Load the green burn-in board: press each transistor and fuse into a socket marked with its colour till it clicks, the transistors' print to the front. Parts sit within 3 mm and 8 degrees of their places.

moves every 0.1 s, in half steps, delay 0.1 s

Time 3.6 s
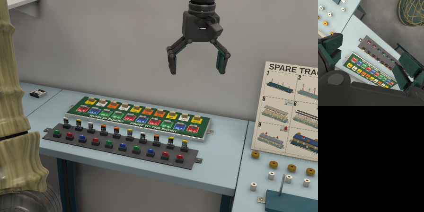C527 R525588475499600500400499491112e413509435

hold
Re504494491
Re513486476
R500498498e516480465
Re520480462
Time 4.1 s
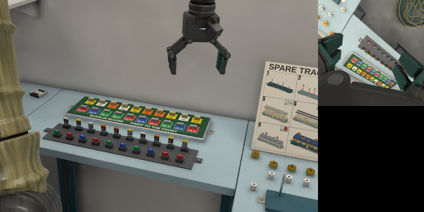C527 R525589475499600500400499491112e415506431

R491502504500502500460e511484469
R465516518500504500460e484500492
R439528531500506500460
R421536541500508500460e455508494
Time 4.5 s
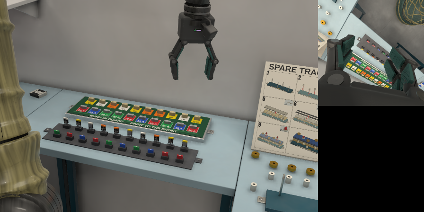C527 R518592478499600500400499493071e412506428

R414538545500510500460e475492465
R415542543500510500476e494480448
R414542543502508500500e499482453
R412542545502508501500e500486465
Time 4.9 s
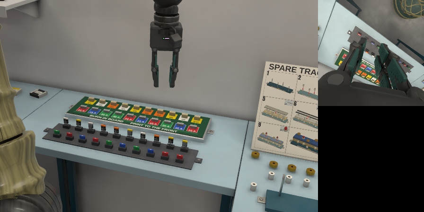C527 R500601488500600499400500500030e409504420

R411542548502510501500e497494478
R414546545500510502500e495498489
R414546545500508502500e501498494
R414546545502508501500e511494493
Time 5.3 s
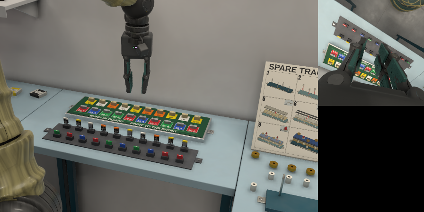C527 R482611498500600499400500507030e407503418

R414548545502508501500e503500503
R415550543500510502500e505502511
R416552544500510502500e498508519
R418552544502508501500e491512525
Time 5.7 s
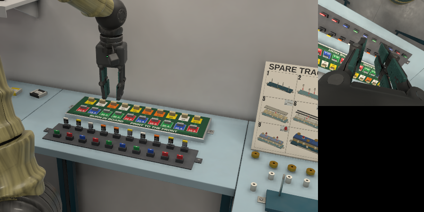C527 R464621508500600499401500514030e407504420

R417554542502508501500e498512527
R419556542500508502500e501512533
R423560541500510502500e509512537
R423564541500510502500e508516541
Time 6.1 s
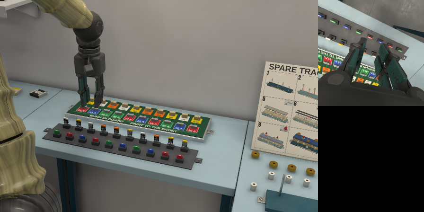C527 R446634517500600499402500520030e406507428

R427566540502508501500e511518545
R433574536502508501500e500526551
R443578530500510502500e507526556
R460576522500510502500e517524554
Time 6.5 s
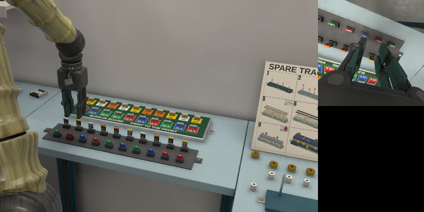C527 R432649525500600499404500527030e406513438

R477564514502508501500e512520542
R491536504e506512523
Re504502507
R500498500500500500500
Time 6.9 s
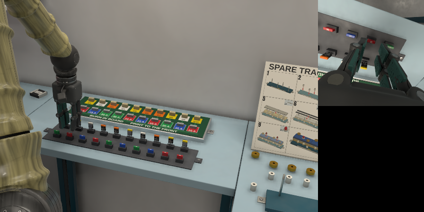C527 R429658527500600500405500530030e407515444

hold
hold
R503514497
R507528496
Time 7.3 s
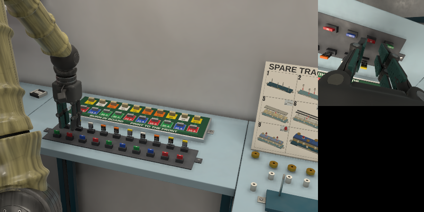C527 R429659527500600500405500530030e407516445

R506534499
R502528501
R500516498
hold
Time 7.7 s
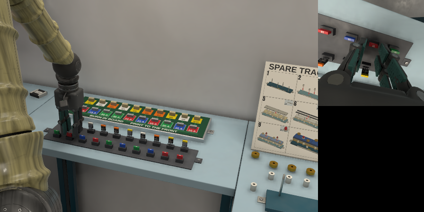C527 R430665526500600500405500530030e409518449

hold
hold
R500498500500500500471
hold
hold
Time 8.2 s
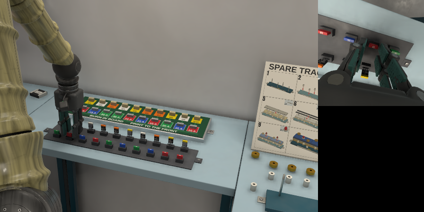C527 R430665526500600500405500530020e409518449

hold
R498490500
R500472500
R500456510
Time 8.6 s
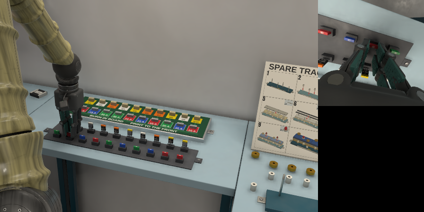C527 R430663526500600500405500530018e408517447

R501454529
R502464553
R503480575
R504492587
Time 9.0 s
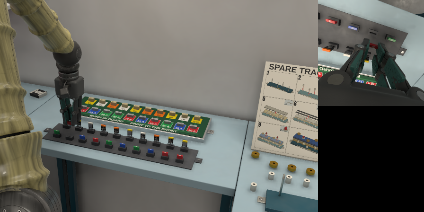C527 R431655534500600500405500530018e409518449

R505498591
R505500591
R505500591e503546555
R503502592e503548555
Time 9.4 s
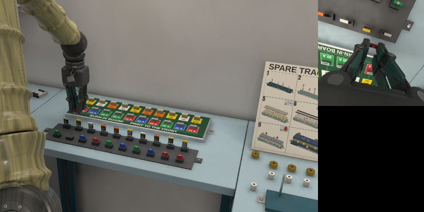C527 R432654554500600499405500530018e411527461

R503504592
R505508583
R504514571
R501518547
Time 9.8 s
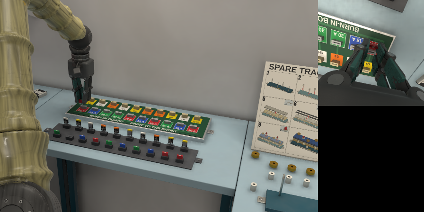C527 R433655573500600499405500530018e413538473

R501518520
R500512502
hold
R500502498
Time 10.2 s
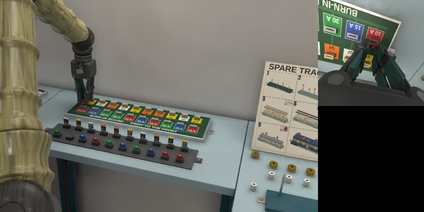C527 R434658577500600500405500530018e414540475

hold
hold
R498504499
R498510500
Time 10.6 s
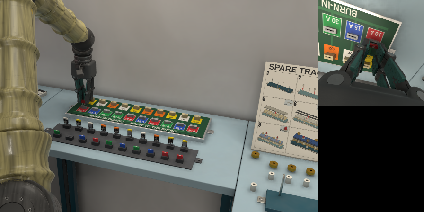C527 R434659577500600500405500530018e414540476

R498514500
R500512500
R500510500
hold
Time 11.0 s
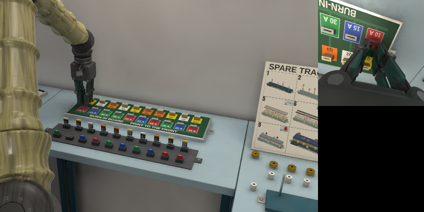C527 R433660577500600500405500530018e414541476

hold
R502518500
R504528499
R506536499
R506544499
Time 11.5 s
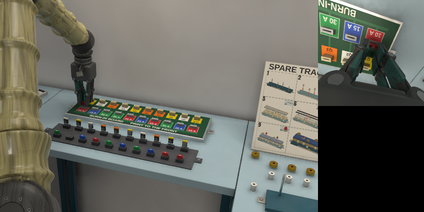C527 R433661577499600500405499530018e415542477

R502546500
R498536500
R498518500
R498504500
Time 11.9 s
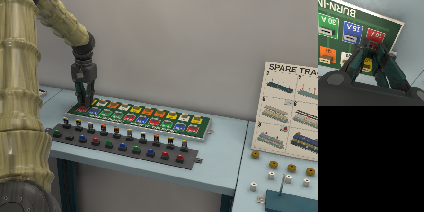C527 R434662577500600499405500530018e415542477

R500500500
hold
hold
R500500500500500500511
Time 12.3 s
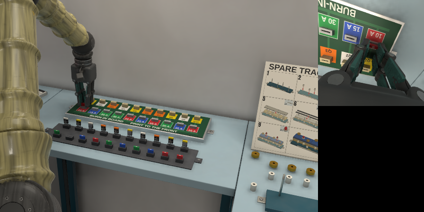C527 R434662577500600500405500530018e415542477

hold
hold
hold
R498490500
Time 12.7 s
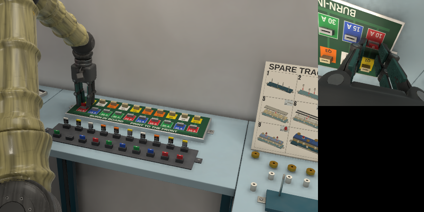C527 R434662577500600499405500530029e415542477

R498474500
R503466485
R506468457
R511476432e489452451
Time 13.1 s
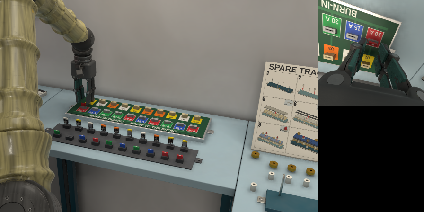C527 R434657575500600500405500530029e414537472

R512486413
R514494404
R516498402500500498500
R518498401
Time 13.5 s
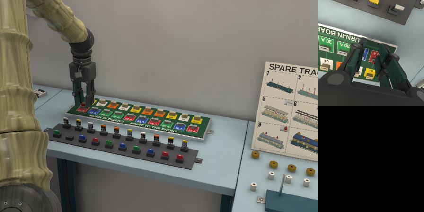C527 R437655556500600500405500530029e413525460

R515498400
R516500402
R516506402
R515516414e503474462
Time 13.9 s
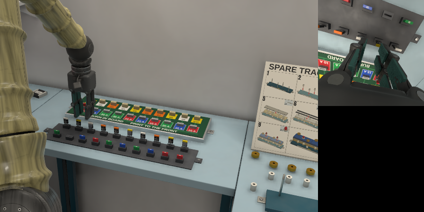C527 R440655535500600501405500530029e414516447

R509532434e503490485
R505542462e505504505
R503544485e507512521
R501530498e503512522
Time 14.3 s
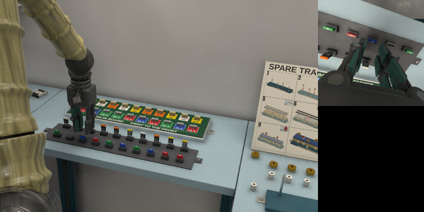C527 R442662523500600500405500530029e416515447

R500514500
hold
hold
hold
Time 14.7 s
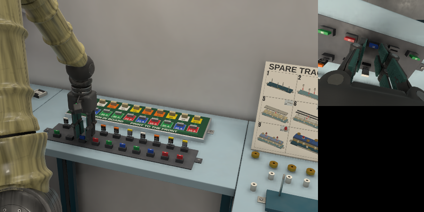C527 R442665523500600500405500530029e416516449

R498498500500500500471
hold
hold
hold
hold
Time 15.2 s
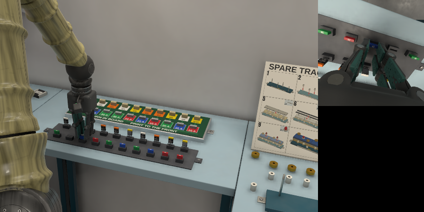C527 R441665523500600500405500530018e416516448

hold
R500490500
R500472500
R500458508
R501452529
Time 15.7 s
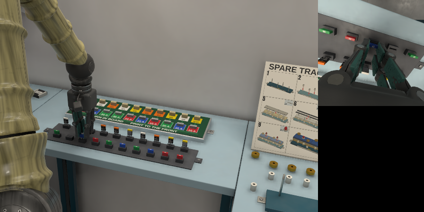C527 R442661523500600500405500530018e415514446

R502462553
R503480575
R505494589
R506498593
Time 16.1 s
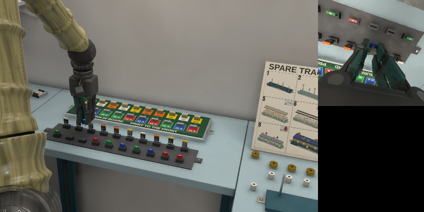C527 R442654536500600499405500530018e415518452

R506500593
R503500592e505544556
R503502592e505548556
R503504592e509550555
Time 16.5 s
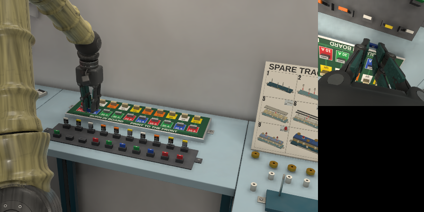C527 R444654556500600499405500530018e417528464

R505508583e512548553
R504518569e511544547
R500524545
R500522518
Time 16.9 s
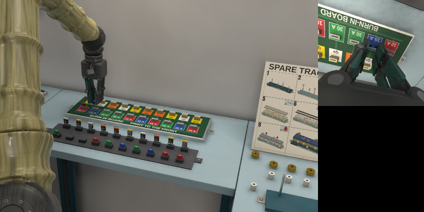C527 R445657572500600499405501530018e419537474

R500518502
R500514498
R498512499
R498510500
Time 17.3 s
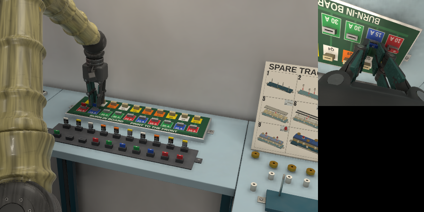C527 R445660574500600500405500530018e420538475

hold
hold
R496518501
R494526501
R492536502
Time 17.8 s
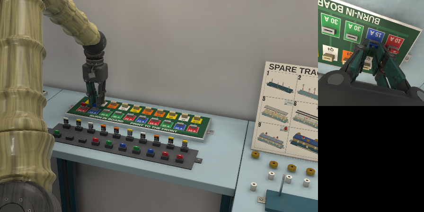C527 R445660574501600499405501530018e420539476

R492544502
R498544500
R502538500
R502518500
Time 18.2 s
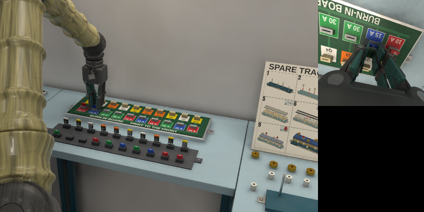C527 R445662574500600499405501530018e420540477

R500504500
R498500500
hold
hold
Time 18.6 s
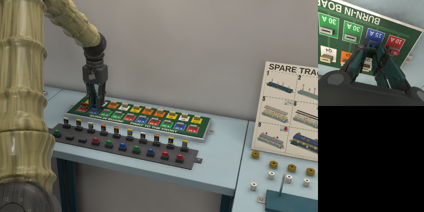C527 R445662574500600499405500530018e420539476

R500500500500500500511
hold
hold
hold
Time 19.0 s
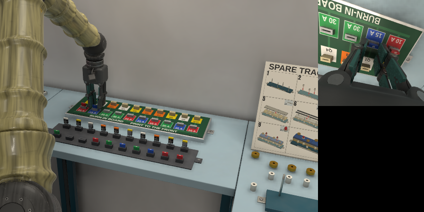C527 R445662574500600499405500530029e420539476

R498490499
R498474499
R493466487
R482466467
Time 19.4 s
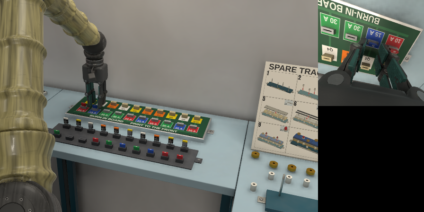C527 R445658574500600500405500530029e420537474

R469476446
R459486430e461460450
R453496421
R452498419
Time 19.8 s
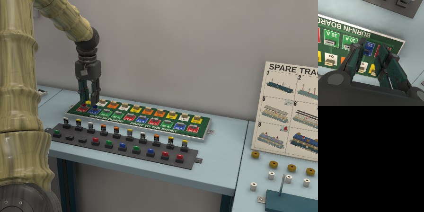C527 R437654561500600500405500530029e412528463

R452500419
R454500418
R454502418e485466446
R455504420e500464449
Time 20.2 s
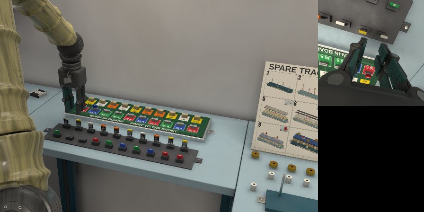C527 R427654544501600500405500530029e406520451

R459516432
R470532450
R481544470
R493544487
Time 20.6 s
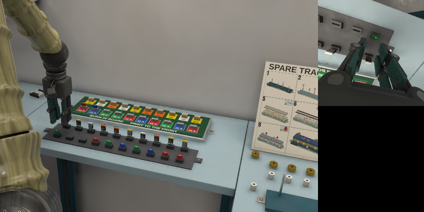C527 R419659531501600500405501530029e404518446

R499532496
R500514500
hold
hold
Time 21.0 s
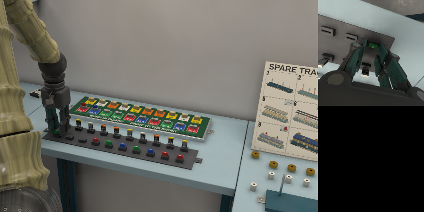C527 R419665530500600500405500530029e405519449

hold
R500500500500498500471
hold
hold
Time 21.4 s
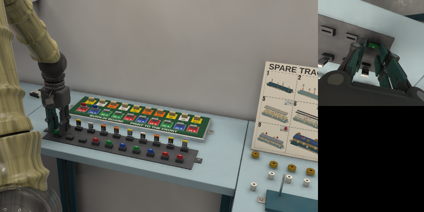C527 R419665530500600500404500530021e405519449

hold
R500490500
R500470500
R508456508
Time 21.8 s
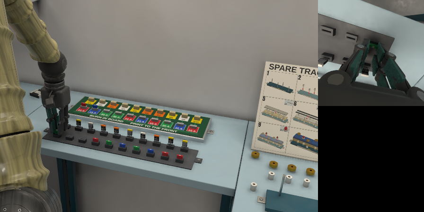C527 R419663530500600500404500529018e405518447

R522452524
R539464542
R555480561
R564494571
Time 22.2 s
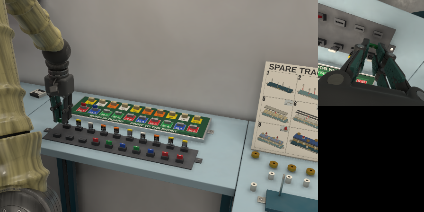C527 R425654536500600500404500529018e410518449

R567498575
R566500573
R566500573
R566500573e539536550
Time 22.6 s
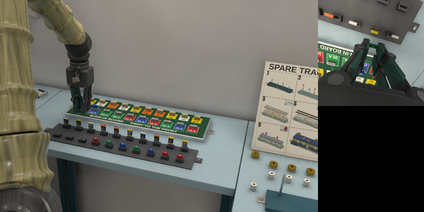C527 R439654552500600499404500529018e421524461

R567502575e539538550
R559508566e538538549
R550518554e535536543
R533524535e522530532
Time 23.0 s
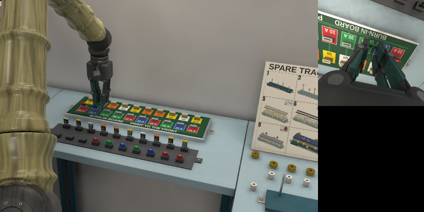C527 R453655567500600499404500529018e429532471

R514522515
R500518500
R497514497
R498512499
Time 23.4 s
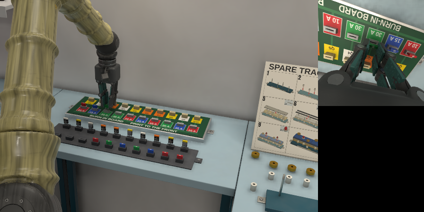C527 R456660570500600500404500529018e430535474

hold
hold
R498516500
R496526501
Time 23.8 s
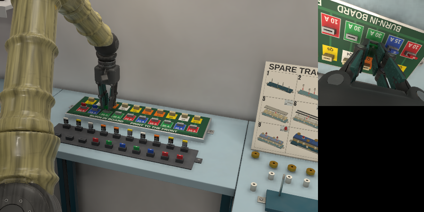C527 R456661570500600499404501529018e430536474

R496534501
R496542501
R500540500
R502532500
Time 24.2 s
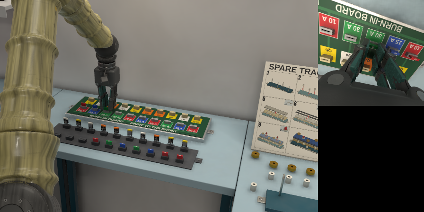C527 R456662570500600499404501529018e431537475

R502518500
R500502500
R500500500
hold
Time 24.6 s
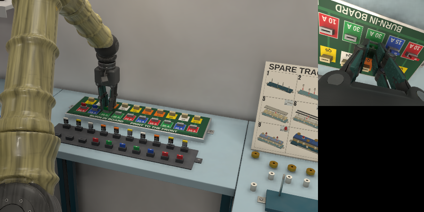C527 R456662570500600499404500529018e431536475

hold
R500500500500500500511
hold
hold
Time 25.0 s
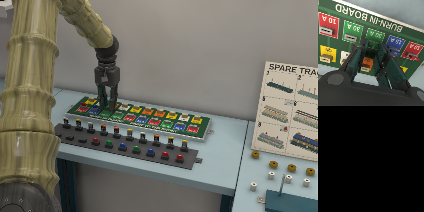C527 R456662570500600499404500529029e431536475

hold
R498490499
R500474498
R503464485
R505462462
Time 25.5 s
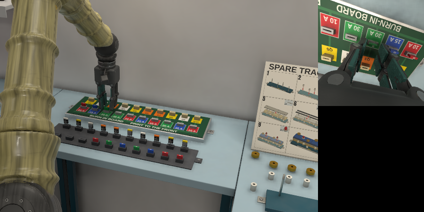C527 R456659570500600499404500529029e431533472

R509472434
R514482412
R516494402e503450442
R515498400e503454442
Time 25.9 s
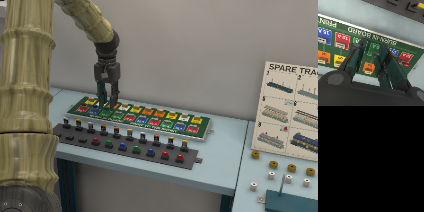C527 R459654554500600500404500529029e431522461

R515500400e505456443
R515498400e507456443
R517502399e509460444
R517506399e510466446
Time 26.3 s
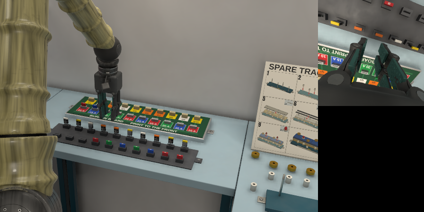C527 R462654533500600500404500529029e433513448

R515520414e512478462
R510536438e514492489
R504546464e513506511
R501544487e509512522
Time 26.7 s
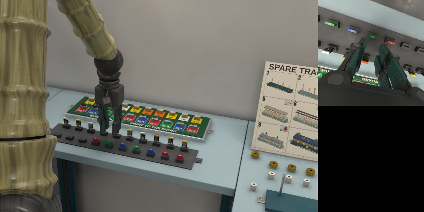C527 R464659516500600500404500529029e436511444

R500532498500500500500e505512521
R500514500e503506512
Re500502502
hold
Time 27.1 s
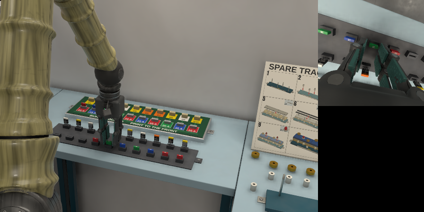C527 R464665515500600500404500529029e437512447

hold
R498498500500500500471
hold
R500500500
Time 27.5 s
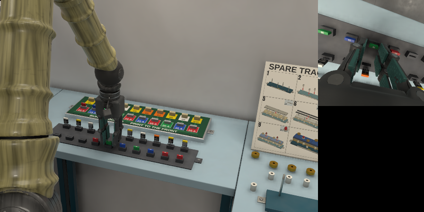C527 R464665515500600500404500529023e437512446

hold
R500500500
hold
R500490500
R500472500
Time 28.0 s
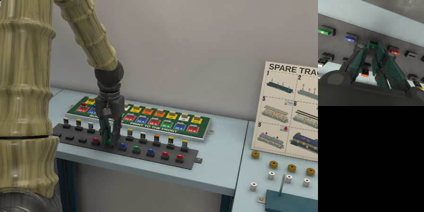C527 R464665515500600500404500529018e437512446

R500456510
R501452529
R502464553
R503480575
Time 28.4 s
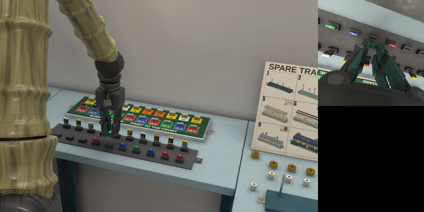C527 R465656519500600500404500529018e435511444

R503494590
R504498594
R503500592
R503500592
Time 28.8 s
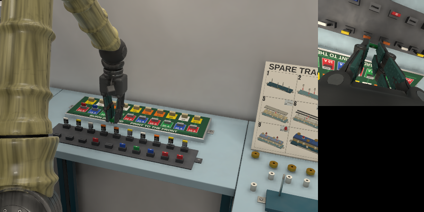C527 R466654539500600499404500529018e436518455

R503502592e501544557
R505504591e501546557
R503510583
R503518567
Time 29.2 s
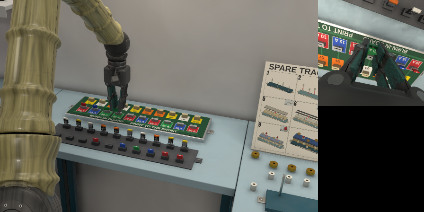C527 R467655558500600499404500529018e436528467

R502522545
R500520518
R499518502
R498516499
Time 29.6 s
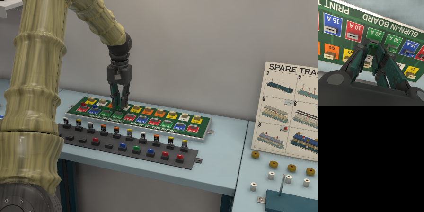C527 R468659566500600500404500529018e438533472

R500514498
hold
R500508500
hold
hold
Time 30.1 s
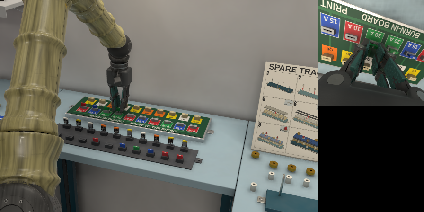C527 R467660566500600500404500529018e438534473

R502516500
R502526500
R504536499
R504544501
R500546502
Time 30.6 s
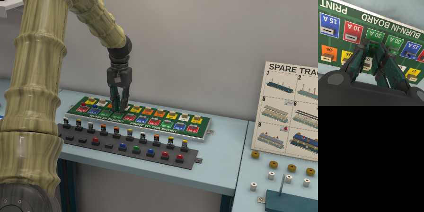C527 R468662566500600500404500529018e439535474

R498532500
R498518500
R500502500
R500500500
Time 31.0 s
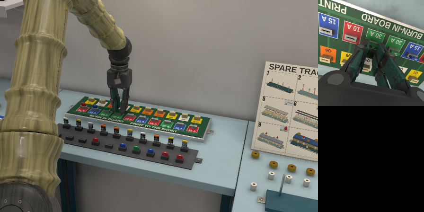C527 R468662566500600499404500529018e438534473

hold
hold
R500498500500502500511
hold
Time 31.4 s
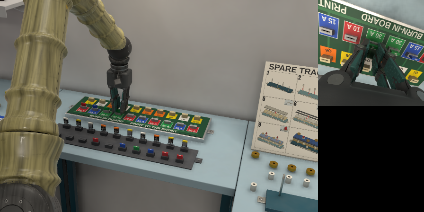C527 R468662566500600500404500529018e438534473

R498498500500500500500
hold
R500492498
R500476498
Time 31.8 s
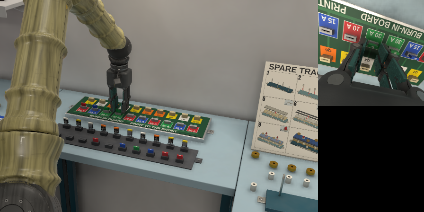C527 R467662566500600500405500530029e438534473

R496470482
R487478454
R476488425
R470494406
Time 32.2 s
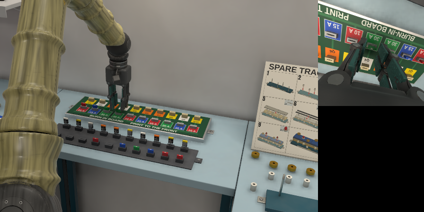C527 R466657560500600500405500530029e436527466

R470498398e474452440
R470500398e474456440
R468500399e478458440
R470502398e482460441
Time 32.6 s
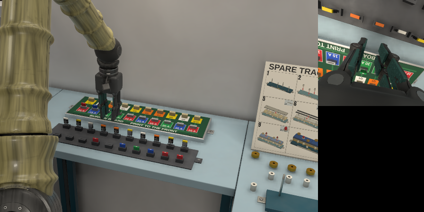C527 R459657538500600500405500530029e430516452

R472508408e484468450
R478520425e491480469
R484532450e496496491
R493538479e503508512
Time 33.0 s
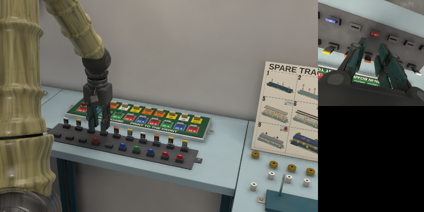C527 R453660520500600500405500530029e428512445

R497530497e505512519
R500514500e503506512
Re501502504
hold
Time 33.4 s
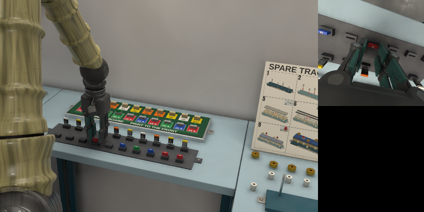C527 R453665519500600500405500530029e429513448

hold
R500500502500500500471
hold
hold
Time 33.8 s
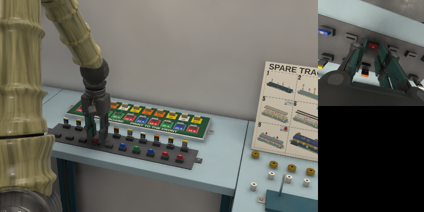C527 R453665519500600500405500530025e429513448

hold
hold
hold
R500488498
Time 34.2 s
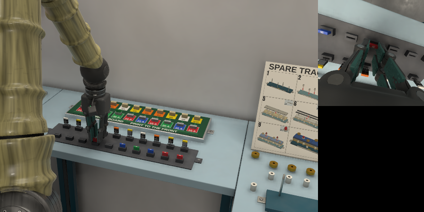C527 R453665519500600500405500530018e429513448

R500470498
R504458507
R514454525
R526464547
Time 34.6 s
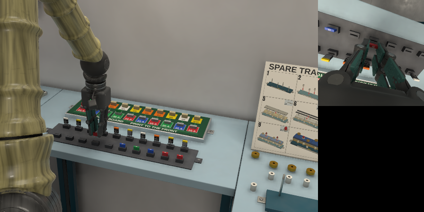C527 R454657521500600500405500530018e428511444

R536480565
R545492578
R548498581
R545500580
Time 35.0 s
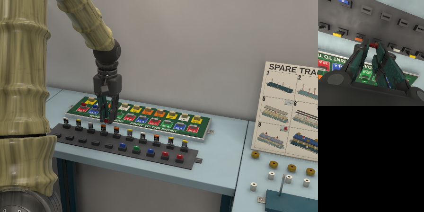C527 R463654537500600499405500530018e434516452

R545500578
R545502580
R545504580
R542508572e524542548
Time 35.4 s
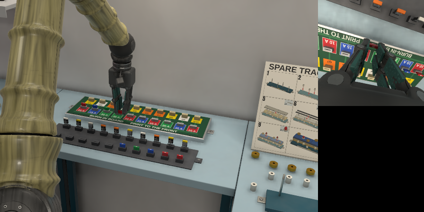C527 R474654554500600499405500530018e441525464

R534518558e520540542
R521522538e514532532
R508520517
R500518502
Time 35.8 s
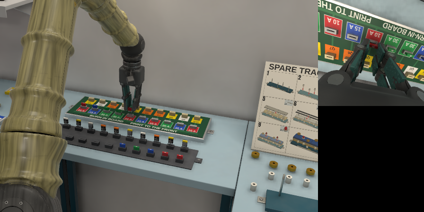C527 R479659563500600499405500530018e444532471

R498516499
R498512499
hold
hold
R500516500
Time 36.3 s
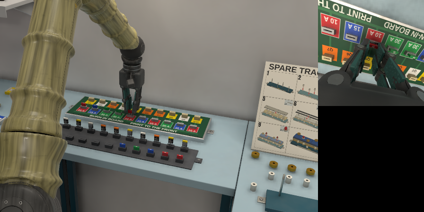C527 R479660563500600500405500530018e445532472

R500526500
R498536500
R498542500
R500542500
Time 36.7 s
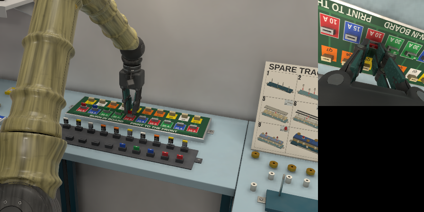C527 R479662563500600499405500530018e445534473

R500534500
R500518498
R500504498
R500500498
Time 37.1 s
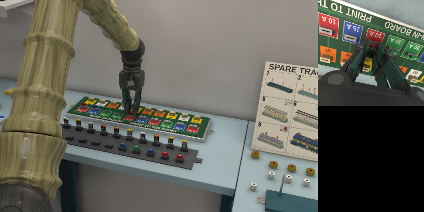C527 R479662563500600499405500530018e445533472

hold
hold
R500500498500500500511
hold
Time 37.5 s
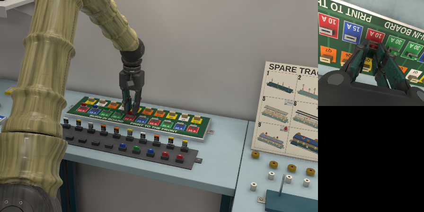C527 R479662563500600500405500530018e445533472

hold
hold
R500490500
R500474500
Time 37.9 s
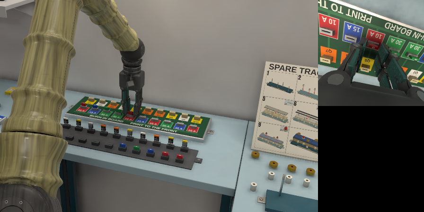C527 R479662562500600500405500530029e445533472

R499464486
R495466462
R496476437
R495486419
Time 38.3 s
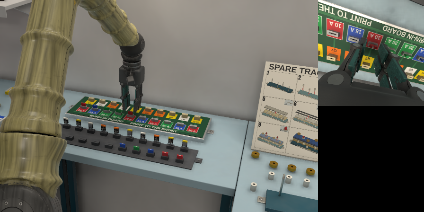C527 R479655557500600500405500530029e444526465

R495496409
R494498407
R494498407e492460447
R494500407e492462447
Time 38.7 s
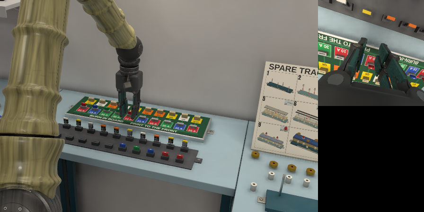C527 R477654538500600500405500530029e443516453

R494502407e496466449
R495506409e499468451
R495518419e502478465
R496532441e507494488
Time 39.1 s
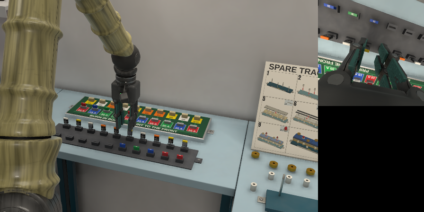C527 R476655518500600501405500530029e443510442

R498542466e510506508
R499542488e509512522
R500530498e507512521
R500514500e503506512
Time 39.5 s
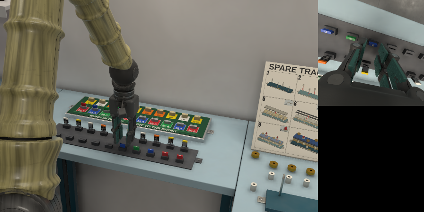C527 R476664512500600500405500530029e445511445

Re500502502
hold
hold
R498500500500500500471
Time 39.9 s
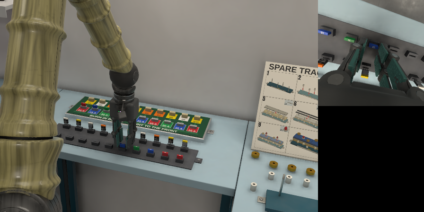C527 R476665512500600500405500530029e445512446

hold
hold
hold
hold
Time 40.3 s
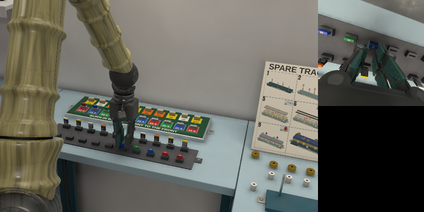C527 R476665512500600500405500530018e445512446

hold
R500488500
R500470500
R502454508
R507450523
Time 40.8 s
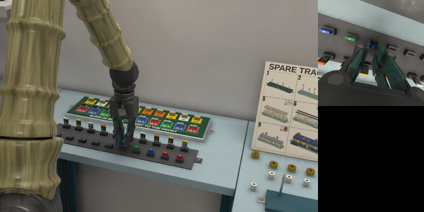C527 R476661512500600500405500530018e444510442

R513460546
R520478569
R524492585
R525498589
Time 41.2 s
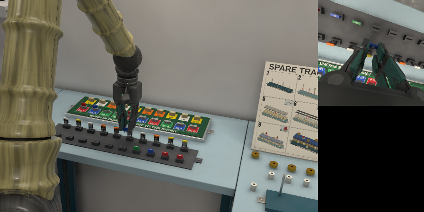C527 R479653524500600499405500530018e445513447

R525500589e513536555
R525500589e513538555
R525502589e517542554
R526504586e518544551
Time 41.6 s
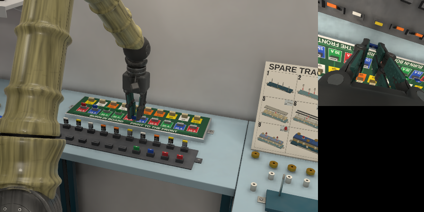C527 R485653543500600499405500530018e448521459

R522510577e516544550
R517522562e514542544
R510528541e512532532
R504524518e506518517
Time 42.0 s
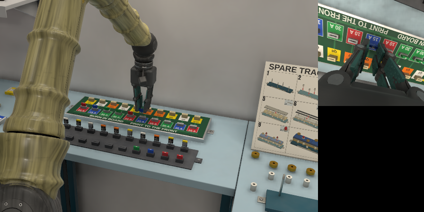C527 R490657558500600499405500530018e452530469

R500516502e504508507
R499514496e503506505
R500512498e501504504
Re501502504
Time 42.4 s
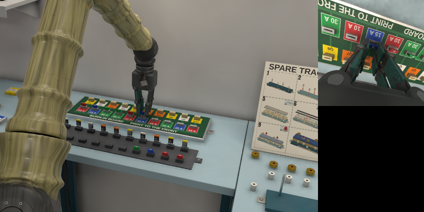C527 R490660559500600500405500530018e452532470

hold
hold
hold
R502516500
R502526500
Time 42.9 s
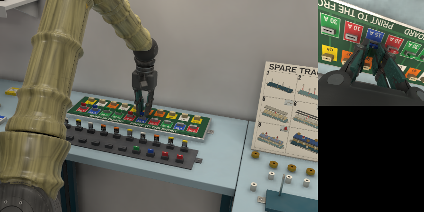C527 R490661559500600500405500530018e452532471

R502536500
R502544500
R502542500
R500534500
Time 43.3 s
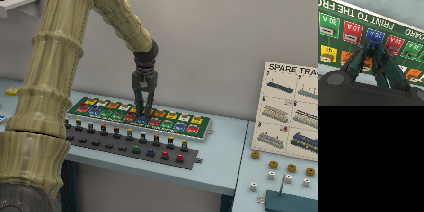C527 R490662559500600499405500530018e453533472

R500516500
R500502498
R500498498
hold
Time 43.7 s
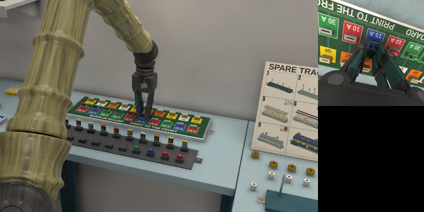C527 R490662559500600499405500530018e452532471

hold
R500498500500500500511
hold
hold
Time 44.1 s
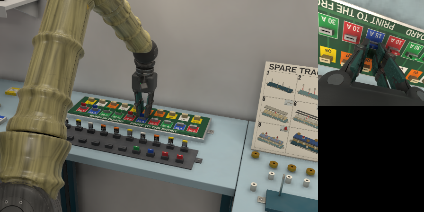C527 R490662559500600500405500530026e452532471

hold
R500490498
R500474498
R503464487
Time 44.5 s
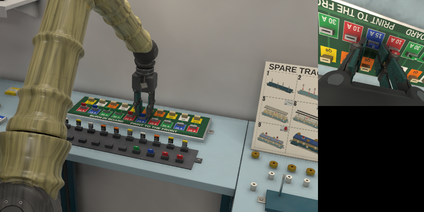C527 R491661559500600500405500530029e452531470

R511464467
R519472442
R525484424
R529494413
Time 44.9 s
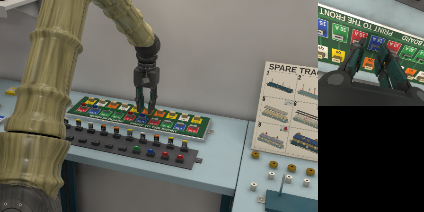C527 R493654550500600500405500530029e454523461

R532498410e515464449
R530498411e515466451
R530498411e517468451
R530498411e519470450
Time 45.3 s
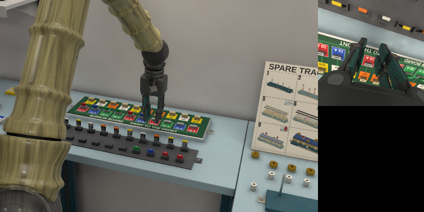C527 R500654531500600500405499530029e458515450

R532500410e519472450
R530502411e520474452
R530508411e522478454
R525518424e523488468
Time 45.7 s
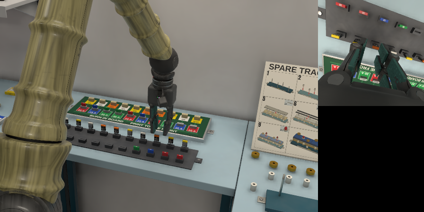C527 R506654511499600500405499530029e463510439

R518534446e522500491
R512544471e521510511
R504546489e517516521
R500530498e508514519
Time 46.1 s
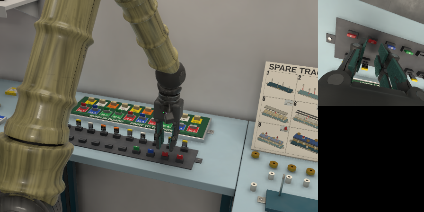C527 R510662501499600500405499530029e468511439

R498512499e502506510
Re500500502
hold
R500500500
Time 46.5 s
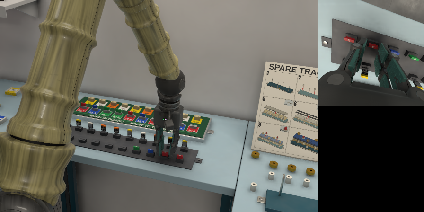C527 R510665501500600500405500530029e469512440

R500500500500500500471
hold
hold
hold
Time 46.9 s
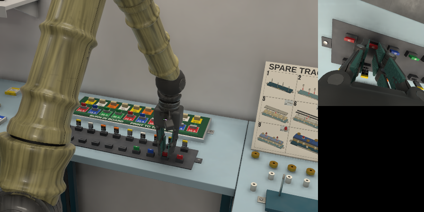C527 R510665501500600500405500530018e469512440

R500490500
R500470500
R496456511
R493452532
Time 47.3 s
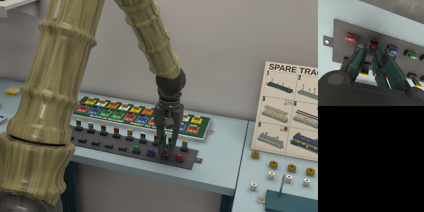C527 R510661501499600500405499530018e467510437

R489462558
R486480581
R485492594
R482498599e485532557
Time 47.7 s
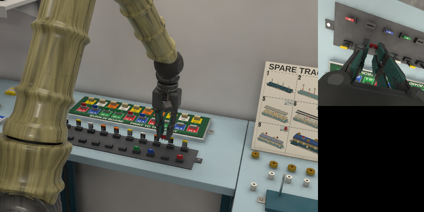C527 R508654515500600499405500530018e463513444

R482500599e485534559
R482500599e489536556
R484500598e491538556
R484502596e492542555
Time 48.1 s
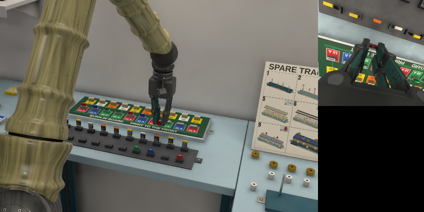C527 R505654536500600499405500530018e460521457

R484508588e493542551
R486518573e496542546
R493522547e500532535
R496522519
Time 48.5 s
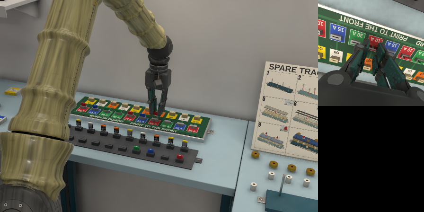C527 R502657554500600499405500530018e459530467

R499518502
R500516498
R500512498
hold
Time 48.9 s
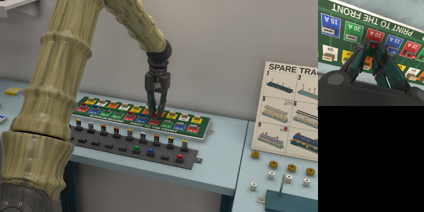C527 R502660555500600500405500530018e459531469

hold
R498516500
R498524500
R500534500
R500542500
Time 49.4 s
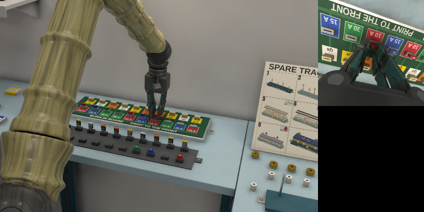C527 R502661555500600499404500530018e459532470

R500544500
R500540500
R500522498
R500506498
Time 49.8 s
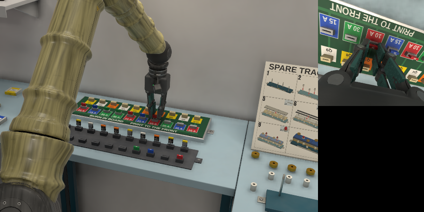C527 R502662555500600499404500530018e460532469

R500502498
hold
hold
R500502498500500500511
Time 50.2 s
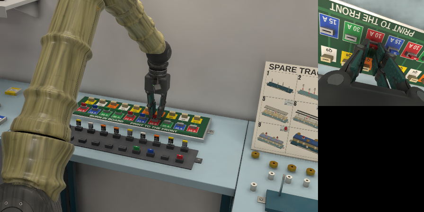C527 R502662555500600500405500530018e459532469

hold
hold
hold
R500488500
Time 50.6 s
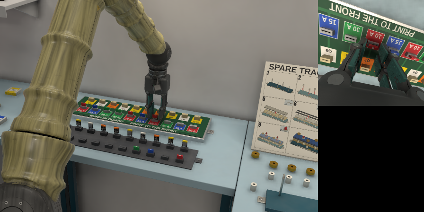C527 R502662555500600500405500530029e460532469

R500472500
R498468500
R498482500
hold
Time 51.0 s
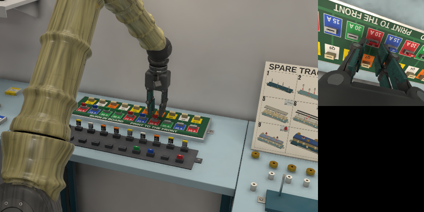C527 R502657555500600500405500530029e459530467

R500502500
hold
R500498498500500500481
hold
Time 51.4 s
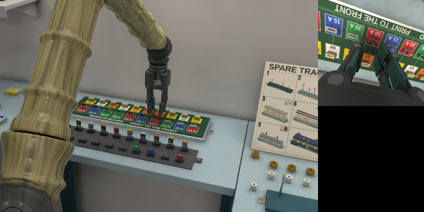C527 R502657555500600500405500530029e459530467

hold
hold
R498502500
R498506500
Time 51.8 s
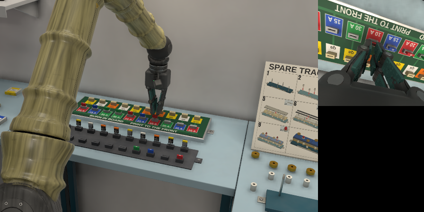C527 R502657555500600500405500530009e459530467

R500524500
R502546500
R502554500
R500554500
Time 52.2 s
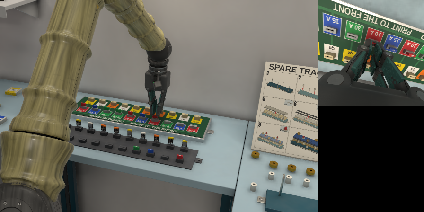C527 R502660555500600500404500530009e460532469

R500530500
R500500498
R500484498
R500482498
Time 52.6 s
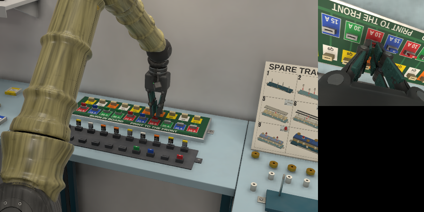C527 R502660556499600499405500530009e460531468

hold
hold
hold
hold
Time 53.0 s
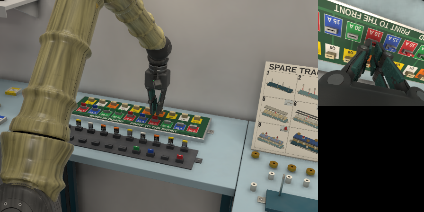C527 R502658556500600500405500530009e459530467

hold
R498496499
hold
hold
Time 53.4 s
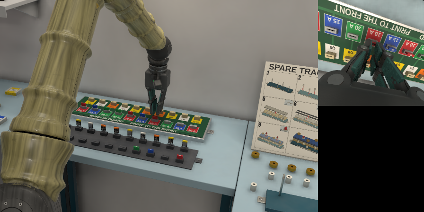C527 R502657555500600500405500530009e459530467

hold
R500496498500500500520
R499492494
R490490467
R479490437
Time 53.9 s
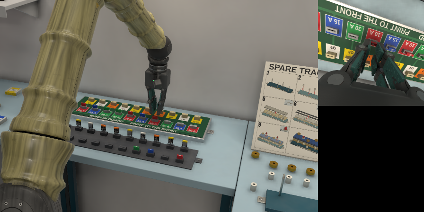C527 R502657554500600500405500530030e459528465

R471490412e477452446
R468494401e476450440
R469498396e479450439
R471498396e481452439
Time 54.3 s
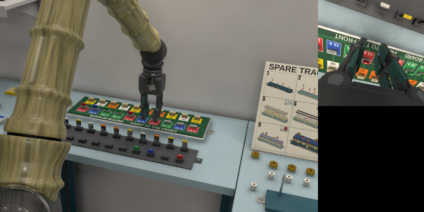C527 R495655535500600500405500530029e454517453

R469500396e481458439
R470506400e485464444
R474520418e492478465
R482536441e502494489
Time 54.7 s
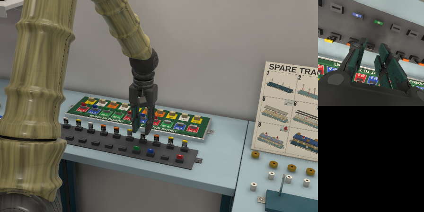C527 R489656514500600501405500530029e451509441

R491544469e507508511
R498540490e509514520
R500522500e508510517
Re503502505
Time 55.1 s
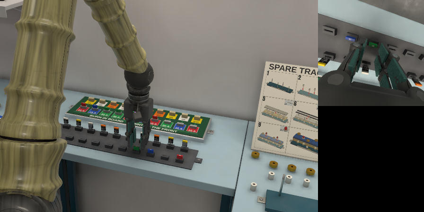C527 R487665508500600500405500530029e453511444

hold
hold
hold
hold
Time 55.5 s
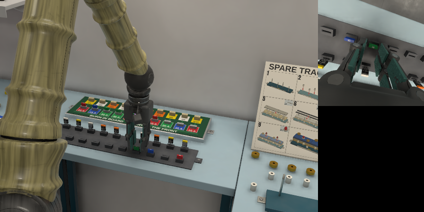C527 R487665508500600500405500530029e453511444

hold
R498500500
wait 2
R500500500
hold
R500500500500500500471
hold
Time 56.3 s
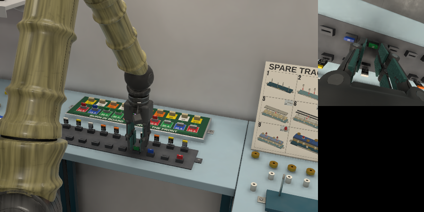C527 R487665508500600500405500530029e453511444

hold
hold
R500488500
R500470500
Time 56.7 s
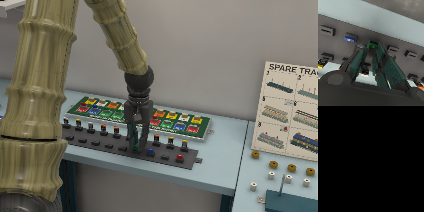C527 R487665508499600500405500530018e453511444

R504456507
R512452524
R525464545
R538482567
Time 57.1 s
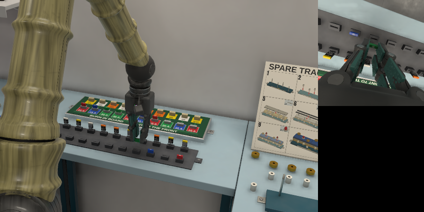C527 R489656512500600500405500530018e452509441

R545494578
R546498582
R545498580
R545498578
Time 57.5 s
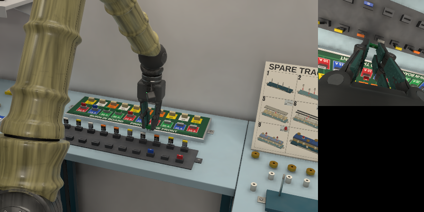C527 R499654528499600499405500530018e458517451

R545500580
R545504580
R542510572
R534518558
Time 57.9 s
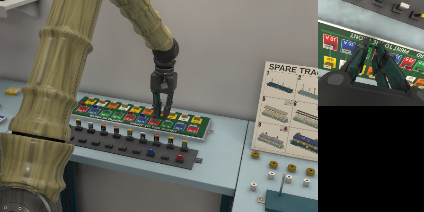C527 R509655545499600499405500530018e465526462

R521522538
R508520517
R500516502e498508509
R498514499e496506507
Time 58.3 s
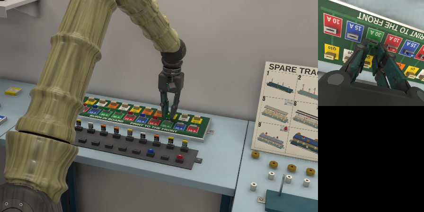C527 R513659552499600499405500530018e467531467

R498512499e499504506
Re500502502
hold
hold
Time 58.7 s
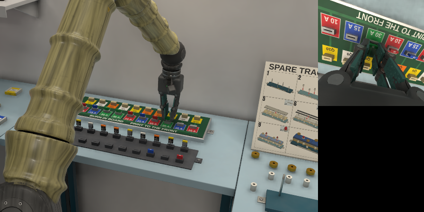C527 R513661552500600500405500530018e467532467

hold
R498514500
R496524501
R496534501
R496540501
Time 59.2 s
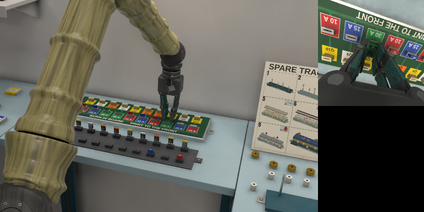C527 R513661552500600499404500530018e467533468

R498538500
R500532500
R501516498
R500502498
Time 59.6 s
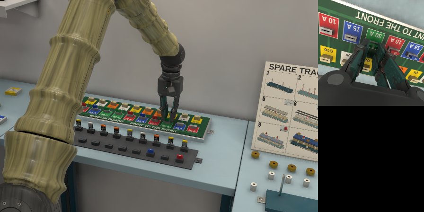C527 R513662552500600499404500530018e467533468

R500498498
hold
hold
R500498500500500502511
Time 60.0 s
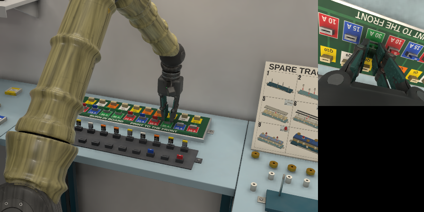C527 R513662552500600500405500530018e467532468

hold
hold
hold
R498490499
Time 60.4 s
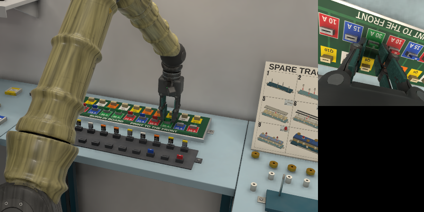C527 R513662552499600500405499530029e468532467

R498474499
R494470483
R485478452
R476490424
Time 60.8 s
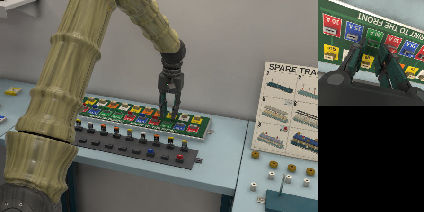C527 R512658549499600500405499530029e466527463

R472494406
R470498398
R470500398
R470500398
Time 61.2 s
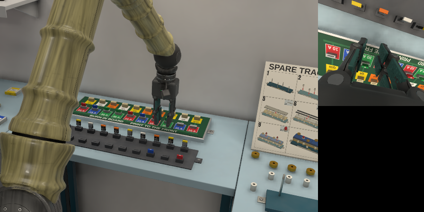C527 R506657529499600500405499530029e463517450

R470502398e475460444
R472508406e477470456
R476520425e489482472
R485532452e503496493
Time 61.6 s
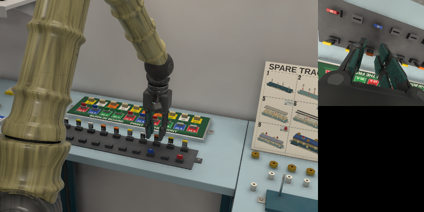C527 R500658509499600501405499530029e459510440

R495540479e510508514
R499530496e510512518
R498514500e505506511
R498502500e500502502
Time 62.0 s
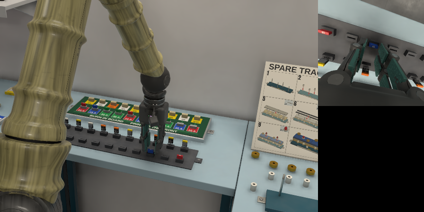C527 R498665505499600500405499530029e461511442

hold
hold
R500498500500500500471
hold
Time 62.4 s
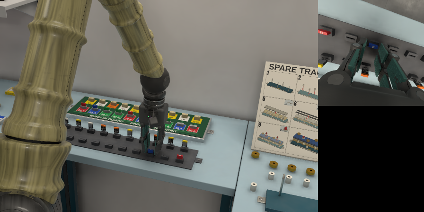C527 R498665505499600500405499530029e461512442

hold
R500500500
hold
hold
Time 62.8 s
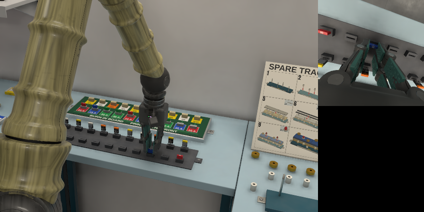C527 R498665505499600500405499530018e461512442

R498490500
R498472500
R504456509
R514452523
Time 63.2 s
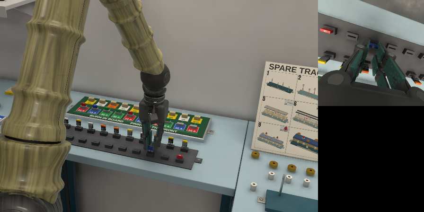C527 R499660505499600500405499530018e459510439

R527464545
R538480565
R545492578
R545498580
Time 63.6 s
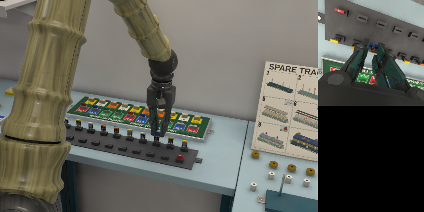C527 R506654518499600499405499530018e462513444

R545500580
R545500580
R545502580
R544502580
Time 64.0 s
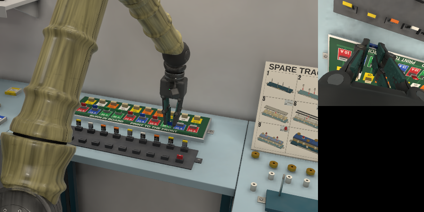C527 R517654535499600499405499530018e469522455

R540508573
R532518558501500498500
R523522538
R510520516
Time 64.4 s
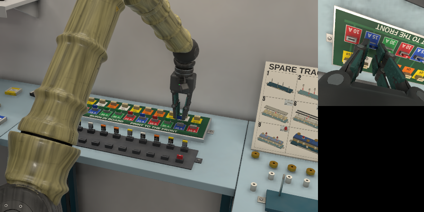C527 R524658548500600499405500530018e473531464

R500518502
R497516497
R498512499
hold
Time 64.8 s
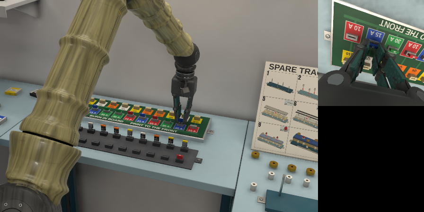C527 R525661548500600500405500530018e474532465

hold
R496516499
R492526500
R492536502
R492542502
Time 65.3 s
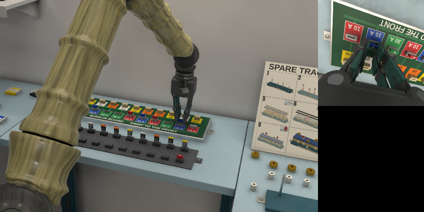C527 R524661548501600499404501529018e474533466

R496544499
R500534498
R501518498
R500504498
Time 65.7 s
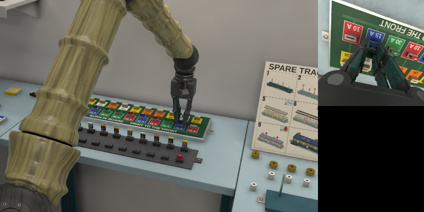C527 R524662548500600499404500529018e474534466

R498500499
hold
hold
R498500499500500502511
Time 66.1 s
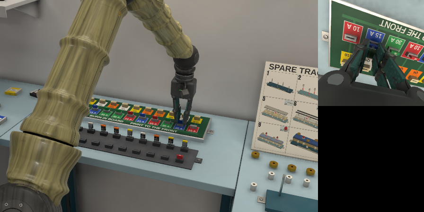C527 R524662548500600500404500530018e474533466

hold
hold
hold
hold
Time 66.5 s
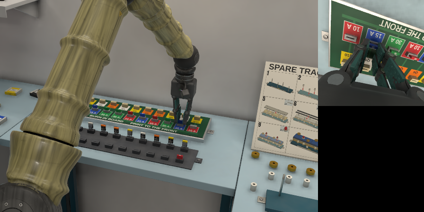C527 R524662548500600500404500530026e474533465

hold
R500490500
R500474500
R497462486
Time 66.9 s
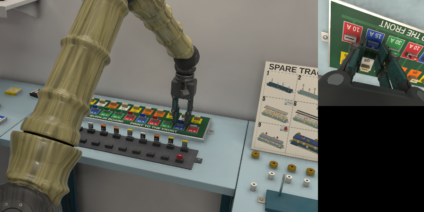C527 R525661548499600500404499530029e474532464

R496462464
R496470439
R497484418
R494494407
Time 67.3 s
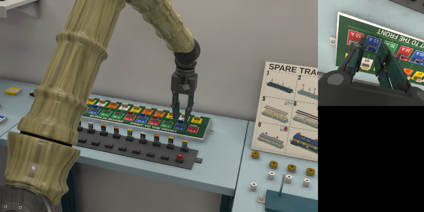C527 R524654539499600500404499530029e473523455

R494496405e490458449
R494496405
R494498407
R496504404
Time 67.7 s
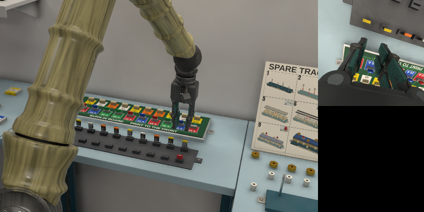C527 R522654519499600501404499530029e472515443

R496508406
R496520421
R495534444
R499544467
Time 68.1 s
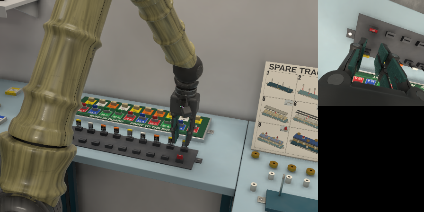C527 R521657500499600501404499530029e474511435

R499544488
R500532498
hold
hold
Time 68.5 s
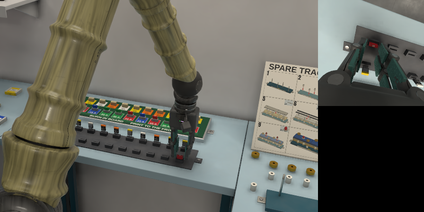C527 R521665498499600500404499530029e476513438

R498498499
hold
R500500500500500500471
hold
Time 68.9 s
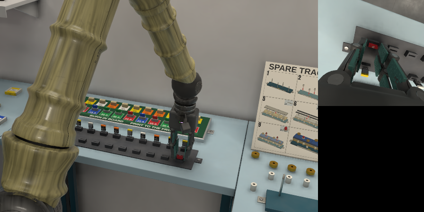C527 R521665498499600500404499530029e476513438

hold
hold
R498488500
R498470500
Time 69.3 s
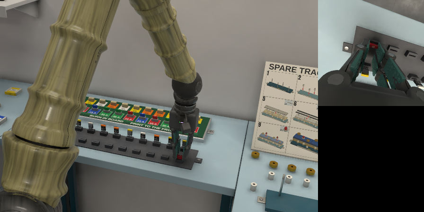C527 R521665498499600500404499530018e476513437

R502456508
R506450523
R513460548
R521476571
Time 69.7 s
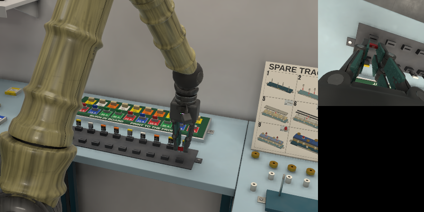C527 R522656501499600500404499530018e473511436

R524490585
R525498589
R525500587
R525498587
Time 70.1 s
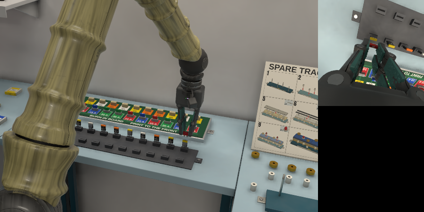C527 R528654519499600499404499530018e476518447

R525500587
R525504589
R523512579
R517522562
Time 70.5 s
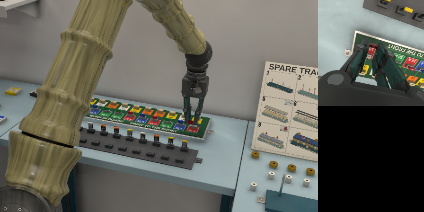C527 R534654538499600499404499530018e480528458

R511526538
R504522516
R499518502
R498516499
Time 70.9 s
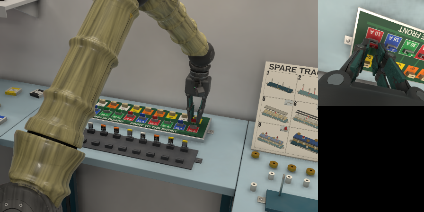C527 R536659545499600500404499530018e482533463

R498512499
hold
R500506500
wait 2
R504514499
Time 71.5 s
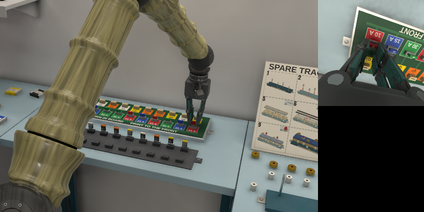C527 R536661545499600500404499530018e482534463

R508524498
R508532498
R506542501
R499538502
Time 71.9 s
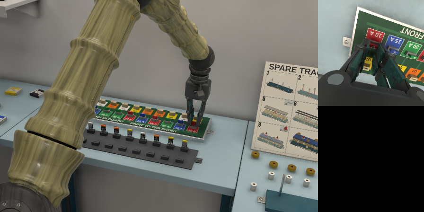C527 R536662545499600499405499530018e483535464

R497532503
R496516501
R498502500
R500498500
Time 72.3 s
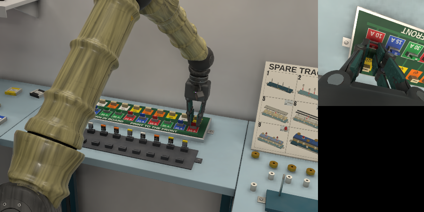C527 R536662545499600499404500530018e482535464

hold
R498498500
hold
R498498500500500500511
hold
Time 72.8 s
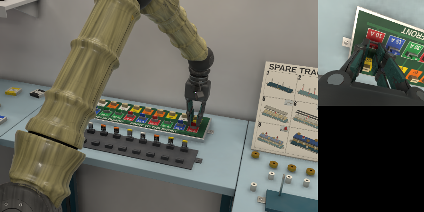C527 R536662545499600500404500530018e482534464

hold
hold
R500496498
R498482499
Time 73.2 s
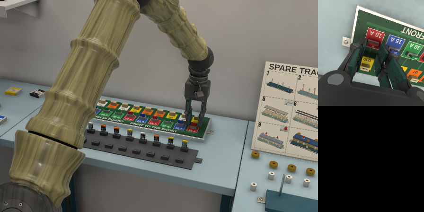C527 R536662545499600500404500530029e482534464

R498468499500498500500
R496468491500490500500
R493478481500478500500e501480477
R491488471500464500500
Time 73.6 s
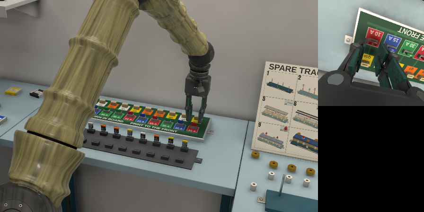C527 R535657544499600500403499524029e482531460

R490490465500454500500
R489494462500448500500
R489494462500448500500
R487496462500448500500
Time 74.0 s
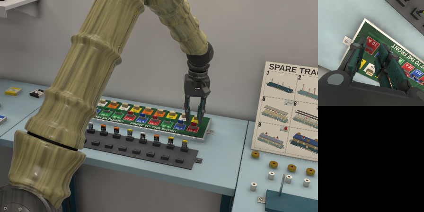C527 R533655536499600500401499490029e488526450

R487498462500448500500
R488498460500448498500
R488500460500448498500
R487498462500448500500
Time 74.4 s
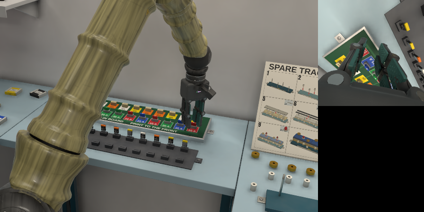C527 R531655528500600500412500452029e494522440

R487498462500448500500
R489500462500448500500
R487500462498450500500
R487500462498450500500
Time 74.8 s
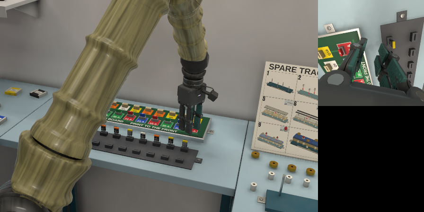C527 R528655520500600500437500422029e502521430

R489500462500450500500
R489500463500458500500
R490500467500470500500
R491502478
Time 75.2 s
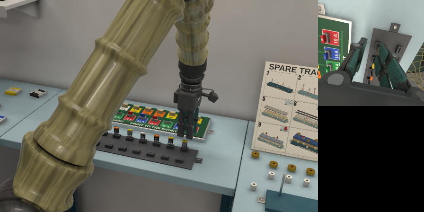C527 R526655512500600500466500406029e507520421

R495504487
R499502494500500500500
hold
hold
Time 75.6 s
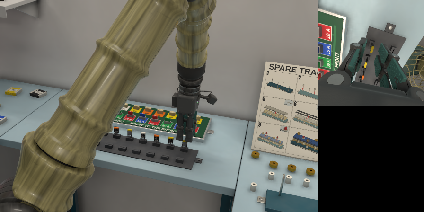C527 R525656509500600500470500405029e508520420

hold
R498508500498500500500
R498518500496500501500
R498528500
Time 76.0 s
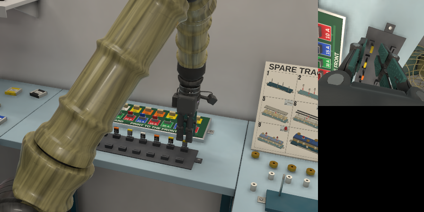C527 R525657509499600499470499405029e508521421

R498532500
R498520500
hold
hold
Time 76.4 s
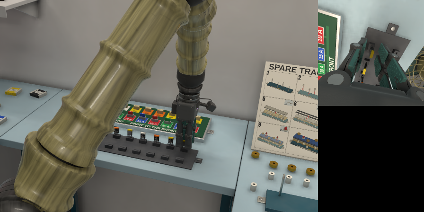C527 R525663510499600498470498405029e509522424

R500498498
hold
hold
R498500500500498500471
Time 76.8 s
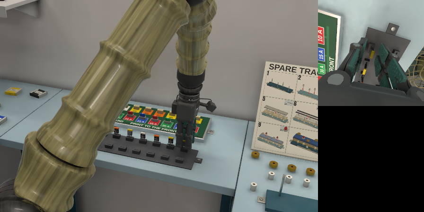C527 R525663510499600499470498405029e509522424

hold
R500498500500500500500
R500498498
hold
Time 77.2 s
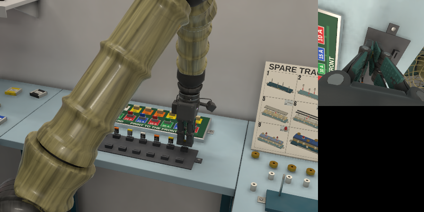C527 R525662510499600498471498404004e509522424

hold
R498488500
R498466500
R499456502500510500500
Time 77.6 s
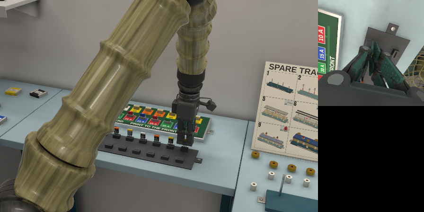C527 R525660510499600499471498404004e509521422

R502460508500526500500
R505470519500548500500
R510480533500568500500
R510486541500580498500
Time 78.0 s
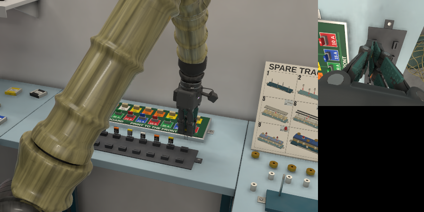C527 R526653514499600499441498420004e501518426

R511490545500582498500
R512494544500582498500
R514498544500584500500
R512500544502584500500
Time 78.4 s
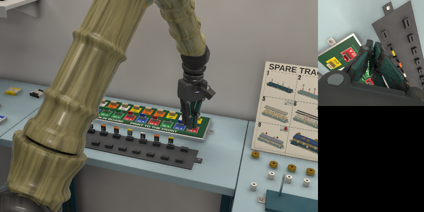C527 R529651523499600499405499470004e488519440

R511500545501582498500
R510498543500582498500
R512498542500584500500
R512500544502584500500
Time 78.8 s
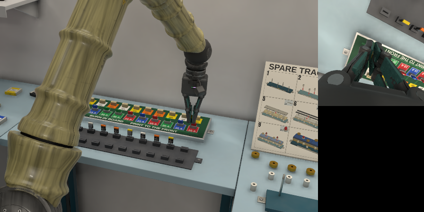C527 R532651533499600499405500532004e476523454

R512500544502582500500
R512498544500582498500
R512498544500584500500
R512500544500584500500
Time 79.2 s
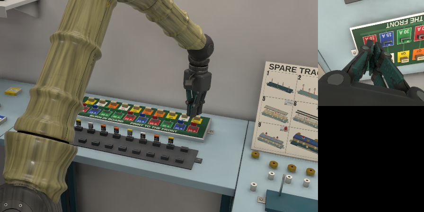C527 R535651543499600499442500581004e466531467

R512502542500584500500
R512500544501582498500
R512500544501582498500e465554551
R509502539502574500500e472552548
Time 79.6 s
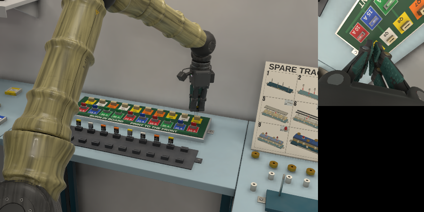C527 R538651552500600500500500600004e458542478

R508506533500558500500
R507510523500536500500
R504514509502516500500
R500510502502504500500
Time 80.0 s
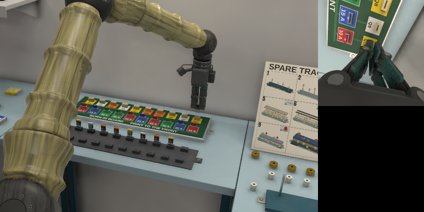C527 R540654557500600500530500595004e457549484

R498504499
R498500499
hold
hold
hold
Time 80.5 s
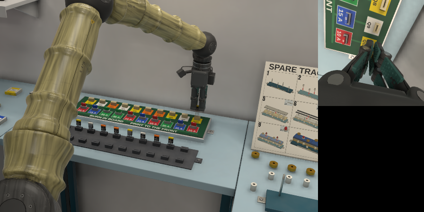C527 R540654557500600500530500596004e457549484

hold
hold
R500498498
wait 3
R500502500
R500506500
R500510500
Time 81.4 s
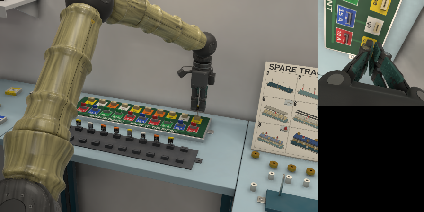C527 R540655557500600500530500596004e457549484

R500510498
R500506498
hold
hold
hold
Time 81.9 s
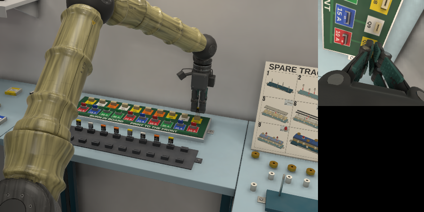C527 R540656557500600500530500596004e457550484

R498520499
R498538499
R498534499
R498524499
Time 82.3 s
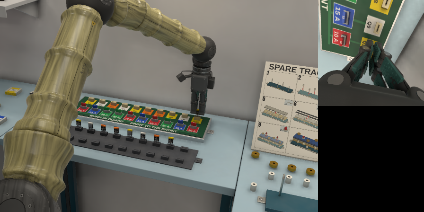C527 R540658557501600501530499596004e457551485

R500514498
R500502500
R500498500
hold
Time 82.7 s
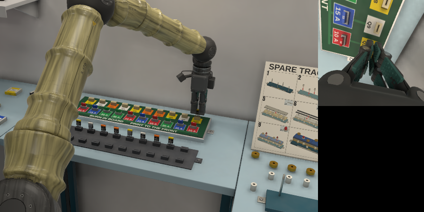C527 R540658557500600500530500596004e457551485

hold
R498498500500500500514
hold
hold
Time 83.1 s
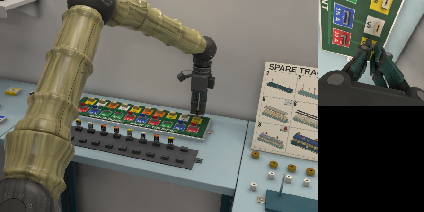C527 R540658557500600500530500596021e458551485

R500498498
R500486498
R500466498
R485460489
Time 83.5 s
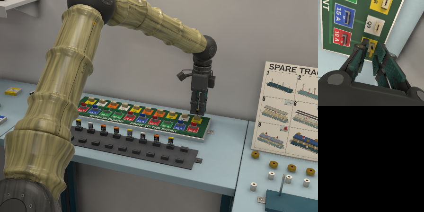C527 R540655557500600500530500596020e457549484

R458474469
R433488452e436456474
R420494439e425454468
R415496434
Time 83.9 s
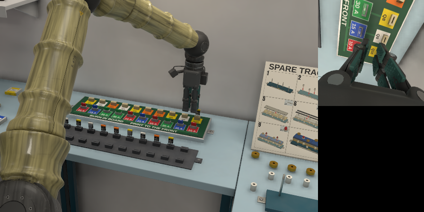C527 R528652548500600500530500596020e445540478

R414498432
R413498434
R413498434
R412500432498502500500
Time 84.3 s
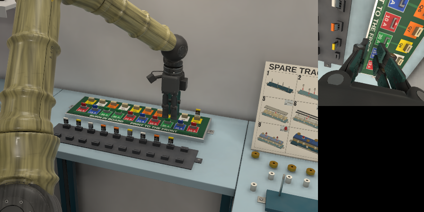C527 R509651534500600500530499596020e430530469

R412502432e424472458
R422512440
R438526455
R461540472
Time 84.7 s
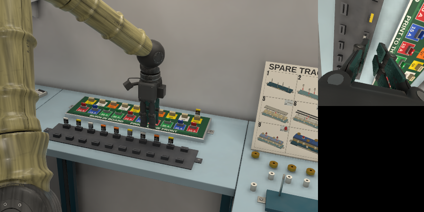C527 R493654522501600500530499595020e417525461

R485548487
R495540497
R500518500
hold
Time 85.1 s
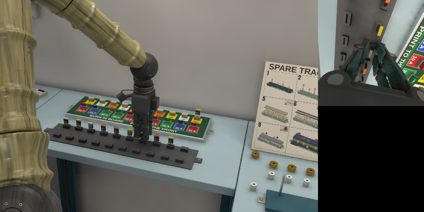C527 R491662520500600500530500595020e417527463

hold
R500500500
hold
hold
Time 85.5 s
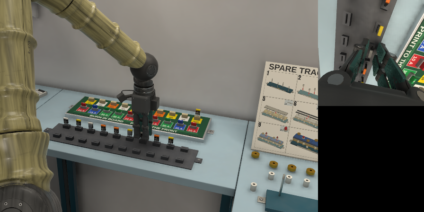C527 R491662520500600500530500595020e418527463

R500500500
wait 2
R500500500
hold
R500500500500500500480
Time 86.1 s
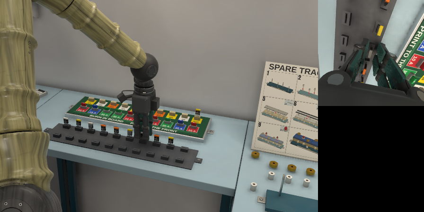C527 R491662520500600500530500595020e418527463

hold
hold
hold
R498496500
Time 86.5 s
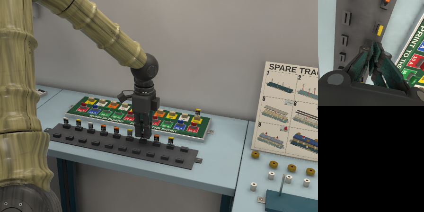C527 R491662520500600500530500595004e418527463

R498478500
R502458501
R516452515
R531460534
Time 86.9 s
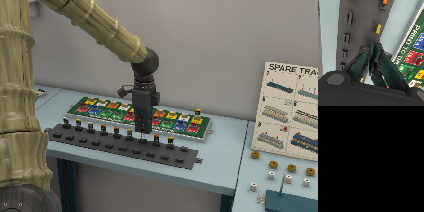C527 R492655521500600500530500595004e417525461

R548478555498500500500
R561490568e544532545
R566498573
R564500573
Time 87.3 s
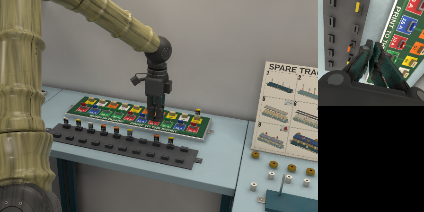C527 R504652535500600498530502595004e426531469

R564500571
R564500571
R566500573
R564502571
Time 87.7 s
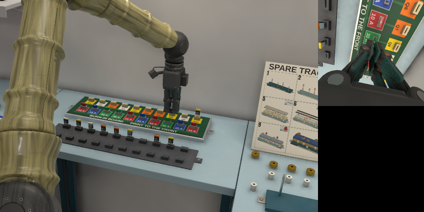C527 R519652550500600498530502595004e439540478

R556504563
R544508549
R525512527
R508516508
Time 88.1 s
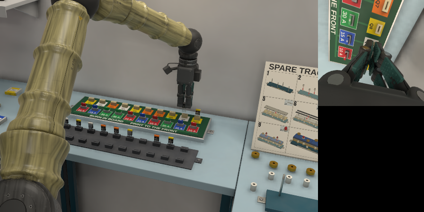C527 R529654561500600499530502595004e449548484

R498516500e496510507
R498514499
R498510500
hold
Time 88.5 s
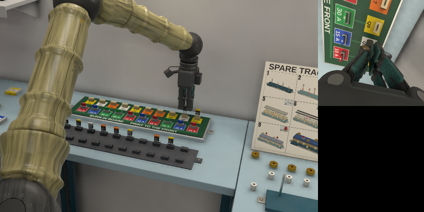C527 R529657561500600499530501595004e449550486

hold
R498520499
R497536497
R497534497
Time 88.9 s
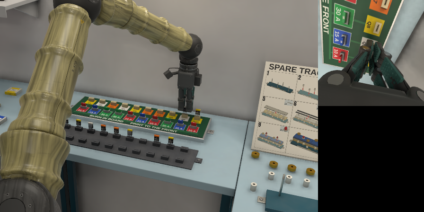C527 R529658561501600500530500595004e449550486

R498526499
R498514500
R500502500
R500500500
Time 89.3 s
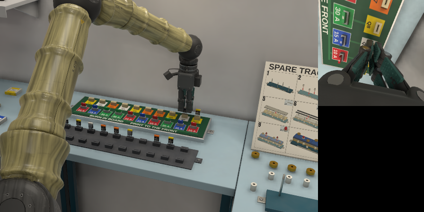C527 R529658561500600499530501595004e449550486

hold
hold
R498498500500500500514
hold
hold
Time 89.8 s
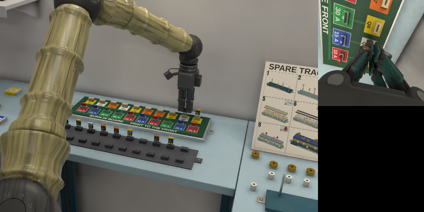C527 R529658561500600499530501595017e449550486

hold
R500488498
R500468498
R493460481
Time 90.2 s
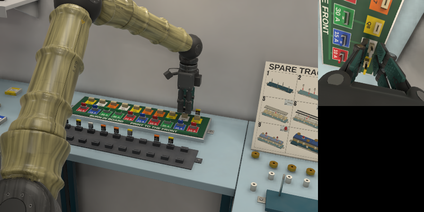C527 R529657561500600499530501595020e449549485

R485472452
R476488424e463452466
R470494406e457446459
R468498399e460444452
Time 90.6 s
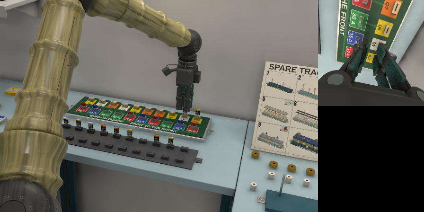C527 R525652549500600499530501595020e442539477

R467498395e463446449
R467500395e466450451
R469502394e470452450
R472512406e476464458
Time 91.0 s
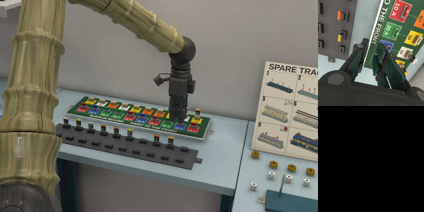C527 R518652527500600500530500595020e435527466

R478526425e488478474
R485540454e501494494
R493548481e511508512
R497538495e510514516
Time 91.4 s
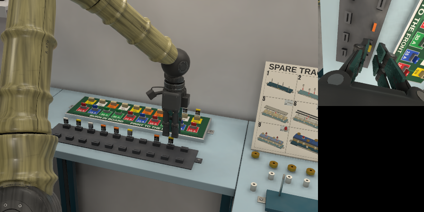C527 R513658513500600500530500595020e435525464

R500518500e506508509
Re501502504
hold
hold
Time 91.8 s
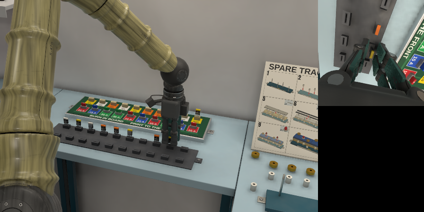C527 R513662513500600499530501595020e436526465

R500500500500500500480
hold
hold
hold
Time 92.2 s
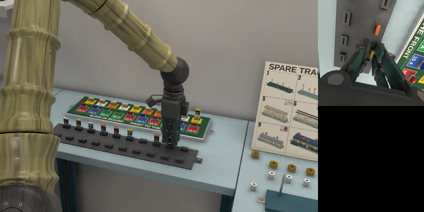C527 R514662513500600499530501595004e436526465

hold
hold
R498488499
R500468500
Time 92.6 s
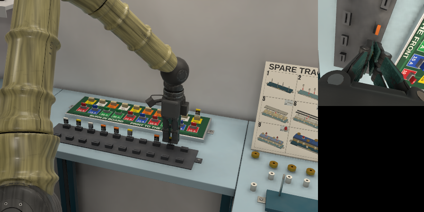C527 R513661513500600499530501595004e435526465

R501454514
R501454541
R502466571
R504484596
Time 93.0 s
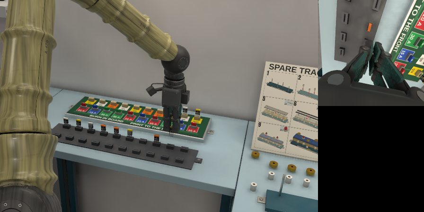C527 R514652521500600499530501595004e433526465

R505496608
R506500612e512552551
R506500612e514554550
R505502610e522554548
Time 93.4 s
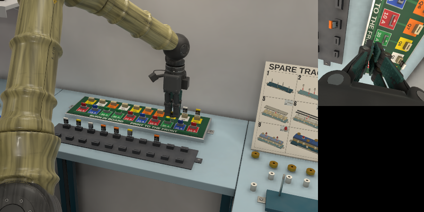C527 R516652545500600498530502595004e436537476

R505504601e525552544
R505506589e523550538
R504510563e519538526
R503514528e510520514
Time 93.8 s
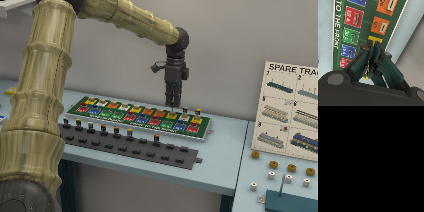C527 R517653564500600498530502595004e440548484

R499516504
R500516498
R500512498
hold
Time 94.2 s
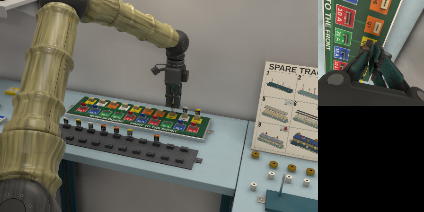C527 R517656564500600499530501595004e441549485

hold
R498522499
R498540499
R498536499
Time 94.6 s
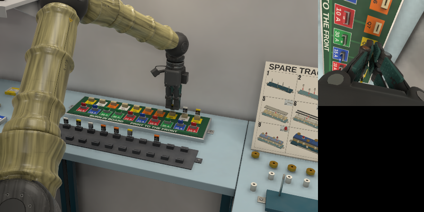C527 R517658564501600500530500595004e441550486

R498528499
R500516498
R500504500
R500502500
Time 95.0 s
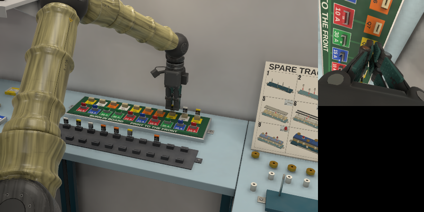C527 R517658564500600499530500595004e441550486

hold
hold
R498502499500500500514
hold
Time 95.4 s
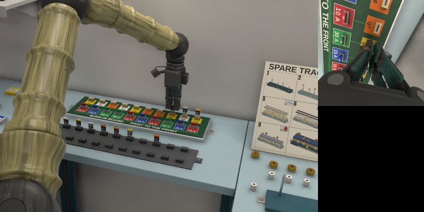C527 R517658564500600499530501595010e441550486

R500500500
hold
R500486500
R500468498
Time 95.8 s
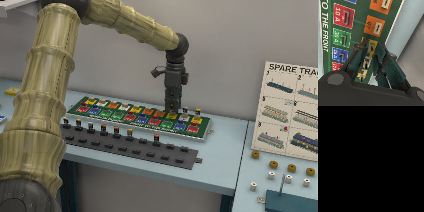C527 R517657564500600499530501595020e441550486

R493460481
R484472450
R476488424e462452462
R470494406e455448455
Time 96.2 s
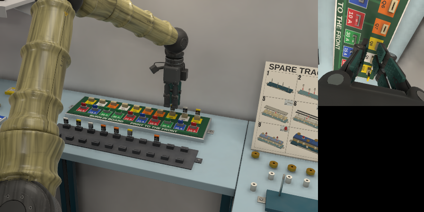C527 R514652555500600499530500595020e437542480

R467496397500500500500e458446450
R467496395e461446448
R469498394e463450447
R469502396e467454448
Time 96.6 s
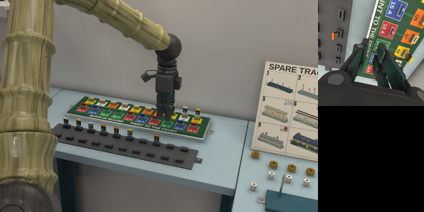C527 R507651533500600500530500595020e428530468

R472512406e476464458
R476526425e486478475
R485540454e499496494
R493548481e509510512
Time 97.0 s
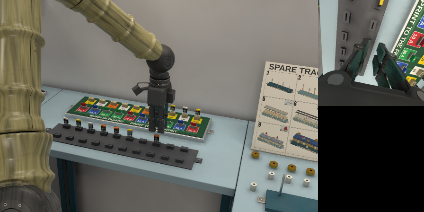C527 R502657517500600500530500595020e425524462

R499540496e512514518
Re507508511
hold
hold
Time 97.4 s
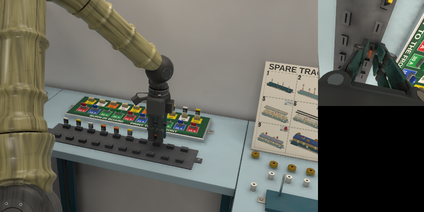C527 R502662517500600500530500595020e426526464

hold
R500502500500500500480
hold
hold
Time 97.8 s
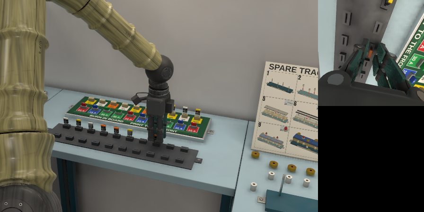C527 R502662516500600500530500595006e427526464

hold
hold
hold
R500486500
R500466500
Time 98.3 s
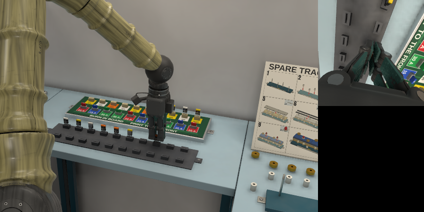C527 R502662516500600499530501595004e426526464

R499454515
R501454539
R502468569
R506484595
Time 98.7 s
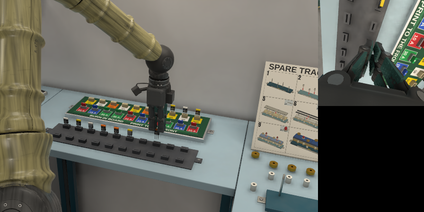C527 R502653522500600500530500595004e424526464

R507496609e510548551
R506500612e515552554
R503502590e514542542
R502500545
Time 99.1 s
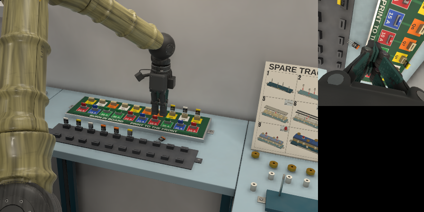C527 R504651545500600499530501595000e427536475

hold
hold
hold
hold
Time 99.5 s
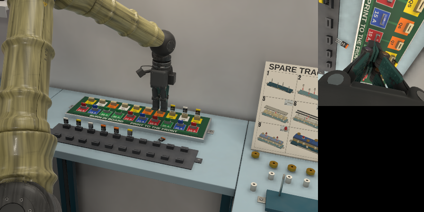C527 R505651548500600499530501595000e428537475

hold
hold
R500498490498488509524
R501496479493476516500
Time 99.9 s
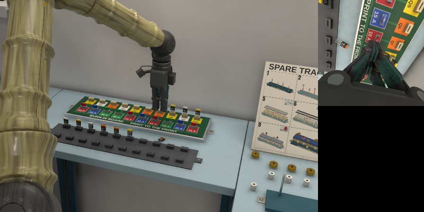C527 R504651548500600499529501596000e430536474

R506496474492472520500
R502498475494472520500
R500500475494472520500
R500500475492472520500
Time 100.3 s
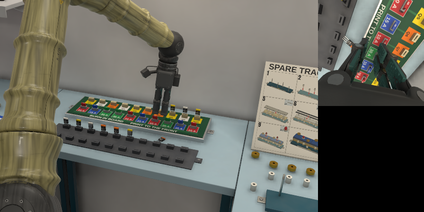C527 R505651543486599493508508599024e443532472

R502502475493472522500
R503504477493472522500
R503504477492472520500
R501504477492472520500
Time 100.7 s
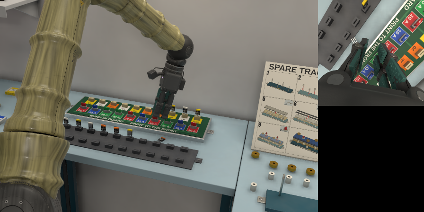C527 R505652537473595484486512598024e455532470

R501506479494472520500
R504506481494472520500
R502508481492472520500
R500510482492472520500
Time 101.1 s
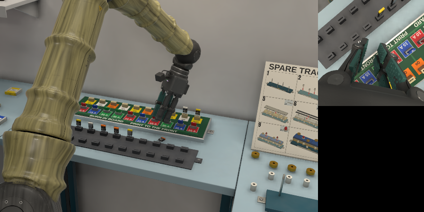C527 R506653533463589473463513592024e466535470

R500510482492472520500e535522510
R500510482492472520500e534526513
R501512485494472520500e534528513
R501514487494472520500
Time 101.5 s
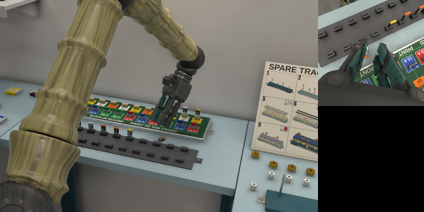C527 R506656529458581460443510581024e474540473

R501514487492472520500
R500516490492472520500
R500524490494474518500
R500526492495478515500
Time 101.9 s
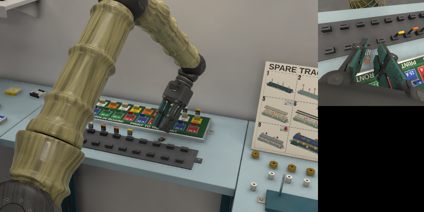C527 R507659527456573448426503567024e480547476

R499518494498486509500
hold
R498498499500500500500
hold
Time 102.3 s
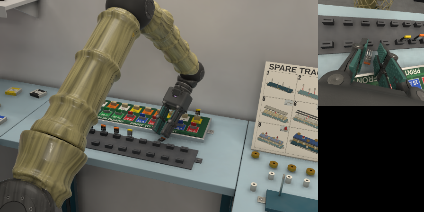C527 R506663526456569443421500561024e481550477

R500500500
R500504500
R500508502
R500510502
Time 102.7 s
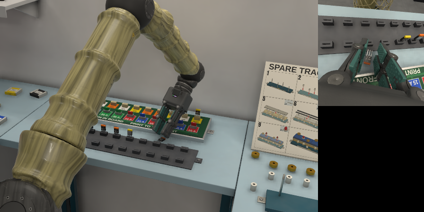C527 R507663526456569443421500561024e482550478

R500510500
R498508499
R498506499
R498504500
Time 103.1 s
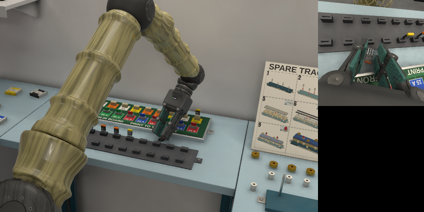C527 R507665526456569443421500561024e482552478

R500504500
R500504500
R498504499
R498498499
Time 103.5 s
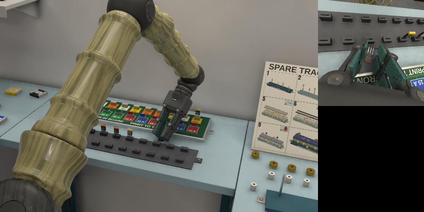C527 R507666527456569443421500561024e482552479

hold
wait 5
R500498500
hold
hold
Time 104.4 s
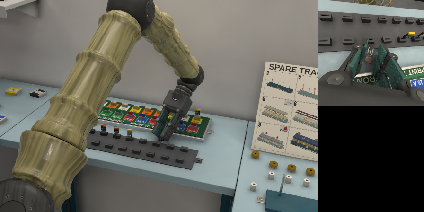C527 R507666527456569443421500561024e482552479

hold
hold
R498498499
R498496499
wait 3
R498500500
hold
R498500499
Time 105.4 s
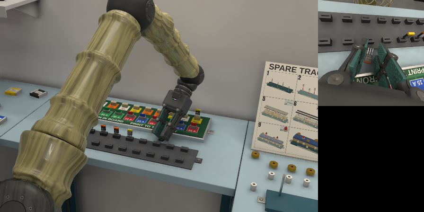C527 R506666527456569443421500561024e482552478

hold
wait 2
R500500500500500500476
hold
hold
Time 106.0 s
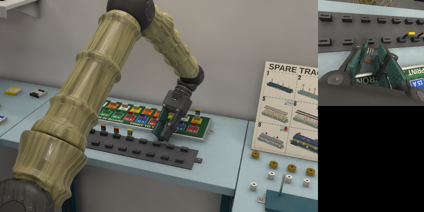C527 R507666527456569443421500561015e482552478

hold
hold
hold
R498492499
R498480499
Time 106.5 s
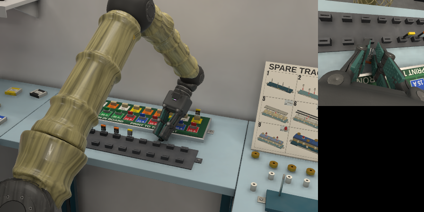C527 R507666526456569443421500561015e482551478

R498472499505498497500
R499472496517496492500
R499476494524496488500
R496480493529496485500
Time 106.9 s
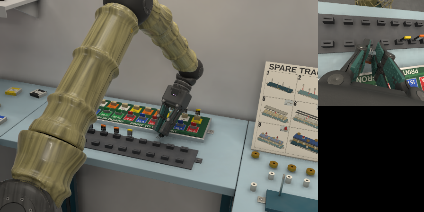C527 R506660526461577449419498559015e480543473

R496486491531494482500
R496488491531494482500
R495488489531494484500
R495490487531494484500
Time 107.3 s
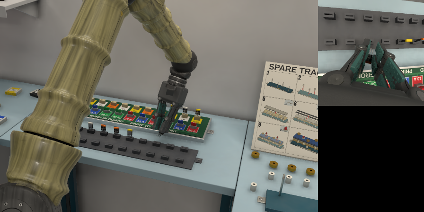C527 R506658524473591467417495555015e474530462

R495492487531494484500
R493492487529494485500
R492492485529494485500
R494494483531494484500
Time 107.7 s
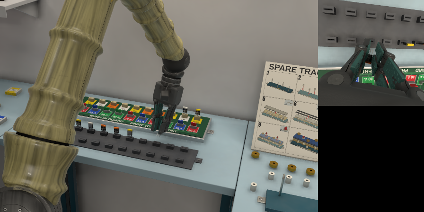C527 R504657521485598488414493550015e470519450

R494496483531494484500
R492496483531496484500
R492498483529496485500
R494500483529494485500
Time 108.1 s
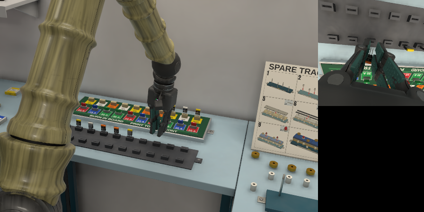C527 R503657517496599510411492545015e467511439

R494500483531494484500
R494502485531496484500
R492502485529494485500
R492504485529494485500
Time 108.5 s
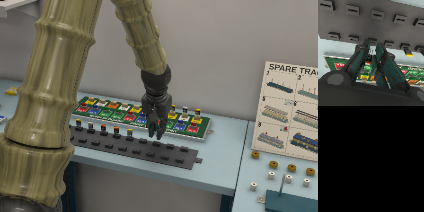C527 R502657514507594532408493539015e470507428

R495504487531494484500
R495506487531494484500
R495506489531494484500
R496508491531496484500
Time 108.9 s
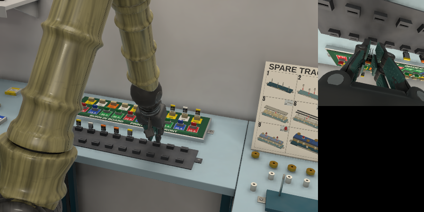C527 R500659511516583554406496533015e478506422

R496512493529496485500
R496518493527496485500
R497516495520496489500
hold
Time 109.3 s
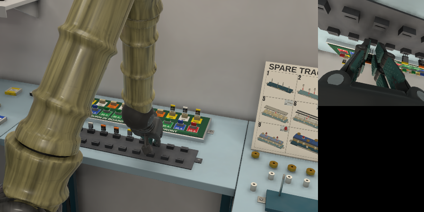C527 R500662510522569569405500530015e487510424

hold
hold
hold
R500502500
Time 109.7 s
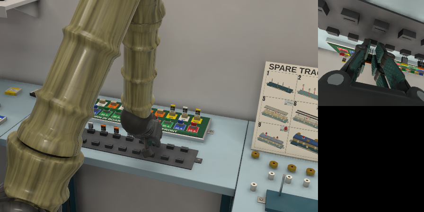C527 R500662510522569569405500530015e487511424

R500506500
R500508500502500500500
R500508500
R500506500
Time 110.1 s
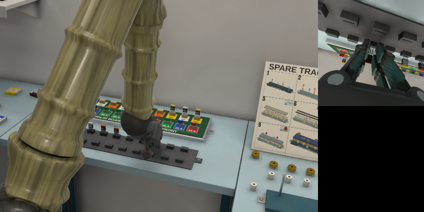C527 R500663510522568570405500530015e489512426

R498506500e511506502
R498506500e511506502
R500504500e507504503
R500502500e503502503
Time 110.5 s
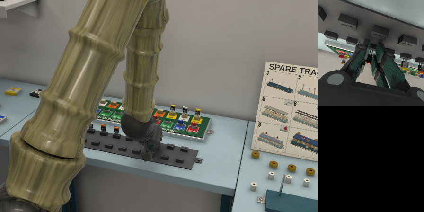C527 R500665510522568570405500530015e491513426

R498502499
hold
R500502500
hold
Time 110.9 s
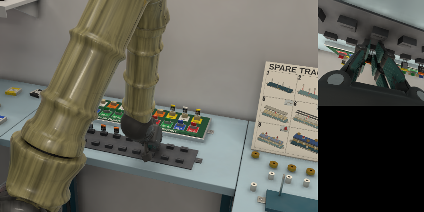C527 R500665510522568570405500530015e491513427

hold
hold
R498498500500500500511
hold
hold
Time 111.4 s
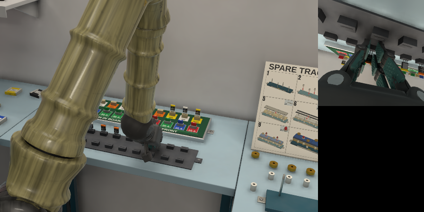C527 R500665510522568570405500530026e491513427

R500500498
R500492498
R500476500
R500460500499504502500
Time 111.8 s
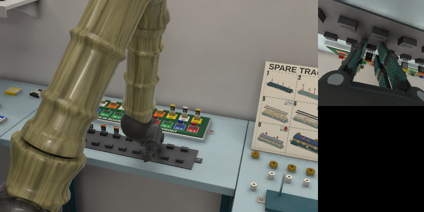C527 R500664510522568570405500530026e490512425

R499448502497510505500
R499452504494518510500
R501468504491526514500
R501482504492530516500
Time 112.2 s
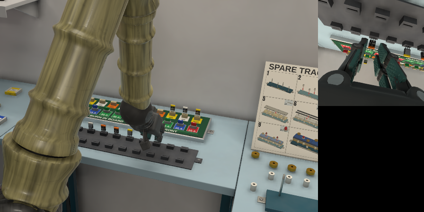C527 R500655510524572565408496539026e477505420

R501486506492532516500
R501488504490532517500
R501488506490530517500
R501490506490530517500
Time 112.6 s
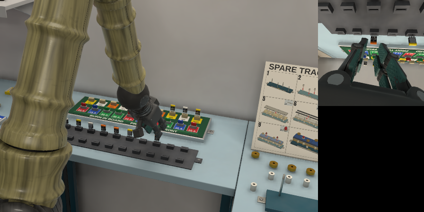C527 R501652511529579554421488560026e459502424

R501492506490532517500
R499494506492532516500
R499496506492532516500
R503498505490532517500
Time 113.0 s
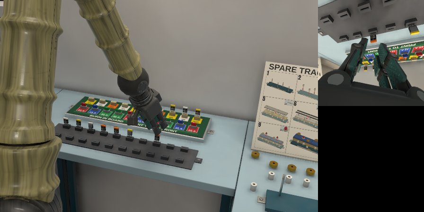C527 R501650513529586541439484578026e441504431

R502498508490530517500
R500500508492530516500
R501502506492532516500
R503504505490532517500
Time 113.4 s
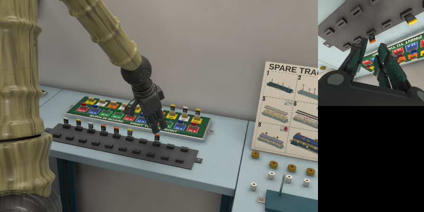C527 R501650514526592528461483591026e425510441

R501504506489530515500
R499504506491530514500
R501506504492532516500
R501508504490532517500
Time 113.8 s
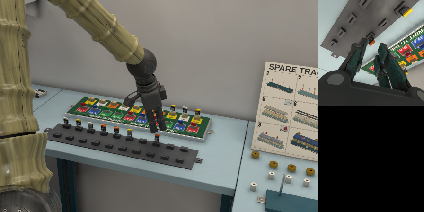C527 R502651515520597516486486598026e417518451

R501510504490532517500
R501510504492532516500e497530538
R500510502492530516500e504528536
R500512502492530516500e510526535
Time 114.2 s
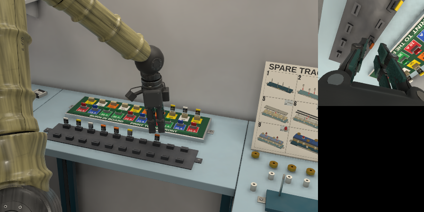C527 R502653516510599506511493599026e416524459

R500516502492530516500e518522531
R500526500493524514500e519520528
R500540500
R498540500
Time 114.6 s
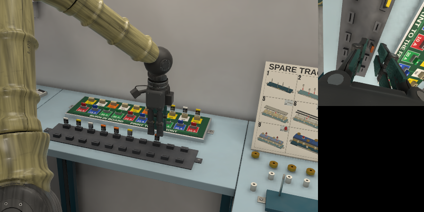C527 R502657517500600499530501595026e420529466

R498520499
R500502498
hold
hold
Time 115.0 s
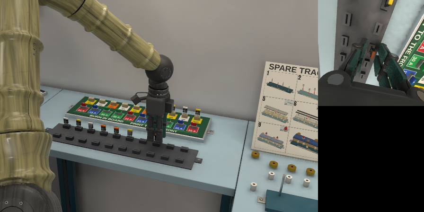C527 R502661516500600499530501595026e421530467

hold
R498500500500500500474
hold
hold
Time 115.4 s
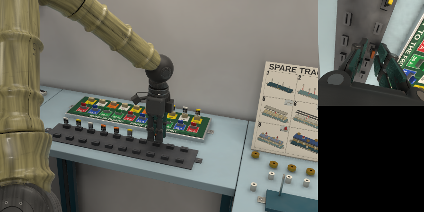C527 R502662517500600499530501595012e421530467

hold
R500496498
R500478498
R500458502
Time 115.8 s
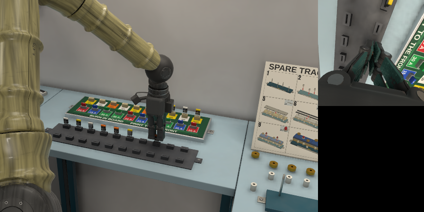C527 R502661517500600499530501595004e421529466

R500450518
R501456541
R503472565
R505488583e504532534
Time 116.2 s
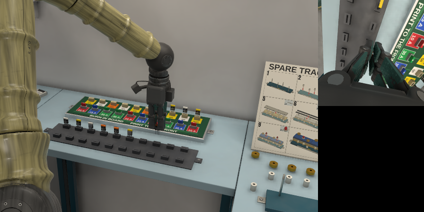C527 R502651523500600499530501595004e419529466

R505496591e508540541
R504500594502500500500
R505500591
R505500589
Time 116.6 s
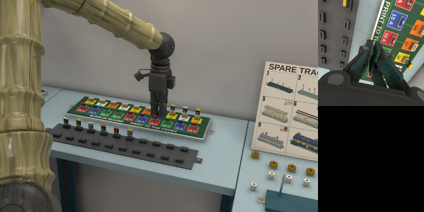C527 R504650542500600499530501595004e422538475

R505502591
R505502589
R504506579e519546537
R503508565
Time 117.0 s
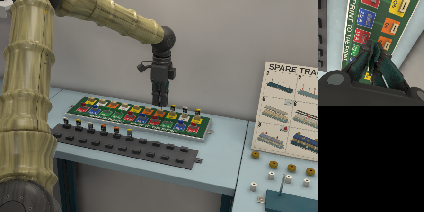C527 R505651561500600499530501595004e428548484

R500512537
R500514510
hold
R500502498
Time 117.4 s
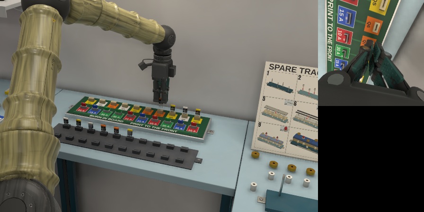C527 R506654568500600499530501595004e430551486

R498500500
hold
hold
R500502498
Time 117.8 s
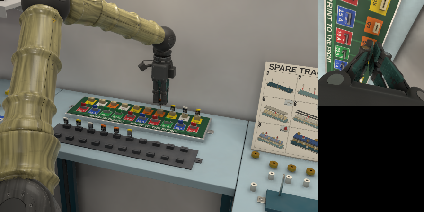C527 R506654568500600500530500595004e430551486

R500506498
R500512500
R500512500
R498508499
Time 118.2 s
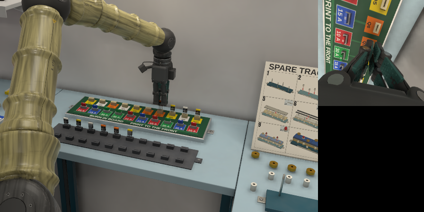C527 R506656568500600499530501595004e430552487

R500504500
hold
hold
R500520498
R499536496
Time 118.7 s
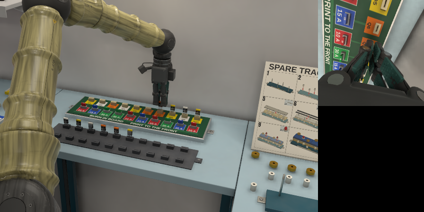C527 R505657568500600500530500595004e430553487

R501534498500500498500
R501526498
R502514500
R502502500
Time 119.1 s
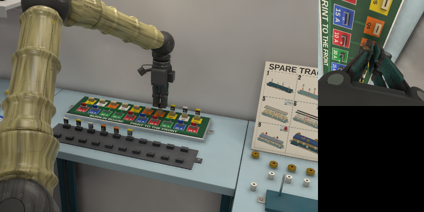C527 R505658568501600500530499595004e430553487

R502500500
hold
hold
R502500500500500500514
hold
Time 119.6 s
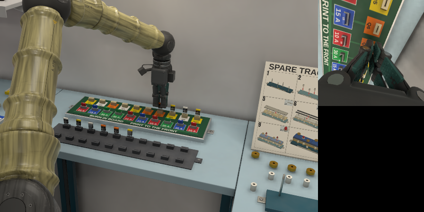C527 R506658568500600500530500595005e430553487

hold
hold
R498486499
R500466498
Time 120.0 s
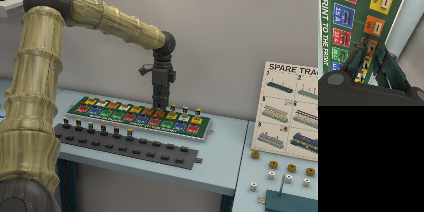C527 R506658568500600500530500595020e430552487

R489460486
R467474467e460472477
R449488448
R437494435
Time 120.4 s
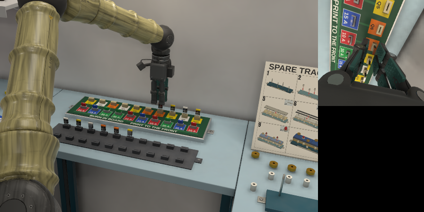C527 R502651563500600500530500595020e423546482

R436498427
R435498425
R434500427
R434500427e463450441
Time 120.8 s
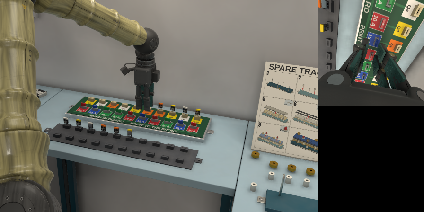C527 R487651548500600500530499595020e409537471

R434500427e498430429
R436500427e515426423
R442512436e503450442
R454528451e489480470
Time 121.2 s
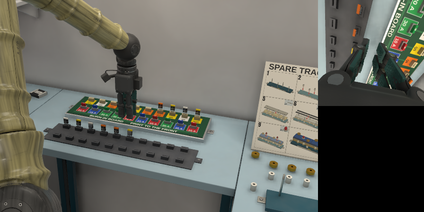C527 R473652533500600500530499595020e409524457

R469540472e491500498
R487548489
R499540496
R502520500
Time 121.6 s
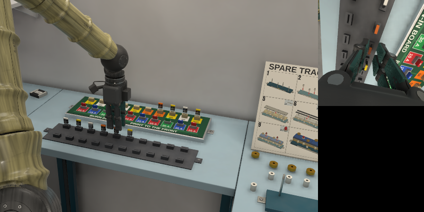C527 R468661527500600500530500595020e408525458

hold
hold
hold
R500500502
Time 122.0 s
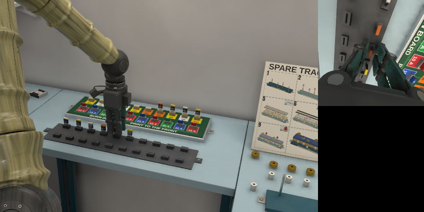C527 R468662527500600500530500595020e408525458

hold
R500500502
R500500502
hold
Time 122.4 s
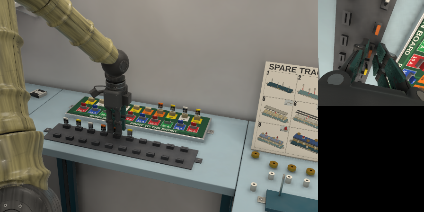C527 R468662528500600500530500595020e409526459

hold
R500500500500500500480
R500500500
hold
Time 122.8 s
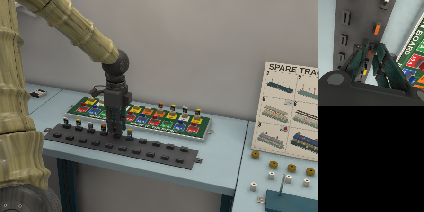C527 R468662528500600500530500595007e409526459

hold
R500496502
R500478502
R501458506
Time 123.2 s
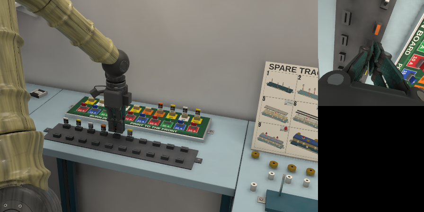C527 R468662528500600499530501595004e408525458

R514450523
R527458547
R542476572
R552492589
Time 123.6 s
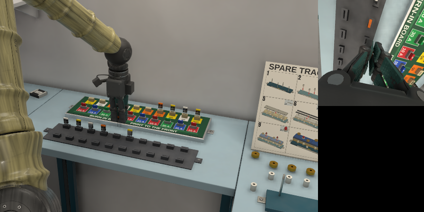C527 R472652535500600499530500595004e412526460

R555498596
R555500596
R555502596
R553502594
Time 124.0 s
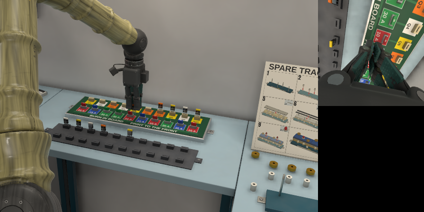C527 R484652555500600499530501595004e423536473

R548504583
R540508567
R521512538
R505516513
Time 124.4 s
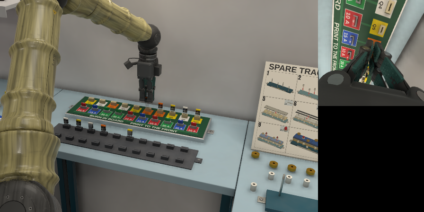C527 R495653571500600499530501595004e433545482

R498516499e491510506
R498514499e491510506
R498510500e497504503
R500504500
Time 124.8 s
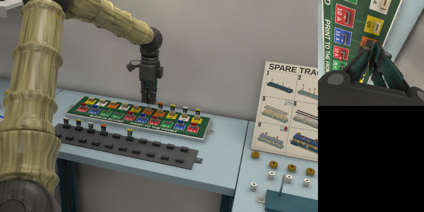C527 R495656572500600499530501595004e432547483

hold
R500502500
R500506500
R500522498
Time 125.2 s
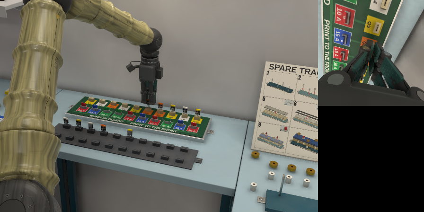C527 R495657572500600499530501595004e432547483

R498538499
R498536499
R498528499
R500516500
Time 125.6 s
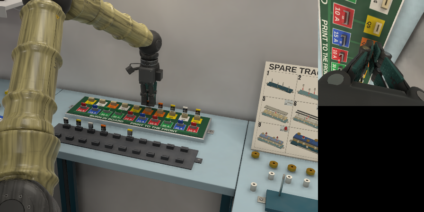C527 R494658571501600501530499595004e432547484

R500504500
R500502500
hold
hold
R500500500500500498514
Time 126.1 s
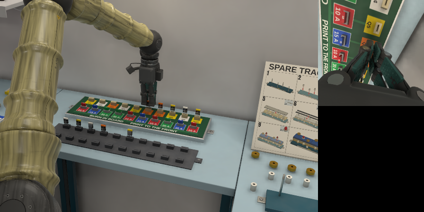C527 R494658572500600500530500595004e432547484

hold
R498500500
hold
R498488500
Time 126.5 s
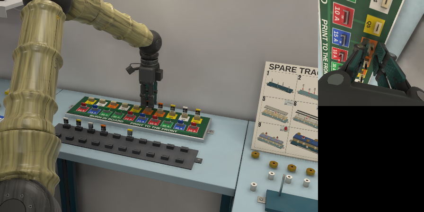C527 R495658572501600499530500595020e431547484

R500468500
R493460481
R484472450
R476486424
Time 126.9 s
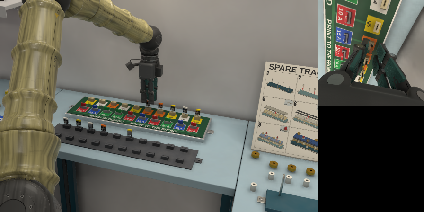C527 R494653569501600500530500595020e429542479

R472494406
R469498396
R469498394e462450441
R467498395e462454441
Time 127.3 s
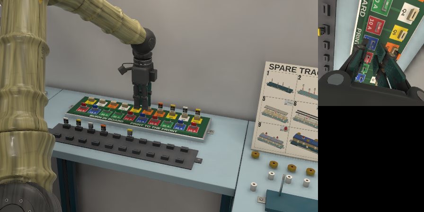C527 R487652549501600500530500595020e421530467

R467502395e466456442
R472510406e474466453
R478524425e485480471
R487540454e496496493
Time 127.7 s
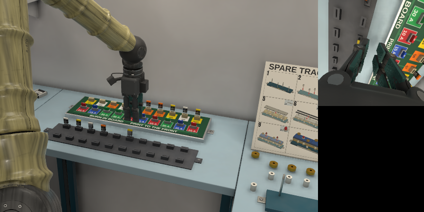C527 R481653528501600500530499595020e415522457

R493548481e508510515
R499540496e511512520
R500518500500500502500e505508511
Re500502502
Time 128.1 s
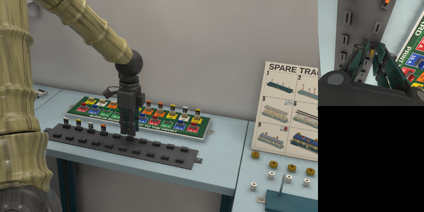C527 R480662524501600500530500595020e417524459

hold
R498500500
hold
hold
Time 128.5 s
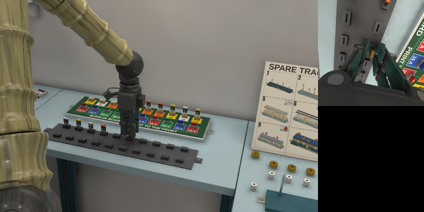C527 R479662524500600500530500595020e417524459

hold
hold
hold
R498500499500500500480
hold
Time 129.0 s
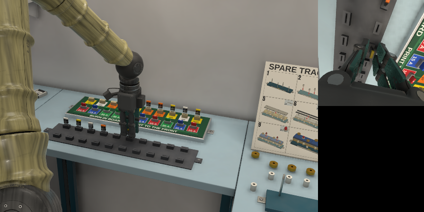C527 R479662524500600500530500595020e417524459

R500500500
hold
R500488500
R500468500
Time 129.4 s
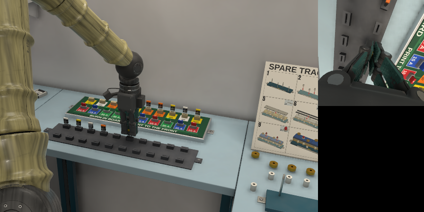C527 R479662524500600500530500595004e416524459

R499456502500492500500
R500460508500474498500
R501472522500452498500
R502480536500432500500
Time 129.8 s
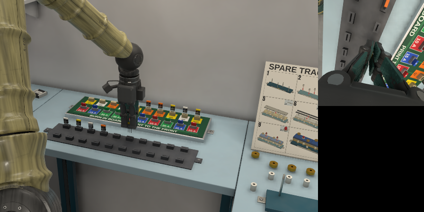C527 R479654525501600500517500599004e418520455

R504486542498420500500
R503490547500418502500
R501494549500418502500
R503498547500416500500
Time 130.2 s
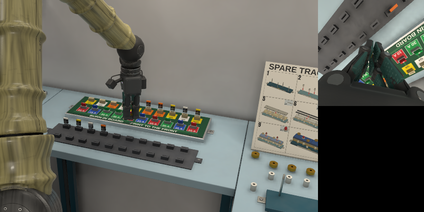C527 R480651535500600500460500591004e434518455

R503500547502416500500
R503500549502418500500
R503498547500418500500
R501500547500416500500
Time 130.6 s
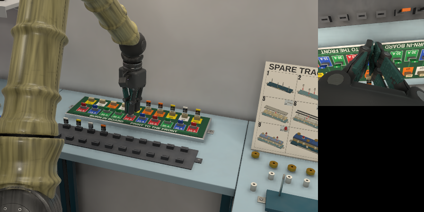C527 R481651545500600499413501550004e449520457

R501500547500416502500
R503500547500418502500
R505500546502418500500
R503500547502416500500
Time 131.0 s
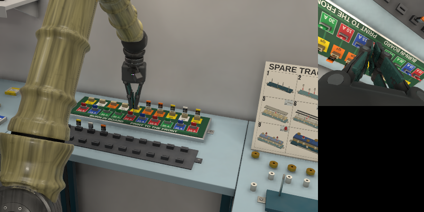C527 R482651555500600499401500490004e465525460

R501498547500416500500
R503498547500416502500
R503502547502416501500
R503502547502418501500
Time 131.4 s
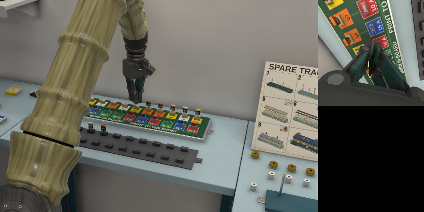C527 R482651566499600499426499433004e479533464

R502502543502426500500
R501504539502442500500
R500508525500464500500
R500514510500486500500
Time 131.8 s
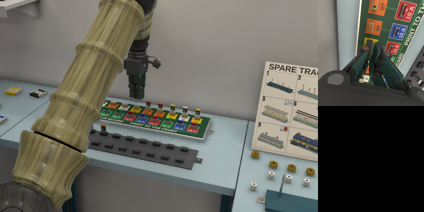C527 R483652575500600499467499406004e486541468

R498512500
R498504499
hold
R500498500500500500500
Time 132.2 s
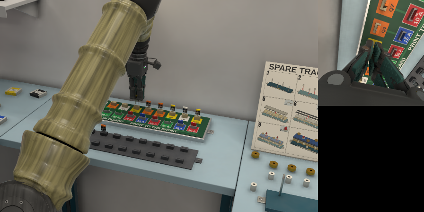C527 R483654575499600499470499405004e486542469

R500500500
R498502499
R498504499
R498508499
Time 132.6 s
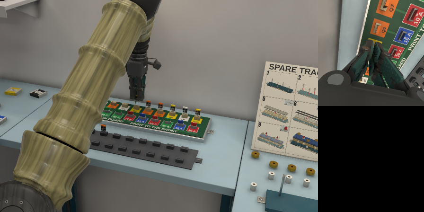C527 R483655575499600499470499405004e486542469

R498512499
R498512499
hold
hold
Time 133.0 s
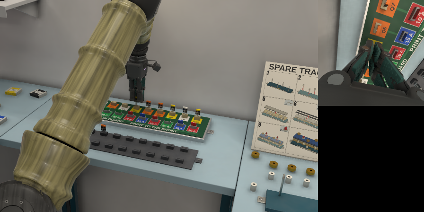C527 R483657575500600500470499405004e486542469

hold
R499522496
R499538496
R499534496
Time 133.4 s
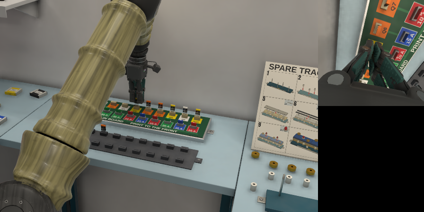C527 R483659575500600500470500405004e486543470

hold
R500514498
R500502498
R500500498
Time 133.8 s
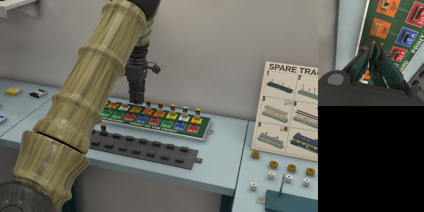C527 R483659575500600500470500405004e486543470

hold
R498500499
hold
R498500499498500500514
hold
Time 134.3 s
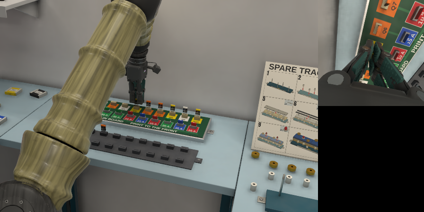C527 R483659575500600500470499405004e486543470

R500500500500500500500
R500498500
R500494498
R498478499
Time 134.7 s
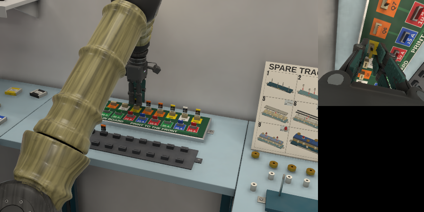C527 R483659575499600499470499405020e486543470

R495462497
R478464478
R458480454
R444492437
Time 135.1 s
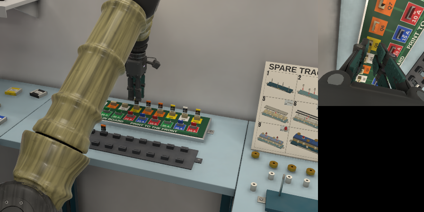C527 R480653572499600499470499405020e484537465

R436496431
R434498429
R432498428
R432498428
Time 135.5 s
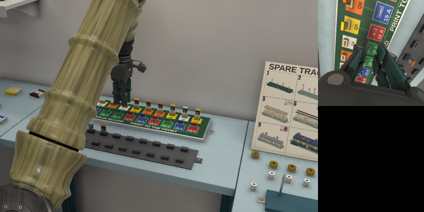C527 R466652557500600500470500405020e479527457

R432498428
R434500427
R436506431
R447520443
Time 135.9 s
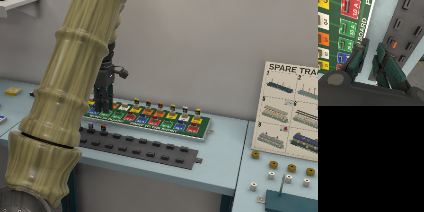C527 R452652542500600500470500405020e472519449

R462532460
R481544480
R494546493
R500530500
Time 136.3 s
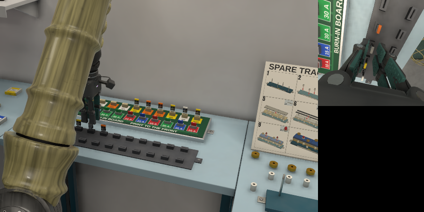C527 R445660534500600499470499405020e468519452

hold
R498498499
R498498499
hold
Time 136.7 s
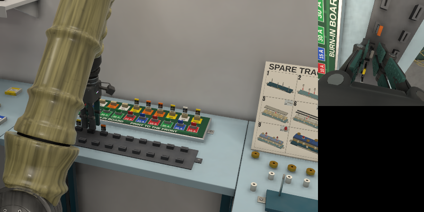C527 R445662534499600499470499405020e468520452

hold
hold
R502498500
hold
hold
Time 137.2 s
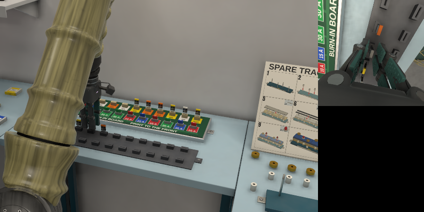C527 R445662534499600499470499405020e468520452

hold
R498500499500498500480
hold
R500500500500500500500
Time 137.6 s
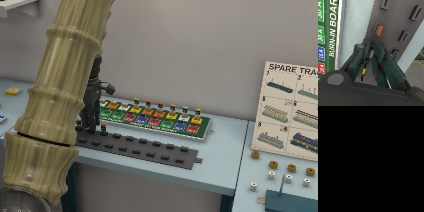C527 R445662534499600499471499404004e468520452

hold
R500496500
R498478500
R500460500500504500500
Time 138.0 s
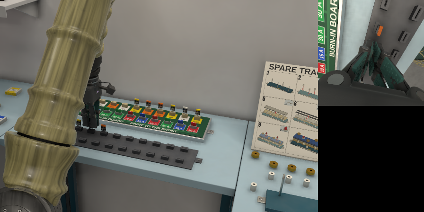C527 R445660534499600499471499404004e468519451

R503456505500518500500
R508466515500536500500
R515478527500558498500
R518486535500574498500
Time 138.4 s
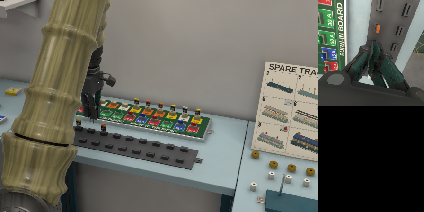C527 R447653537499600499447499415004e463516449

R522490540500582500500
R524496542500584500500
R524498542500582498500
R522500540500582498500
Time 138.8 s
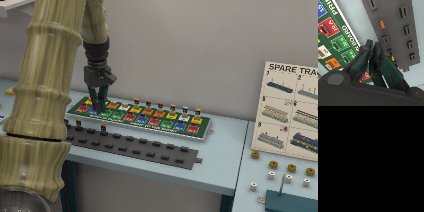C527 R452652546500600499407499462004e451518454

R522498540501584498500
R524500540502584500500
R524500540502582500500
R524500542500582500500
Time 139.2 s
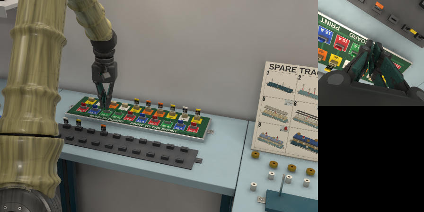C527 R458652555500600499403500524004e439522460

R522500542500584498500
R522500540500584498500
R522500540502584500500
R524500542502584500500
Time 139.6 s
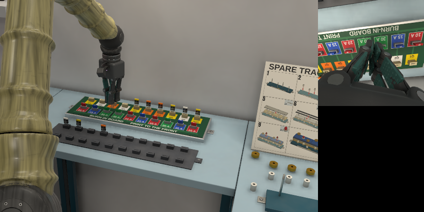C527 R463651564500600499436501577004e428530468

R524500540501582498500
R524502540501582498500e459548536
R522502540502584500500e464550537
R522502540502582500500
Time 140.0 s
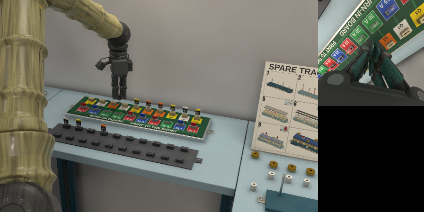C527 R468652573501600500493501600004e420540476

R520504534500566500500
R517508527500548500500
R510510514502526500500
R503516503
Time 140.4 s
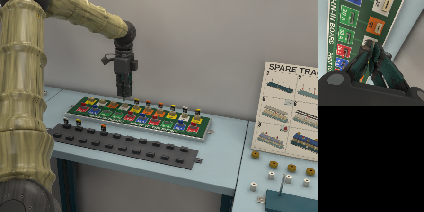C527 R472653579500600499530500595004e419547482

R500516500
R500516500
R500510500
hold
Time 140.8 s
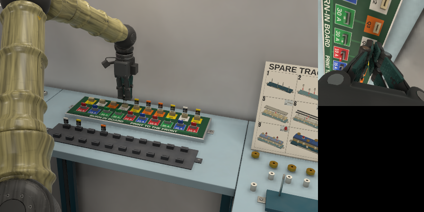C527 R472656579501600500530500595004e419548483

hold
R500520498
R497538497
R497536497
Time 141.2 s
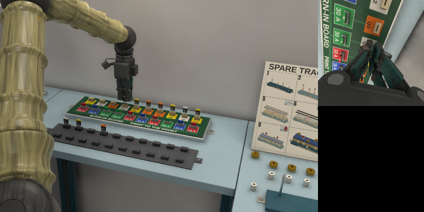C527 R472658579501600501530499595004e419549483

R500528498
R500516498
R500504500
R500500500
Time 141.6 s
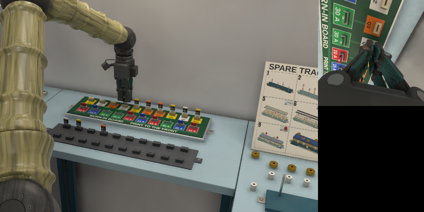C527 R472658579501600500530499595004e419549483

hold
hold
R500500498500500500514
hold
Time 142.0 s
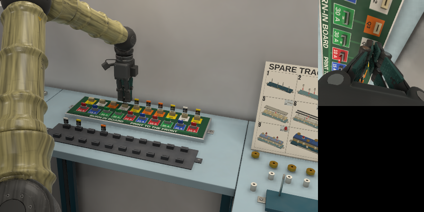C527 R472658579501600500530500595008e419549483

hold
hold
R498488500
R498468500
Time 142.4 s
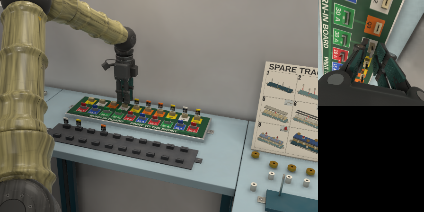C527 R472657579501600500530500595020e419549483

R494460483
R487472452
R476486424e458456454
R469494404
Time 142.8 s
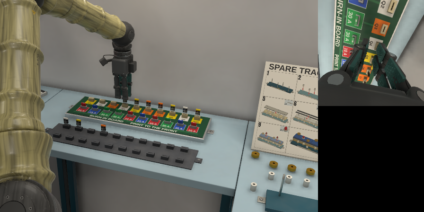C527 R469651570501600500530500595020e414541476

R467498397
R471498394e476440434
R471500394e494436432
R469502394e508436428
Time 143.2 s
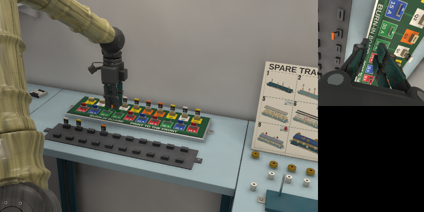C527 R462651547501600501530499595020e408528461

R470512406e515448441
R477526427e510470465
R485540454
R493550481
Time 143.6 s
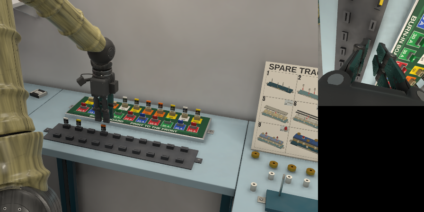C527 R457657531501600500530499595020e409521453

R499540496
R500520500
R500502500
hold
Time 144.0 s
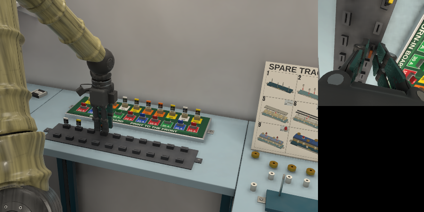C527 R456662531501600500530500595020e410522455

hold
hold
R500500500500500500480
hold
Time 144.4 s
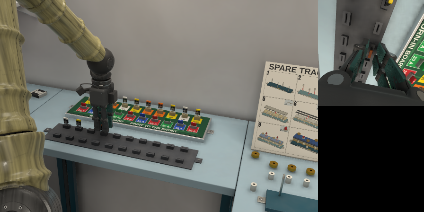C527 R456662531501600500530500595020e410522455

hold
hold
R500496500
R500478500
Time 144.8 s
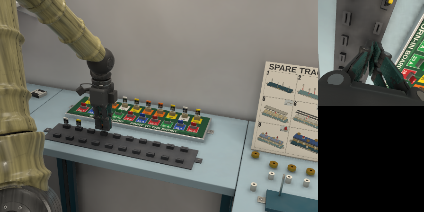C527 R457662531501600500530500595004e410522455

R499458504
R500452527
R503460555
R506478585
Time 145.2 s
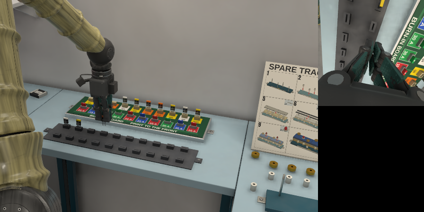C527 R457652537501600500530500595004e409522454

R506492603
R505498610
R505500610
R506500612
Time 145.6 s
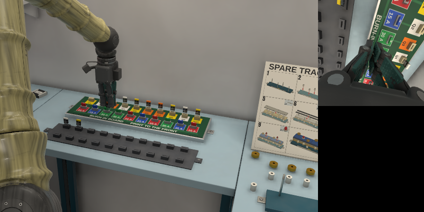C527 R459651560501600499530501595004e413532467

R505502610
R504506598
R504508577
R502512545
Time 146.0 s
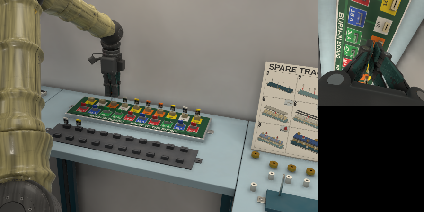C527 R460652580501600499530501595004e419544479

R499516515
R498516500
R500516498
hold
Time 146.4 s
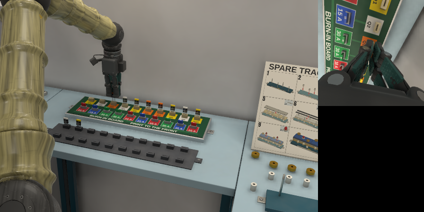C527 R460656582501600500530500595004e419547481

R500504500
hold
hold
R500520498
R500538498
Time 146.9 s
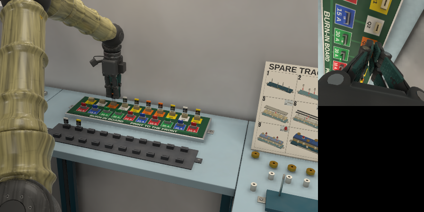C527 R460657582501600500530500595004e419547482

R500534498
R500526498
R500514500
R500502500
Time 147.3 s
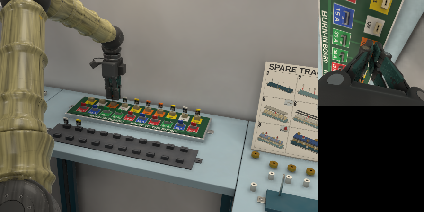C527 R460658582501600501530499595004e419547482

R500500500
hold
hold
R500500500500500500514
hold
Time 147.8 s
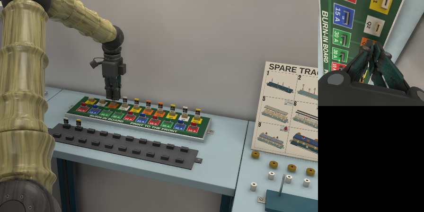C527 R460658582501600500530500595004e419547482

hold
hold
R500486500
R500466500
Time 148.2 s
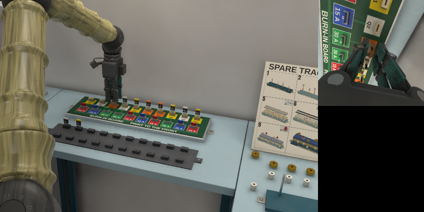C527 R460658582501600500530500595020e420547482

R489460486
R469474464
R448490446e452468462
R437496435e442466454
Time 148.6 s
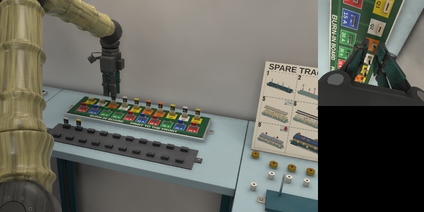C527 R456652578501600500530500595020e414541476

R434498429e447462449
R436498427498500500500e473452445
R436498427e497446445
R436498427e503446444
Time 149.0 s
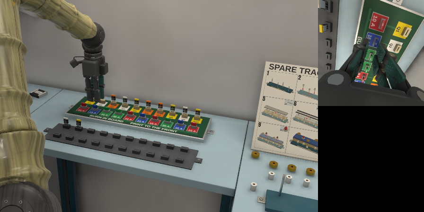C527 R442651563501600500530500595020e407531464

R434500427e508450445
R432504428e500458449
R442512436e507468461
R456526451e507482478
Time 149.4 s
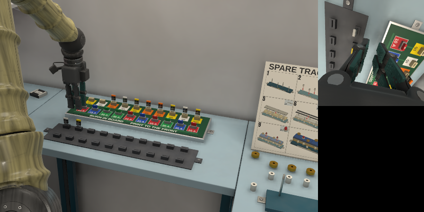C527 R427652547501600500530500595020e407521453

R472540470
R487548489
R496538499
R500518500
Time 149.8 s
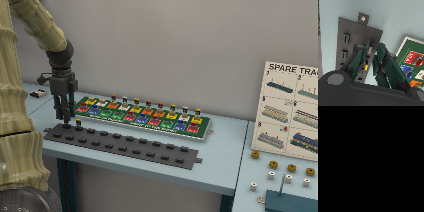C527 R422661542501600500530500595020e406523454

hold
hold
hold
R500500500500500500480
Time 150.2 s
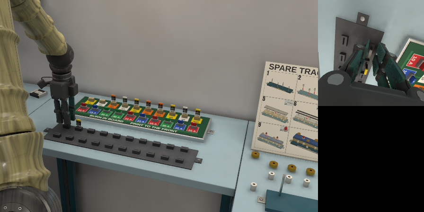C527 R422662542501600499530500595020e407523455

hold
hold
hold
R500488500
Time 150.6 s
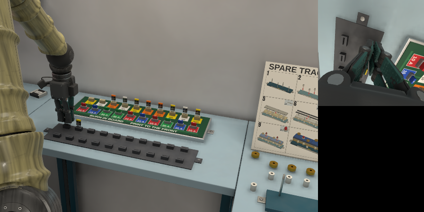C527 R422662542501600499530500595004e407523455

R500468500
R507454513
R520454534
R535468562
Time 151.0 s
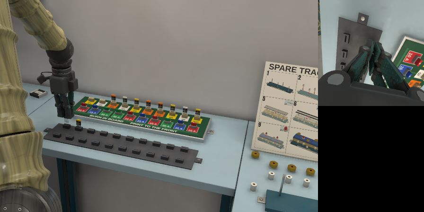C527 R423655544501600500530500595004e408521453

R548486583
R555496594
R555500596
R555500596
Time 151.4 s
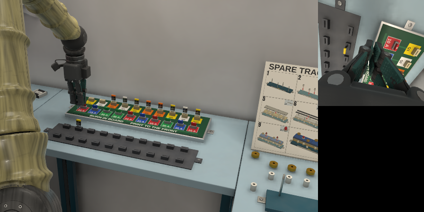C527 R434651562500600499530501595004e416529465

R555500596
R552502589
R545506576
R531510552
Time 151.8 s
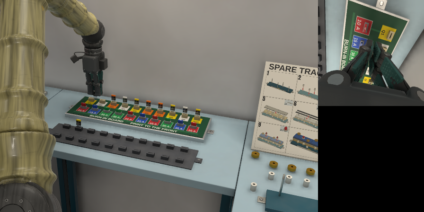C527 R446652581500600498530501595004e425541478

R512516524
R501516504
R497516497
R498512499
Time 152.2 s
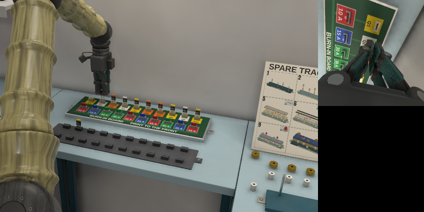C527 R449655586501600499530501595004e426544481

hold
hold
hold
R500522498
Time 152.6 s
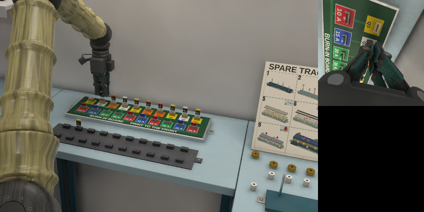C527 R449656586501600499530500595004e426545481

R499538496
R499536496
R500528498
R500516500
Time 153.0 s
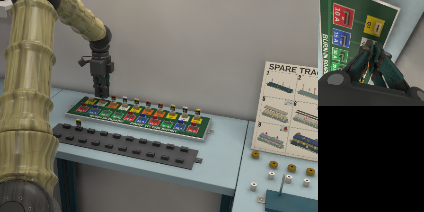C527 R449658586501600501530499595004e426545482

R500504500
R500500500
hold
hold
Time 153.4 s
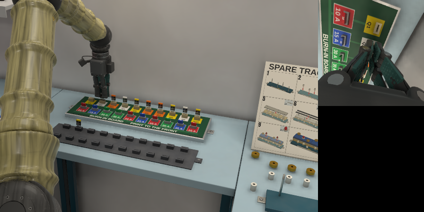C527 R449658586501600499530500595004e426545482

R500500500500500500514
hold
hold
hold
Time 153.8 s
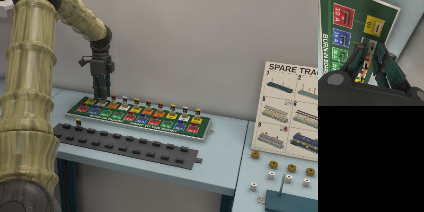C527 R449658586501600499530500595020e426545482

R500488498
R500468498
R494460483
R485472452
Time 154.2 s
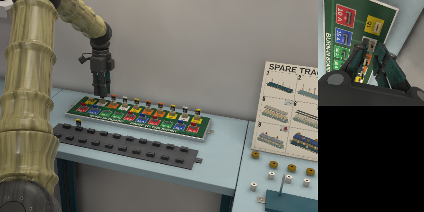C527 R448653585501600499530500595020e426542479

R476488424e482442449
R471494404e477436438
R470496398e474438434
R467498397
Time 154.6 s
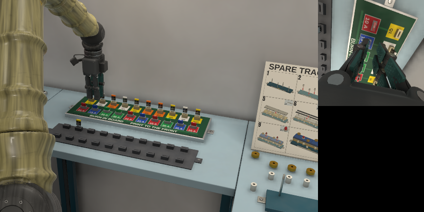C527 R443652566501600500530500595020e421529467

R467500397
R469502394
R472512406
R476526425
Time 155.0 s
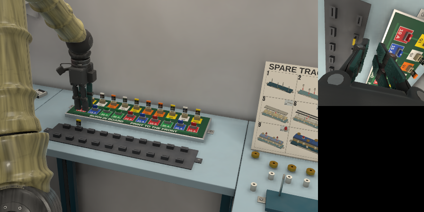C527 R436652544501600500530499595020e415519453

R485540454
R493548481
R499540496
hold
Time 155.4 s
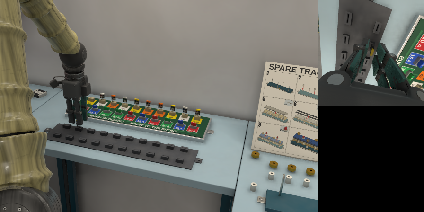C527 R434661538501600499530500595020e414520454

R500502500
hold
hold
R500500502500500500480
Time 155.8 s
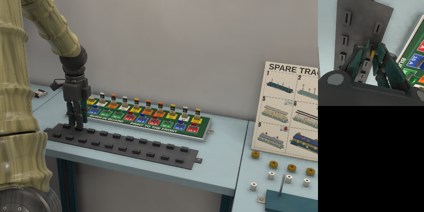C527 R434662538500600499530500595020e414520454

hold
hold
hold
hold
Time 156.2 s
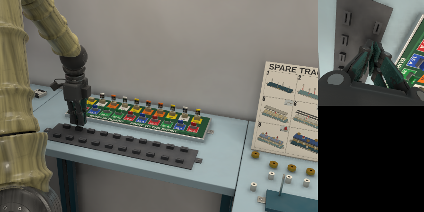C527 R434662538500600499530500595004e414521454

hold
R500488498
R500468498
R499454515
R501452541
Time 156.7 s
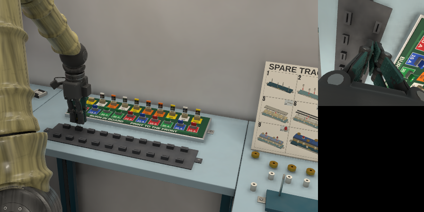C527 R434657538500600500530500595004e413519452

R502468571
R504486596
R507496607
R508500611
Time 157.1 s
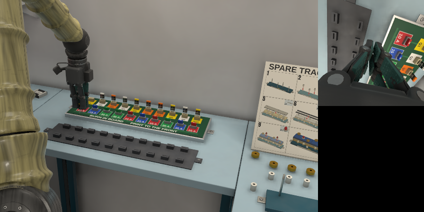C527 R435651555500600499530501595004e415526461

R505500610
R506502612e524564568
R506504603
R507508589
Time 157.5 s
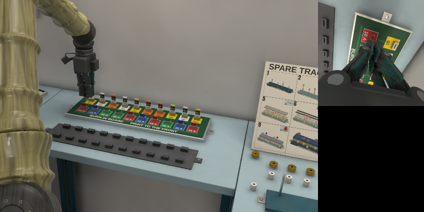C527 R436651579501600498530501595004e419540476

R504510561
R501514529
R499516506
R500516498
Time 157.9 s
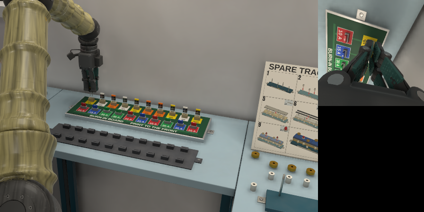C527 R438654590501600499530501595004e421547482

R500514498
hold
hold
hold
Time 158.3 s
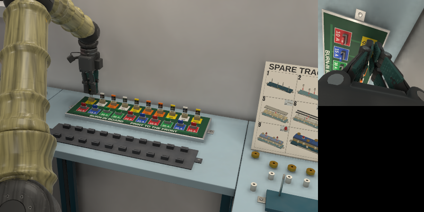C527 R437656590501600500530500595004e421547482

R500522498
R500540498
R500536498
hold
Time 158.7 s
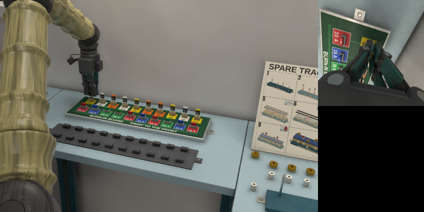C527 R437658589501600501530499595004e421548483

R500516498
R500504500
R500500500
hold
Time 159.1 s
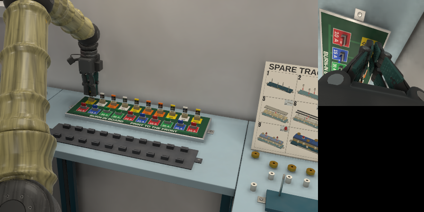C527 R437658590501600499530500595004e421548483

hold
R500500500500500500534
hold
hold
hold
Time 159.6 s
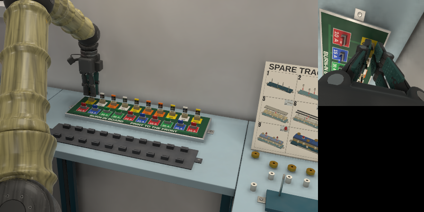C527 R437658590500600499530500595034e421548483

hold
hold
R500488498
R500468498
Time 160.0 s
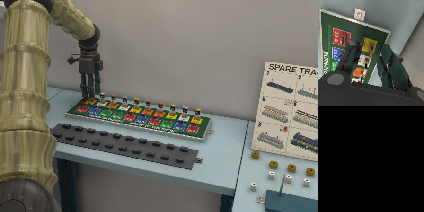C527 R437657590500600499530500595040e421548482

R496448493
R494436483
R489432463
R482436441
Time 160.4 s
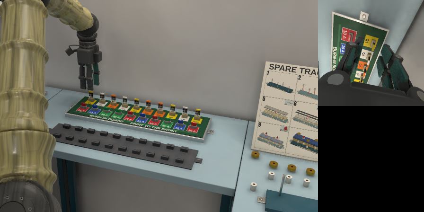C527 R436645586500600500530500595040e419540476

R475444422
R471454412
R472462408
R472468408
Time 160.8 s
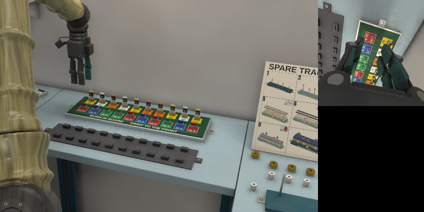C527 R430635568500600500530500595040e413525460

R472474406
R469478404
R473482410
R477486421
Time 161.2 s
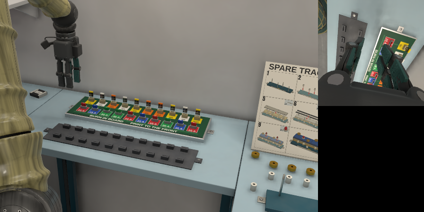C527 R424629548501600500530499595040e407515443

R483492444
R490496476
hold
R500502502
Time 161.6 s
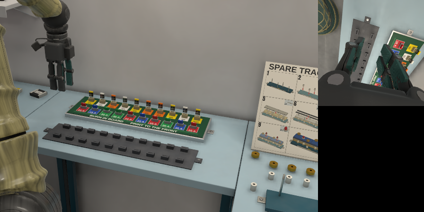C527 R422628541500600500530500595040e405512437

hold
hold
hold
hold
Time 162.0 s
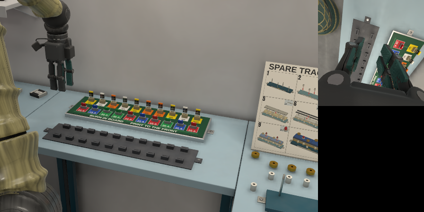C527 R422628541500600500530500595040e405512437

hold
hold
hold
hold
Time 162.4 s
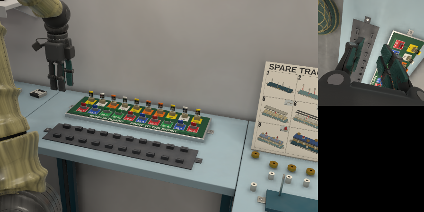C527 R422628541500600500530500595040e405512437

hold
hold
hold
hold
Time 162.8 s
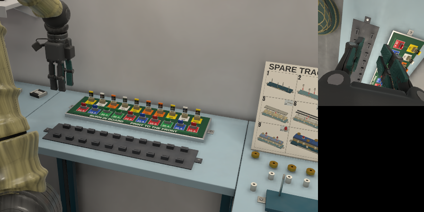C527 R422628541500600500530500595040e405512437

done
